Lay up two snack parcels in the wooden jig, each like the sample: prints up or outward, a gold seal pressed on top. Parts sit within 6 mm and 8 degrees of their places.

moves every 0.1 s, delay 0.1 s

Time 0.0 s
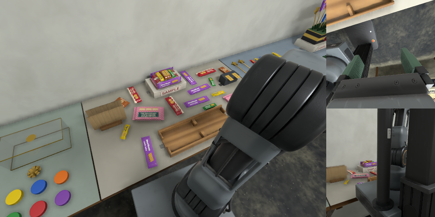C550 R596619339500600500593500536094e539538285

hold
R500497500
R500490500e500491500
R500481500e500482500
R500476500e500477500
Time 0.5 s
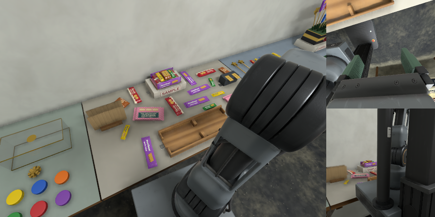C550 R596618339500600500593500536094e539539284

R500475500e499478499
R500477500e500479500
R500483500e501479501
Re502486502
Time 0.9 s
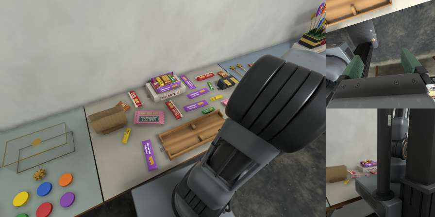C550 R596617339500600500593500536094e538539284

hold
hold
R500499500
hold
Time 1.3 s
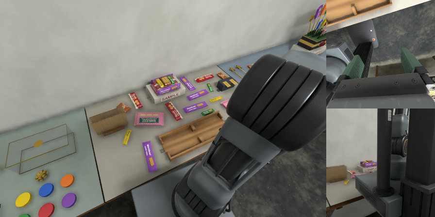C550 R596619339500600500593500536094e539538285

R498499500500501500460
R486501501500504500460
R470502502500507500460
R453504504500511500500
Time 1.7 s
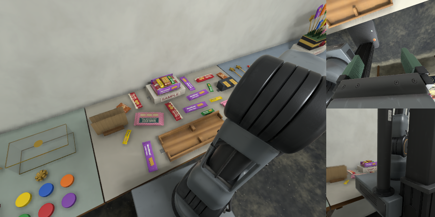C550 R592619339500600500595500533094e537538284

R442505505500514500500
R437506505500516500500
R436506505500516501500
R435506505500516501460
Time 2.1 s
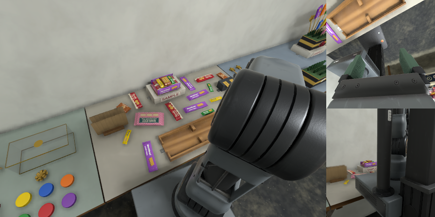C550 R569621342501600499599499513083e530537276

R436506505500516501460
R436507505501516501461
R435509506501517501500
R435510506500517501500
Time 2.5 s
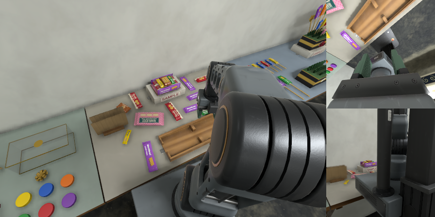C550 R542624344501600500599499490047e528537269

R436510506500516501500
R436510505500516501500
R436511505500516501500
R436512506500516501500
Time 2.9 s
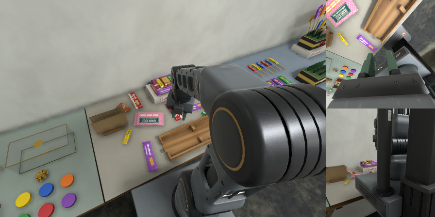C550 R513629347501600500593499464030e529537275

R436513506500516501500
R435514506500516501500
R436515505501516501500
R436516506501516501500
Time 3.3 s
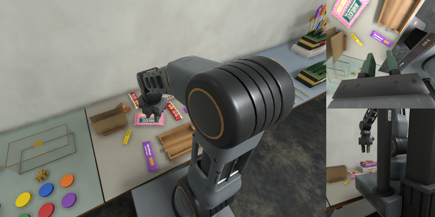C550 R490634349501600500584499446030e524538284

R437516506500516501500
R436517506500516501500
R436518506500516501500
R437518505500516501500
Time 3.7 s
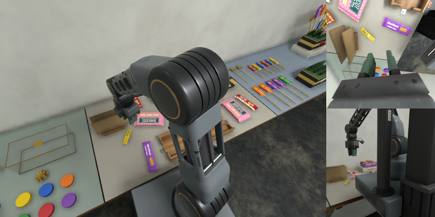C550 R464641351501600500570499428030e511542296

R437519506500515501500
R437519506501515501500
R440519505501515501500
R451515504500512501500
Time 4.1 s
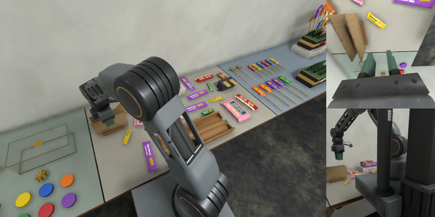C550 R438648354501600500552499415030e494552305

R464511504500509501500
R481506503
hold
hold
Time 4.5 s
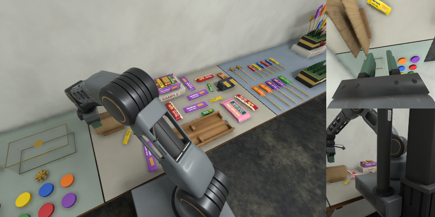C550 R426652355501600500543500410030e484561309

hold
R500500500500501500500
R500501502
R502506512
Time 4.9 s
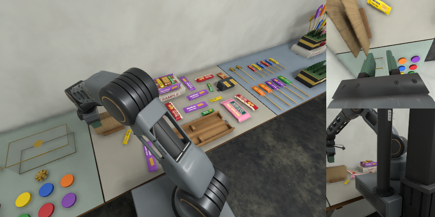C550 R426652355501600500542500409030e484561309

R505513524
R508522538
R510528545
R508533536
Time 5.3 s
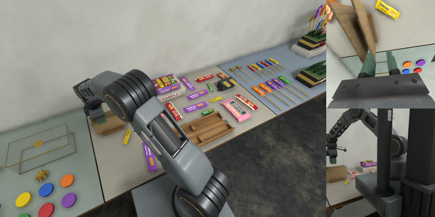C550 R429660369501600500542500409030e482569318

R505533520
R501529507
R500524503501500500470
R500514501
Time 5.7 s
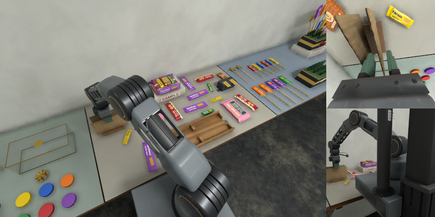C550 R430672374501600500542500409030e481576323

hold
hold
hold
hold
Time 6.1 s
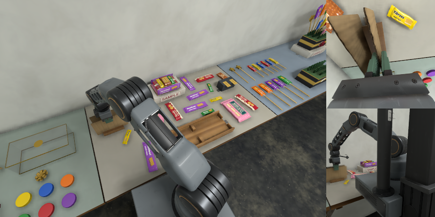C550 R430674374501600501542500409003e480578323

R500498499
R501487498499500500500
R504475498
R519471499496500498500
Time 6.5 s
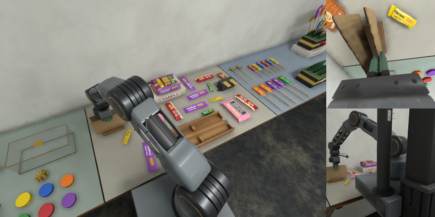C550 R430671374500600501542501409002e481576323

R536477500493500497500
R552485501491500496500
R562490501490500495500
R567493501489500494500
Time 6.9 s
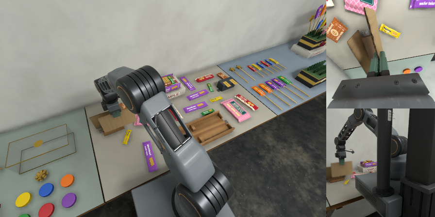C550 R450662374505599489542488410002e491566323

R568494501489500494500
R568495501489500494500
R568497500489500494500
R567499501489500494500
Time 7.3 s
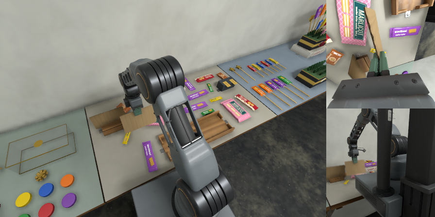C550 R474660374511596476541473413002e500562325

R568501501489500494500
R568502501489500494500
R568504501489500494500
R568506501489500494500
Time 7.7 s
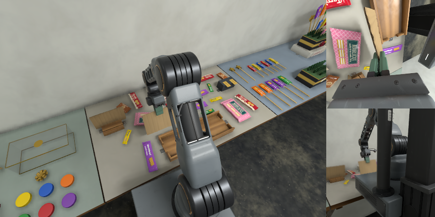C550 R502660374518590461538457418002e511561329

R567507501489500494500
R568508502489499494500
R568509502489499494500
R567510502490500494500
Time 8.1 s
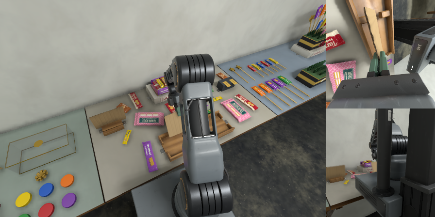C550 R530663374524581447535442426002e521565335

R564510501490500494500
R554510501492499495500
R540509501494499496500
R521506501
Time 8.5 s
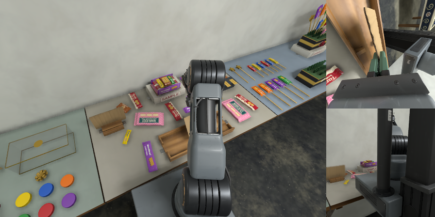C550 R554667373529572437531431435002e532573341

R508503500499500499500
hold
R499500500
hold
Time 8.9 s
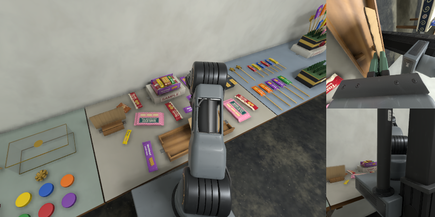C550 R557668373530571436530429436002e535576342

hold
hold
R500500501
hold
hold
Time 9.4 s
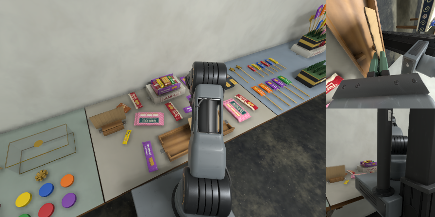C550 R557668374530571436530429436002e535576343

hold
R511503505
R523506510
R533509513
R535510514
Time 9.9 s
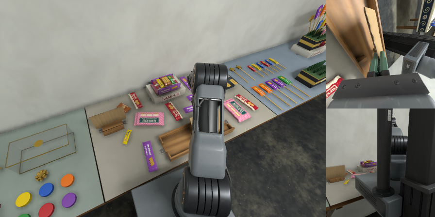C550 R561669376530571436530429436002e538578344

R526515509
R515519503
R506519498
R503516497500499500514
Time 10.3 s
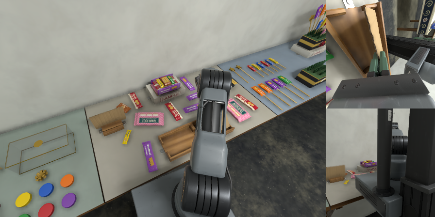C550 R572675379530570436530429436002e543586346

R501510498
R500504500500500500500
hold
hold
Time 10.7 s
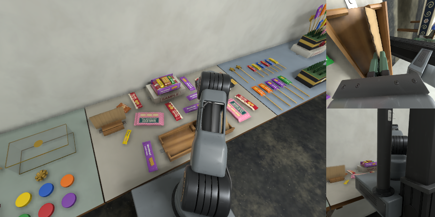C550 R573679378530570436530429436006e544589347

hold
R500501500500500500504
R498509503
R497518506
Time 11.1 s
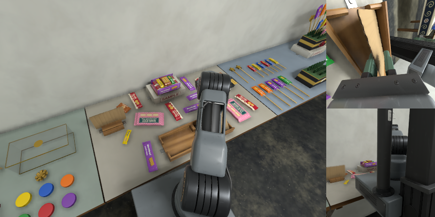C550 R573680379530570436530429436020e544589348

R494519512
R492512516
R491500517
R492492515
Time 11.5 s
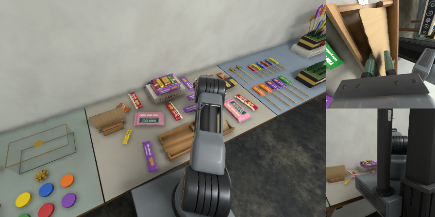C550 R570686384530570436530429436020e542599351

R495492510
hold
hold
hold
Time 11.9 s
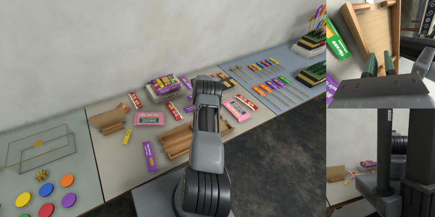C550 R569684387530570436530429436020e541600351

hold
hold
R501500500
hold
R501500500
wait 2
R498488502500500500510
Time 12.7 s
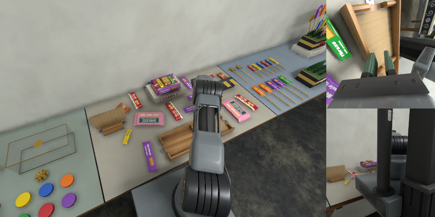C550 R569684387530570436530429436020e541600351

R493476504
R474473501503500501500
R455478494506500503500
R442481490508500504500
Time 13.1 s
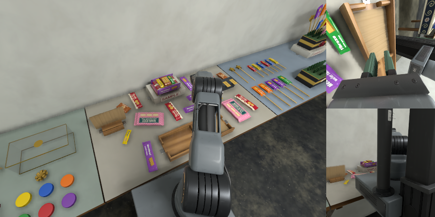C550 R562676388530572438531431434027e536589349

R440482489508500504500
R439483489508500505500
R439484489509500505500
R438484488509501505500
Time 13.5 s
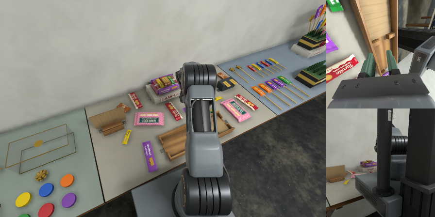C550 R541669384526580446534440428030e528578344

R439485488508501504500
R439486489508500504500
R438487489508500505500
R438488489508500505500
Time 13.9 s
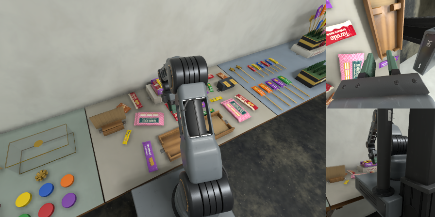C550 R512662379521588458538453420030e514565333

R438489489508500505500
R437490489509500505500
R437491489509501505500
R437492489509501505500
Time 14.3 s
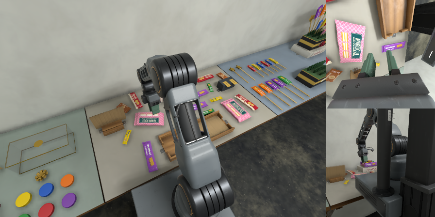C550 R489658376516593468540464416030e507562328

R437493489508500504500
R437494489508500504500
R438496489509500505500
R437496489509500505500
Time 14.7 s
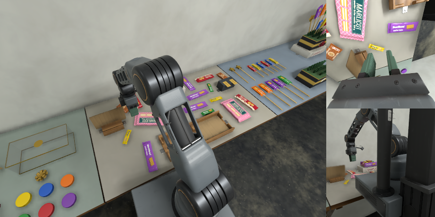C550 R463655371511597479541477412030e497561322

R437497489509500505500
R437498489508500505500
R440498489508500505500
R451498491507500504500
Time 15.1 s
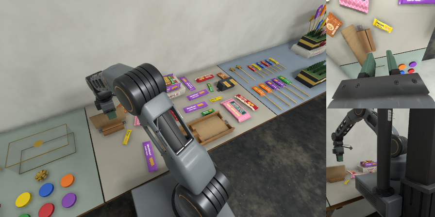C550 R437654367505600492542491410030e487564317

R464499494505500503500
R481500498503500502500
hold
R500500500
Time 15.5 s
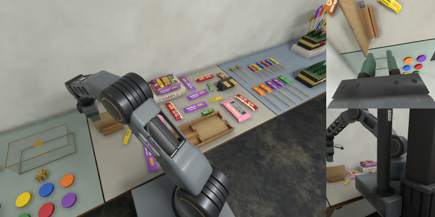C550 R422653365501600500542499409030e480568315

hold
R500501502
R502506512
R505513525
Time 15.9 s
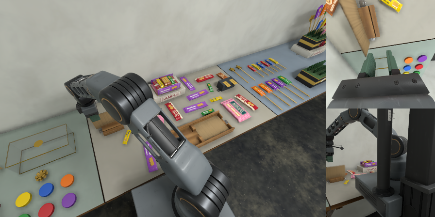C550 R421653365500600500543500410030e480569316

R508521540
R510528547
R508532538
R505533522
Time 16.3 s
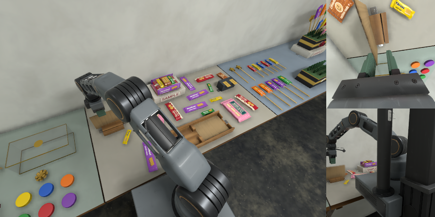C550 R425663381500600499542499409030e479582326

R501529508
R500524502500500500470
R500514500
hold
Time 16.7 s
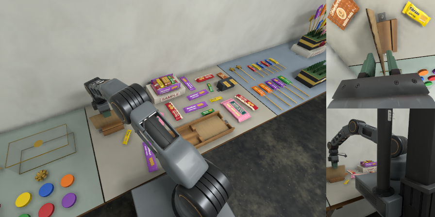C550 R426673385501600499542499409030e478588328

hold
hold
R500500500
hold
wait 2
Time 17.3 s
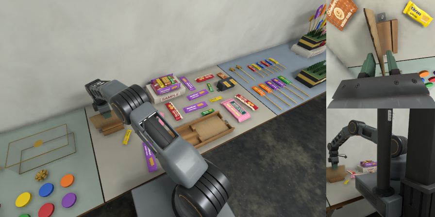C550 R426675385500600499542499409030e478589328

hold
hold
hold
hold
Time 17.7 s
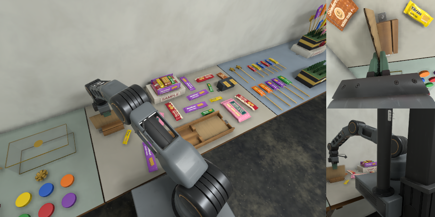C550 R426675385500600500542500409003e478589328

hold
R501498498
R501488498
R503477497
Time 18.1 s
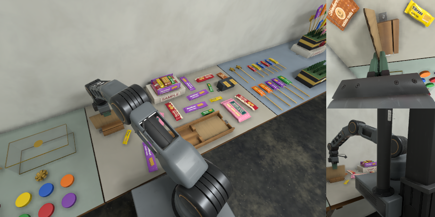C550 R425675385500600500542500409002e478588328

R515471493496500498500
R529474489492500496500
R544481485489500495500
R554488481487500493500
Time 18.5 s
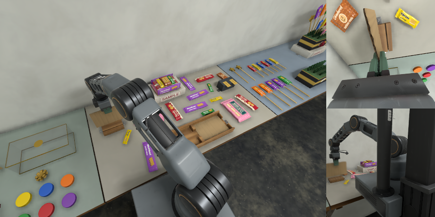C550 R431665383502600495542495410002e481580327

R559492478486500493500
R560494478486500493500
R561497477485500492500
R561499477485500492500
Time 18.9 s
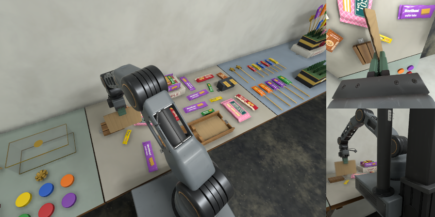C550 R454661374511597477541475412002e491569326

R560502478485500492500
R560505479486500493500
R560508479486500493500
R559510478486500492500
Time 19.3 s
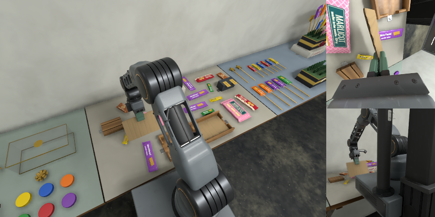C550 R478661364520588458537453420002e500564327

R558513478486500492500
R556514479486499493500
R546512483489499495500
R532508489492500496500
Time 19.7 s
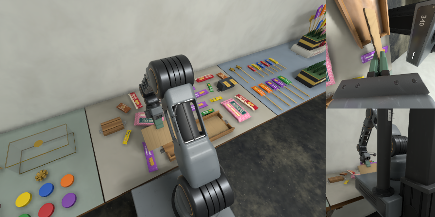C550 R502666355527576441532435431002e507565331

R517504494
hold
hold
R500500500
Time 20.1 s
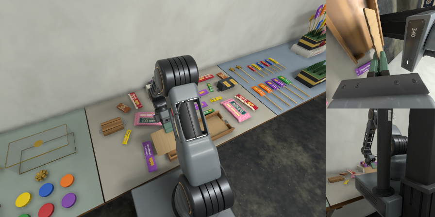C550 R510668352530571436530429436002e510566333

R502501501
R511503505
R522505509
R532507514
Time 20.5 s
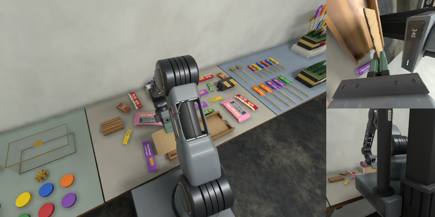C550 R514669353530571436530429436002e513567335

R534509515
R526514509500499499500
R515518502
R505519498
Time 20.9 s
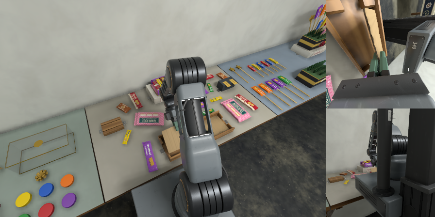C550 R524673357530570436530429436002e517570338

R502517498500500500514
R501511499
hold
hold
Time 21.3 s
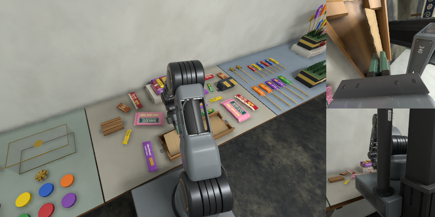C550 R526679356531570436530429437007e518574341

R500501500500500500504
R498509503
R496517506
R494518511
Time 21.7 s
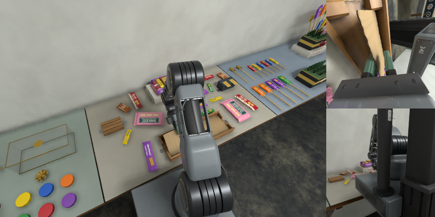C550 R526681357531570436530429436020e518575342

R493513515
R492501517
R492492516
R495492510
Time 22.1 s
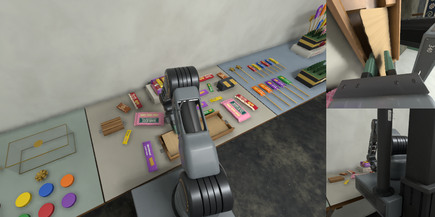C550 R523686362531570435530429437020e516582345

R498497504
hold
hold
R498488503500500501540
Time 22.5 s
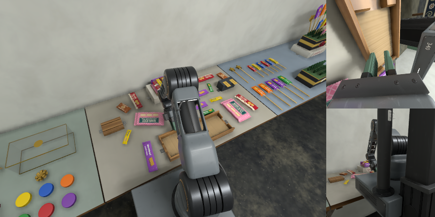C550 R522684365531570436530429437020e516582345

R494478507501498503540
R481482515505489512540
R467495522509480522540
R457504529512472528540
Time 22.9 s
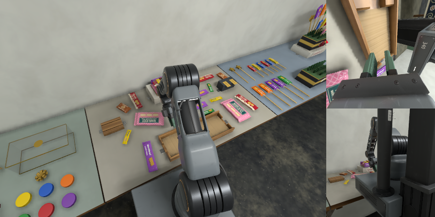C550 R518678368529574439539433437027e515578343

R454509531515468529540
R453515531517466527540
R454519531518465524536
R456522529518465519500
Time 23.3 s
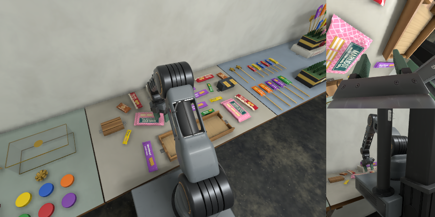C550 R498682383515595471587474459068e508575339

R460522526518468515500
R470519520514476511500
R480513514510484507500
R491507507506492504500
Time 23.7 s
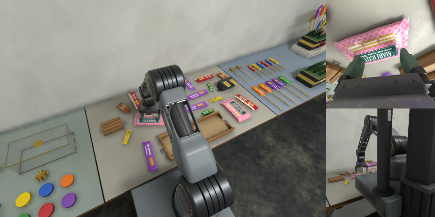C550 R485690392503600494600496491090e504578339

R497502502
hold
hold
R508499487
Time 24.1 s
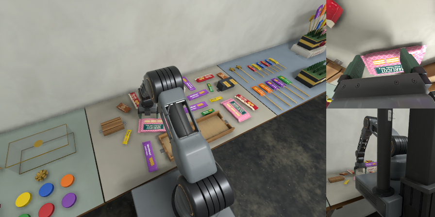C550 R482691393500600500600500499090e503579339

R515497475500499500500
R518498470
R516502474
R510503484
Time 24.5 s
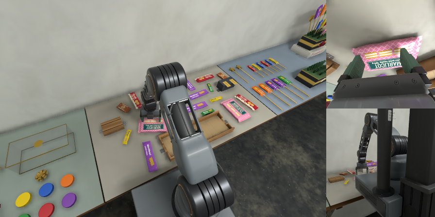C550 R487691385500600500600500499090e505573337

R504501494
R500500499
hold
R500501500
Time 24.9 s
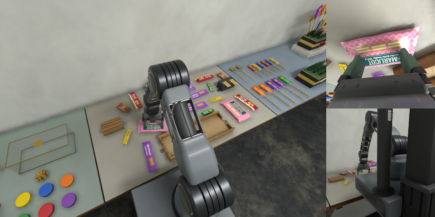C550 R489691381500600500600500499090e506571336

R500506500
R500512500
R500511500
R499506501500499500500
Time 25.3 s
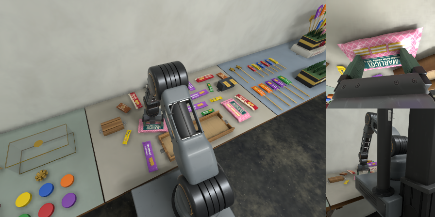C550 R489694381500600500600500499090e505573337

R493504506500496500500
R486504512500492500500
R480503516500488500500
R477503518500486500500
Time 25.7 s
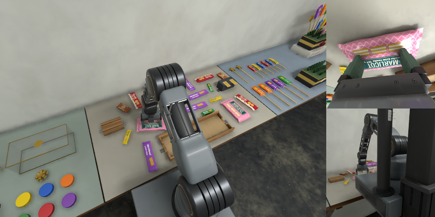C550 R485694385500600500600500507090e504575338

R475503520500485500500
R475503520500485500500
R474503519500485500500
R474503516500485500500
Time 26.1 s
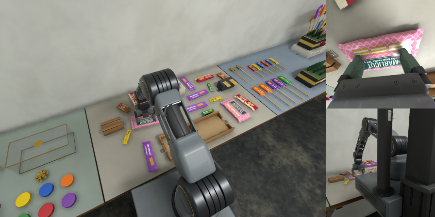C550 R476694393500600500596500527090e499582340

R473503506500487500500
R474503495500491500500
R478503490
R483503492500498500500
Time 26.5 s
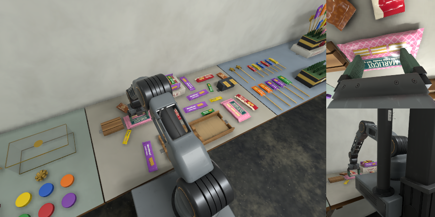C550 R464694394500600500591500542089e493587339

R490503495
hold
hold
R499494498499500500460
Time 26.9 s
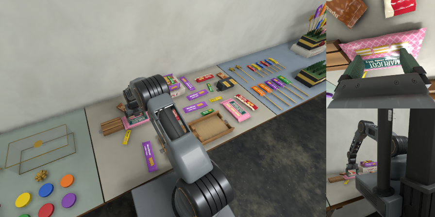C550 R462694394499600500591501542089e492587339

R503484500498500502460
R518480509493500513460
R536485517487500525460
R545495523484501533460
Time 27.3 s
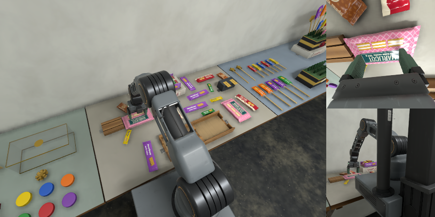C550 R467688395487599493590515542080e497583339

R545502523484501535462
R533511516487501529500
R518518509491500520500
R503519502495500510500
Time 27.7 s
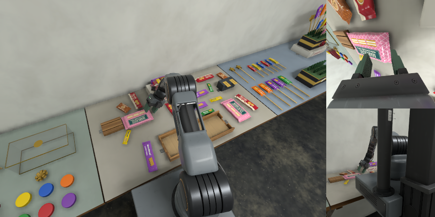C550 R483691403444579474572561532045e518598351

R498516499
hold
R499503499
R499502500500500500500
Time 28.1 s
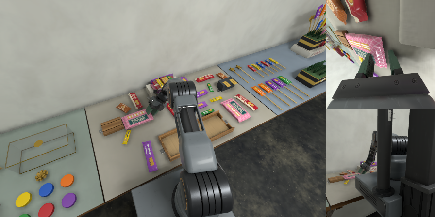C550 R483695403442577473570564531038e519602352

hold
R499501500
R497500499
R495499498
R494499497
R495499498
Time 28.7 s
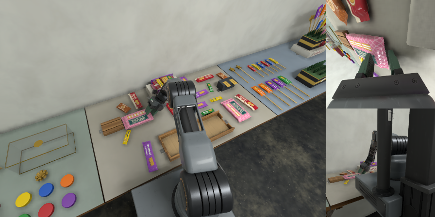C550 R481695402442577473570564531038e518602352

R495499498
R495499497
R495499497
R494500497
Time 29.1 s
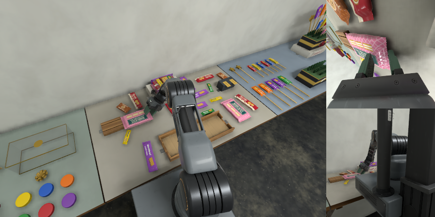C550 R480695401442577473570564531038e517601351

hold
hold
hold
hold
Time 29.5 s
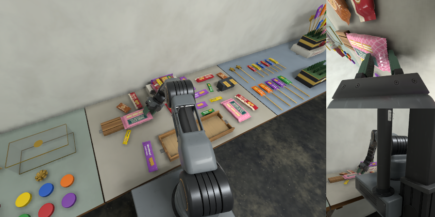C550 R478695401442577473570564531038e516600351

R493491497499500503500
R487483494498500506500
R482477491497500506500
R479477489497500506500
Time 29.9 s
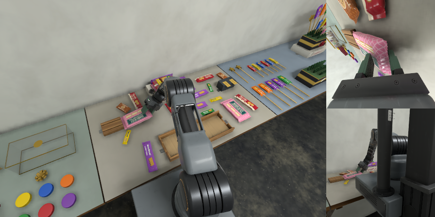C550 R475690400438573472567568530038e516598350

R479477490497500505500
R481477490498500504500
R483480492498500503500
R487483494499500502481
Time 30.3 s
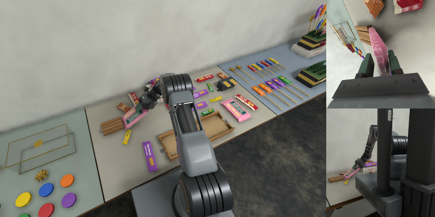C550 R467681395434568470563573528038e513592348

R493490497
hold
hold
hold
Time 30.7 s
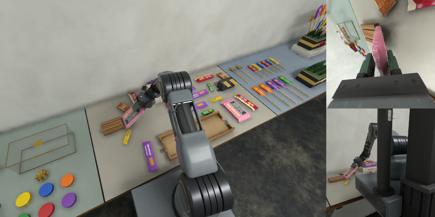C550 R464677394433567469562574527029e512588347

hold
R501499501500500500500
R506490503
R513479505501499500500
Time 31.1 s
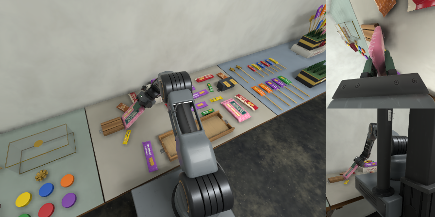C550 R465677395433567469561574527022e512589347

R519472503506495499500
R522472498513489497500
R523476490522480495500
R525481484529472493500
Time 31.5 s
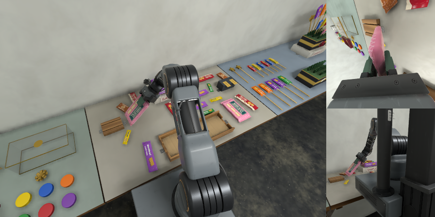C550 R473666395438573471560568543022e515580344

R525485480531467491500
R526486479529464490500
R526486479526462488500
R526486480524461487500
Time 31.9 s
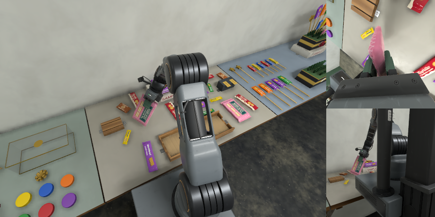C550 R485659386464592483529529591022e516560329

R525486480521460486500
R526486480518459484500
R526487479515459483500
R526487479512458482500
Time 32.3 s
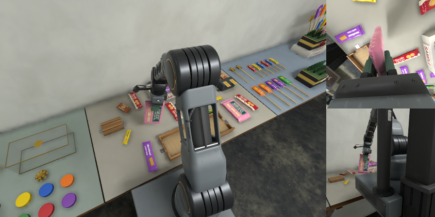C550 R494654378488599494482504598022e517552319

R525487479509458480500
R525488480507458478500
R525492480503458477500
R526497480500459476500
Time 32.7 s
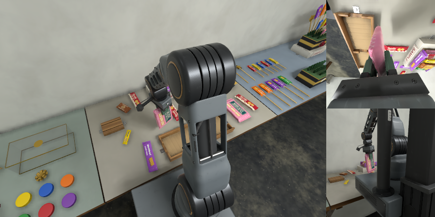C550 R504649370517598508430506571022e517545307

R526502480497461474500
R526506480495462473500
R526512480492463471500
R525518480490465471500
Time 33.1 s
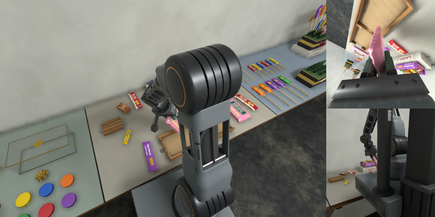C550 R517651360547586521412544517022e516543301

R524526481488468471500
R521531483488473473500
R515530488490481480500
R509523493494489488500
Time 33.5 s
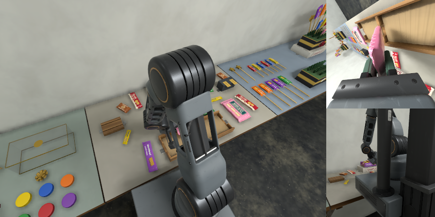C550 R525662353565570530433571478022e510547308

R504513497497495495500
hold
R500500500
hold
R500501500
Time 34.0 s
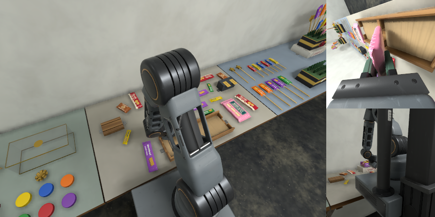C550 R526666352567567531440574471022e505552314

R500509500
R500517501
R501519501
R502516501500500500516
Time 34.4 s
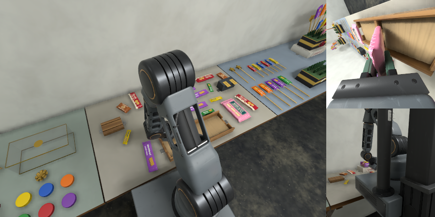C550 R526672352567567531440574471022e503556319

R502509500
hold
R500500500
hold
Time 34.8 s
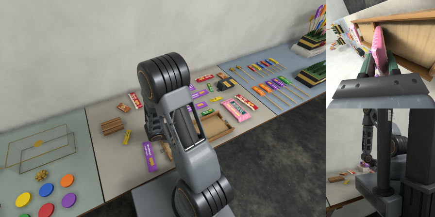C550 R527674352567567531440574471036e502558321

hold
R499501500
R493508497499500501500
R486516493499500502500
R481521491499500503500
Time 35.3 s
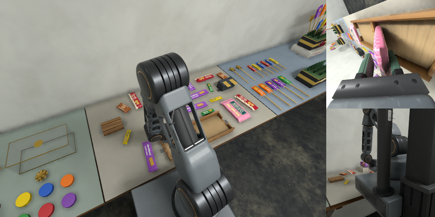C550 R526676352567567531439574471038e501559321

R480522490498500504500
R481522491497500505500
R483521491497500505500
R486518493498500505500
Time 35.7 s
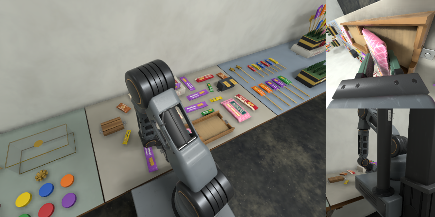C550 R518685348564571529436570469038e493565323

R489515494498500505500
R488509494
R485503493499500502500
R483491492499500502500
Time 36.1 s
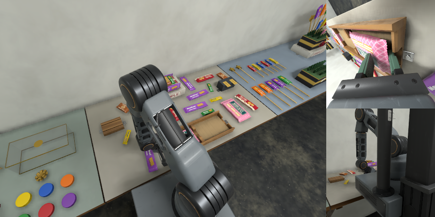C550 R512691345559576527432565467038e489569324

R483480492499500503500
R485476492
R488479494499500502500
R494487497
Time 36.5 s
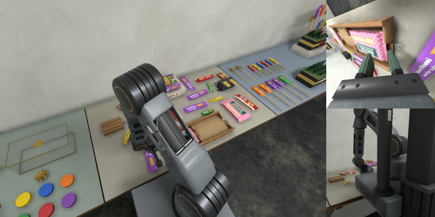C550 R505685343557578527430563467038e488562317

hold
R500500500
hold
R500498500500500500540
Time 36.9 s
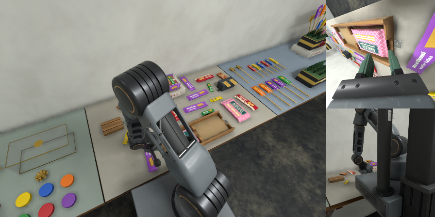C550 R504681342556579526429562466038e490559314

R502490501500501501540
R506481502502505503540
R521482506507514509540
R536488511511524515540
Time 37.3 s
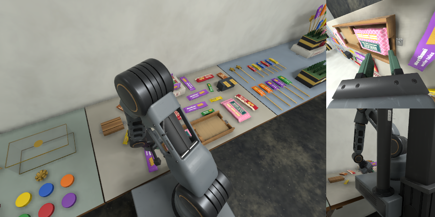C550 R505677342555579525427561469038e493556312

R547492515514533519540
R551493516514537520536
R552494516513538520500
R552496517512539519500
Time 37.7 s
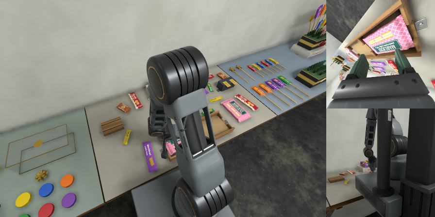C550 R522673347544588519410542514072e511549313

R552499516510541518500
R552501517509541517500
R552504517507541517500
R552506517505542516500
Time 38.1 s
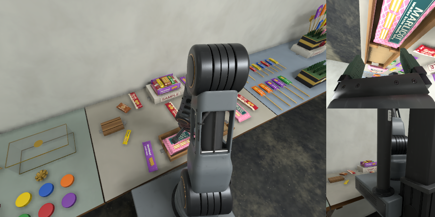C550 R544673354528595512427513567090e529547314

R552509517503543515500
R552511517501543514500
R549512516500541512500
R544512515499537511500
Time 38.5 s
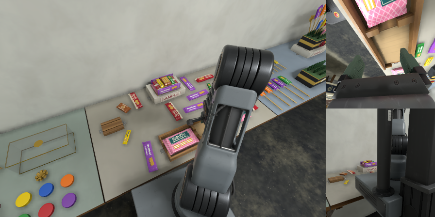C550 R565676360512599504479498598090e545552319

R533510511498528508500
R523507508498519505500
R511504504499510502500
R503501501
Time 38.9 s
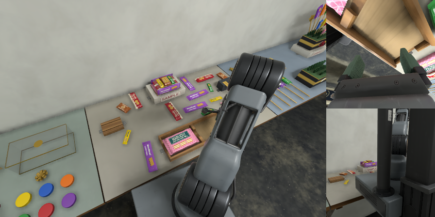C550 R580681365500600500522500598090e556560324

hold
hold
hold
hold
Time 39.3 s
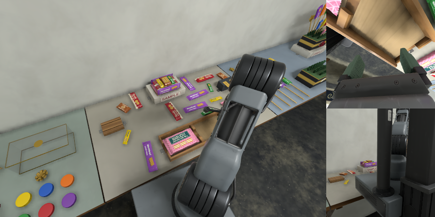C550 R581681365500600500525500597090e557561324

B500500502
B500500507
B500500515
B500500524
R499500500 B500500531
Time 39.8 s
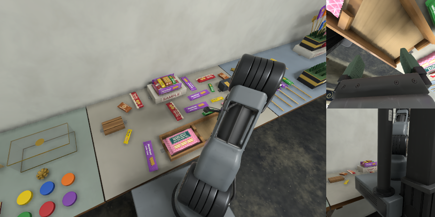C550 R581681365500600500525500597090e556561324

B500500539
B500500546
B500500552
B500500558
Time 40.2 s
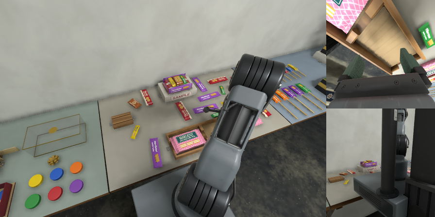C550 R581681365500600500525500597090e556561324

B500500564
R499500501 B500500570
B500500574
B500500578
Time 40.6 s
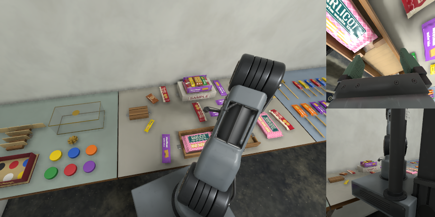C550 R581681365500600500525500597090e556561324

B500500581
B500500585
B500500586
B500500588
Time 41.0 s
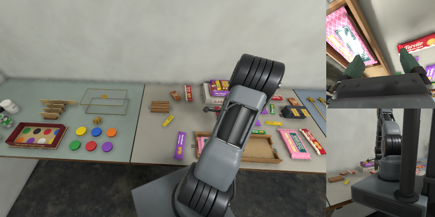C550 R581681365500600499525500597090e556561324

B500500588
B500500588
B500500588
B500500586
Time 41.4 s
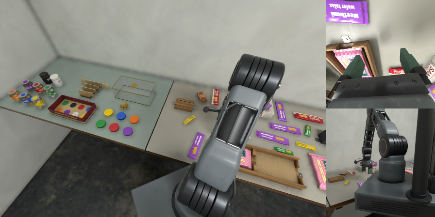C550 R581681365500600499525501597090e554561325

B500500583
B500500580
B500500576
B500500572
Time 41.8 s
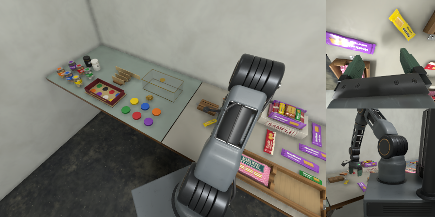C550 R581681365500600499525501597090e556561324

B500500566
B500500560
B500500554
B500500548
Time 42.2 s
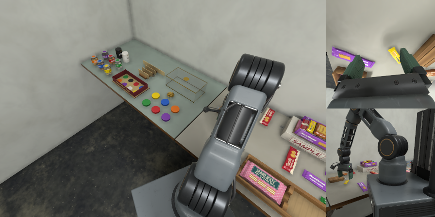C550 R581681365500600499525500597090e556561324

R501500500 B500500541
B500500534
B500500526
R500500499 B500500518
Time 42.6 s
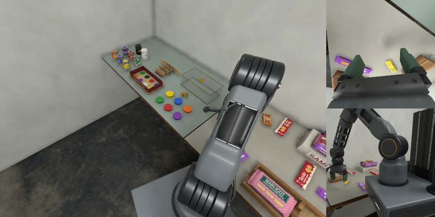C550 R581681365500600499525500597090e556561324

R501500499 B500500509
B498500503
B493500500
B485500499
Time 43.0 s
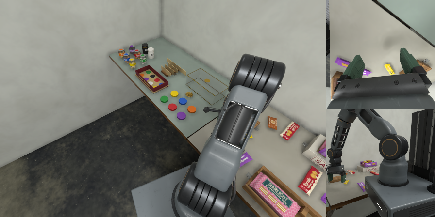C550 R581681365500600499525500597090e557561324

B476500499
B467500499
B459500500
B451500500
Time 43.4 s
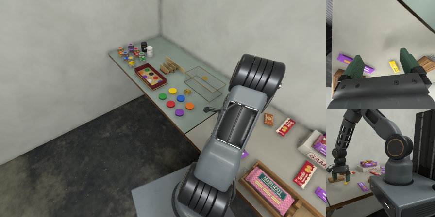C550 R581681365500600499525501597090e558561322

B445500500
B439500499
B435500499
B430500499
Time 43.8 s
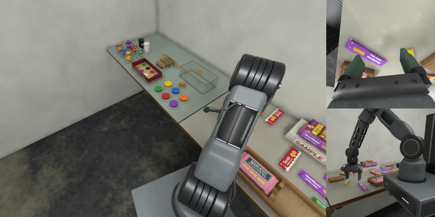C550 R581681365500600499525501597090e557561324

B428500500
B427500500
B427500500
B427500499
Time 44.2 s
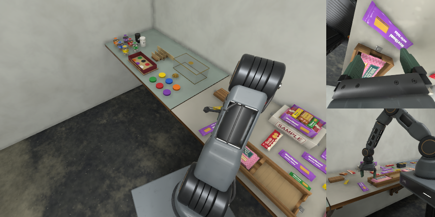C550 R581681365500600500525500597090e557561324

B429500499
B431500499
B435500500
B441500500
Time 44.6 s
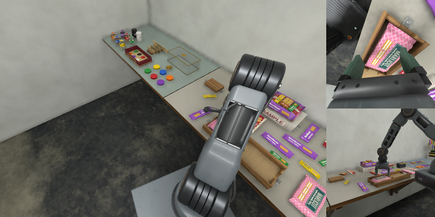C550 R581681365500600500525500597090e557561324

B447500500
B454500500
B461500500
B470500500
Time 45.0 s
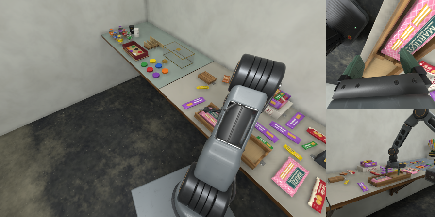C550 R581681365500600500525500597090e556561324

B478500500
B487500500
B495500498
B499500491
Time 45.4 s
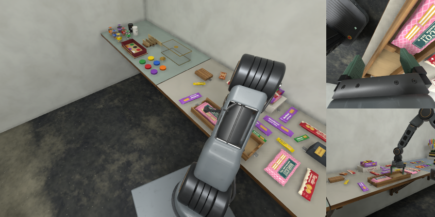C550 R581681365500600500525500597090e556561324

B500500480
B500500466
B500500453
R501500500 B500500442
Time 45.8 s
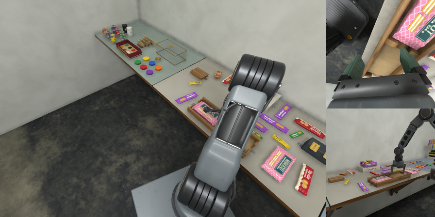C550 R581681365500600500525500597090e556561324

B500500434
B500500428
B500500424
R500500499500501500500 B500500421
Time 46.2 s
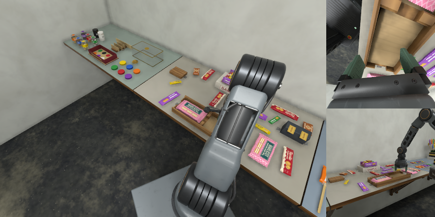C550 R581681365500600499525500597090e557561324

B500500419
B500500421
B500500425
B500500432
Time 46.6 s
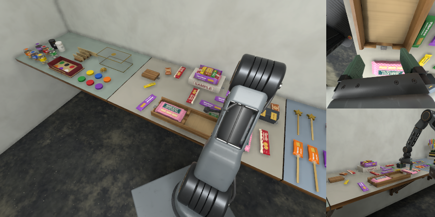C550 R581681365500600499525501597090e557561324

B500500440
R500500501 B500500450
B500500461
B500500474
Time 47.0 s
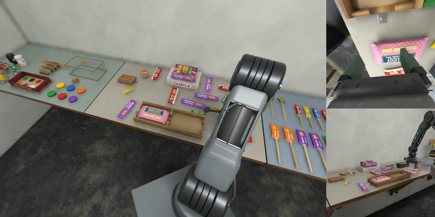C550 R581681365500600500525500597090e557561324

R499500500500499500500 B500500487
R498500500
hold
hold
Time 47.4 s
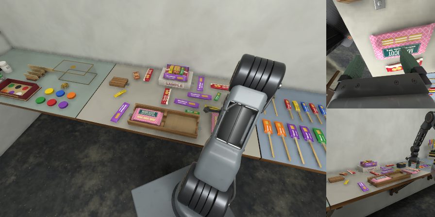C550 R581681365500600499525500597090e556561324

hold
R504504508
R508510518
R513517527
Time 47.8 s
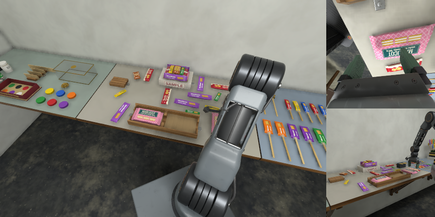C550 R582681366500600500525500597090e557561325

R515521531
R512520526
R508515518
R505508509
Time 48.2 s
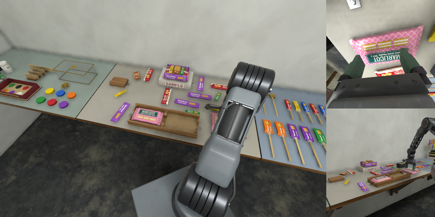C550 R587689377500600499525501597090e561572332

hold
hold
hold
R500500500
R499506500
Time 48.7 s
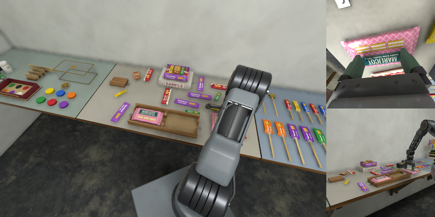C550 R588691379500600499525501597090e562575334

R498512500
R498511500
R499506499500501500500
R499504497500507500500
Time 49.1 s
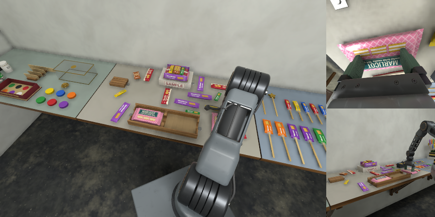C550 R588694379500600500525500597090e562577335

R498503495500513500500
R497503493500517500500
R496502493500519500500
R496502493500520500500
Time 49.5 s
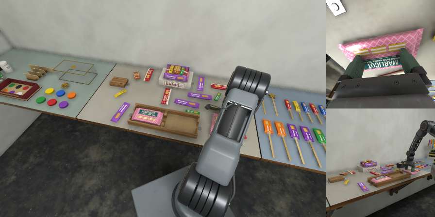C550 R587694378500600500539500592090e562576334

R496503493500521500500
R497503492500521500500
R497503492500520500500
R497502493500520500500
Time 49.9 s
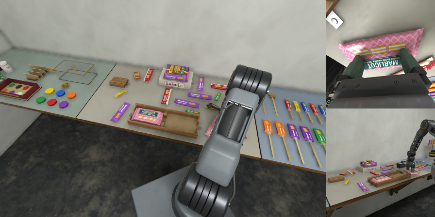C550 R586694375500600500563500577090e561574334

R497502492500521500500
R497503492500521500500
R497503492500520500500
R496503493500520500500
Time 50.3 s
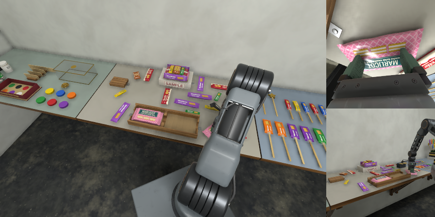C550 R585694372500600500584500554090e561573333

R496502493500521500500
R497502493500521500500
R497503494500521500500
R497503495500520500500
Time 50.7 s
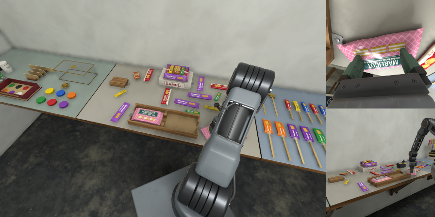C550 R583694369500600500596500528090e561571332

R496503497500520500500
R496502499500520500500
R496503501500521500500
R494503503500521500500
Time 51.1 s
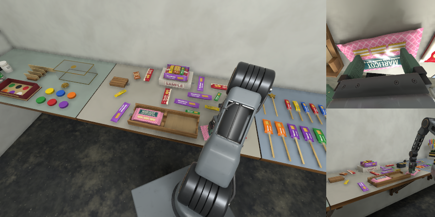C550 R582694369500600500600500503090e560571332

R492503504500519500500
R487502504500514500500
R484502504500508500500
R487503502
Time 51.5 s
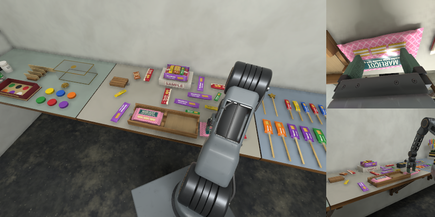C550 R578694371500600500597500477089e558570333

R493505500499501499500
hold
hold
R497495499499500500460
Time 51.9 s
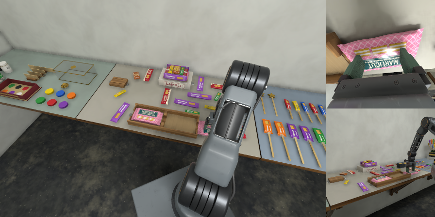C550 R577693371499600500597501475089e557570333

R501485498500500503460
R516482496503501512460
R530486491505501523460
R541494490507501531460
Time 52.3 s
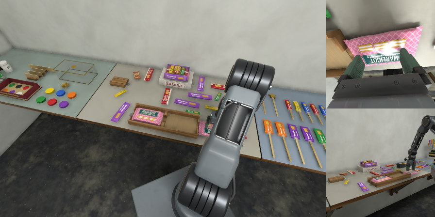C550 R579689370492600501596508475086e560568329

R546499490510501536461
R539508491509501532500
R524517494507500524500
R507520497504500514500
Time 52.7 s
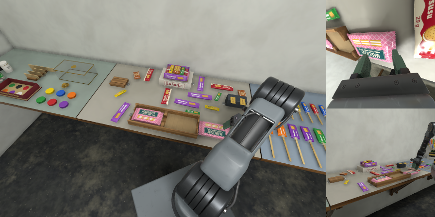C550 R596689366445582515579557478045e583585323

R499517500
R498511501500500501500
R498505501
R499501500
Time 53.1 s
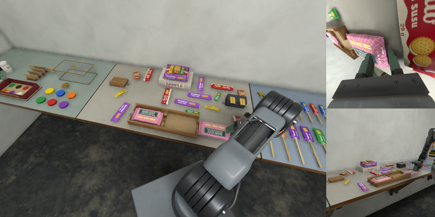C550 R597695365438577517574564479038e586591323

hold
hold
R497500500
R495500501
R494499502
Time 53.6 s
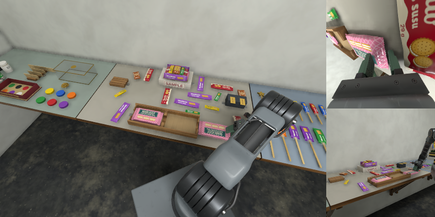C550 R596695365438577516574564479038e585591323

R494499502
R494499502
R494499501
R494499501
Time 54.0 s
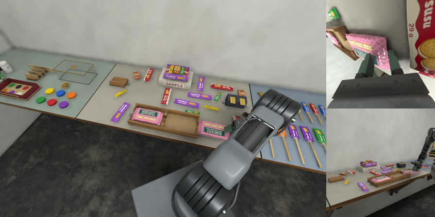C550 R594695366438577516574564479038e585590324

hold
R497500501
hold
hold
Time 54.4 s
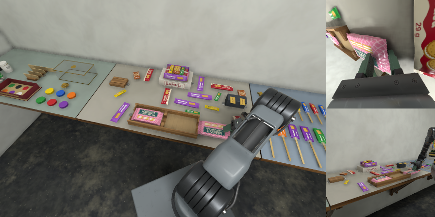C550 R593695366438577516574564479038e584589324

R493492502501500503500
R486483503502500506500
R479477505502500507500
R473478506501500508500
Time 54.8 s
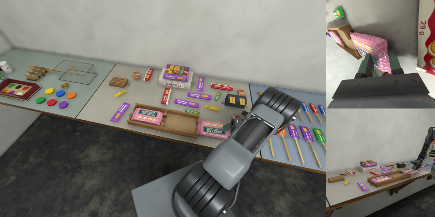C550 R592691367436575517572566480040e583587324

R466479507501500508500
R468480508502500506500
R481479505
R488482503501500503481
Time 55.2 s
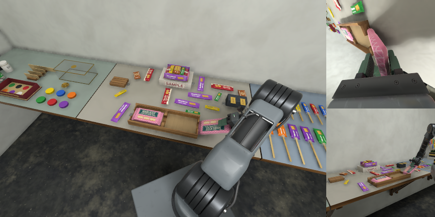C550 R582682369430569518566573481038e579580324

R494490502
R499496501
hold
hold
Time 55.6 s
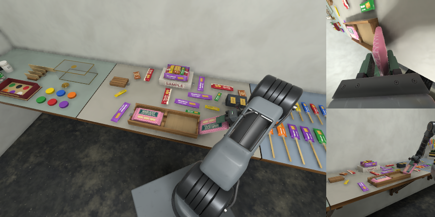C550 R578677370428567519564575482030e577577324

hold
R501498499
R507489498
R512478497501499499500
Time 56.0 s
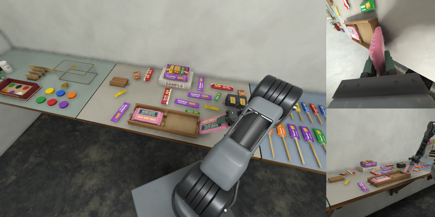C550 R579677370428567519564575482022e577577324

R510469498504496495500
R503464499508490490500
R490462502513481483500
R479464505517472477500
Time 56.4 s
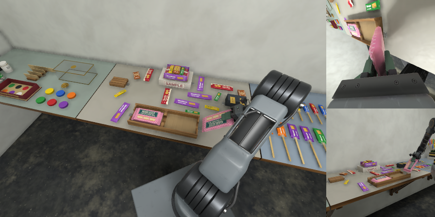C550 R582664369434573518573568494022e570565318

R474471506518467474500
R474480506516465474500
R474488506513463475500
R474492506510462475500
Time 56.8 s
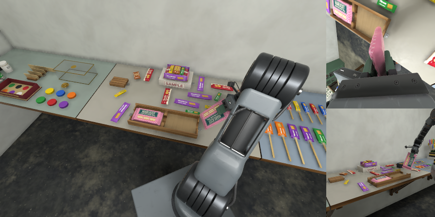C550 R573654372454588512584538539022e557554314

R474494506507461476500
R475494506505460477500
R474495507501459479500
R474496506498459479500
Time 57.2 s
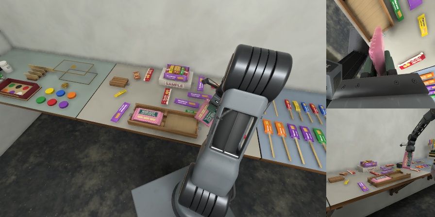C550 R562651374483599504555506583022e544548312

R474496506495459479500
R474496506492459480500
R474497507488460481500
R475499507486460481500
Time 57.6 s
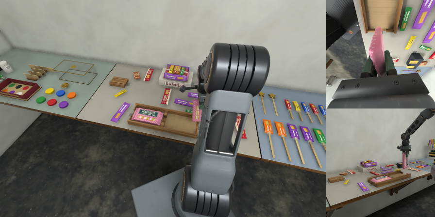C550 R551649377514599496499504600022e534547313

R475502506483461482500
R474506506479462483500
R474512507476464484500
R474519507474465485500
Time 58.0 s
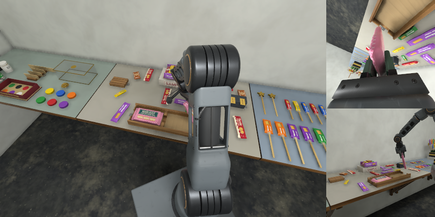C550 R541650380543590488451534580022e525551320

R476527505473468486500
R478532505474473487500
R484530504480481491500
R490523502488489495500
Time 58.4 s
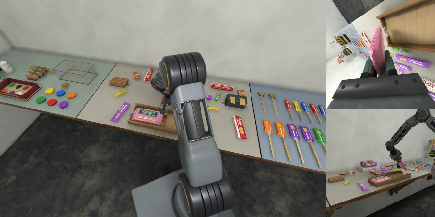C550 R530662383569570482434571526022e511568335

R497512500495495498500
R499504500
hold
hold
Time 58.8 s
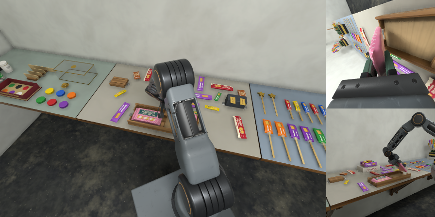C550 R528667383572567482435574516022e509571337

R502509499500500499500
R503517499
R503519499
R503515499500500500516
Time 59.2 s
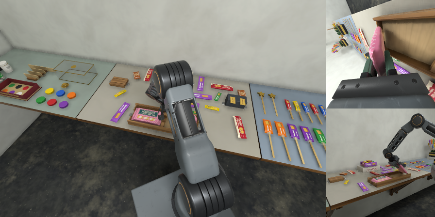C550 R529671383572567481435575516022e509573338

R502508499
R501503500
hold
hold
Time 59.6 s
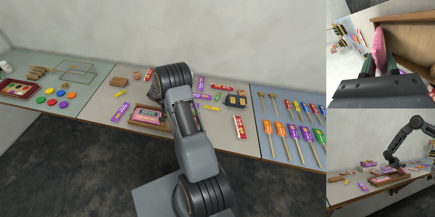C550 R530674383572567481435575516034e509575340

hold
R499501500
R492508502500500501500
R485516504500500502500
R479521505501500503500
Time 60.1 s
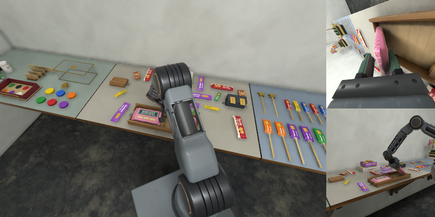C550 R528675383572567481435574516038e508577340

R477522505501500504500
R478522505501500505500
R481522505501500506500
R485519504502500506500
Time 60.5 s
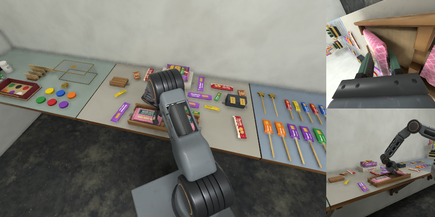C550 R520684385568571482431571517038e504584342

R487516503502500505500
R486509503501500504500
R483503503
R481491505501500502500
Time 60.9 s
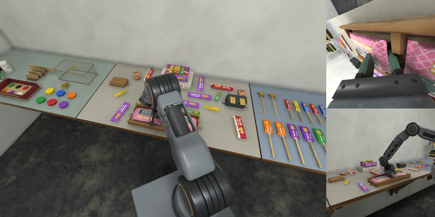C550 R514691387563576483427565519038e501588343

R481481505501500502500
R484476504501500503500
R487478503
R493487501500500501500
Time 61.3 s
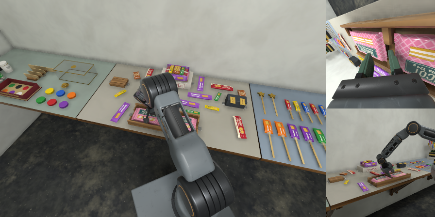C550 R506685389561578484425563519038e499586341

hold
hold
hold
R502490501501501501524
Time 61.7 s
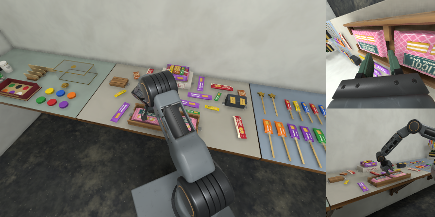C550 R504682389560578484424562519038e499584340

R508481500503504501500
R524483497511514502500
R541492493519525502500
R553497491524533503500
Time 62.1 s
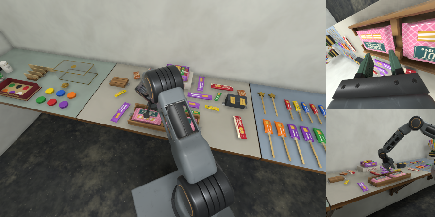C550 R511676388557581485427558536045e503578339

R558497489525537504500
R559498488524539504500
R559499489523540504500
R559501489522540504500
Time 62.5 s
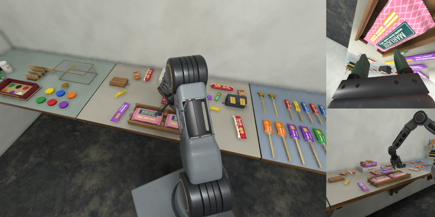C550 R537675383544589488464530589062e521565335

R559502489520541505500
R559504489519542505500
R559505490517542506500
R559507489516542506500
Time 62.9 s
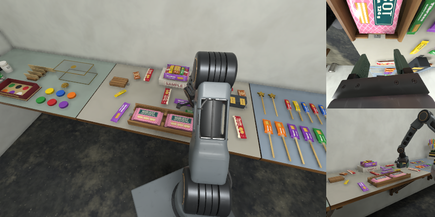C550 R559677378532594491514505599062e534562332

R560509489514543506500
R559511489512544506500
R559512490511544507500
R559513490510544507500
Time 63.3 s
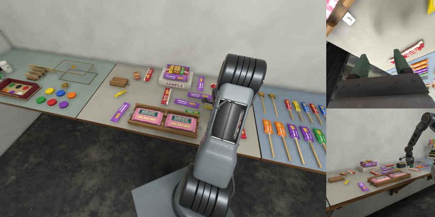C550 R584681374518598494570491571062e551563330

R559514489508543507500
R556515489506542508500
R551514491505538507500
R538510493503529505500
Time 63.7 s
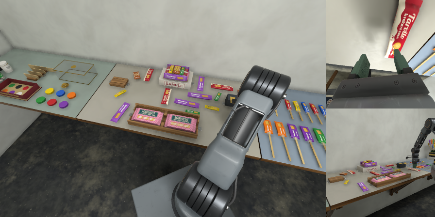C550 R610687368503600498600497509062e571574326

R526507495502520504500
R513503498501510502500
R504501500
hold
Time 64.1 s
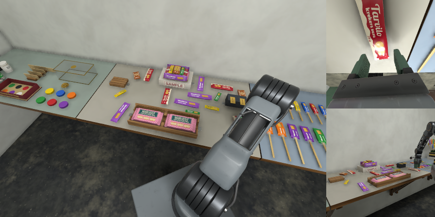C550 R617689367499600500600501490062e576578325

hold
hold
hold
R500509510
R501518519
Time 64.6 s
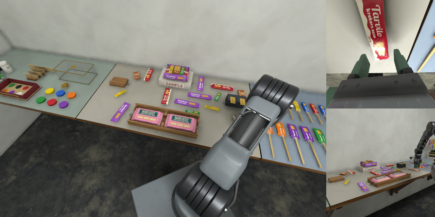C550 R617689367500600500600500491062e576578325

R500524517
R500522508500500500483
R500514502
hold
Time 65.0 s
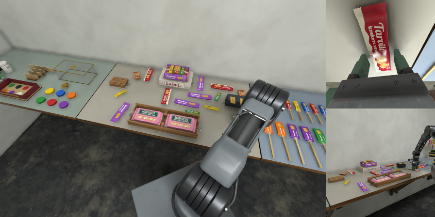C550 R617698373499600499600500491062e577587330

hold
hold
R500500500
R499498500
R498487500500499500500
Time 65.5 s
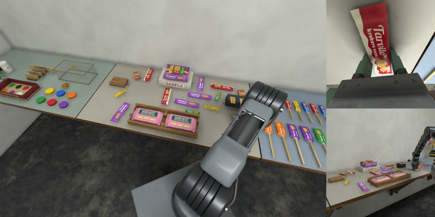C550 R617699373500600499600500491048e577587330

R493476500500496500500
R474472499500486500500
R453476498500475500500
R440478499500467500500
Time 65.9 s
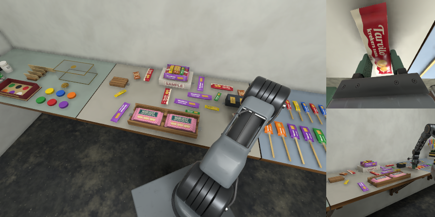C550 R612691373500600500600500499047e574580329

R436480498500464500500
R435483498500463500500
R434487497499463500500
R433491498499463501500
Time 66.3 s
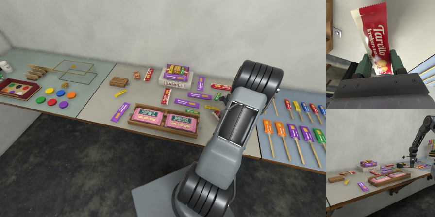C550 R587683373500600500588500547047e559566328

R433495498500463501500
R434499498500463501500
R438502498500465500500
R451503499500473500500
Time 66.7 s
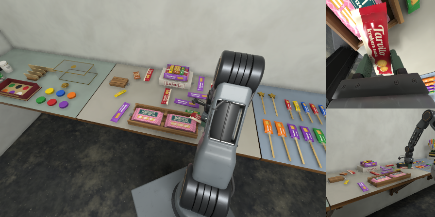C550 R560680372500600500552500585047e545559328

R467503499500481501500
R484502500500490501500
R495501500
R499500500
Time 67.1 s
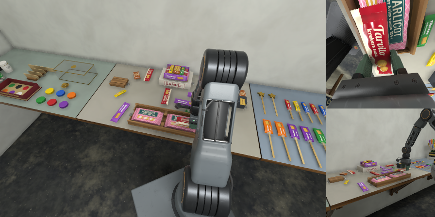C550 R545681372500600500525500597047e537558328

hold
R498500500
R490504503
R480509505
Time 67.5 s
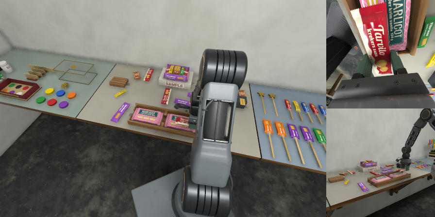C550 R544681372500600500525500597047e537558328

R473513507
R472515506
R481515504
R491514502500500500507
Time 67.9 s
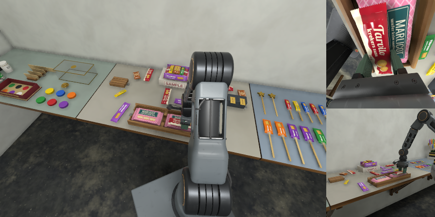C550 R533688375500600500525500597047e531563334

R498508501
hold
hold
hold
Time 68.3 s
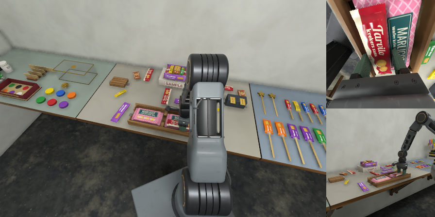C550 R532690375500600500525500597054e530565335

hold
R500490500
R497480500500501500508
R484473499500504500500
R469473498500508500500
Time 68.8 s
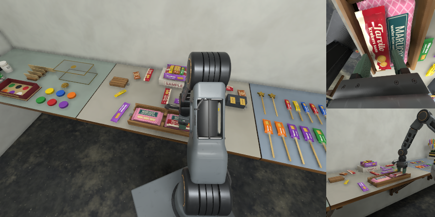C550 R531685375500600500526500596054e530562333

R458476498499511500500
R455481498499512500500
R463488499500510500500
R475494499500507501500
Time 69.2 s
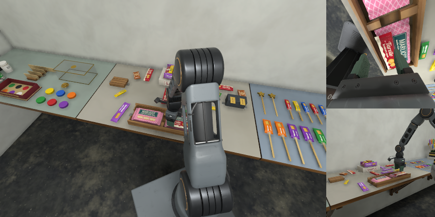C550 R513675374501600499542500591062e520556326

R488497499
R496499500
R499500500500500500500
hold
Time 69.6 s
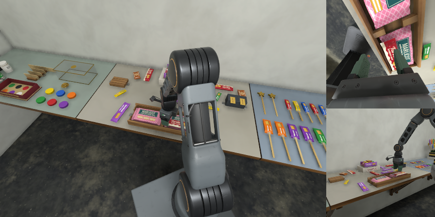C550 R510674374500600499545501589062e519556325

hold
B501500499
B506500495
B515500487
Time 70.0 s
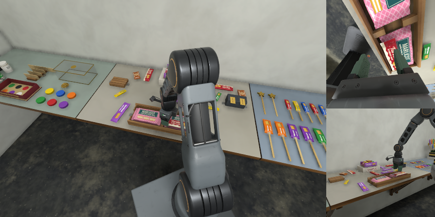C550 R510674374500600499545501589062e519556325

B527499477
B538499467
B548498461
B556498456
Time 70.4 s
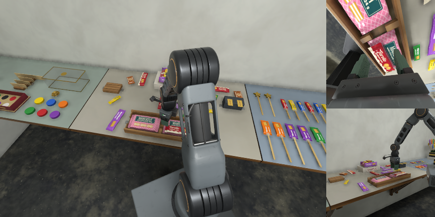C550 R510674374500600499545501589062e519556323

B563497450
R501501501 B567497446
B569496444
B569496444
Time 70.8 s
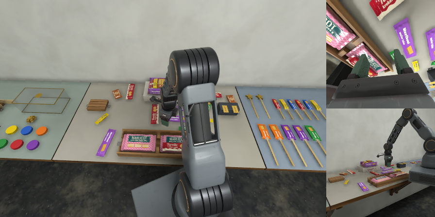C550 R510674374500600499545501589062e519556325

B568496446
B564497451
B558497456
R500499499 B550498460
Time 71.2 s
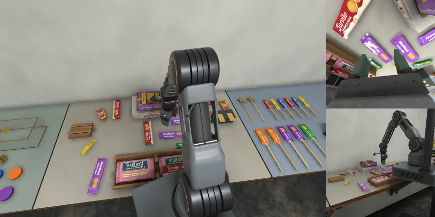C550 R510674374500600499545501589062e519556325

B541498467
B531499476
B520499485
R499499499
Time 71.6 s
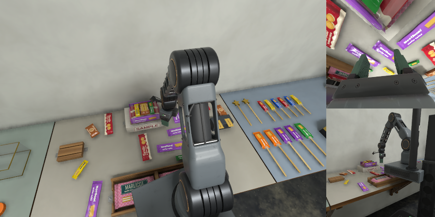C550 R510674374500600499545501589062e519556324

hold
R500499499
hold
hold
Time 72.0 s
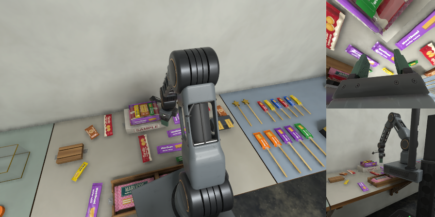C550 R510674374500600499545501589062e519556325

R488490499500503500500 B500500500
R473481499500508500500
R455479499500513500500
R443483499500516500500
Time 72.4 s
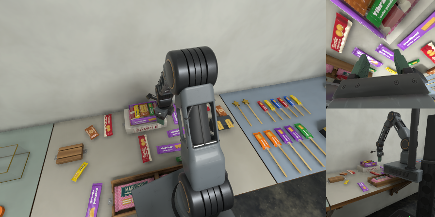C550 R502669374500600499551501586062e517554323

R435490498500518500500
R432496498500519500500
R432500498500519500500
R432501498500519500500
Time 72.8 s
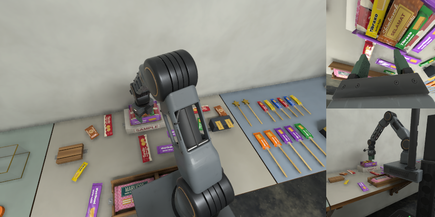C550 R476666374501600499572500570062e506556320

R432501498500519501500
R432503498500519501500
R436514498500518501500
R440527498500517500500
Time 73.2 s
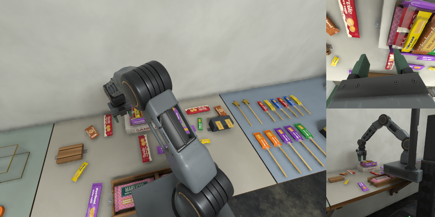C550 R448667373501600499588500548062e492564321

R448541499500515500500
R456548499500512501500
R468543499500509501500
R477532500500507501500
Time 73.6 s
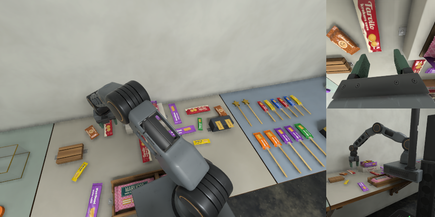C550 R427683373501600499596499530062e478582324

R488517500
R496507501
hold
hold
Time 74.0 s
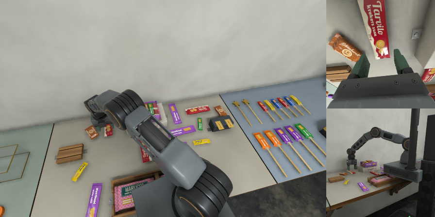C550 R423689373500600499597500525062e474591325

R499505507
R497509514
R496516516
R497519514
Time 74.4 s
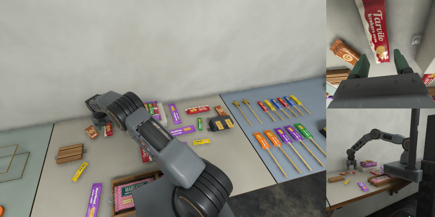C550 R422692377500600499597500525062e473595327

R498518508501500500500
R499515504501500500483
R500508500
hold
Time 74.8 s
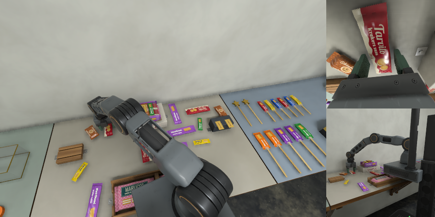C550 R421699380501600500597500525062e473604329

R500500500
hold
hold
R500498500
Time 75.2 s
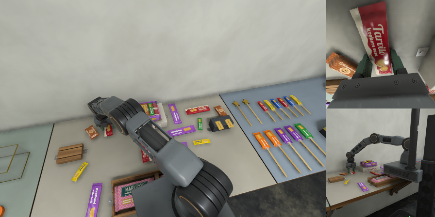C550 R421699380500600500597500525048e473605329

R501487499
R503474497
R514462487
R525459477
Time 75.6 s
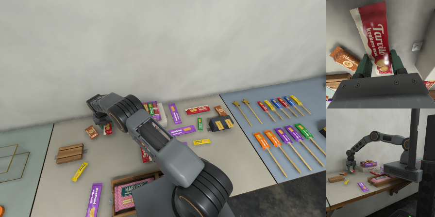C550 R422692379500600500597500525048e473600328

R527465476
R521476480
R512489489
hold
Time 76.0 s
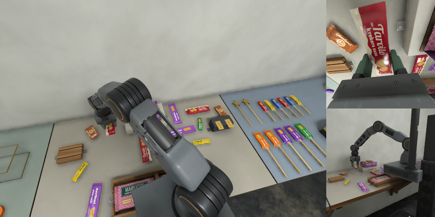C550 R432679370500600500597500525048e479578323

R501500500
hold
hold
B494500505
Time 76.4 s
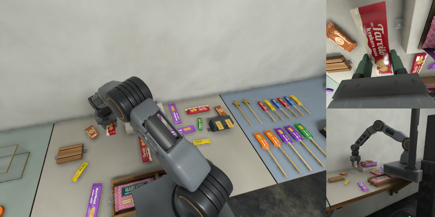C550 R432679369500600500597500525048e480577322

B482500512
B469499522
R500498497 B458499529
B448498535
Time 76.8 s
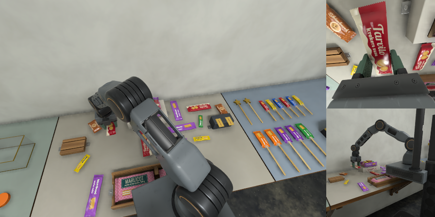C550 R432679369500600500597500525048e480577325

B441498538
B435498543
B433497545
R500500500 B433497546
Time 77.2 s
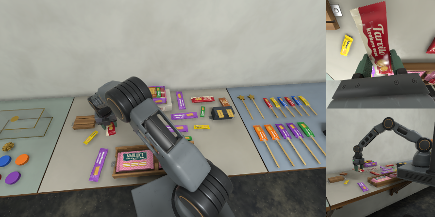C550 R432679369501600500597500525048e479577326

B437497544
B443498537
B451499532
B461499525
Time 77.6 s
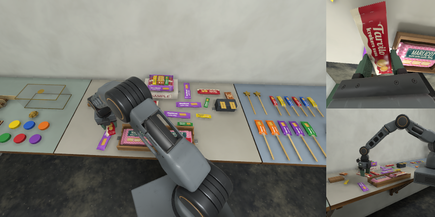C550 R432679369500600500597500525048e479577325

B472499519
R500500502 B485500511
R501500502
hold
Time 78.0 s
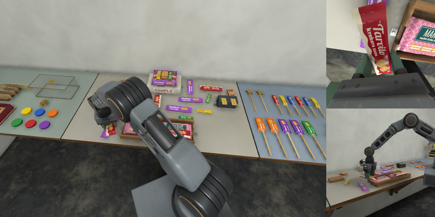C550 R432679369500600500597500525048e479577323

hold
hold
R510498500500492500500 B500500500
R522496500500483500500
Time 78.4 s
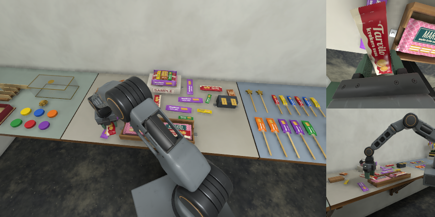C550 R434679369501600500596500529048e480576322

R538494499500472500500
R549494499500462500500
R557497499500456500500
R559501499500454500500
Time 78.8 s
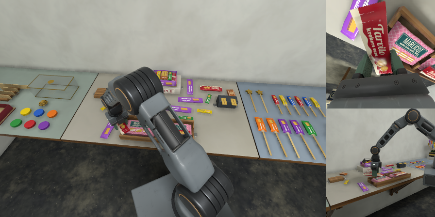C550 R449677369500600500576500565048e487569322

R558507498500455499500
R552510498500458499500
R539509499500468499500
R526507500500479500500
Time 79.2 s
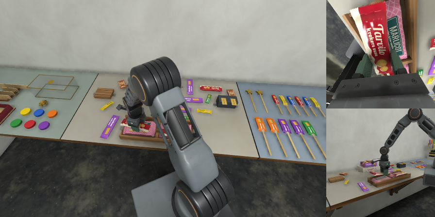C550 R472679367500600500524500597048e497562323

R513504500500490500500
hold
R500500500500499499500
hold
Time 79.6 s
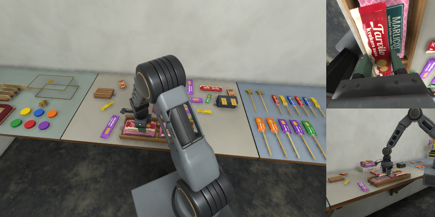C550 R477681367500600500511500599048e500561324

hold
R494510500
R489520500
R490523500
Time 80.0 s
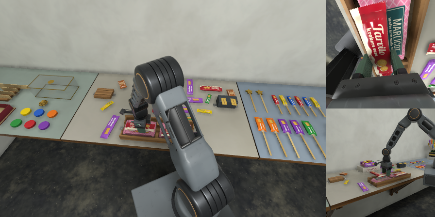C550 R475684367501600500511500599048e499563325

R495517500500500500507
R499510500
hold
hold
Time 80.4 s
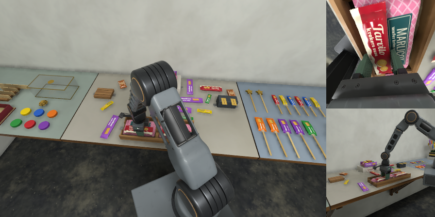C550 R473690367501600500511500599055e496568328

hold
hold
R500489500500501500508
R501479502500503500500
R506478514500514501500
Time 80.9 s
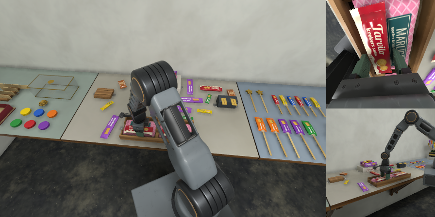C550 R473689367501600500511500599063e496567327

R512486529500527500500
R515492542500536500500
R517496546500541500500
R518500547500543500500
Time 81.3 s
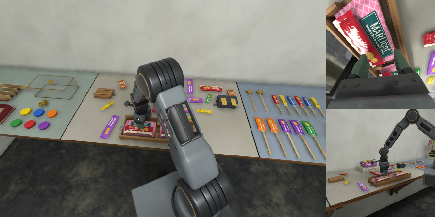C550 R477682378500600500543500590063e501566329

R519504548500543500500
R519506548500543500500
R518509547501543500500
R517512544501541500500
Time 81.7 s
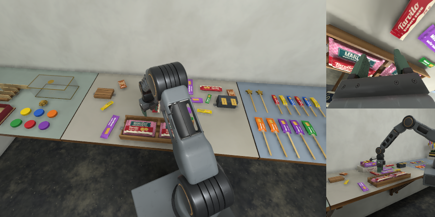C550 R485683398500600499587500549063e506576339

R515514539501536500500
R511512529500527500500
R507509519500517500500
R503504509501508500500
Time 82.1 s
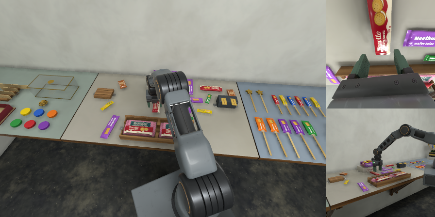C550 R491688413500600499600500499063e509589346

R501501503501503500500
hold
R500500500
R500501501
R502505507
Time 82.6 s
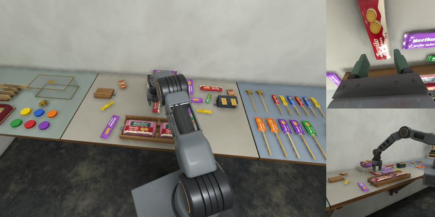C550 R492689416500600500600500491063e509592347

R503510513
R503515515500499500500
R502519512
R501518507
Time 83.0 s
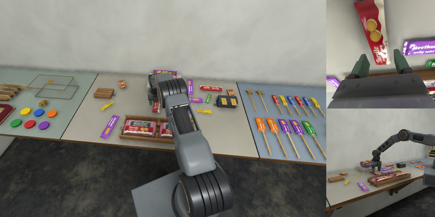C550 R493693420500600500600500492063e510599349

R501515503500500500483
R500508501
R500503500
hold
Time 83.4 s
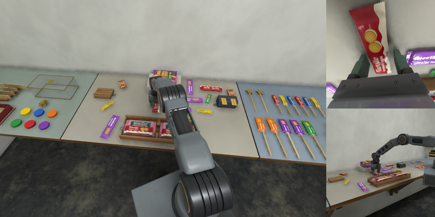C550 R494699422500600499600500492063e510606351

hold
hold
R500498500
R500488500
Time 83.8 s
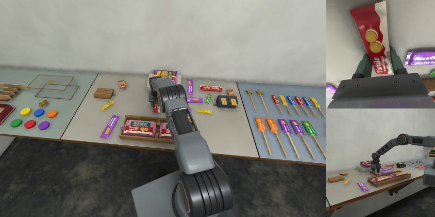C550 R494699422500600499600500492048e510606351

R501477497500503500500
R505470486499515500500
R509470473497528499500
R513473464496537499500
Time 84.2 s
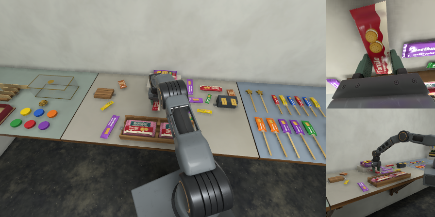C550 R494691420500600499599500484048e511597349

R515479459495542499500
R516485457494544498500
R515490457494545497500
R515493457495545496500
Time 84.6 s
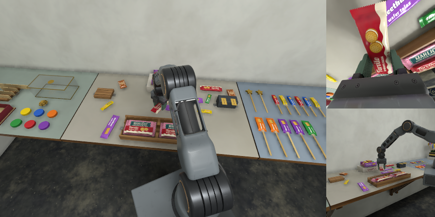C550 R500682404499600493575496433048e514579343

R515494457495544496500
R515495459494542495500
R513497463494538495500
R510499472496529496500
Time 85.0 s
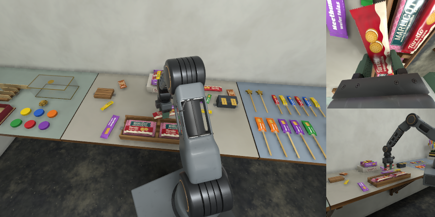C550 R506679384499599485514486402048e517566335

R507500481498519497500
R503500491498510498500
R501500497
hold
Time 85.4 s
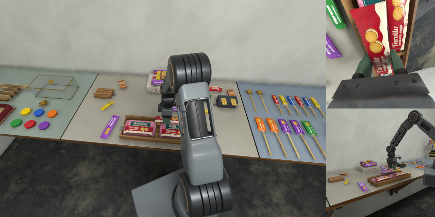C550 R509679377498598483489483402048e518564333

hold
R509504499
R518509498
R524514497
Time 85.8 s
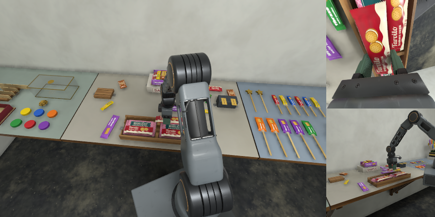C550 R510680377499598482489482402048e519564333

R522516498
R515515499
R507513499501500500507
R502508500
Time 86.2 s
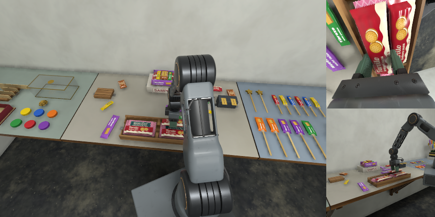C550 R518686376498598482489482402048e523567337

R500503500
hold
hold
hold
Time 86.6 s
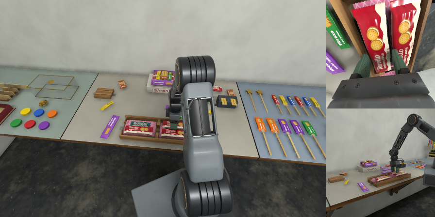C550 R519688376498598483489483402055e523568337

hold
hold
R498487500500499500508
R492475501500498500500
R473471504502492501500
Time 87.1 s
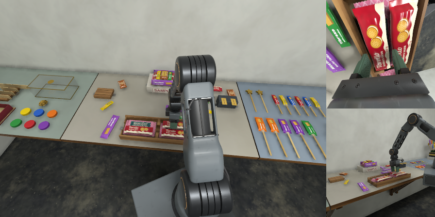C550 R518684376498598483490483402055e523567336

R452476507503485502500
R439483510503480503500
R438489510503480503500
R450495508503484502500
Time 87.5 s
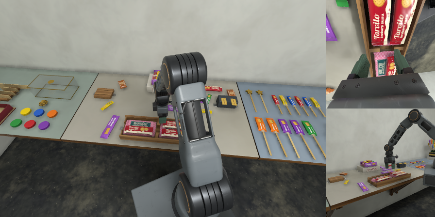C550 R499675379499599486512487402063e515562331

R465499506503489501500
R483500503501494501500
R494501501
hold
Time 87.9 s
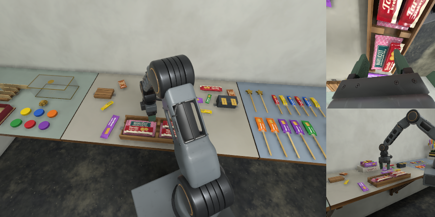C550 R486675382500599489526489404063e507565331

hold
hold
B502500495
B505500486
B509500473
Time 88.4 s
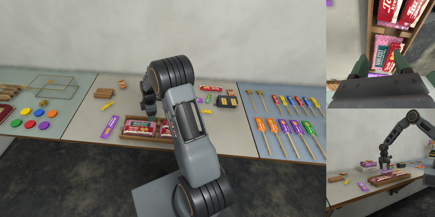C550 R486675382499599489526490404063e507565331

R501500501 B513500462
B517499453
R501500501 B520499445
B522499438
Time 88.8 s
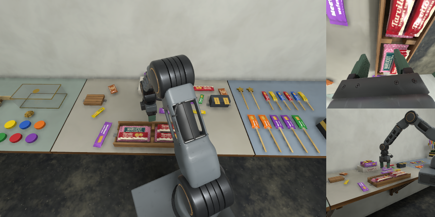C550 R486675382499599489526490404063e507565331

B525498432
B527498425
R501500501 B529498421
B530498419
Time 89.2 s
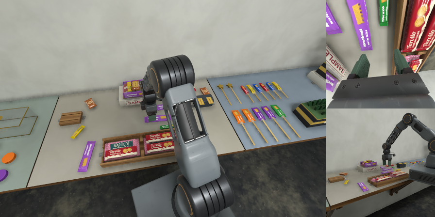C550 R486675382499599489526490404063e507565331

B530498416
B530497415
B530497418
B529498423
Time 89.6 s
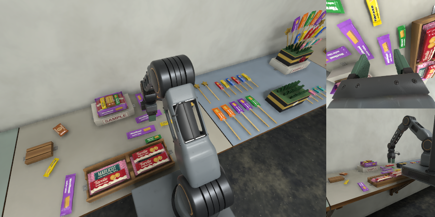C550 R486675382499599489526489404063e509565333

B527498429
R500500499 B525498431
B522498436
B519498446
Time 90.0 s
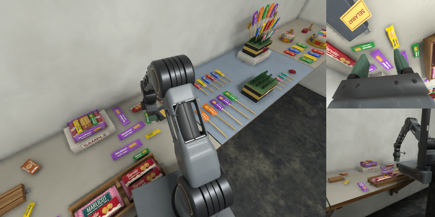C550 R486675382499599489526489404063e509565332

B516499456
B513499466
R499500500 B510499475
R499499499 B506499485
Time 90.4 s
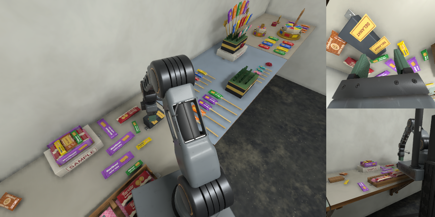C550 R486675382499599489526489404063e507565331

R499499499
R499500499
hold
hold
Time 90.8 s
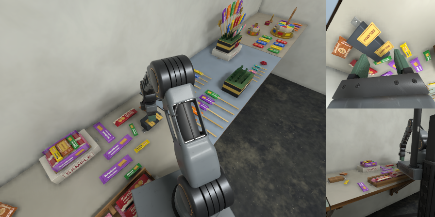C550 R486675382499599489526489404063e507565331

hold
R487501502501496500500 B500500500
R473502505502491501500
R456506507503486501500
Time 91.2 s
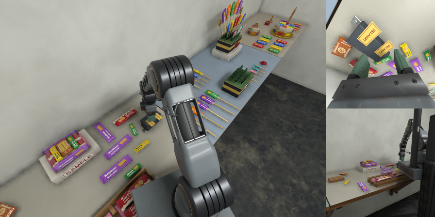C550 R484675382499599489527490404063e506565331

R446509508503482501500
R440513509504480501500
R439517510504480501500
R442521510504480501500
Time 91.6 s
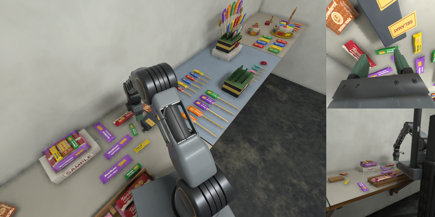C550 R464678386500600494549494413063e495573332

R446523509504482501500
R457520507503486501500
R470515505502490501500
R485508503
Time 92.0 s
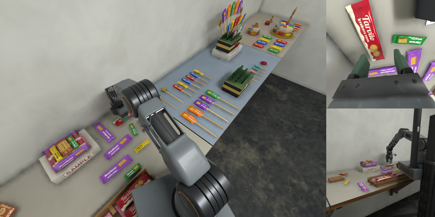C550 R442687389501600498569498428063e484589334

R495503501501498500500
hold
hold
R505504505
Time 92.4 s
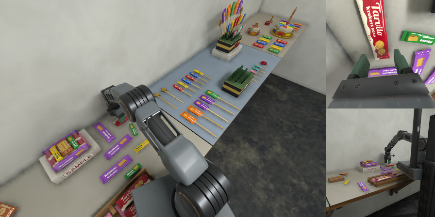C550 R438689390501600500573499432063e482594334

R510509511
R512516513
R509519510
R505518505
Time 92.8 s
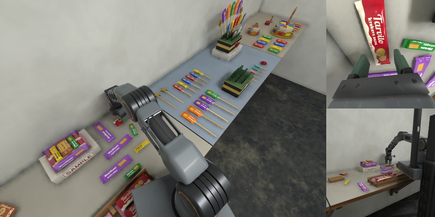C550 R441693393501600500573499432063e483597336

R502515502500500500483
R500508501
hold
R500500500
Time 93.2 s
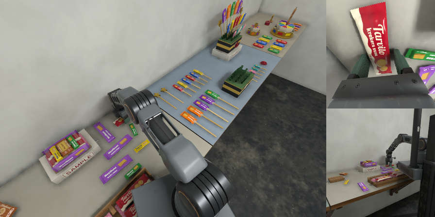C550 R442699395501600499573499432063e483602337

hold
R500500500
hold
hold
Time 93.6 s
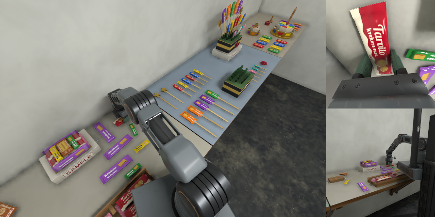C550 R442699395501600500573499432048e483602337

R500498500
R500487499500499500500
R500477495500496500500
R501476477499484500500
R502482458498471499500
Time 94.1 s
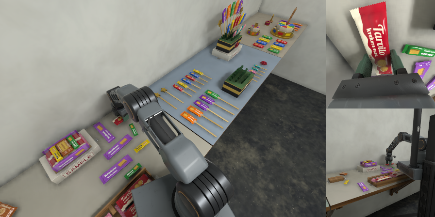C550 R442692391500600499579499439048e483594335

R503485444498462499500
R503485438498459499500
R503486436497457499500
R503486435497456499500
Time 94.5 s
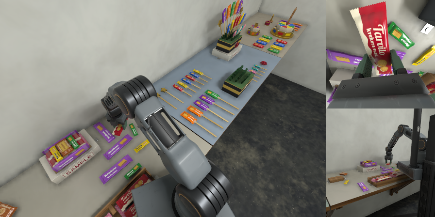C550 R443686367503600498600497491048e482575324

R503487436496456499500
R503487436496456499500
R502487435496456500500
R502487435495456500500
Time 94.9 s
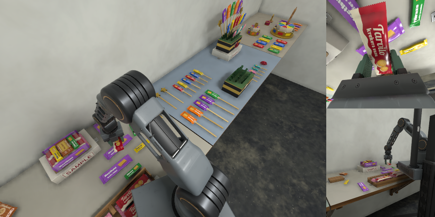C550 R444681344505600496589497545048e482566314

R503487435495456500500
R503487436495456501500
R502487436494456501500
R502487436494456501500
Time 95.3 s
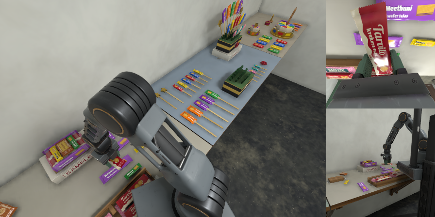C550 R445675314508599493539504592048e484555296

R502488436494456501500
R503488436494457502500
R503488436493457502500
R502491436493457502500
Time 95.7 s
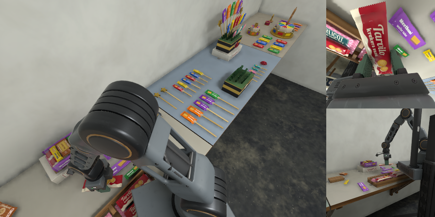C550 R446670291510599491485510598048e486551286

R501506441493460502500
R501522448494465502500
R501527462495474502500
R501522475496483502500
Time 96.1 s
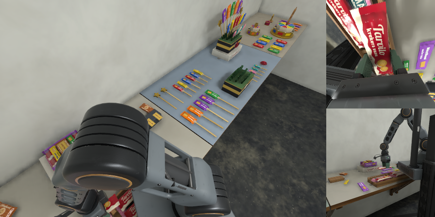C550 R446674268513599489437516576048e484551275

R500512488498492501500
hold
hold
R500500500
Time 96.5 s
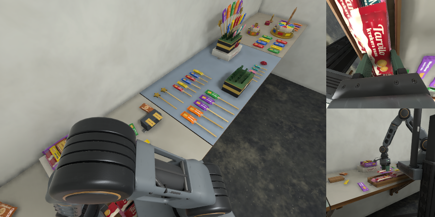C550 R446679264513598488429517568048e480554272

R499501499
R493504492
R485508485
R480513480
R480516480
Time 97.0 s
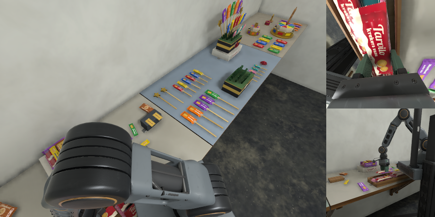C550 R442681260513599488429517568048e475558269

R487516486
R494514494499500500507
R498508499
hold
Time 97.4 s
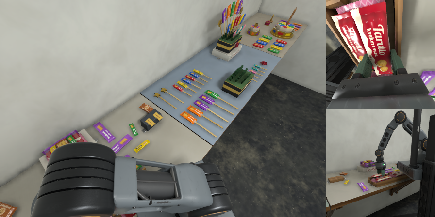C550 R437687255513598488429518568048e471563266

hold
hold
hold
R500487501500500500506
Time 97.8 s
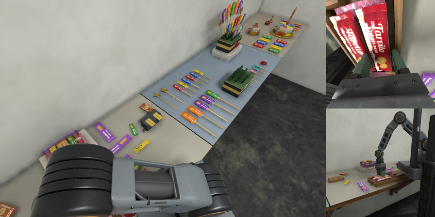C550 R437688255513598488429518568055e471563266

R500476506501502500500
R497478527503511500500
R494488550504520499500
R491493563504526499500
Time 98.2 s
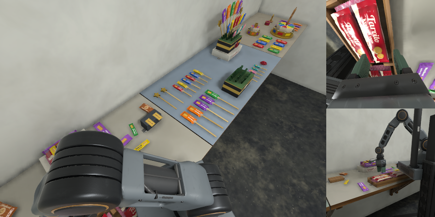C550 R436680266512599489440516578061e475558273

R491493566505527500500
R491493567505527500500
R491493568505527500500
R491494569505528500500
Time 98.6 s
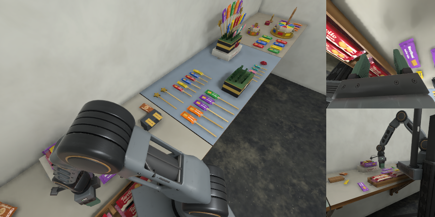C550 R433677289509599491470512595061e476558283

R491494568505528500500
R491494567505528500500
R491493567504528500500
R491493568504527501500
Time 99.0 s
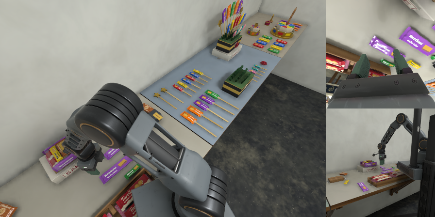C550 R430675317506600494509505599061e477560296

R491494568504527501500
R491497567504527501500
R491502565503527502500
R492521557503524502500
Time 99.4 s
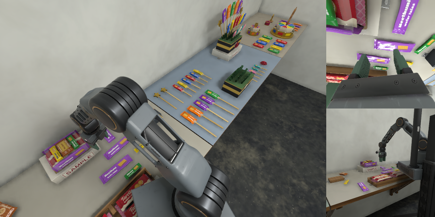C550 R426673348502600497551501586061e478568311

R493539546502519501500
R495542532502513501500
R496533522502509501500
R498517512501505501500
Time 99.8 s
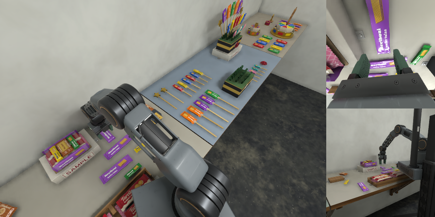C550 R425686362501600499567500574061e475581319

R499507504
hold
hold
hold
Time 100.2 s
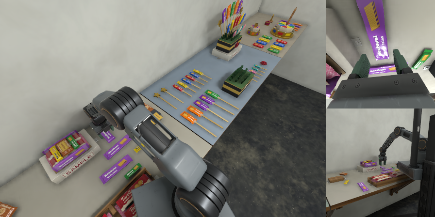C550 R424689364500600499569500572061e473585322

hold
R494504505
R489510510
R488517511
R491520509500501500500
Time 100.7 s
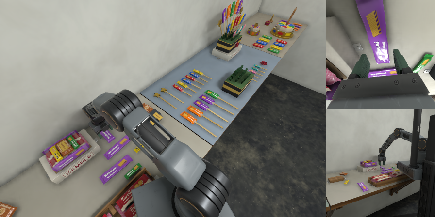C550 R421692367501600499569500572061e472589323

R494519505
R498516502501500500483
R500509500
R500503500
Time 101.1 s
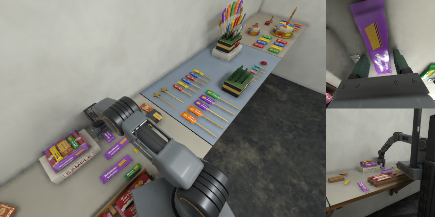C550 R420700369501600500569500572060e470598324

hold
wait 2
R500498500
R501487499500502500500
R504474495500506500500
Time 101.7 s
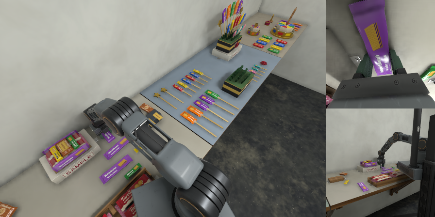C550 R420700369501600500569500572046e470598324

R513467485500520501500
R523469474500535500500
R530472467500545500500
R532475464499548500500
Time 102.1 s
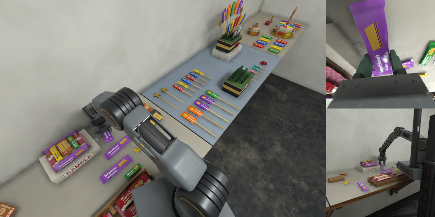C550 R424688363500600500586500551046e474583321

R532480464499548500500
R529485467499545500500
R523490474500535499500
R515494483500523499500
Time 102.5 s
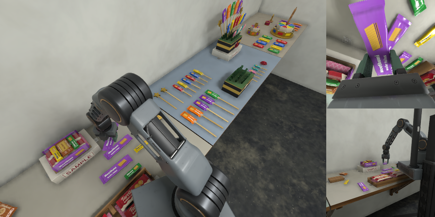C550 R437679349500600500599500486046e481566313

R507498492500512500500
hold
hold
R500500500
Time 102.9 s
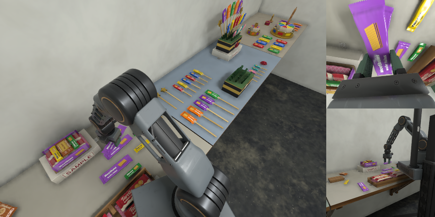C550 R441678344500600500593500465046e483562310

B499500501
B493500509
B482500524
R500499498 B469499543
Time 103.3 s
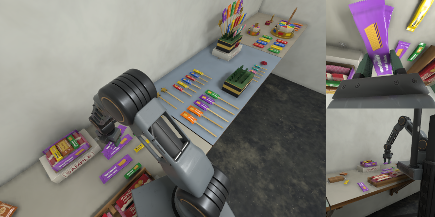C551 R441678344500600500594500465046e483562309

B458498558
R500499498 B450497567
B447497569
B448497567
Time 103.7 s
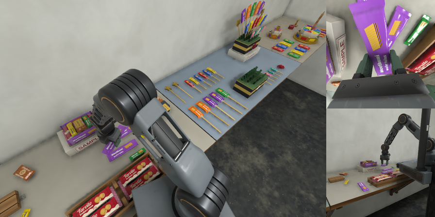C550 R441678344500600500594500465046e483562310

R500500500 B453497561
B461498551
B473499535
B486499516
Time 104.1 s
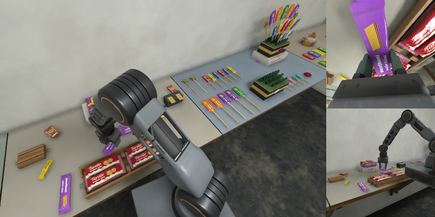C550 R441678344500600500594500465046e483562311

R501501503
R501500502
hold
hold
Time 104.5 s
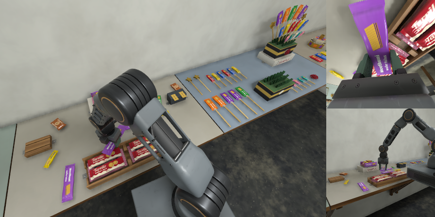C550 R441678344500600500594500465046e483562310

hold
R505498495500507500500 B500500500
R510496489500515500500
R517494481500526500500
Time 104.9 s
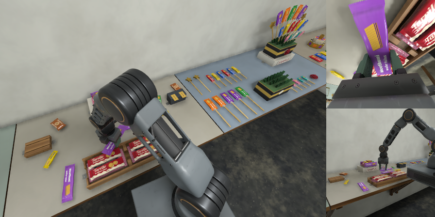C550 R442677342500600500591500459046e485560309

R522494476500534500500
R525497473500538500500
R524500474500536500500
R518502481499528500500
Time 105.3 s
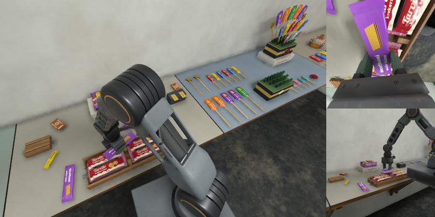C550 R450676334500600500567500426046e488555305

R512502488499518500500
R506502494500509500500
hold
hold
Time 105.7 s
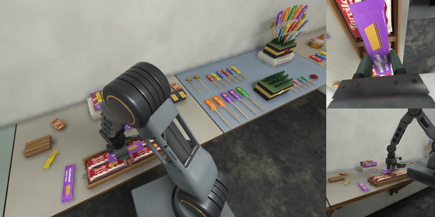C550 R455676328500600500543500409046e490553302

hold
R499512501
R499523501
R499526501
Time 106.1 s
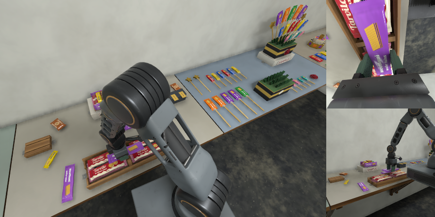C550 R455678328500600500542500409046e489554303

R500519500500500500505
R500510500
hold
R500500500
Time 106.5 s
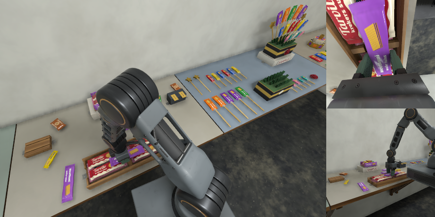C550 R455686328500600500542500409046e484559306

hold
hold
R500498501499500499500
R502492503494500497500
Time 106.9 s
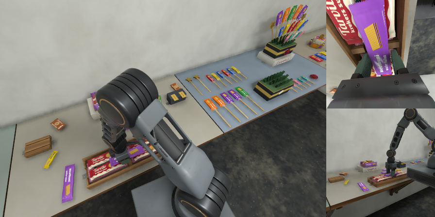C550 R455686328500600500542500409051e484559306

R503486506487500494500
R503487512476500488500
R502491517466500483484
R501496515462500482500
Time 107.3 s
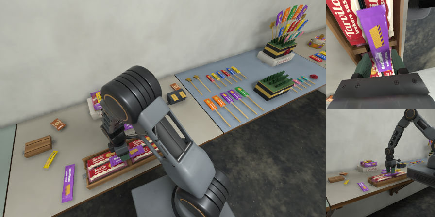C550 R456682331509598482541480411051e485561311

R501500508464500483500
R501503500471500486500
R502506496478500489500
R504508492487500493500
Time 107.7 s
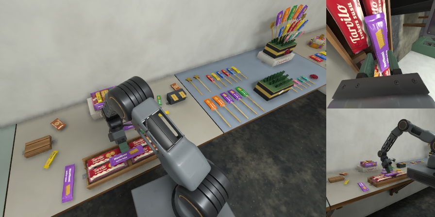C550 R456681334529573438531432434035e480580325

R505510490
R505510490
R505509491
R503500494
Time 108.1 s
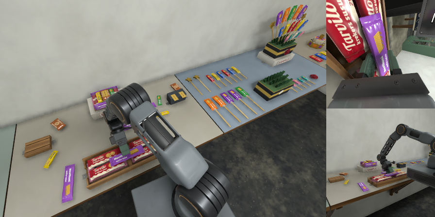C550 R458685331533564430527423442035e478586327

R501491497
R501486499
R501488499500500500474
R500492500
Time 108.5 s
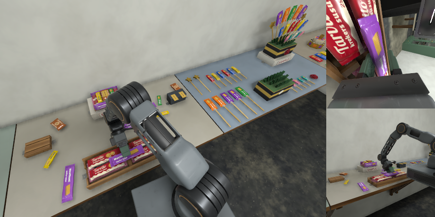C550 R459683329533564430527423442035e478584326

R500497500
hold
hold
hold
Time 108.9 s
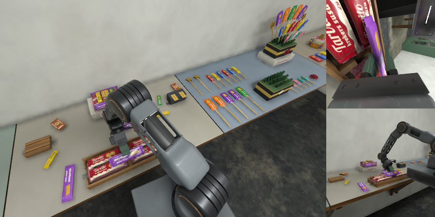C550 R459681329533564430527423442020e479582325

hold
hold
R500500500501500501500
R500497501506500503500
R499494501513500507500
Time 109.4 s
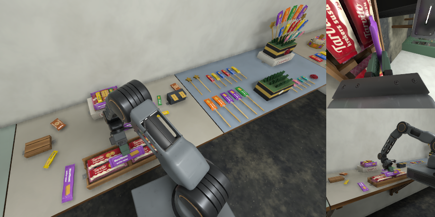C550 R459681329532565431527424441010e479580325

R499491502521500511500
R499489502527500513500
R498487502530500514500
R495486498530500514500
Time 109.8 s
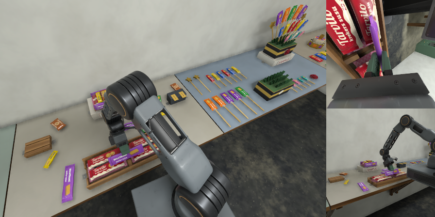C550 R458678330523584451536446424010e484568318

R483488483524499511500
R471491467516499508500
R464498459511500506500
R466504460509500505500
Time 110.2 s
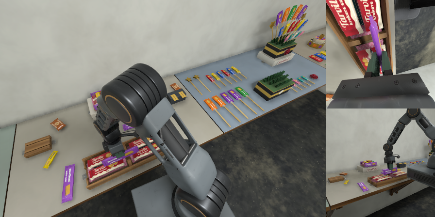C550 R452673323509598483542481411010e488555303

R473506468506500503500
R481506478504500502500
R491503490
R497501497
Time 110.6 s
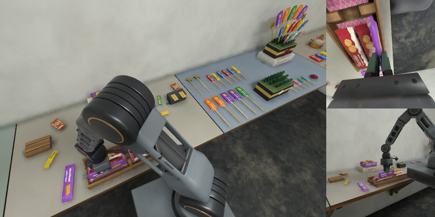C550 R440675310504600494543493410010e483555294

hold
hold
R500508500
R500516500
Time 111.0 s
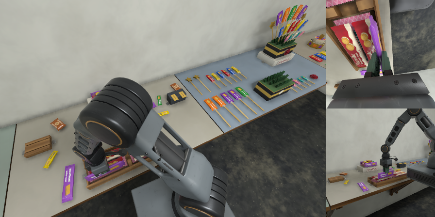C550 R439675309503600494543493410010e482555294

R500519501
R500518500
R501516500
R501514500501500500508
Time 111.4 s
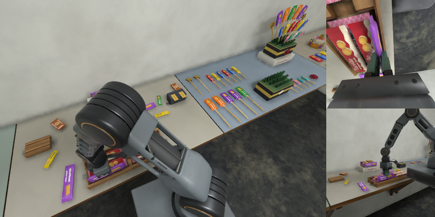C550 R439683309503600494543493410010e477560296

R501509500
hold
hold
hold
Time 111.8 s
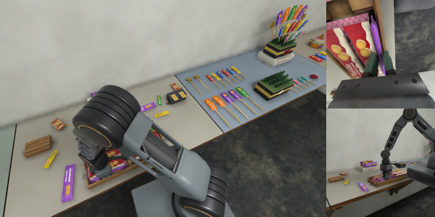C550 R440686309503600495543494410018e476561296

hold
R498487500500500500540
R494477498500496501540
R480480492500482502533
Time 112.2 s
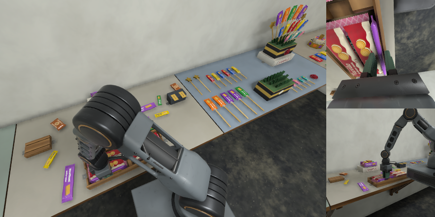C550 R439684309503600495543494410027e477560295

R463492487500467502500
R450499483500458502500
R446501481501454502500
R446501480501452503500
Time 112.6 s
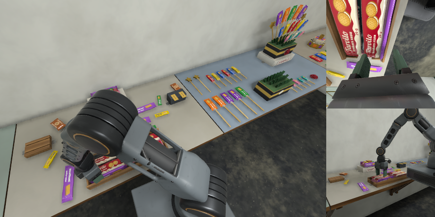C550 R426679305502600496575495434059e474562291

R446504481501452502500
R450514482501456502500
R455523484501460502500
R466524488501469501500
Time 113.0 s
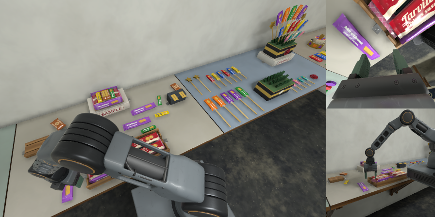C550 R401683296501600499600499502060e461577285

R478517492501480501500
R489509497500491501500
hold
R500500500
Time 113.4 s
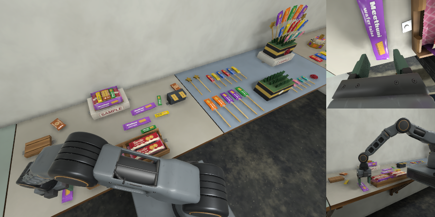C550 R393689294501600500596499527060e457584284

hold
hold
hold
R499505508
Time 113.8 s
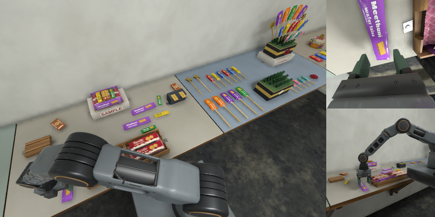C550 R393689293501600500596499527060e457584284

R497511515
R497518516
R498520512
R499519506
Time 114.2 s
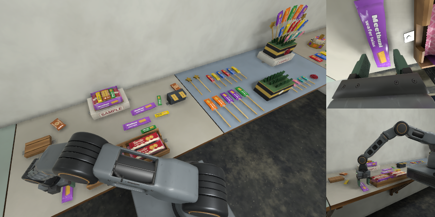C550 R392696299501600500596499527060e455590287

R499515502500500501483
R500509500
R500503500
hold
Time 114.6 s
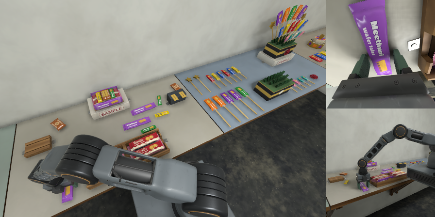C550 R392700299500600500596500527060e455593288

hold
hold
R501498500
R501487501
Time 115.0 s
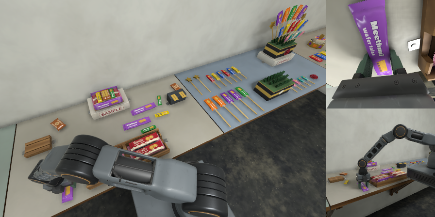C550 R392700299500600500596500527046e455593288

R503475502500497500500
R516465508500488500500
R531462514500478500500
R543464520500470500500
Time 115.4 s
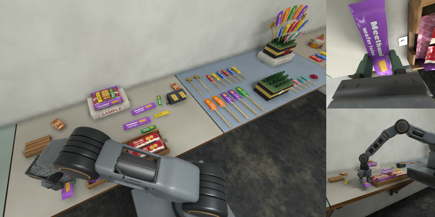C550 R398687303500600500591500542045e460580289

R549471523500465499500
R553482526501462499500
R557490527500459499500
R559495528500458499500
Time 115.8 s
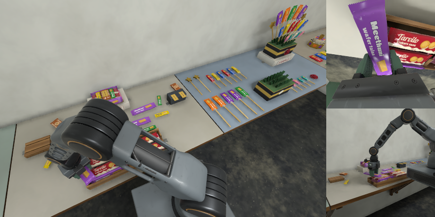C550 R420678312500600500557500582045e473564294

R559496528500458499500
R559497528500458500500
R558497527500458500500
R556498526501460500500
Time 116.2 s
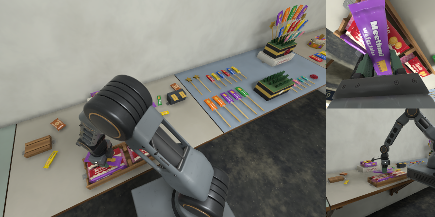C550 R441677322500600499508501600045e482557298

R550499524501464499500
R539500519500472499500
R527501513500480499500
R513501507501490500500
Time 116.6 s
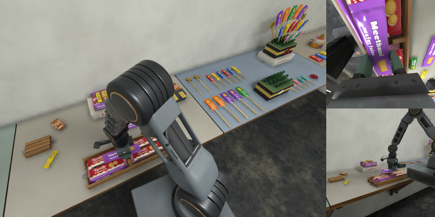C550 R460676330500600499463501593045e492552303

R505500502
hold
R500500500500500499500
hold
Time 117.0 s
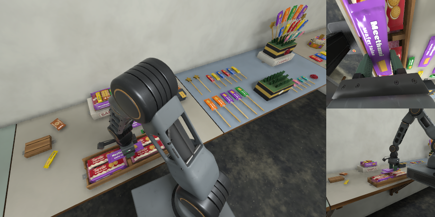C550 R462676331500600500458500591045e493552304

hold
R500512500
R500523500
R500526500
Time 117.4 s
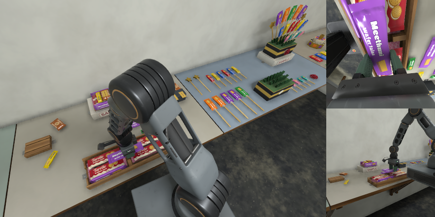C550 R462681331501600500458500591045e490555307

R500519500500500501505
R501510500
R501503501500500500500
R500500500
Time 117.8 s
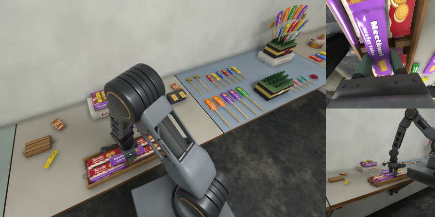C550 R462686331500600500458500591051e488558309

R499499500499500499500
R497493500494500497500
R494486502487500494500
R488486506476500489500
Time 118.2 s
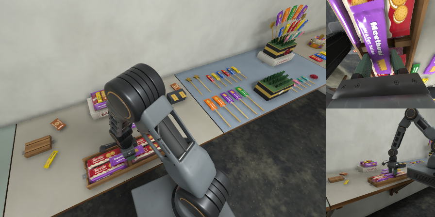C550 R461684331503600494458507590050e488558309

R485491509466500484484
R487496508463500482500
R494499504465500483500
R499503499471500486500
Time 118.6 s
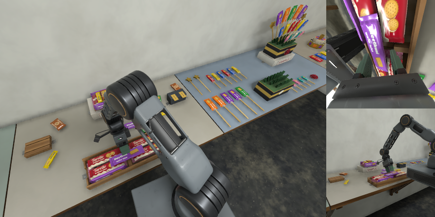C550 R456681334523584451464554576042e483570319

R502506496477500489500
R504509493487500493500
R506510490
R505510489
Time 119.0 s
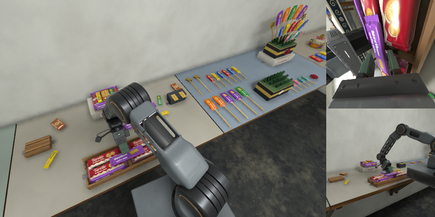C550 R457684332533564431473577558034e478586327

R505508491
R503500495
R501491497
R500486499
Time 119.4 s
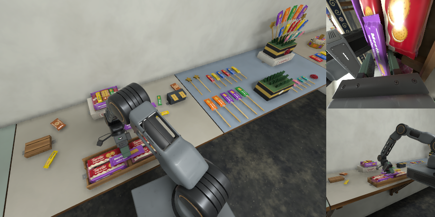C550 R458684329533564431473577558034e478585326

R500487499499500500474
R501492500
R501497500500500500500
R500500500
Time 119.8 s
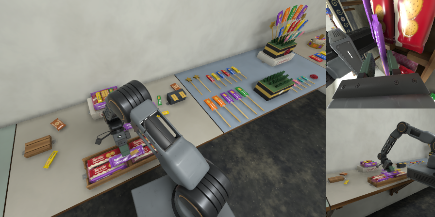C550 R459681329533564430473577558028e479582326

hold
hold
R500500500501500501500
R500497501507500504500
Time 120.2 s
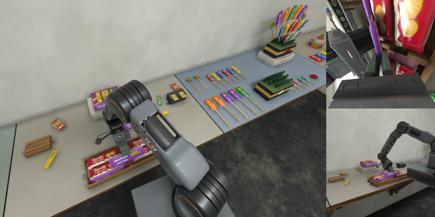C550 R459681329533564431473577558010e479582325

R500494502515500507500
R499490502523500511500
R498488502529500514500
R498486503532503514500
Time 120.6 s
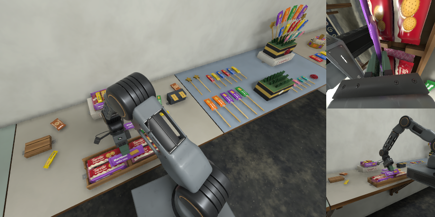C550 R458678329524582449465557575010e482572320

R496485503530509511500
R491486503522522503500
R487487502513536496500
R485490503508543494500
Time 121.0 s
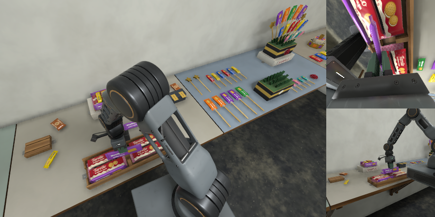C550 R455672331509598481489520597010e490555307

R484493502507545494500
R484496502507545494500
R485498502507545495500
R485499502507545496500
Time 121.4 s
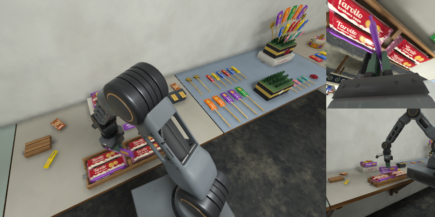C550 R449670332507599486551509586010e489555305

R485500502506545497500
R484500501506546497500
R485500501506546498500
R485501502506546499500
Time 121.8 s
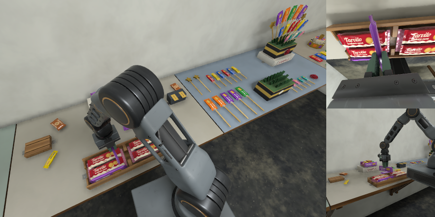C550 R443670332504600491589500545010e487556304

R485503502505546499500
R484504502504545500500
R485504502504545501500
R485504502505546502500
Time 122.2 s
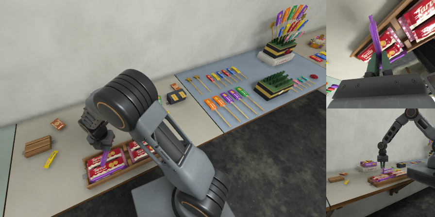C550 R437671333502600497598498482010e484558304

R485506501504546502500
R485508501503545502500
R486507502503543503500
R489506501503534503500
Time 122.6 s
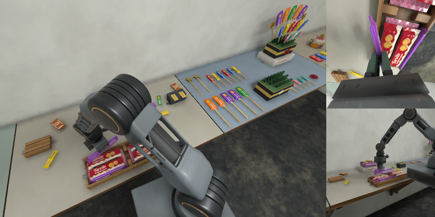C550 R430674334499600502567502426010e481560303

R492504501502524502500
R496502501501512501500
hold
hold
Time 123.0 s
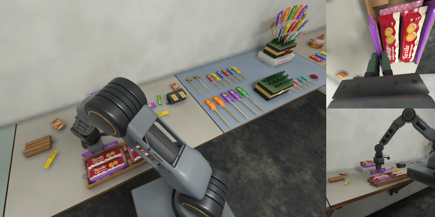C550 R427675334498600506543506410010e478562303

R501508499500500500500
R501515499
R500519499
R500518500
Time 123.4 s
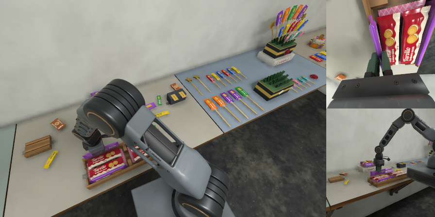C550 R428679334498600506543506410010e477564304

R500516500
R500514500500500500508
R500508501
R500503501
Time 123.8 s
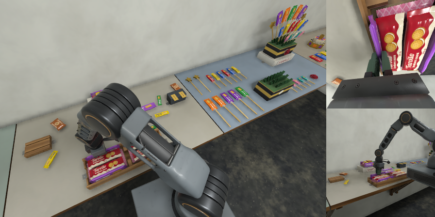C550 R428686334498600506543506410013e474569305

hold
hold
hold
R501488500500500500540
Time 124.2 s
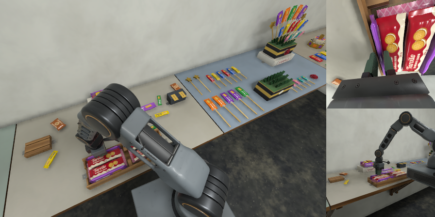C550 R428686334498600506543506410018e474569306

R503478504499501500540
R511480521499501500533
R521491540498501499500
R527498552498502499500
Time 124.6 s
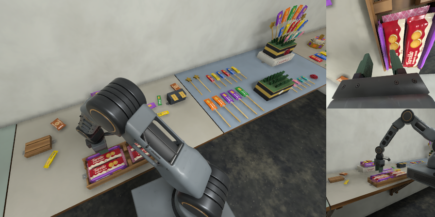C550 R431679340498600505542505409050e477565306

R529502554498502499500
R529508553499502499500
R529513552499502499500
R529517552499502499500
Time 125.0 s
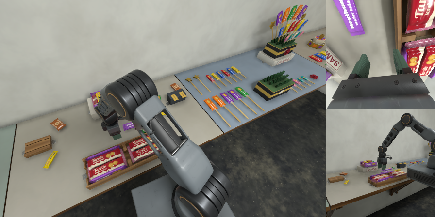C550 R443681362499600502539502408060e483568318

R527519550499502499500
R521517540499501499500
R515512528
R508506514500500500500
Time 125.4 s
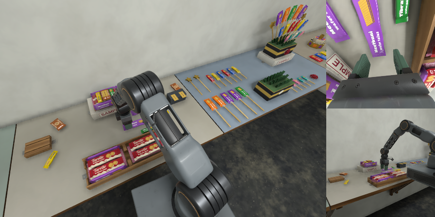C550 R454689381500600499537499407060e488579331

hold
hold
hold
hold
R506505503
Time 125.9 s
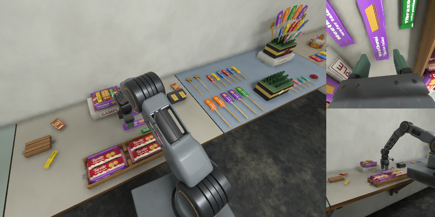C550 R454689382500600500537500407060e489580332

R513510505500501500500
R515517506
R511520504
R506519503
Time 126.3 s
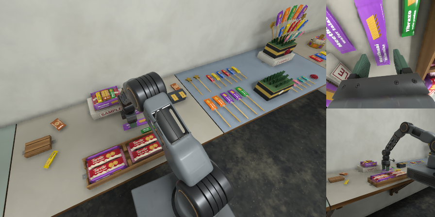C550 R458693384500600499536499407060e490582334

R503515501500500500483
R500509500
hold
hold
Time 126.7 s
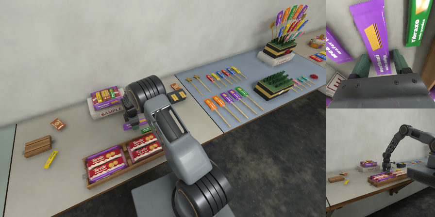C550 R460700384500600499536499407060e490586336

hold
hold
R500498500
R500487499
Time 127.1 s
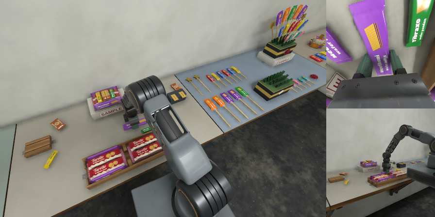C550 R460700384500600500536500407046e490586336

R500475494
R498468477500499500500
R497467458
R496468447500498500500
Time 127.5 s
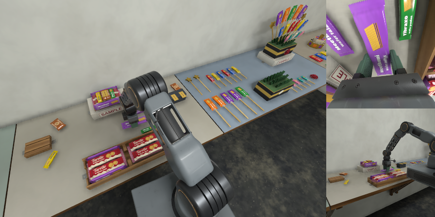C550 R459690378500600500537500407045e490574329

R496470443
R496478440500498500500
R496487437499498500500
R495493435499498499500
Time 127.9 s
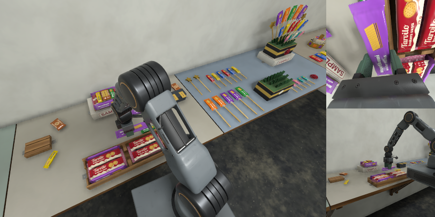C550 R457679358500600500539501408045e491562318

R495495438499498499500
R496496448
R498497463
R499499480
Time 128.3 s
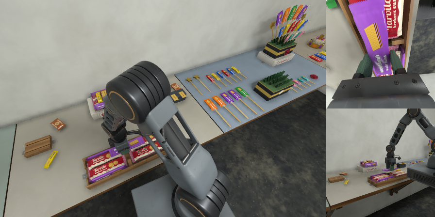C550 R455676331501600500542500409045e490553303

hold
hold
hold
R500512500500499500500
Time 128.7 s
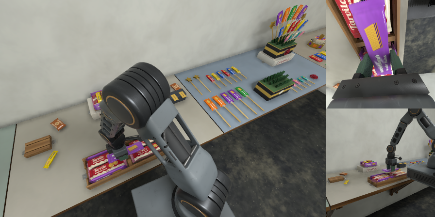C550 R455676328501600500542499409045e490553302

R499523500
R499526501
R499519501500500501505
R500510500
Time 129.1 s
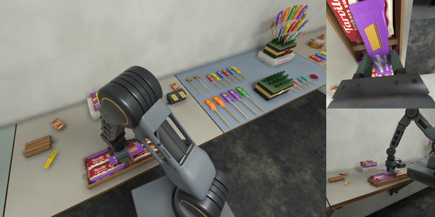C550 R455685328501600499542499409045e485559306

hold
hold
R501499500499500499500
R502493503495500497500
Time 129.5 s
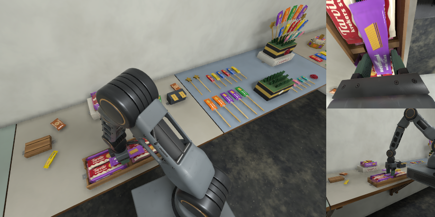C550 R455686328500600500542500409050e484559307

R503486507488500494500
R503486513476500488500
R502491517466500483484
R500496514462500482500
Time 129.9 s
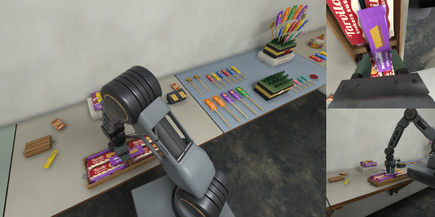C550 R456682331509598482541480411050e485561311

R501499507464500483500
R502503500470500486500
R502506497478500489500
R504509493488500494500
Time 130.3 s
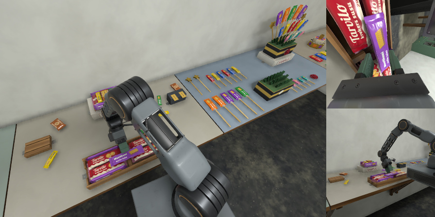C550 R456681334529573438531432434035e480580325

R505510490496500497500
R505510489
R504508490500500500500
R503500494
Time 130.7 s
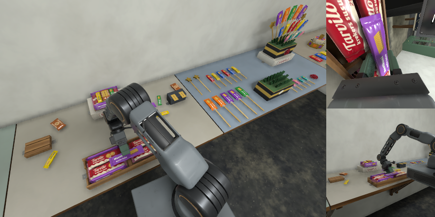C550 R458685331533564431527423442034e478586327

R502491498
R501487499
R500488499500500500474
R500492500
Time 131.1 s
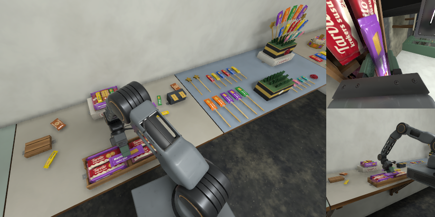C550 R459683329533564431527423442035e478584326

hold
hold
R500500500
hold
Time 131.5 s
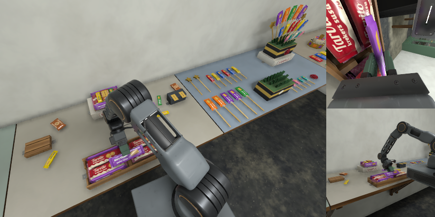C550 R459681329533564430527423442017e479582325

R500499500501500500500
R500497500506500503500
R499494501513500507500
R499491502521500511500
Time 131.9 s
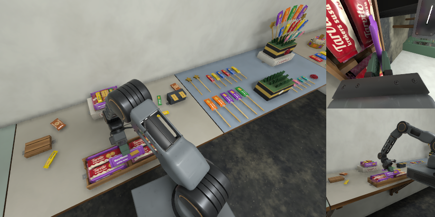C550 R459680329531569434529427438010e480577323

R499489503527500513500
R501487503530500514500
R505486503530500514500
R524485503523500511500
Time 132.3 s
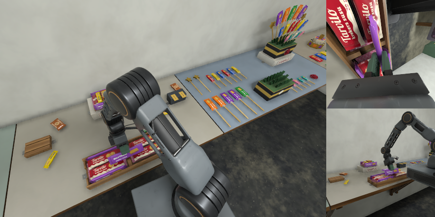C550 R458676330518590461538457418010e486563315

R544487503516500508500
R555496503511500506500
R553506502509500504500
R541510501507500502500
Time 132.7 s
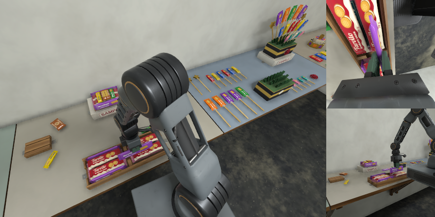C550 R473672331506599487542486410010e500549306

R528508501504500501500
R514505501502500501500
R505502500
hold
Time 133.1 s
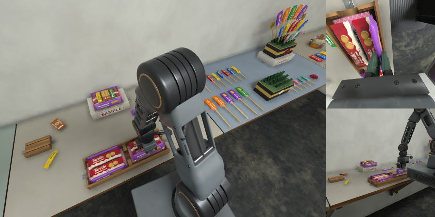C550 R486675331502600494542493409010e505547306

hold
R500508501
R500516501
R500519500
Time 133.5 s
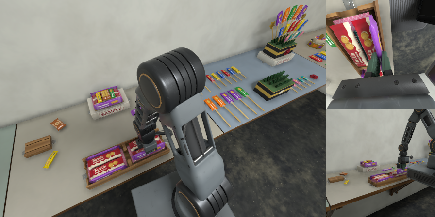C550 R486676331502600494542494410010e505548307

R500518500
R500516500
R500514500500500500508
R501508500
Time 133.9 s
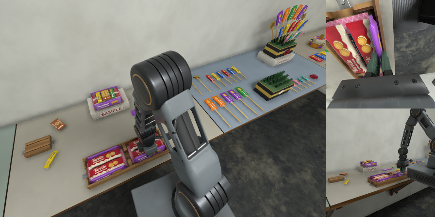C550 R486684331503600494542493410010e500554314

R501503500
hold
hold
hold
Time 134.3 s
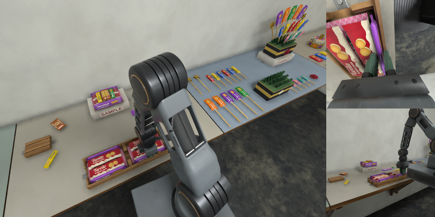C550 R486686331503600494542493410018e499554314

hold
hold
R499488500500500500540
R498478505500500500540
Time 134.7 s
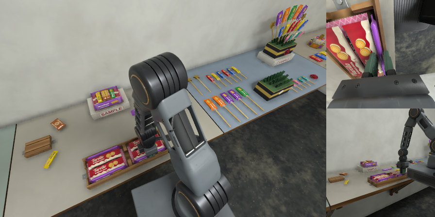C550 R487685331503600494542493410018e499554314

R493479523501499500540
R487488544501499500540
R482494557501499500540
R481497560501499501534
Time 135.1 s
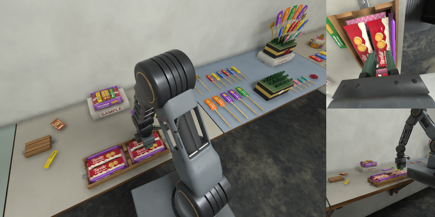C550 R483678343503600495543494410031e503552312

R481500560
R481502560501500501500
R481505559502499500500
R482508559502499501500
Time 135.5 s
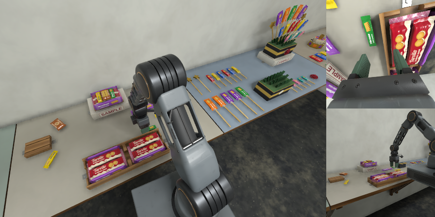C550 R474679371502600496544496410060e500563326

R482512558502499501500
R482514559
R481516558502499501500
R482518555
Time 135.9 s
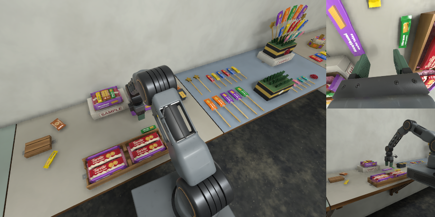C550 R468683393501600497545497411060e497576335

R486516544
R489512532502500500500
R494506517
hold
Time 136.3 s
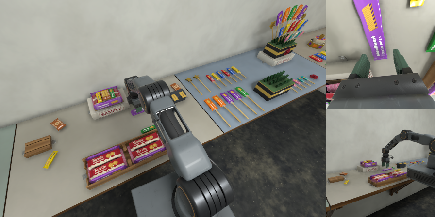C550 R463689410501600499545499411060e495596343

hold
R499500500
R499500500
R501501500
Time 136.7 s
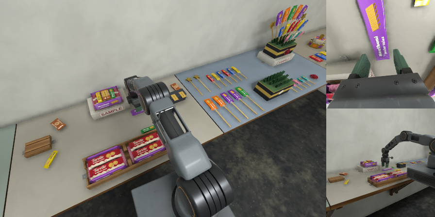C550 R463689410501600500545499411060e495598343

R507505503
R513510507
R514517507
R511520505500501501500
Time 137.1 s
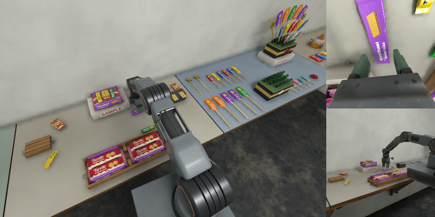C550 R466692412501600500545499411060e496600344

R506519503
R502516502500500500483
R500509500
hold
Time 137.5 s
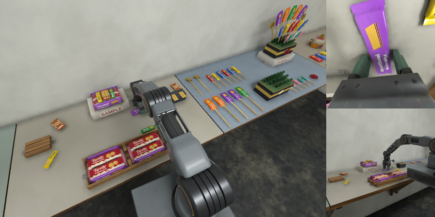C550 R468700413500600499545499411060e497606346

R500500500
hold
hold
R500498500
R500488499
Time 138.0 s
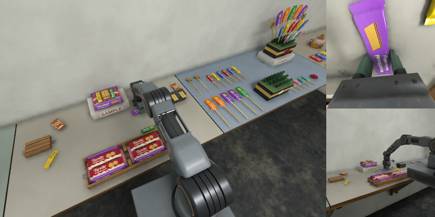C550 R468700413500600499545499411046e497606346

R499476494
R496471475
R493474454500501500500
R492476441
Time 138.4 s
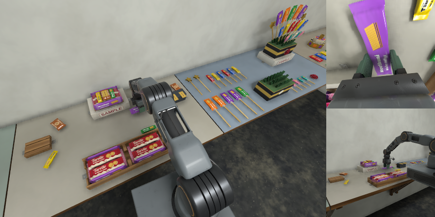C550 R467691406500600500545500411045e496589341

R492477438
R491479438
R491482438
R491485437499501500500
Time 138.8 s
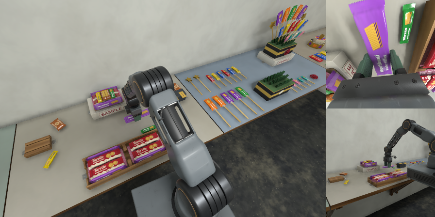C550 R464683384500600500544500410045e494573332

R491488436
R490491435
R490494435
R490496435500501500500
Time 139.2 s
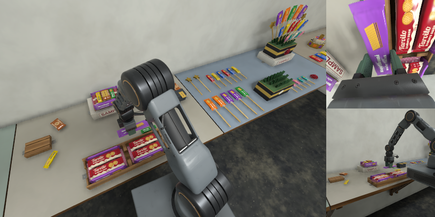C550 R460677358500600500543500410045e493560318

R491499437
R493500448
R495501462
R496500480
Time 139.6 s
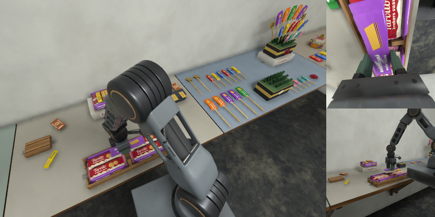C550 R456676332500600501543500410045e490553303

R498500493
hold
hold
R499512500
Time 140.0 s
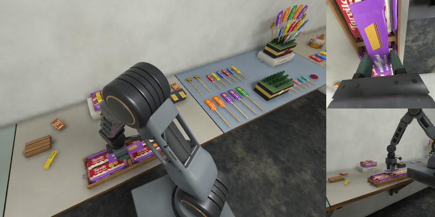C550 R455676328500600500543500410045e490553302

R499524500
R499527500
R500519500500500500505
R500510499
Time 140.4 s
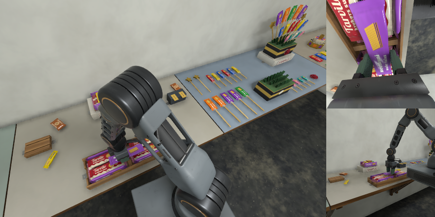C550 R455684328500600500543500410045e486558305

hold
R500500500
R501498501499500499500
R502492503494500497500
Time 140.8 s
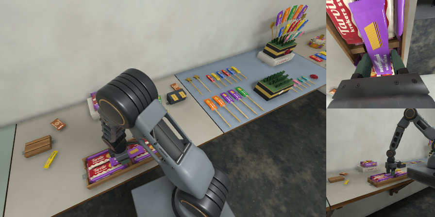C550 R455686328500600500543500410050e484559307

R503486506487500494500
R503487513476500489500
R502491517466500484484
R501496515462500482500
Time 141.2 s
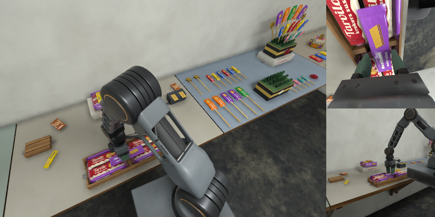C550 R456682331509598482542480411050e485561311

R501500508465500482500
R502503500471500485500
R502506496478500489500
R504508493487500494500
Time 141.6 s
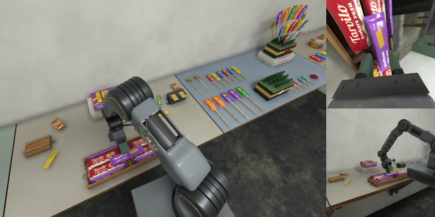C550 R456681334529573438531432434035e480580325

R505510490
R505510490
R505508490
R503500494
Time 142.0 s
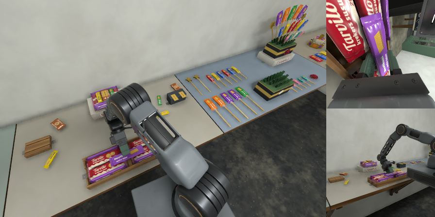C550 R458685331533564430527423442034e478586327

R501491497
R500487499
R500488500500500500474
R501492500
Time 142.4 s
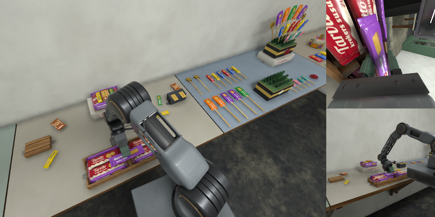C550 R459683329532564430527423442035e478584326

hold
hold
hold
hold
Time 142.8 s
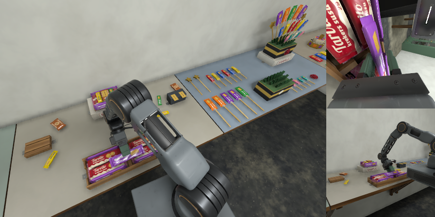C550 R459681329533564430527423442024e479582326

hold
hold
R500500500501500500500
R499497501507500503500
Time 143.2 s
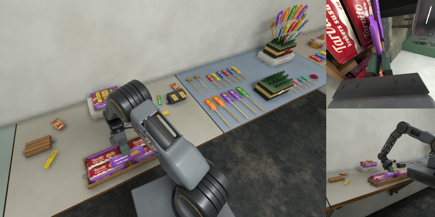C550 R459681329533564430527423442010e479582326

R499494501515500507500
R499490502524500512500
R499487503529499515500
R500486504530497516500
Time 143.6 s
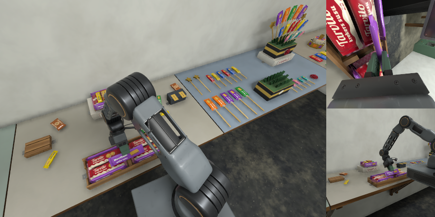C550 R458678330524583449535444425010e482572320

R501486505526492516500
R503486508516478516500
R506487512505464513500
R507490514501457511500
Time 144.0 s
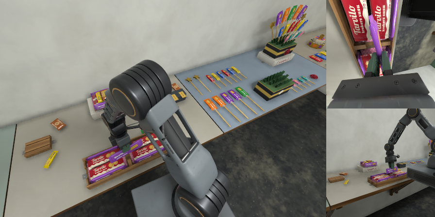C550 R459672332510597480561478424010e491556309

R508493514500456510500
R508496513500455509500
R508498513500455508500
R508499513501455507500
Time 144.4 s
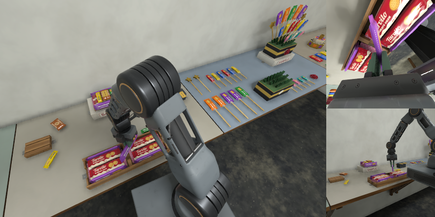C550 R463670338507599485597490476010e495553308

R509499513502455507500
R508500513502455507500
R508501513502455506500
R508502513502454505500
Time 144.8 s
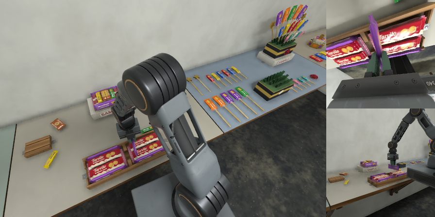C550 R466670343504600491592500540010e498552309

R508502513502454504500
R508503513503454504500
R508504513503455503500
R508505513504454503500
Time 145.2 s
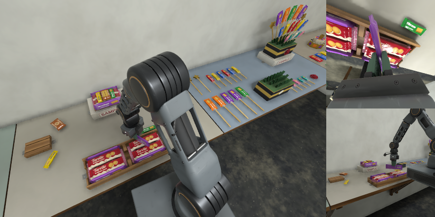C550 R470671349502600497549502587010e500552311

R508507514504454502500
R509508513504455501500
R508508512504458501500
R506506509504466500500
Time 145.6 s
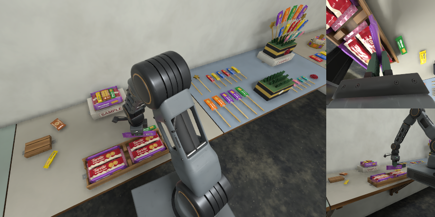C550 R473674354499600502486498599010e501553313

R504504507503476500500
R502502504501488500500
hold
hold
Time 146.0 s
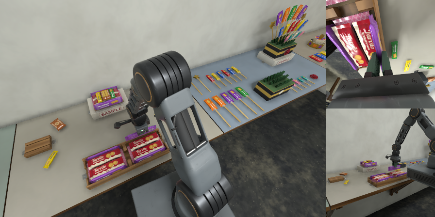C550 R474675356498600505458495591010e501554315

hold
R500507499
R500515499
R500519499
R500518500
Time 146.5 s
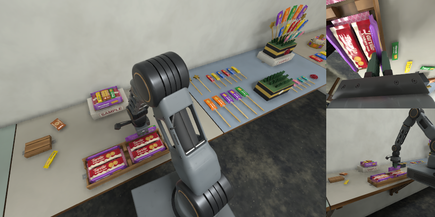C550 R475679356498600505458495591010e499557318

R500516500
R500513500501499500508
R500508500
R500503500500500500500
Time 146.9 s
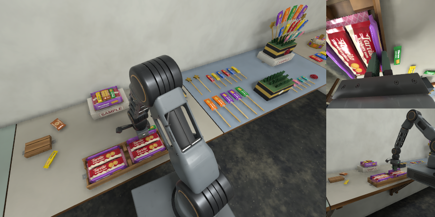C550 R475685356498600505458495590010e497560321

hold
hold
hold
hold
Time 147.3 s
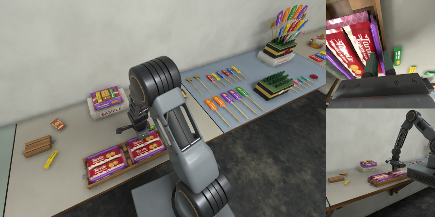C550 R475686356498600505458495590018e497560321

R500491500
R497482500500499500522
R487477501500497500500
R478479502499494499500
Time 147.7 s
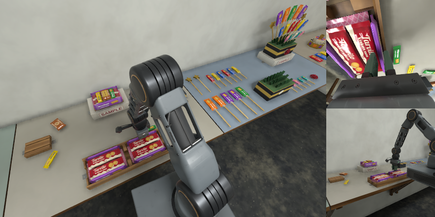C550 R474682356498600505457494590018e498558319

R475486502499493499500
R479493501500494500500
R487498501500497500500
hold
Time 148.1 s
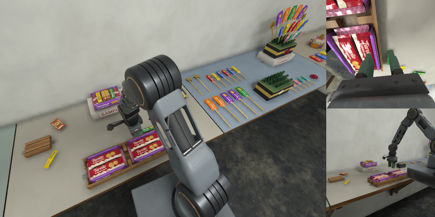C550 R465676357498600504450495586040e496557316

hold
hold
B502500503
B510500513
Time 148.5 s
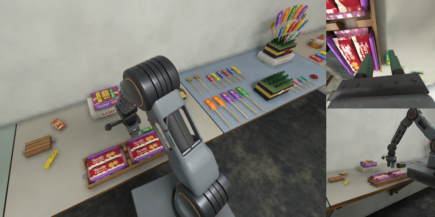C550 R464676357498600504449496586040e496557316

B520501529
R499501501 B531501546
B540502557
R499500500 B547503566
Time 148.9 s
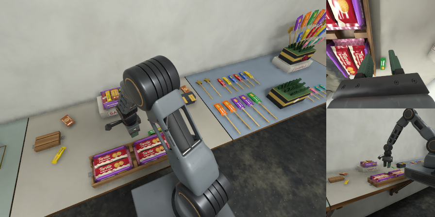C550 R464676357498600504449495586040e497557315

B552503573
R499500499 B554504575
R500500499500499500500 B554504574
B551504571
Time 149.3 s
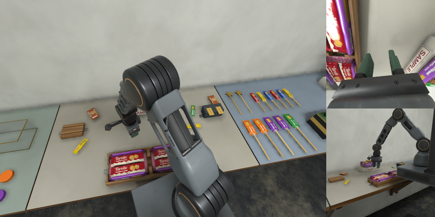C550 R464676357498600504449496586040e498557314

R500499499500500500500 B546503562
R500500500 B539502553
B530501540
R501500500 B520501527
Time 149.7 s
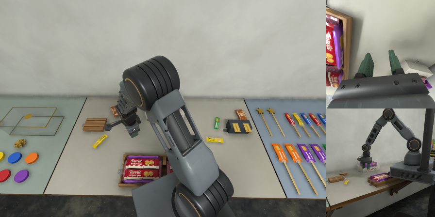C550 R464676357498600504449496586040e497557315

B509501513
R502499500
hold
hold
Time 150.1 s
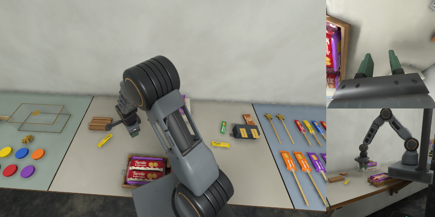C550 R464676357498600504449496586040e495557316

hold
hold
R485501501500496500500 B500500500
R467504502499491499500
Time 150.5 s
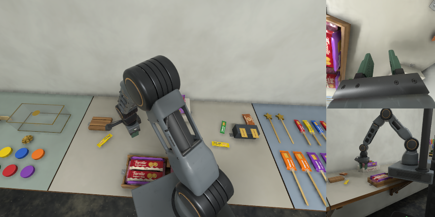C550 R462676357498600504447496585040e494558316

R449509503498487498500
R439514504498484499500
R435520505498482499500
R437524504499483499500
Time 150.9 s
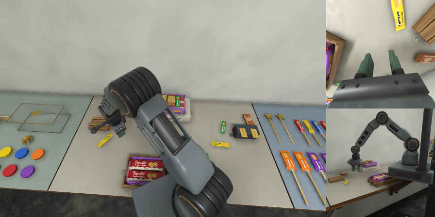C550 R442680359500600501433499574040e485566318

R450522503499487500500
R465517502499491500500
R482509502499495500500
hold
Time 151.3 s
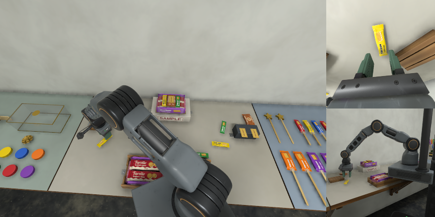C550 R423689360501600499421501561040e473582320

hold
R501500500
R499502499
R497510494501499501500
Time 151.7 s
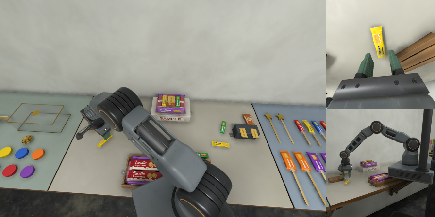C550 R423689361501600499421501561040e473584320

R495520490
R496525492
R497523496500500500483
R500514499
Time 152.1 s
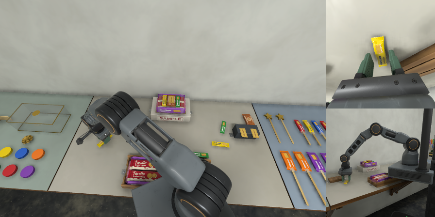C550 R421698357500600500420500560040e470589320

R500505500
hold
hold
R500500500
hold
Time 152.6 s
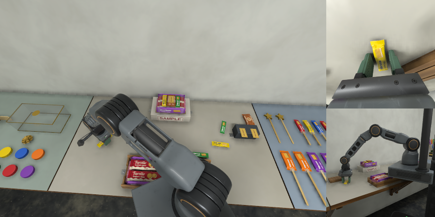C550 R421699357500600500420500560040e469590320

hold
hold
hold
R500498500
R501488500500501500500
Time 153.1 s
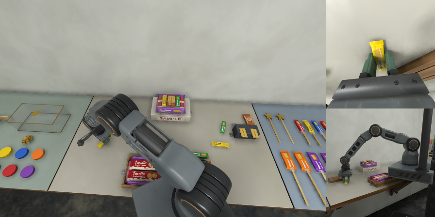C550 R421699357500600500420500560026e469590320

R503477501500504500500
R514473505500517500500
R526477508500532500500
R534480511500542500500
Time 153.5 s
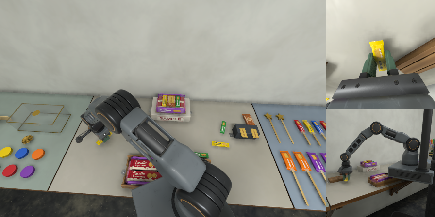C550 R425691359500600500431500572026e474581319

R536480512499545500500
R537481512499545500500
R537483511500546500500
R537485511500546499500
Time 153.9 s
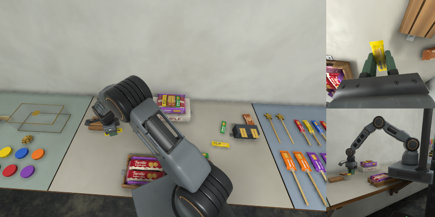C550 R440683363500600500488500599026e483571321

R536487512500546499500
R537490512500546500500
R537492512500546500500
R537494512499546500500
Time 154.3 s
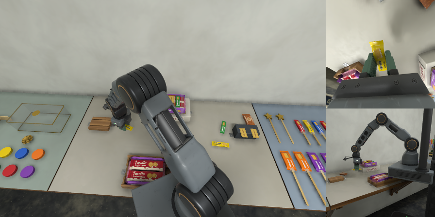C550 R453678367500600500545500589026e490566322

R536496512499546500500
R535498511500545500500
R533498510500541499500
R526499508500532499500
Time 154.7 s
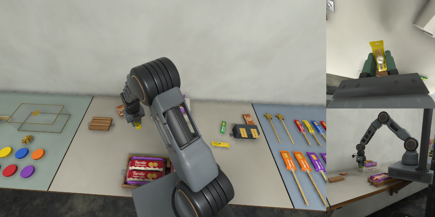C550 R468676372499600500590501543026e498562324

R518500506500522500500
R509500503500512500500
R503500501
hold
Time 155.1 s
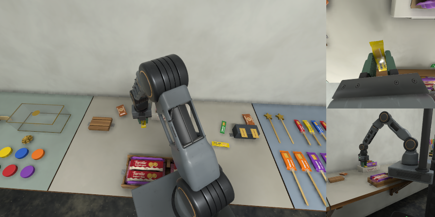C550 R477676374500600499600500509026e502561325

hold
B497500504
B488500515
B475499532
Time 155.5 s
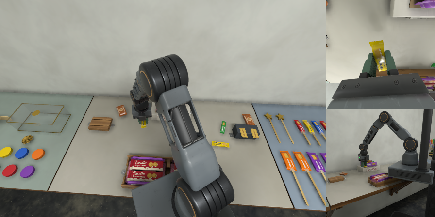C550 R477676374500600499600500509026e502561325

R500499498 B463498549
R499499498 B452497562
B446497569
R500499499 B442496573
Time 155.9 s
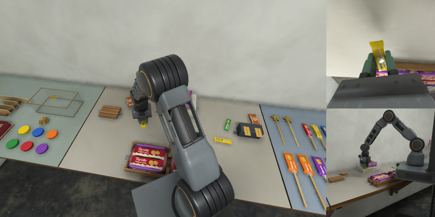C550 R477676374500600499600500509026e502561321

B443496573
B445496569
B452497558
B462498546
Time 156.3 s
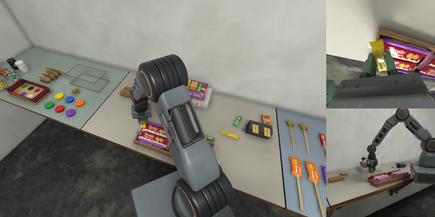C550 R476676374500600500600500509026e501561323

B474499530
R500501502 B487499515
R501501502
hold
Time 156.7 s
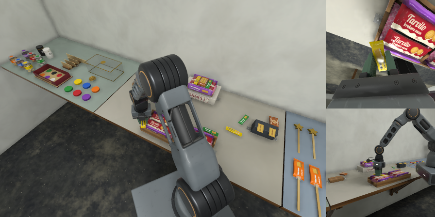C550 R476676374500600500600500509026e502561326

hold
hold
hold
hold
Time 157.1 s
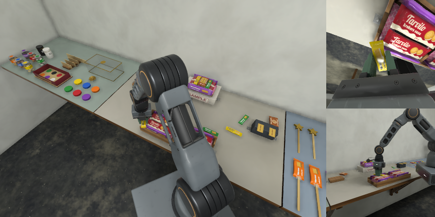C550 R477676374500600500600500509026e502562325

R507499503500509500500
R515500507500519500500
R525503511500531500500
R530505512500537500500
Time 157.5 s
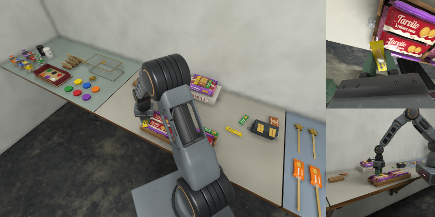C550 R481676376500600500600500491026e503561326

R526506511500532500500
R518506508500522500500
R508504504500511500500
R503501501
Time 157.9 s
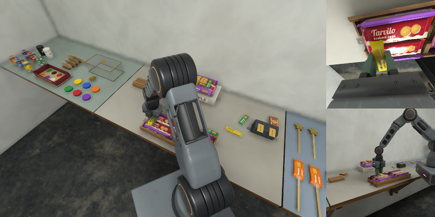C550 R490679380500600499588500452026e508563329

hold
hold
R503508504500500499500
R505516508
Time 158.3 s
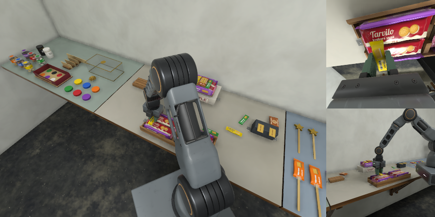C550 R491680381500600500587500451026e508564330

R505519508
R502515504500499500508
R501509500
R500504500
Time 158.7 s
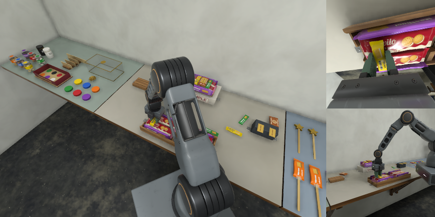C550 R492686382500600499588499452026e508568334

hold
hold
hold
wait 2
R502487500500501500507
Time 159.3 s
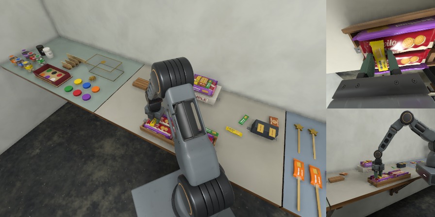C550 R492686383500600499588499452034e508568334

R507476500
R529478501500502500500
R552489503500504500500
R566495504500506500500
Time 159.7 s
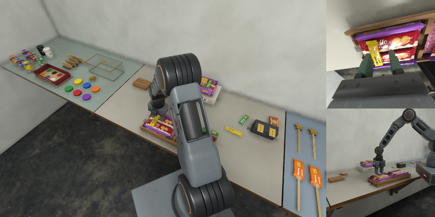C550 R503679383500600499586499449041e515562331

R569496504500506500500
R568497503500505500500
R568498504500505500500
R568500504500506499500
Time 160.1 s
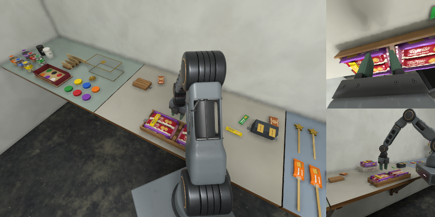C550 R528677384499600500582500443041e526561331

R569501504500506499500
R568502505500505500500
R568504504500505500500
R568506504500506499500
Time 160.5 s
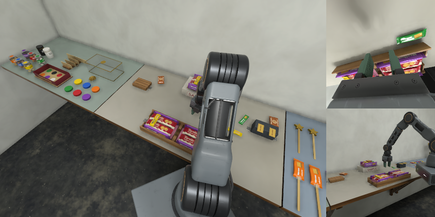C550 R556678385499600500577501437041e541563332

R569507504500506499500
R568508504500505499500
R568510505500505499500
R567512505500506499500
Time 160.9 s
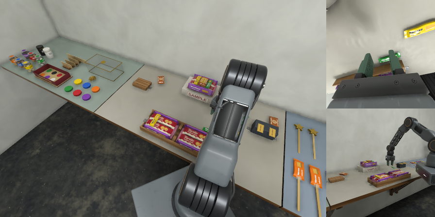C550 R584681386500600500572500431041e555569333

R568513504500506500500
R567513504500505500500
R565513504500505499500
R554512504500504499500
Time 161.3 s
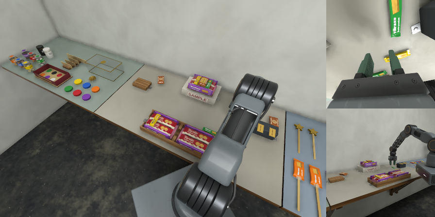C550 R612686387499600499566500425041e570583334

R540509503500503499500
R521505502
R507502501501501500500
hold
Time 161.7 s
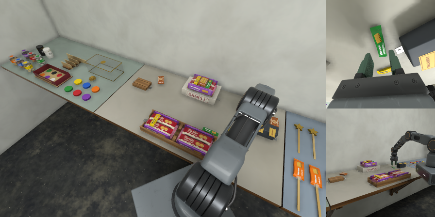C550 R626689388500600499563500423041e578596333

hold
R505510504500498499500
R511521507500496499500
R509527506
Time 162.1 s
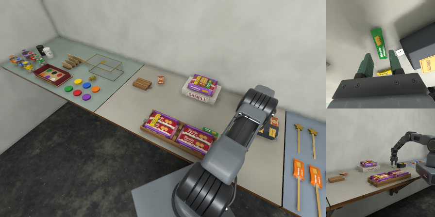C550 R627692389500600500565500424041e578598334

R505523503500498500483
R501514500500499500500
R500505500
hold
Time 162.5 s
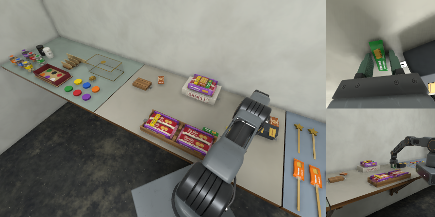C550 R629700390500600500566500425038e580609334

hold
hold
R499498500
R499488500
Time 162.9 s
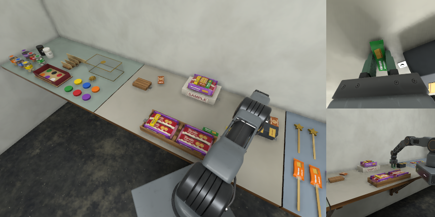C550 R629699390500600500566500425026e580609334

R495477500
R476475496500498500500
R454480491500496500500
R441483489500495500500
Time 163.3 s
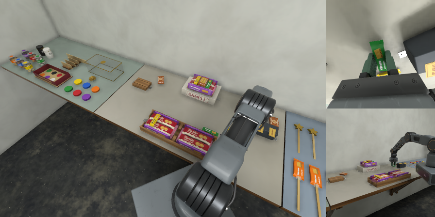C550 R622692389500600500568500426026e578599334

R440484489500495500500
R440485489499495500500
R439486488499496501500
R438487488500496501500
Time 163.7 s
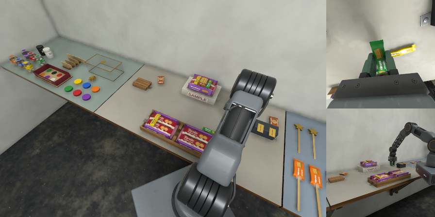C550 R598685385501600500573499431026e566578333

R439488489500495500500
R439490489500495500500
R438492489499495501500
R438493488499495501500
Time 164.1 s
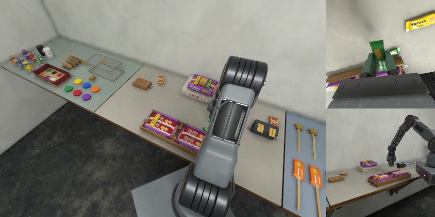C550 R572680380501600500577500436026e553566331

R438494489500495500500
R437496489500495500500
R437498489500495501500
R438499489500495501500
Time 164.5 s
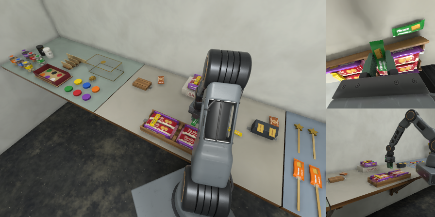C550 R547678376501600500581499442026e539559328

R437500489500495501500
R437501490500495500500
R439502490500495500500
R450502491500496501500
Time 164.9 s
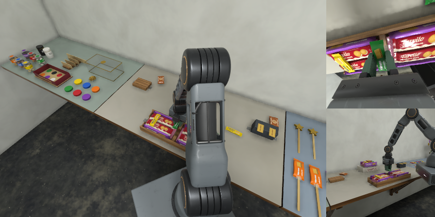C550 R521678371501600500585499448026e526556326

R464502494500497501500
R480501498
hold
hold
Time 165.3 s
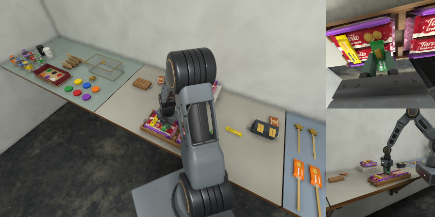C550 R508679369501600500587499451026e517556325

hold
hold
R503508506
R506516510
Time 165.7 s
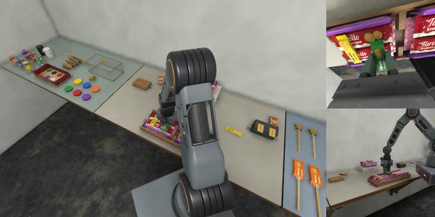C550 R508679370500600500587500451026e517556325

R505519509
R502516505500500500508
R501509501
R500504501
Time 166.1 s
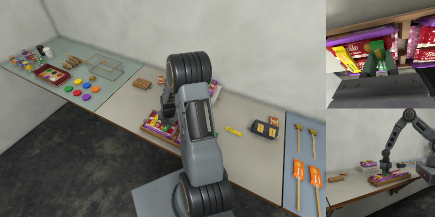C550 R510686373500600500587500451026e517562331

hold
hold
hold
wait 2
R500490500
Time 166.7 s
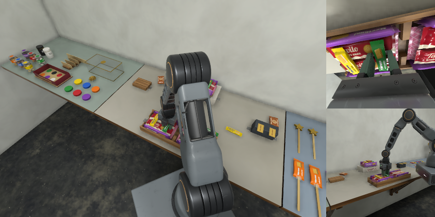C550 R510686373500600500587500451034e517562332

R498480501500498500531
R489475509500494500500
R480477517499489500500
R478485519499489500500
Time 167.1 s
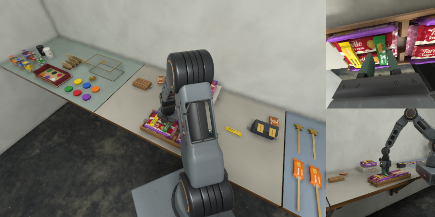C550 R508680374500600500589500454034e517559328

R482492514500491500500
R490497508500495500500
R496499503
hold
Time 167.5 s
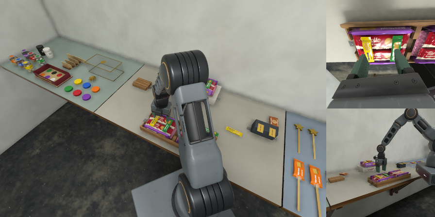C550 R501675380501600499594499466065e514560328

hold
B501500499
B507500494
B519500486
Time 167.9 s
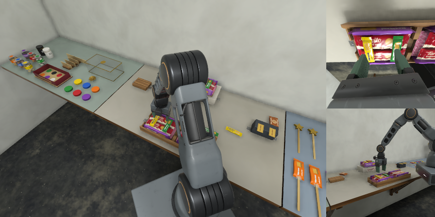C550 R501675380500600499594499466065e514560328

B533500480
B545500478
B555500472
R501500501 B561499464
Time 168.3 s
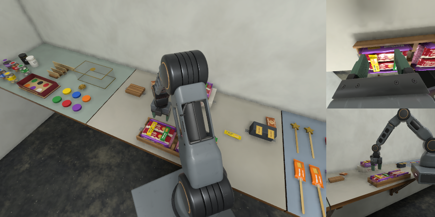C550 R501675380500600499594499466065e514560329

B565499460
B565499458
B562499460
B555500462
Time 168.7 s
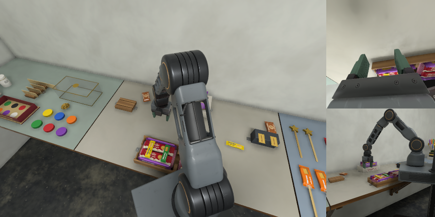C550 R501676380500600499594499466065e515560325

B546500468
B534501476
B521501484
R499499498
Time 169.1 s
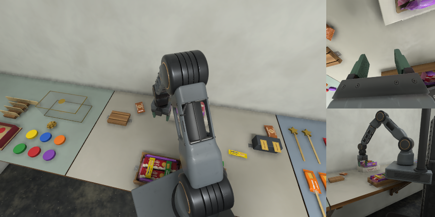C550 R501676380500600499594499466065e515560327

hold
hold
hold
R500501501
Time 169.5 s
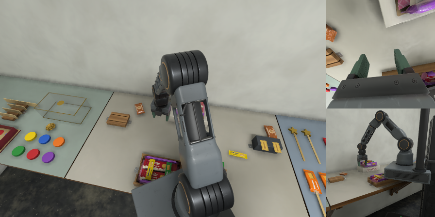C550 R501675380500600499594499466065e514560328

hold
hold
hold
hold
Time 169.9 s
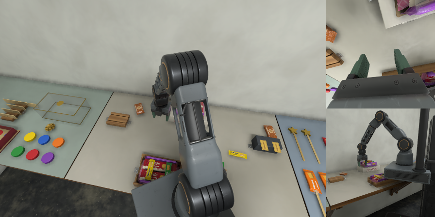C550 R501676380500600499594499466065e514560328

R491501507500495500500 B500500500
R480502516500490500500
R467506527500483500500
R459509535500479500500
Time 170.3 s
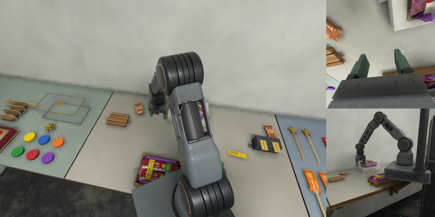C550 R496676385501600499597499475065e512562330

R455513538500476500500
R455517538500476500500
R456521536500477501500
R459523534500479501500
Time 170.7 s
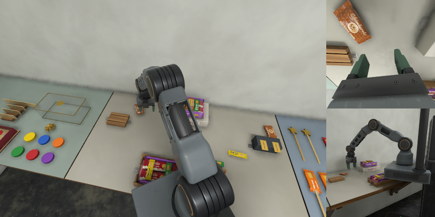C550 R478682400501600499600499509065e503577338

R468520527501483501500
R479514518501488500500
R490507509
hold
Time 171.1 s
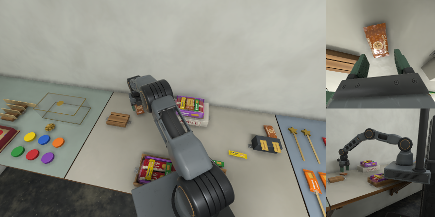C550 R466690410501600499595499530065e496596344

hold
hold
R498508507
R496517512500500501500
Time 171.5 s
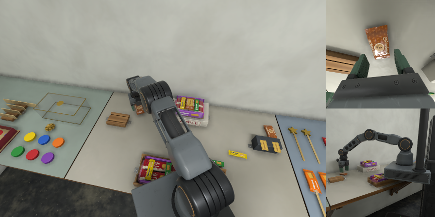C550 R466690411501600499595499530065e496597344

R497523510
R499520505500500500483
R500512502
hold
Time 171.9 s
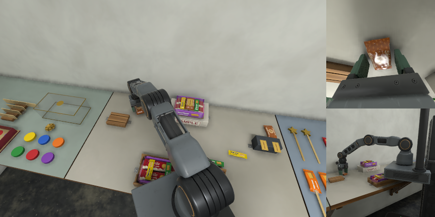C550 R465698414501600499595500530065e496608346

hold
hold
hold
R500498499
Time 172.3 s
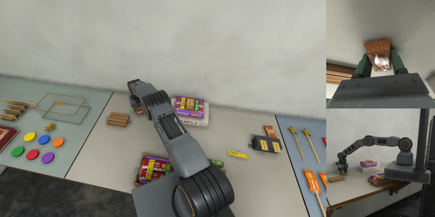C550 R465699414500600499595500530050e496610346

R499487498500498500500
R498474496500493500500
R494468488500478500500
R491470478500463500500
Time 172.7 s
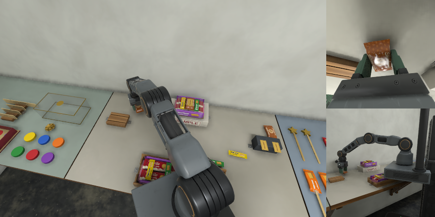C550 R464692413500600499593500537050e495605345

R489473472500454500500
R489476471500452500500
R488480471500452500500
R489484473499455500500
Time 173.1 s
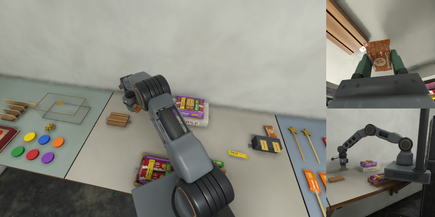C550 R459681402500600500552500586050e494588339

R492490479499465500500
R494494487499476500500
R497497494500488500500
R499499498
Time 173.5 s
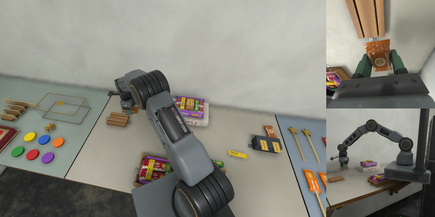C550 R456677394500600499508501600050e492580334

hold
hold
B497500498
B489500493
B477500484
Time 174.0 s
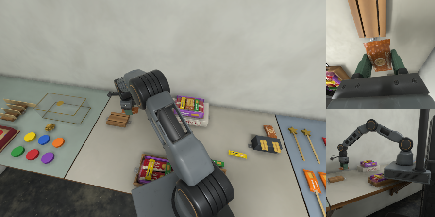C550 R456677394500600500508500600050e492579334

B465501476
B454501469
R501499500 B446502464
B439502459
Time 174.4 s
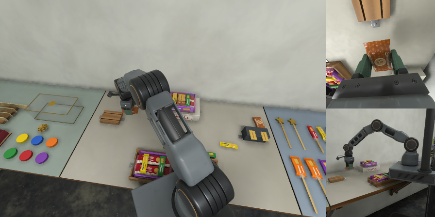C550 R456677394500600499508501600050e492579334

B434503455
R501500500 B431503454
B432503454
B436502458
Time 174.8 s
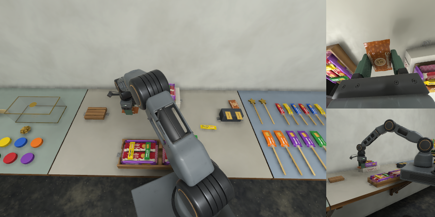C550 R456677394500600500508500600050e492579334

B440502461
B448502465
B457501470
B468501479
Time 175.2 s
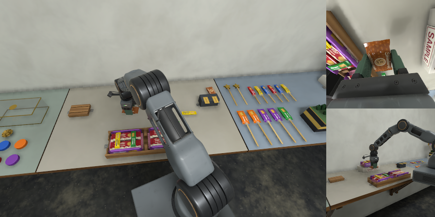C550 R456677395500600500508500600050e492579335

B480501487
R498500500
hold
hold
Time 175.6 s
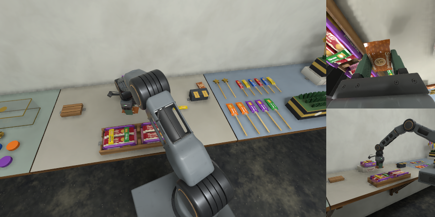C550 R456677394500600500508500600050e492579334

hold
hold
R500500500
hold
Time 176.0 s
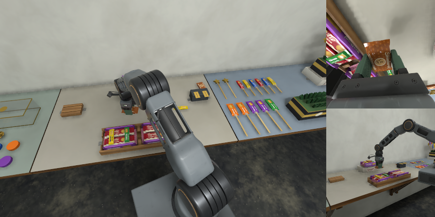C550 R456677394500600500508500600050e492579334

hold
hold
R498498495500492500500 B500500500
R496496489500483500500
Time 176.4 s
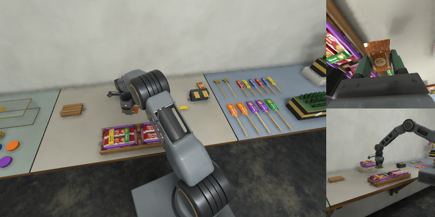C550 R456677394500600500507500600050e492579334

R492494482500472500500
R490493477500463500500
R489493475500458500500
R489494473500457500500
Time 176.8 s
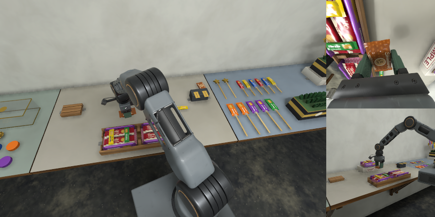C550 R452674386500600500464500593050e491575330

R489497473500456500500
R489498473499456500500
R490501473499456500500
R489503473500457500500
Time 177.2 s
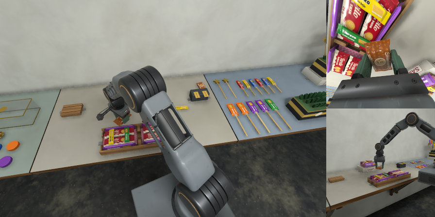C550 R448673375500600499416501554050e489570325

R489505474500458500500
R490506476500461500500
R493506482499470500500
R495504487500479500500
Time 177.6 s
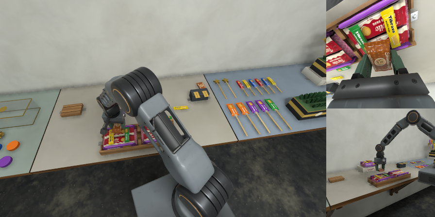C550 R443676364501600500400501495050e485567319

R498502494500489500500
hold
hold
R503507492
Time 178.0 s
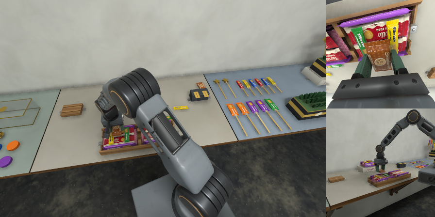C550 R442676362501600500401501485050e485567319

R506514484
R505518486
R503516494500500501507
R501511498
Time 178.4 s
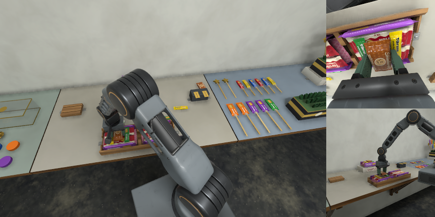C550 R444682358501600500401501485050e484568318

hold
hold
hold
hold
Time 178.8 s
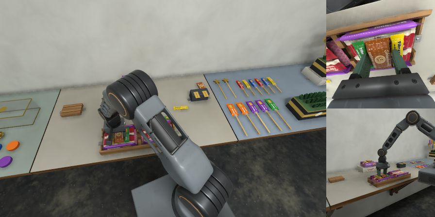C550 R444684357500600500401500485057e483569319

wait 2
R500487501500501500486
R503476502500503500500
R519477511500515500500
R537487521500528499500
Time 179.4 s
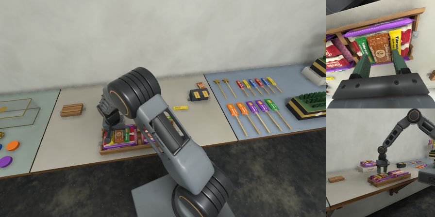C550 R445677358500600500401500489057e485566317

R549491530500537500500
R553492532500541500500
R555492532500542500500
R555493533500543499500
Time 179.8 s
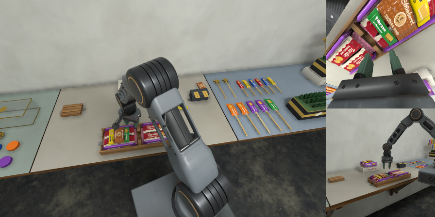C550 R465673370500600500409500542043e496561321

R556493534500543499500
R556495534500543499500
R556496533500543500500
R556498533500543500500
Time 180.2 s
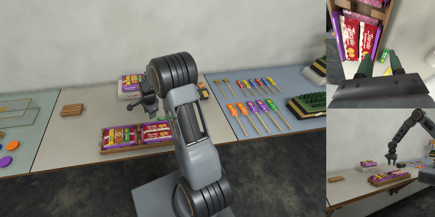C550 R492671385500600500457500590043e510560328

R556499534500543500500
R556501534500543499500
R555502533500543499500
R555503534500544499500
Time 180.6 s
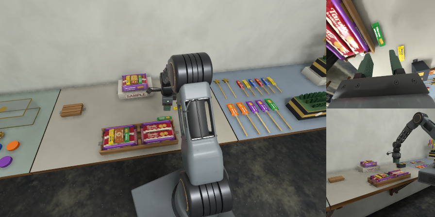C550 R512671397500600499511501599043e519563333

R556504534500544500500
R556506533500543500500
R555507533500542499500
R554508533500542499500
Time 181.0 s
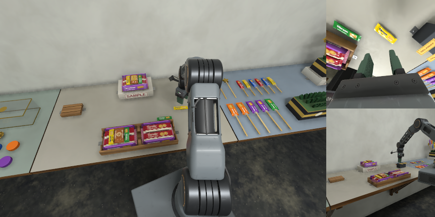C550 R535673410499600499567501574043e530572340

R552508532500541500500
R549507529501538500500
R537506522501529499500
R524504515500519499500
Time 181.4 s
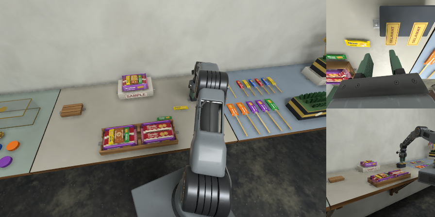C550 R557676422499600499596501526043e541587347

R511502508500510500500
R504501503
hold
hold
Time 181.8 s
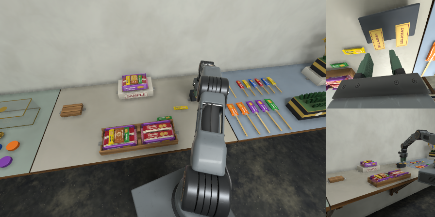C550 R561677425499600499599501514043e544594349

hold
hold
R499500500
hold
R499500500
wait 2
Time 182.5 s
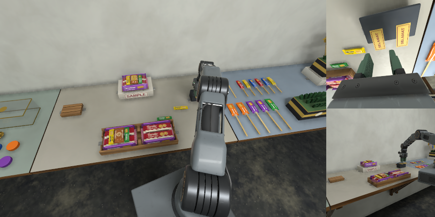C550 R561677425499600499599501514043e544594349

hold
R500509501
R500519501
R500523501
R500519500500500500485
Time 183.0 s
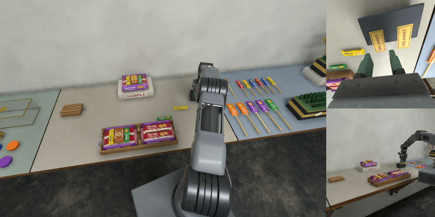C550 R561680425499600499599501514043e544597350

R500511500
hold
hold
R500500500
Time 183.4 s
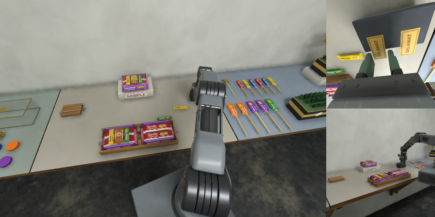C550 R561686426499600499599501514030e544601350

hold
R500498500
R499488499
R495478496
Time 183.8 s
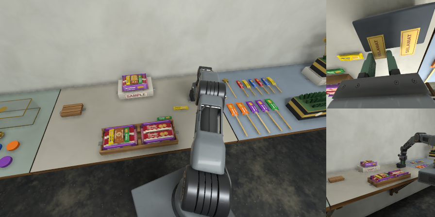C550 R561685426499600499599501514030e544599350

R478477485
R460484472
R449488465
R448489463
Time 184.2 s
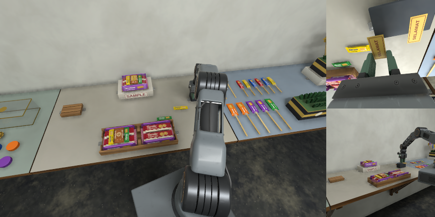C550 R552678420499600500599501514030e540586347

R448491463500500500500
R447491463
R447492464
R447493464
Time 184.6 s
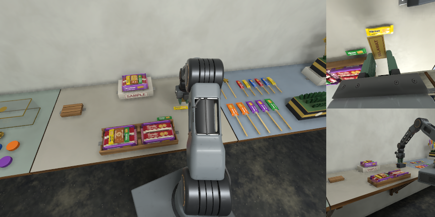C550 R531673405500600500599500514030e529570339

R447495463
R447495463
R447497464
R447498464
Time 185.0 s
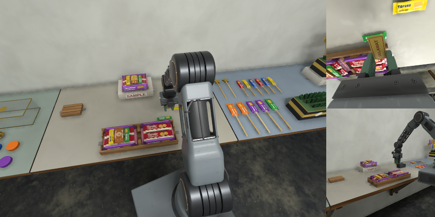C550 R509671390500600500599500514030e519561330

R447499463
R447500463
R447502464
R447504464
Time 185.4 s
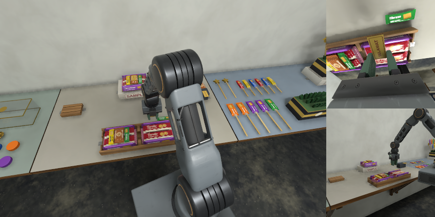C550 R487670375500600500599500514030e508557323

R447504464
R447504464
R446506464
R448506466
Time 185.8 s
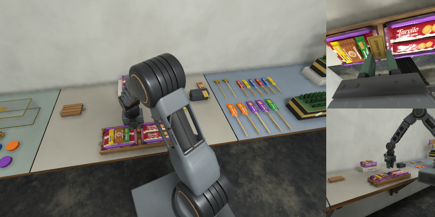C550 R465672360500600500599500514030e497556316

R457506471
R468504479
R483502489
hold
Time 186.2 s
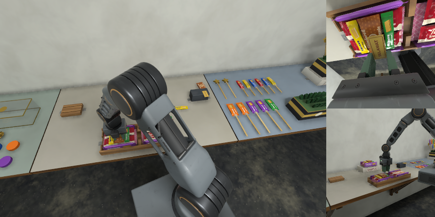C550 R447674348500600500599500514030e488559311

R499500500
hold
R499502502
R499508507
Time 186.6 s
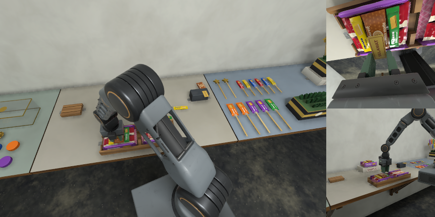C550 R445674347500600500599500514030e487559311

R499515512500499500500
R499518510
R499516506500500500505
R500509501
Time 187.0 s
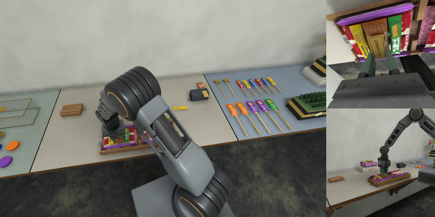C550 R445679351500600500599500515030e485564314

hold
R500500500
R500499501500500500473
R499492505
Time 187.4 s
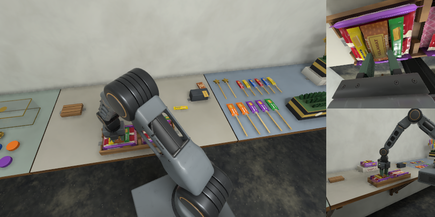C550 R445682351500600500599500514035e484565315

R498486509
R498489514
R498497517
R498506512
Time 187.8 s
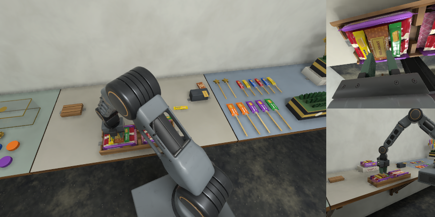C550 R444678355500600500599500514025e485564316

R499511505
R500510500
hold
hold
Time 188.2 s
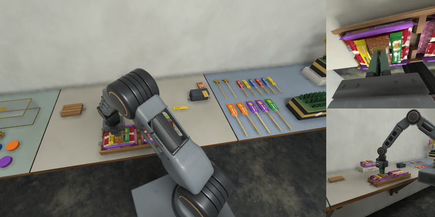C550 R444681358500600499599500514006e484567318

hold
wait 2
R500502500
R500504500
R500505500
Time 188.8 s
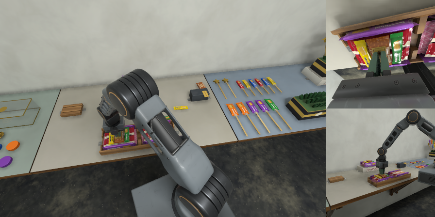C550 R444682358500600500599500514006e484568318

R501506500
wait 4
R500505500
hold
hold
R502492500500500500534
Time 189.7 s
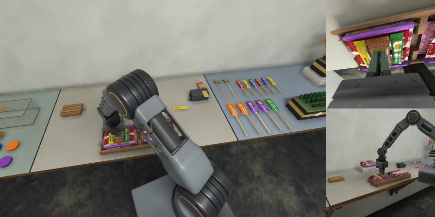C550 R444682358500600500599500514006e483568319

R506481504500503500500
R523481516500513500500
R541490529500523500500
R553496537500528500500
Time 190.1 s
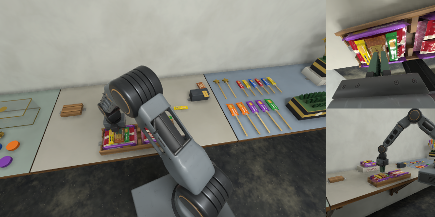C550 R450676362500600500600500502014e490564320

R555497539500530500500
R556499539500531500500
R556502539500531499500
R557505539500531499500
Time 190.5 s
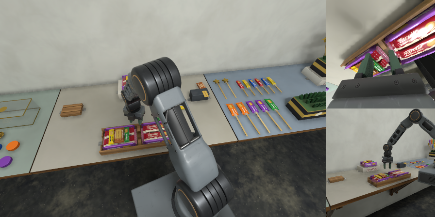C550 R470675375500600499594500465040e499563325

R556507539500531499500
R555509539501531500500
R555512539501531500500
R555514539500530500500
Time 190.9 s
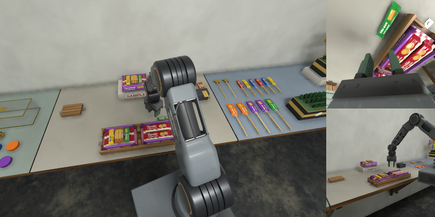C550 R494678391500600499569500428040e510567334

R555516539500530499500
R553518538500529499500
R550518535501528499500
R540515528501522500500
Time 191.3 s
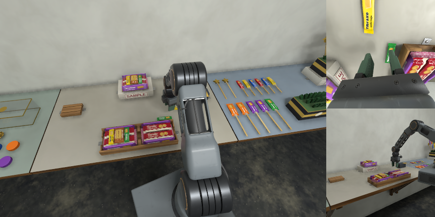C550 R516684407500600499533499405040e522578344

R528511520501516500500
R514506511
R505502504500503499500
hold
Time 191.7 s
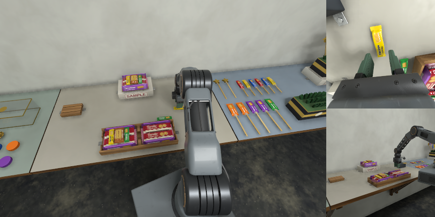C550 R529689415500600500509500400040e529587348

hold
R505511501500499500500
R511521501500498500500
R510526500
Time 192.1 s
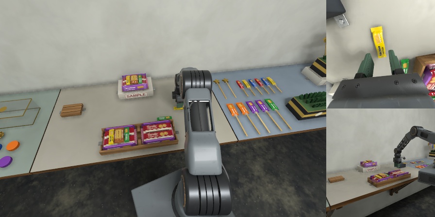C550 R530690416500600499508499400040e529588349

R505522500501499500483
R501514500
R501505500500500500500
hold
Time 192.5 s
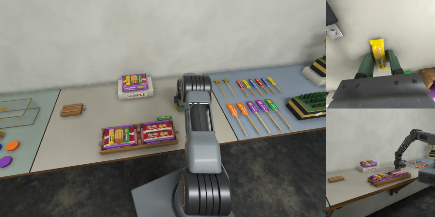C550 R533699415500600500510500401035e530594351

hold
hold
R499498500
R498487499500499500500
R495474495500495500500
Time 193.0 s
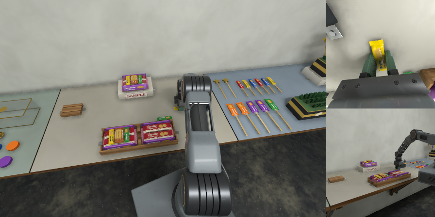C550 R533699415500600499510499400025e530594351

R484468480500484500500
R471470465500472500500
R463470455500464500500
R461471452500460500500
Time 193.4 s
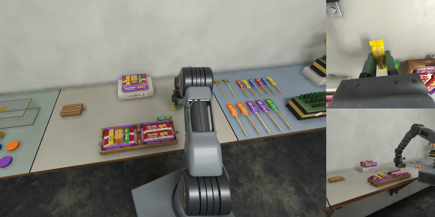C550 R526688408500600500531500405025e527580345

R459479449499458500500
R456488447499456500500
R455495446499456500500
R455497446499456500500
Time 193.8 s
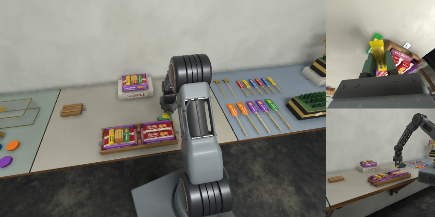C550 R509679388500600500579500438025e518564333

R457500448499457500500
R460501452500459501500
R469501461500468501500
R478501473499478500500
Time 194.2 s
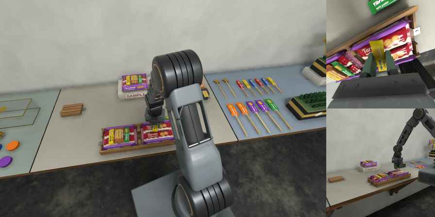C550 R490678365500600500600500501025e507556321

R489501487499489500500
hold
hold
hold
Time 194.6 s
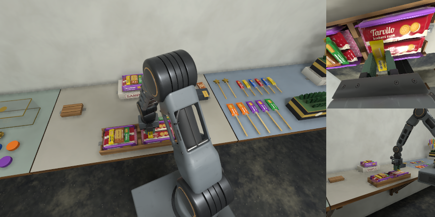C550 R486678360500600500599500515025e505556320

hold
R499509506
R498516511
R498519510
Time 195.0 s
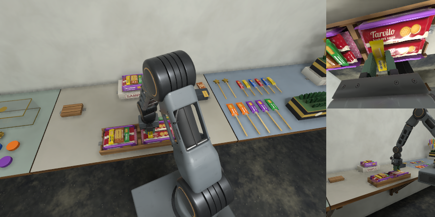C550 R485682362500600499599500514025e504558323

R499516505500500500508
R500509501
hold
R500500500
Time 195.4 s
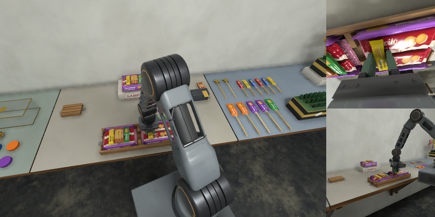C550 R485686363500600499599500514033e503562326

hold
hold
R500488500
R501478502500503500500
R506479511500517500500
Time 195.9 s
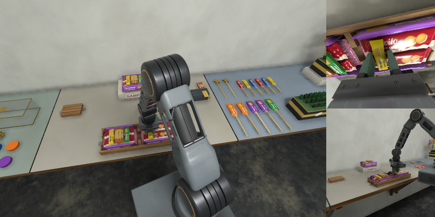C550 R485683363500600500599500514033e504559324

R511489520499531500500
R514495527498540499500
R515497529498543499500
R515499529498544498500
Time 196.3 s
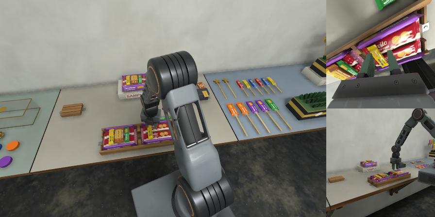C550 R489679370500600498597499477033e507559325

R515502529498545498500
R515505529499545498500
R515508528499545498500
R515512527499543497500
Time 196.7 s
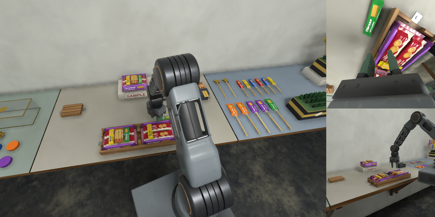C550 R496680384501600495558495418033e512566334

R514515526499539497500
R510513520499530498500
R506509513500521499500
R503504506500510499500
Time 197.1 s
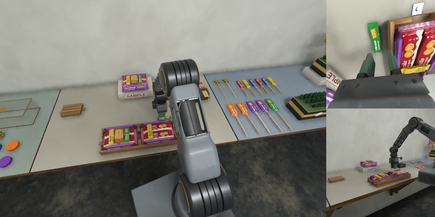C550 R501685392501600492514492401033e513573339

hold
R500500500500500500500
hold
R501502500
R505508501498499500500
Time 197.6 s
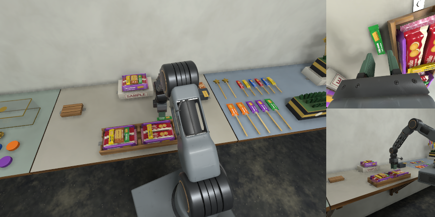C550 R502686394501600492505492400033e514574340

R508516502496498499500
R509522502495498499500
R508525500496498500500
R505522498
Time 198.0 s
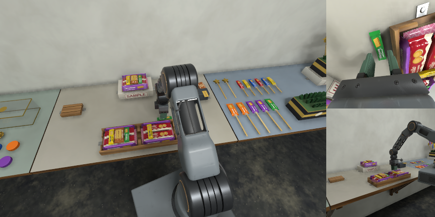C550 R504691394502599488507488401033e514580343

R502517498500499500490
R500510499
hold
hold
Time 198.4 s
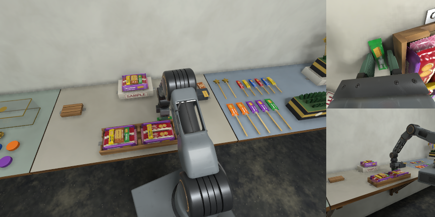C550 R506699394502599486508486401033e515585346

hold
hold
R500498500
R500488501
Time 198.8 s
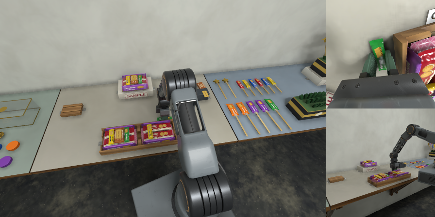C550 R506699394502599486508486401025e515585346

R500476500500497500500
R500463492501486502500
R500458483501474504500
R500463475502463505500
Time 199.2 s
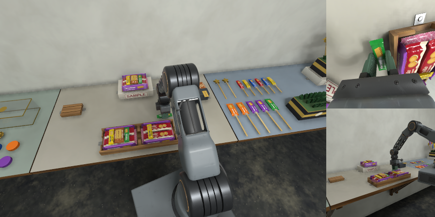C550 R506685391502599488527488405025e515573340

R501475471503458505500
R501486469503456504500
R501493470502455504500
R501498470502455503500
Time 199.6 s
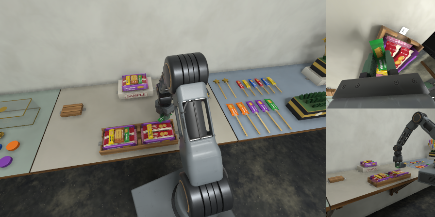C550 R506678380501600493573494432025e516563332

R501501470503456503500
R501501470503457502500
R501501473503460502500
R500501479502468501500
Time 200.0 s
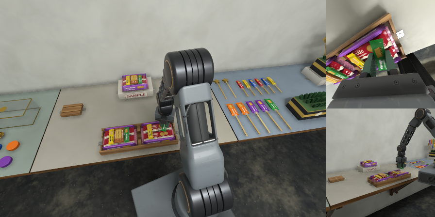C550 R506678368500600498599499488025e516557326

R500501486501478500500
R500501493501489500500
hold
hold
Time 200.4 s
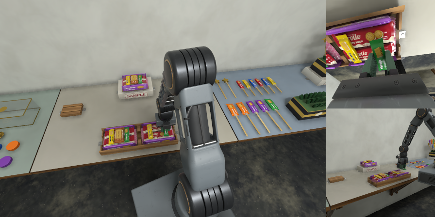C550 R506678363500600500599500515025e516554322

hold
R499508506
R499516511
R499519510
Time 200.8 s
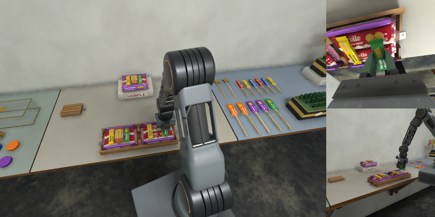C550 R506681364500600500599500515025e516555324

R499515504500500500508
R500509501
hold
hold
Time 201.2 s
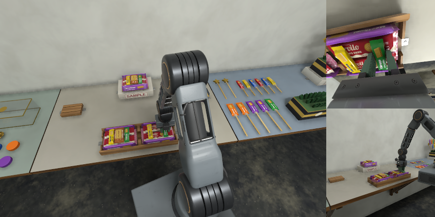C550 R506686366500600500599500515033e515560329

hold
hold
R499486501500502500531
R499474505500507500500
R499473517500521500500
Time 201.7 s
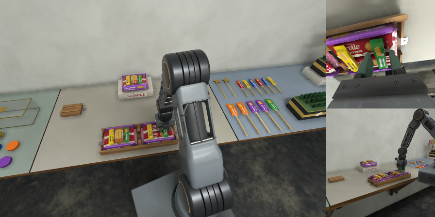C550 R505681367500600500599500511051e515557326

R498481528499534500500
R498489529499534500500
R499495520500525500500
R500499510501514500500
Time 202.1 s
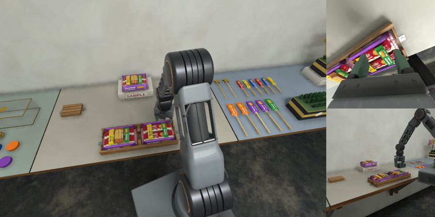C550 R505675377500600499595500468064e516558327

R500500504
hold
hold
B502500497
B510500486
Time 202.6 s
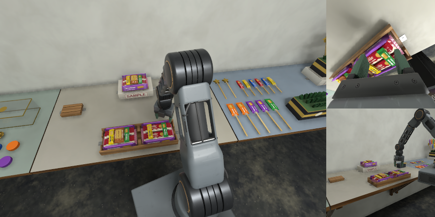C550 R505675378500600500593500464064e516558327

B521499470
B532499453
R501501502 B540498442
B547497434
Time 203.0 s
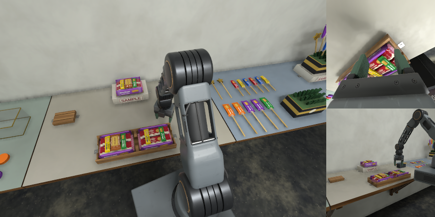C550 R505675378500600500593500464064e516558327

R501500501 B551497427
B553496426
B552496427
B549497432
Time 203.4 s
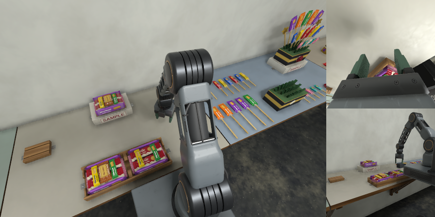C550 R505675378500600500593500464064e517558327

B543498443
B534498453
B524499465
R500499499 B513499481
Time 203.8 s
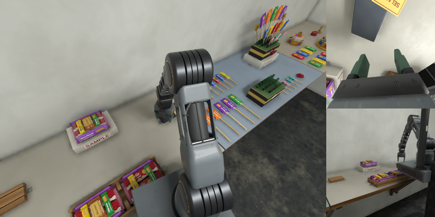C550 R505675378500600500593500464064e517558327

R499499499
R498499498500500500500
R499500499
hold
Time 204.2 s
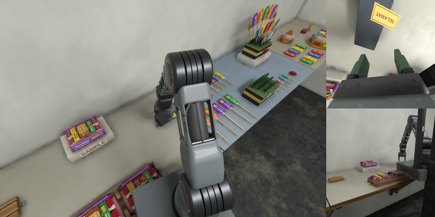C550 R505675378500600500593500464064e516558327

hold
hold
R499500508500510500500
R498500517500521500500
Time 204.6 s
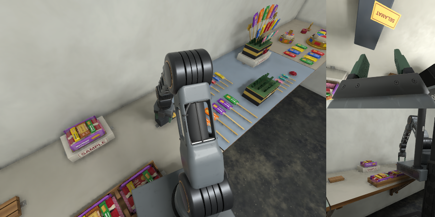C550 R505675378500600500593500463064e516558327

R497501527500533500500
R497501534500542500500
R496503538500548500500
R496504540500549500500
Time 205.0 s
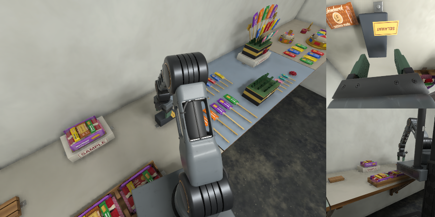C550 R504676390500600499563500422064e516563332

R495505539500549500500
R495506539500549500500
R495507539501550500500
R496509539501550500500
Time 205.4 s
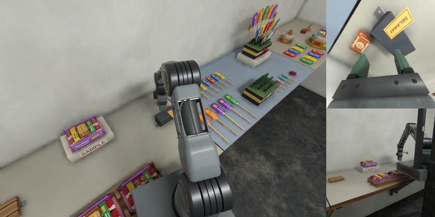C550 R502678406500600499497499400064e515574340

R496517538500548500500
R496525535500544500500
R497524527501534500500
R498517518501523500500
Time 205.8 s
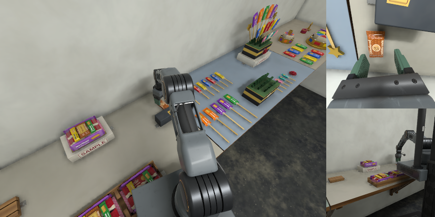C550 R500687422500600499433499426064e514596349

R499509509501512500500
hold
hold
hold
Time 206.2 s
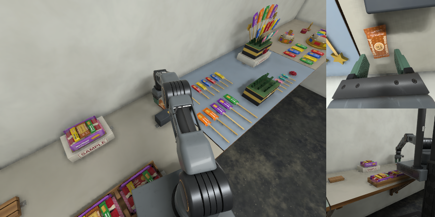C550 R500689425500600500425500433064e514600351

R505509496
R510518492
R509522493
R504519496500500500483
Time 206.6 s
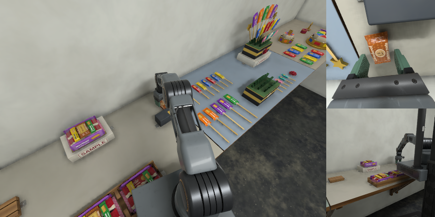C550 R503695422500600500426500433064e515601351

R501513498
hold
hold
hold
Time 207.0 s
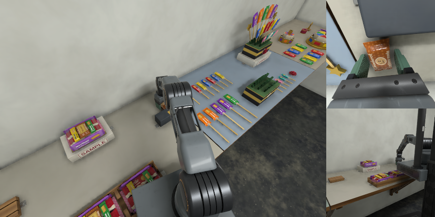C550 R503698422500600500426500433060e515603351

hold
R500498500
R500488500500499500500
R500476498500497500500
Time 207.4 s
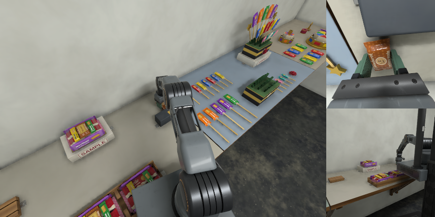C550 R503697422500600500426500433050e515601351

R500463491500489500500
R499457482500480500500
R498461472500469500500
R497472464500461500500
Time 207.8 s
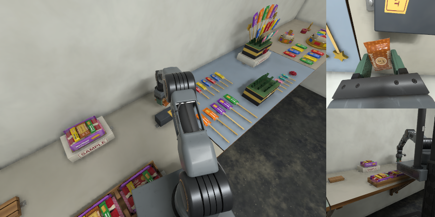C550 R503681415500600500446500416050e515584346

R497483461499457500500
R498490460499456500500
R498494461499456500500
R498495461500457500500
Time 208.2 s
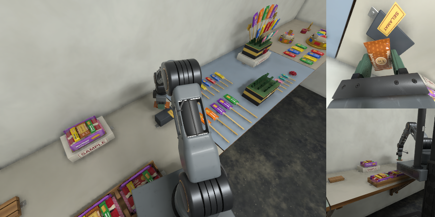C550 R502676401500600500498500400050e515572339

R498495462500459500500
R498495465500462500500
R498497474499470500500
R499498483499480500500
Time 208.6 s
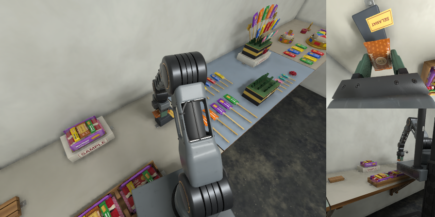C550 R500674386500600500552500415050e514562331

R500499492500490500500
hold
hold
hold
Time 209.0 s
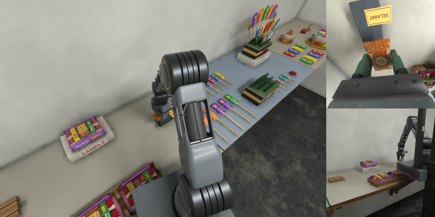C550 R500673383500600500563500423050e514559328

hold
B500500502
B495500508
B487500521
B478499535
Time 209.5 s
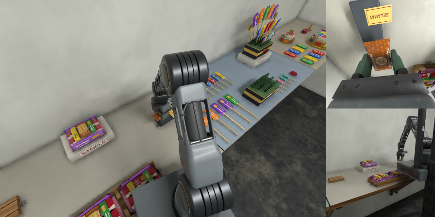C550 R500673383500600500563500422050e515560328

B470499545
B463499552
R500499499 B458498560
B456498569
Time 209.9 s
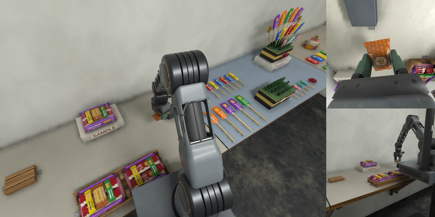C550 R500673383500600500563500422050e515560328

R499500499 B455498572
B456498569
B459498565
B465499557
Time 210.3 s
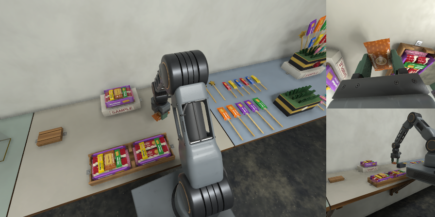C550 R500673383500600500563500422050e513560326

B472499545
B480500532
R501500501 B489500518
hold
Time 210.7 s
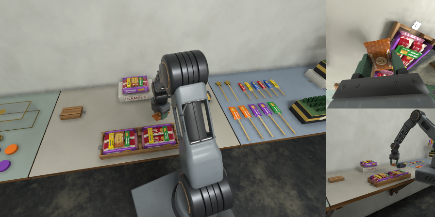C550 R500673383500600500563500422050e514560329

hold
hold
hold
hold
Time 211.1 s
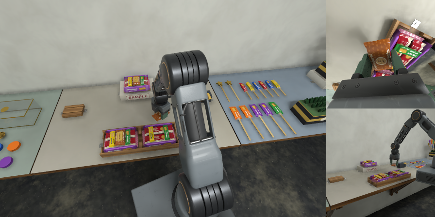C550 R500673383500600500563500422050e514560328

hold
hold
hold
hold
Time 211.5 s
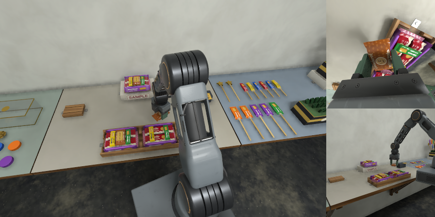C550 R500673383500600500563500422050e514560328

R500499494500494500500
R499498487500486500500
R498497478500476500500
R498498471500467500500
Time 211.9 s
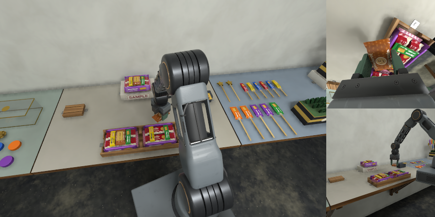C550 R500673380500600500570500428050e514558327

R498500466500462500500
R498503465500461500500
R498506466500462500500
R498508470500466500500
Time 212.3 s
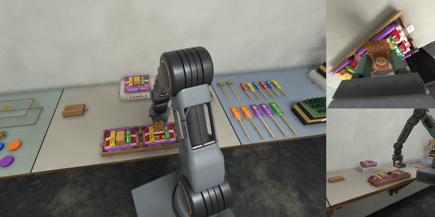C550 R499673367500600500596500471050e514553321

R498506478500474500500
R499505486500483500500
R499502493500492500500
R500501498
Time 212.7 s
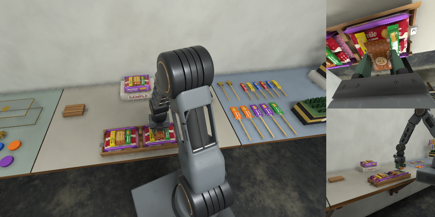C550 R498676358500600500599500510050e513552318

hold
hold
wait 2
R501500500
hold
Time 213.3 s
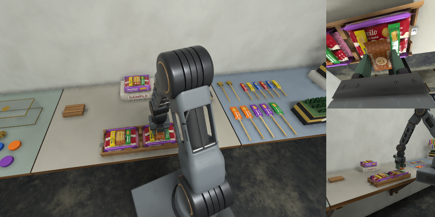C550 R498676357500600500599500512050e513552318

hold
hold
R499507506
R498515511
R499519510
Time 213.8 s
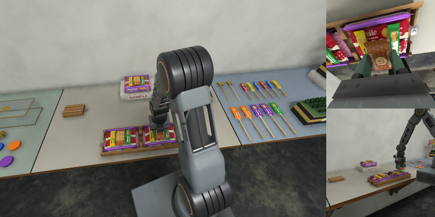C550 R498677358500600500599500512050e512552319

R499516505500500500507
R500509501
hold
hold
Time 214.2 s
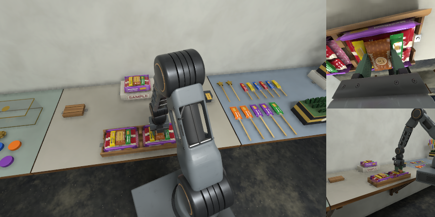C550 R498683360500600500599500512050e511557324

hold
hold
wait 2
R500487501500500500486
R504476504
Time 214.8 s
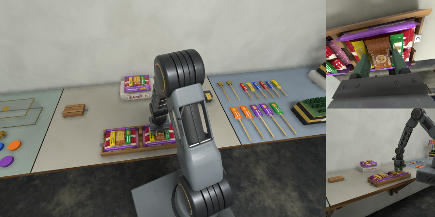C550 R498683360500600500599500512057e511557324

R521476516
R540484530
R550489539
R552490540
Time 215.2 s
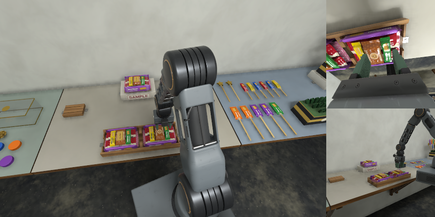C550 R506675367499600500599501512057e517553322

R552491540
R552493541
R553496541
R553498541
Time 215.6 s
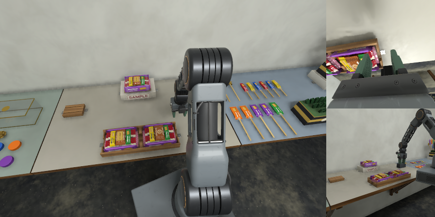C550 R528671383499600500599501512044e528557327

R553501541
R553504541
R552506541
R552508540
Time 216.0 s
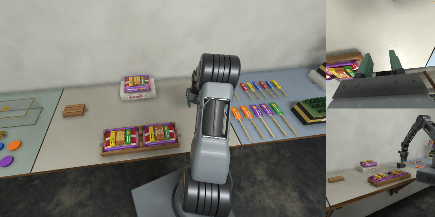C550 R550671400499600499599501512043e539566336

R551510540
R550511539
R542510533
R530508524
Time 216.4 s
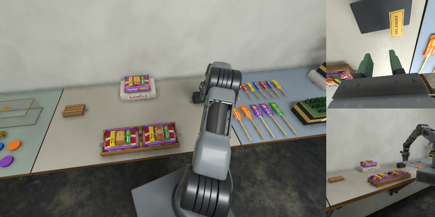C550 R574675417499600499599501512043e551590346

R516504513
R505502506
hold
hold
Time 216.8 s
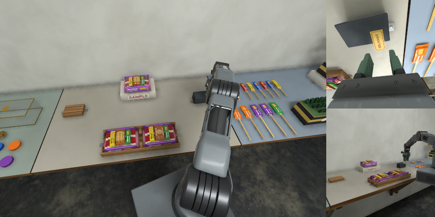C550 R580676422499600500599501512043e553597347

R500510499
R500519499
R500523499
R499519500500500500485
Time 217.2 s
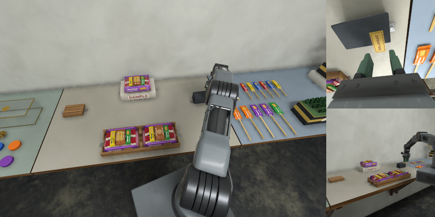C550 R580680422499600500599501512043e554599348

R499512500
R500505500
hold
R499497499
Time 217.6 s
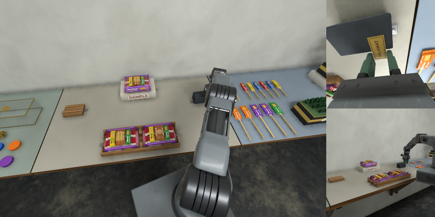C550 R580686422499600500599501512030e554603348

R498487498
R494476495
R481476483
R467483470
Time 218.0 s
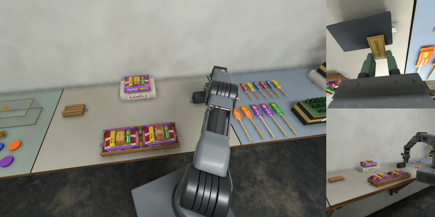C550 R579681421499600500599501512030e553597347

R457487461
R453487457
R450488455
R449489454
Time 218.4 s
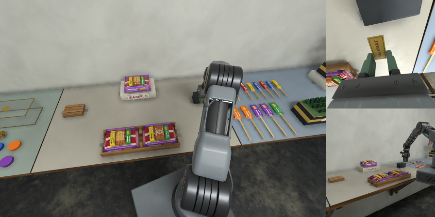C550 R563674407500600500599500512030e545575340

R449492454
R449494454
R448497453
R449499453
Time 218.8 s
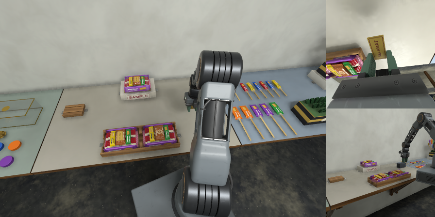C550 R539670386500600500599500512030e532557327

R449501454499500500500
R449503454
R448506454
R449508454
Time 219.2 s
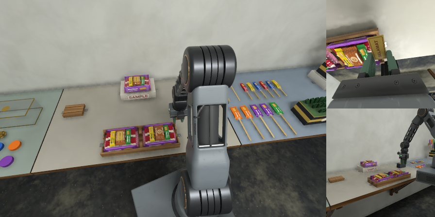C550 R520671369500600500599500512030e524551320

R455507460
R464506469
R477504480
hold
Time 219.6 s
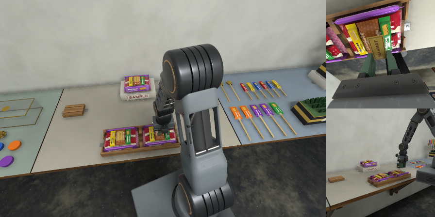C550 R502673353501600500599500512030e515549314

hold
hold
hold
R499500500
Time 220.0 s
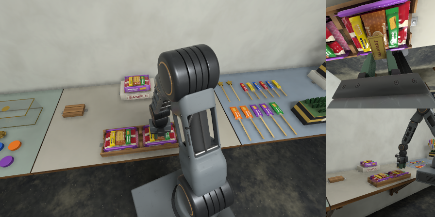C550 R499674350500600499599500512030e513549313

R499502502
R498509507
R498516512
R499519509
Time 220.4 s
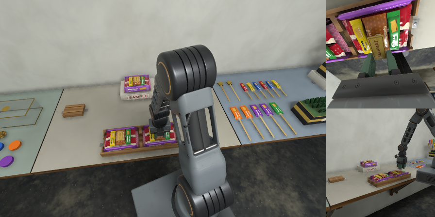C550 R499676352500600499599500512030e513550315

R499516505500500500505
hold
R500502500
hold
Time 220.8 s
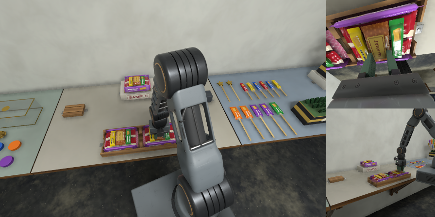C550 R498681354500600499599500512034e511554321

R500498501500500500473
R499492505
R499487510
R498490515
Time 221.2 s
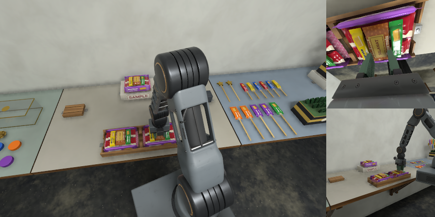C550 R498679356500600499599500512030e512553320

R498498516
R499507511
R500511504
R500508501
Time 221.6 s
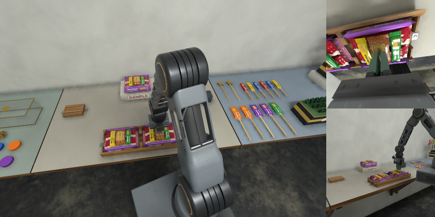C550 R498680361500600499599500512006e511555322

hold
R500500500
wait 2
R500502500
R500504500
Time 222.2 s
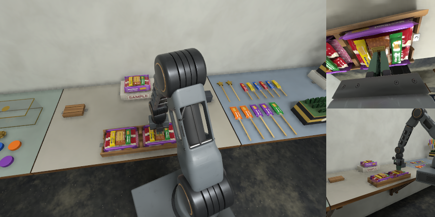C550 R498681361500600499599500512006e511556323

R500505500
R500505500
hold
hold
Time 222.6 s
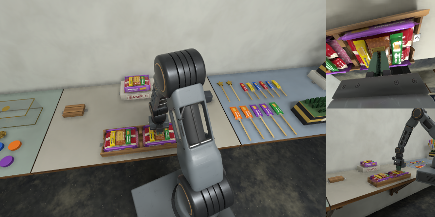C550 R498682361500600500599500512006e511556324

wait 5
R500491499500500500540
R500476496500500500540
R502457487500500500540
R504445477500500500540
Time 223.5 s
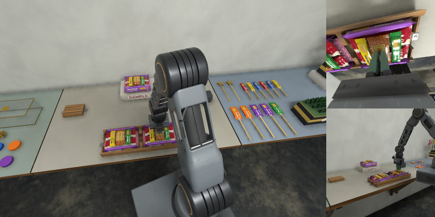C550 R498677360500600500599500512006e512553320

R504440472500500500540
R504443471500500500540
R503456477500500500538
R502471485
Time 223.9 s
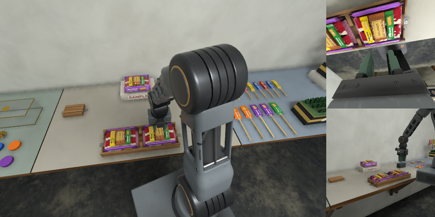C550 R499652349500600501599500512046e522539292

R501486493
hold
hold
hold
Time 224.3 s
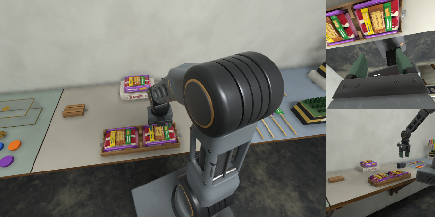C550 R500646346500600500599500512071e523538288

hold
hold
hold
hold
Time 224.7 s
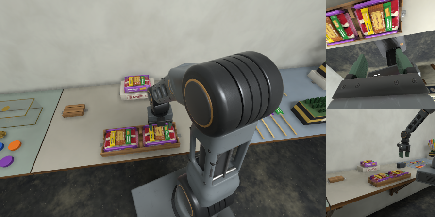C550 R500646346500600500599500512071e523538288

hold
hold
hold
hold
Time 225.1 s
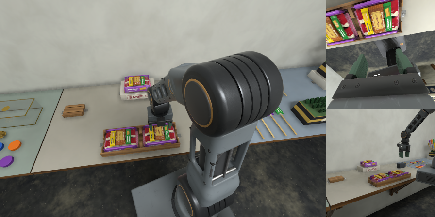C550 R500646346500600500599500512071e523538288

done
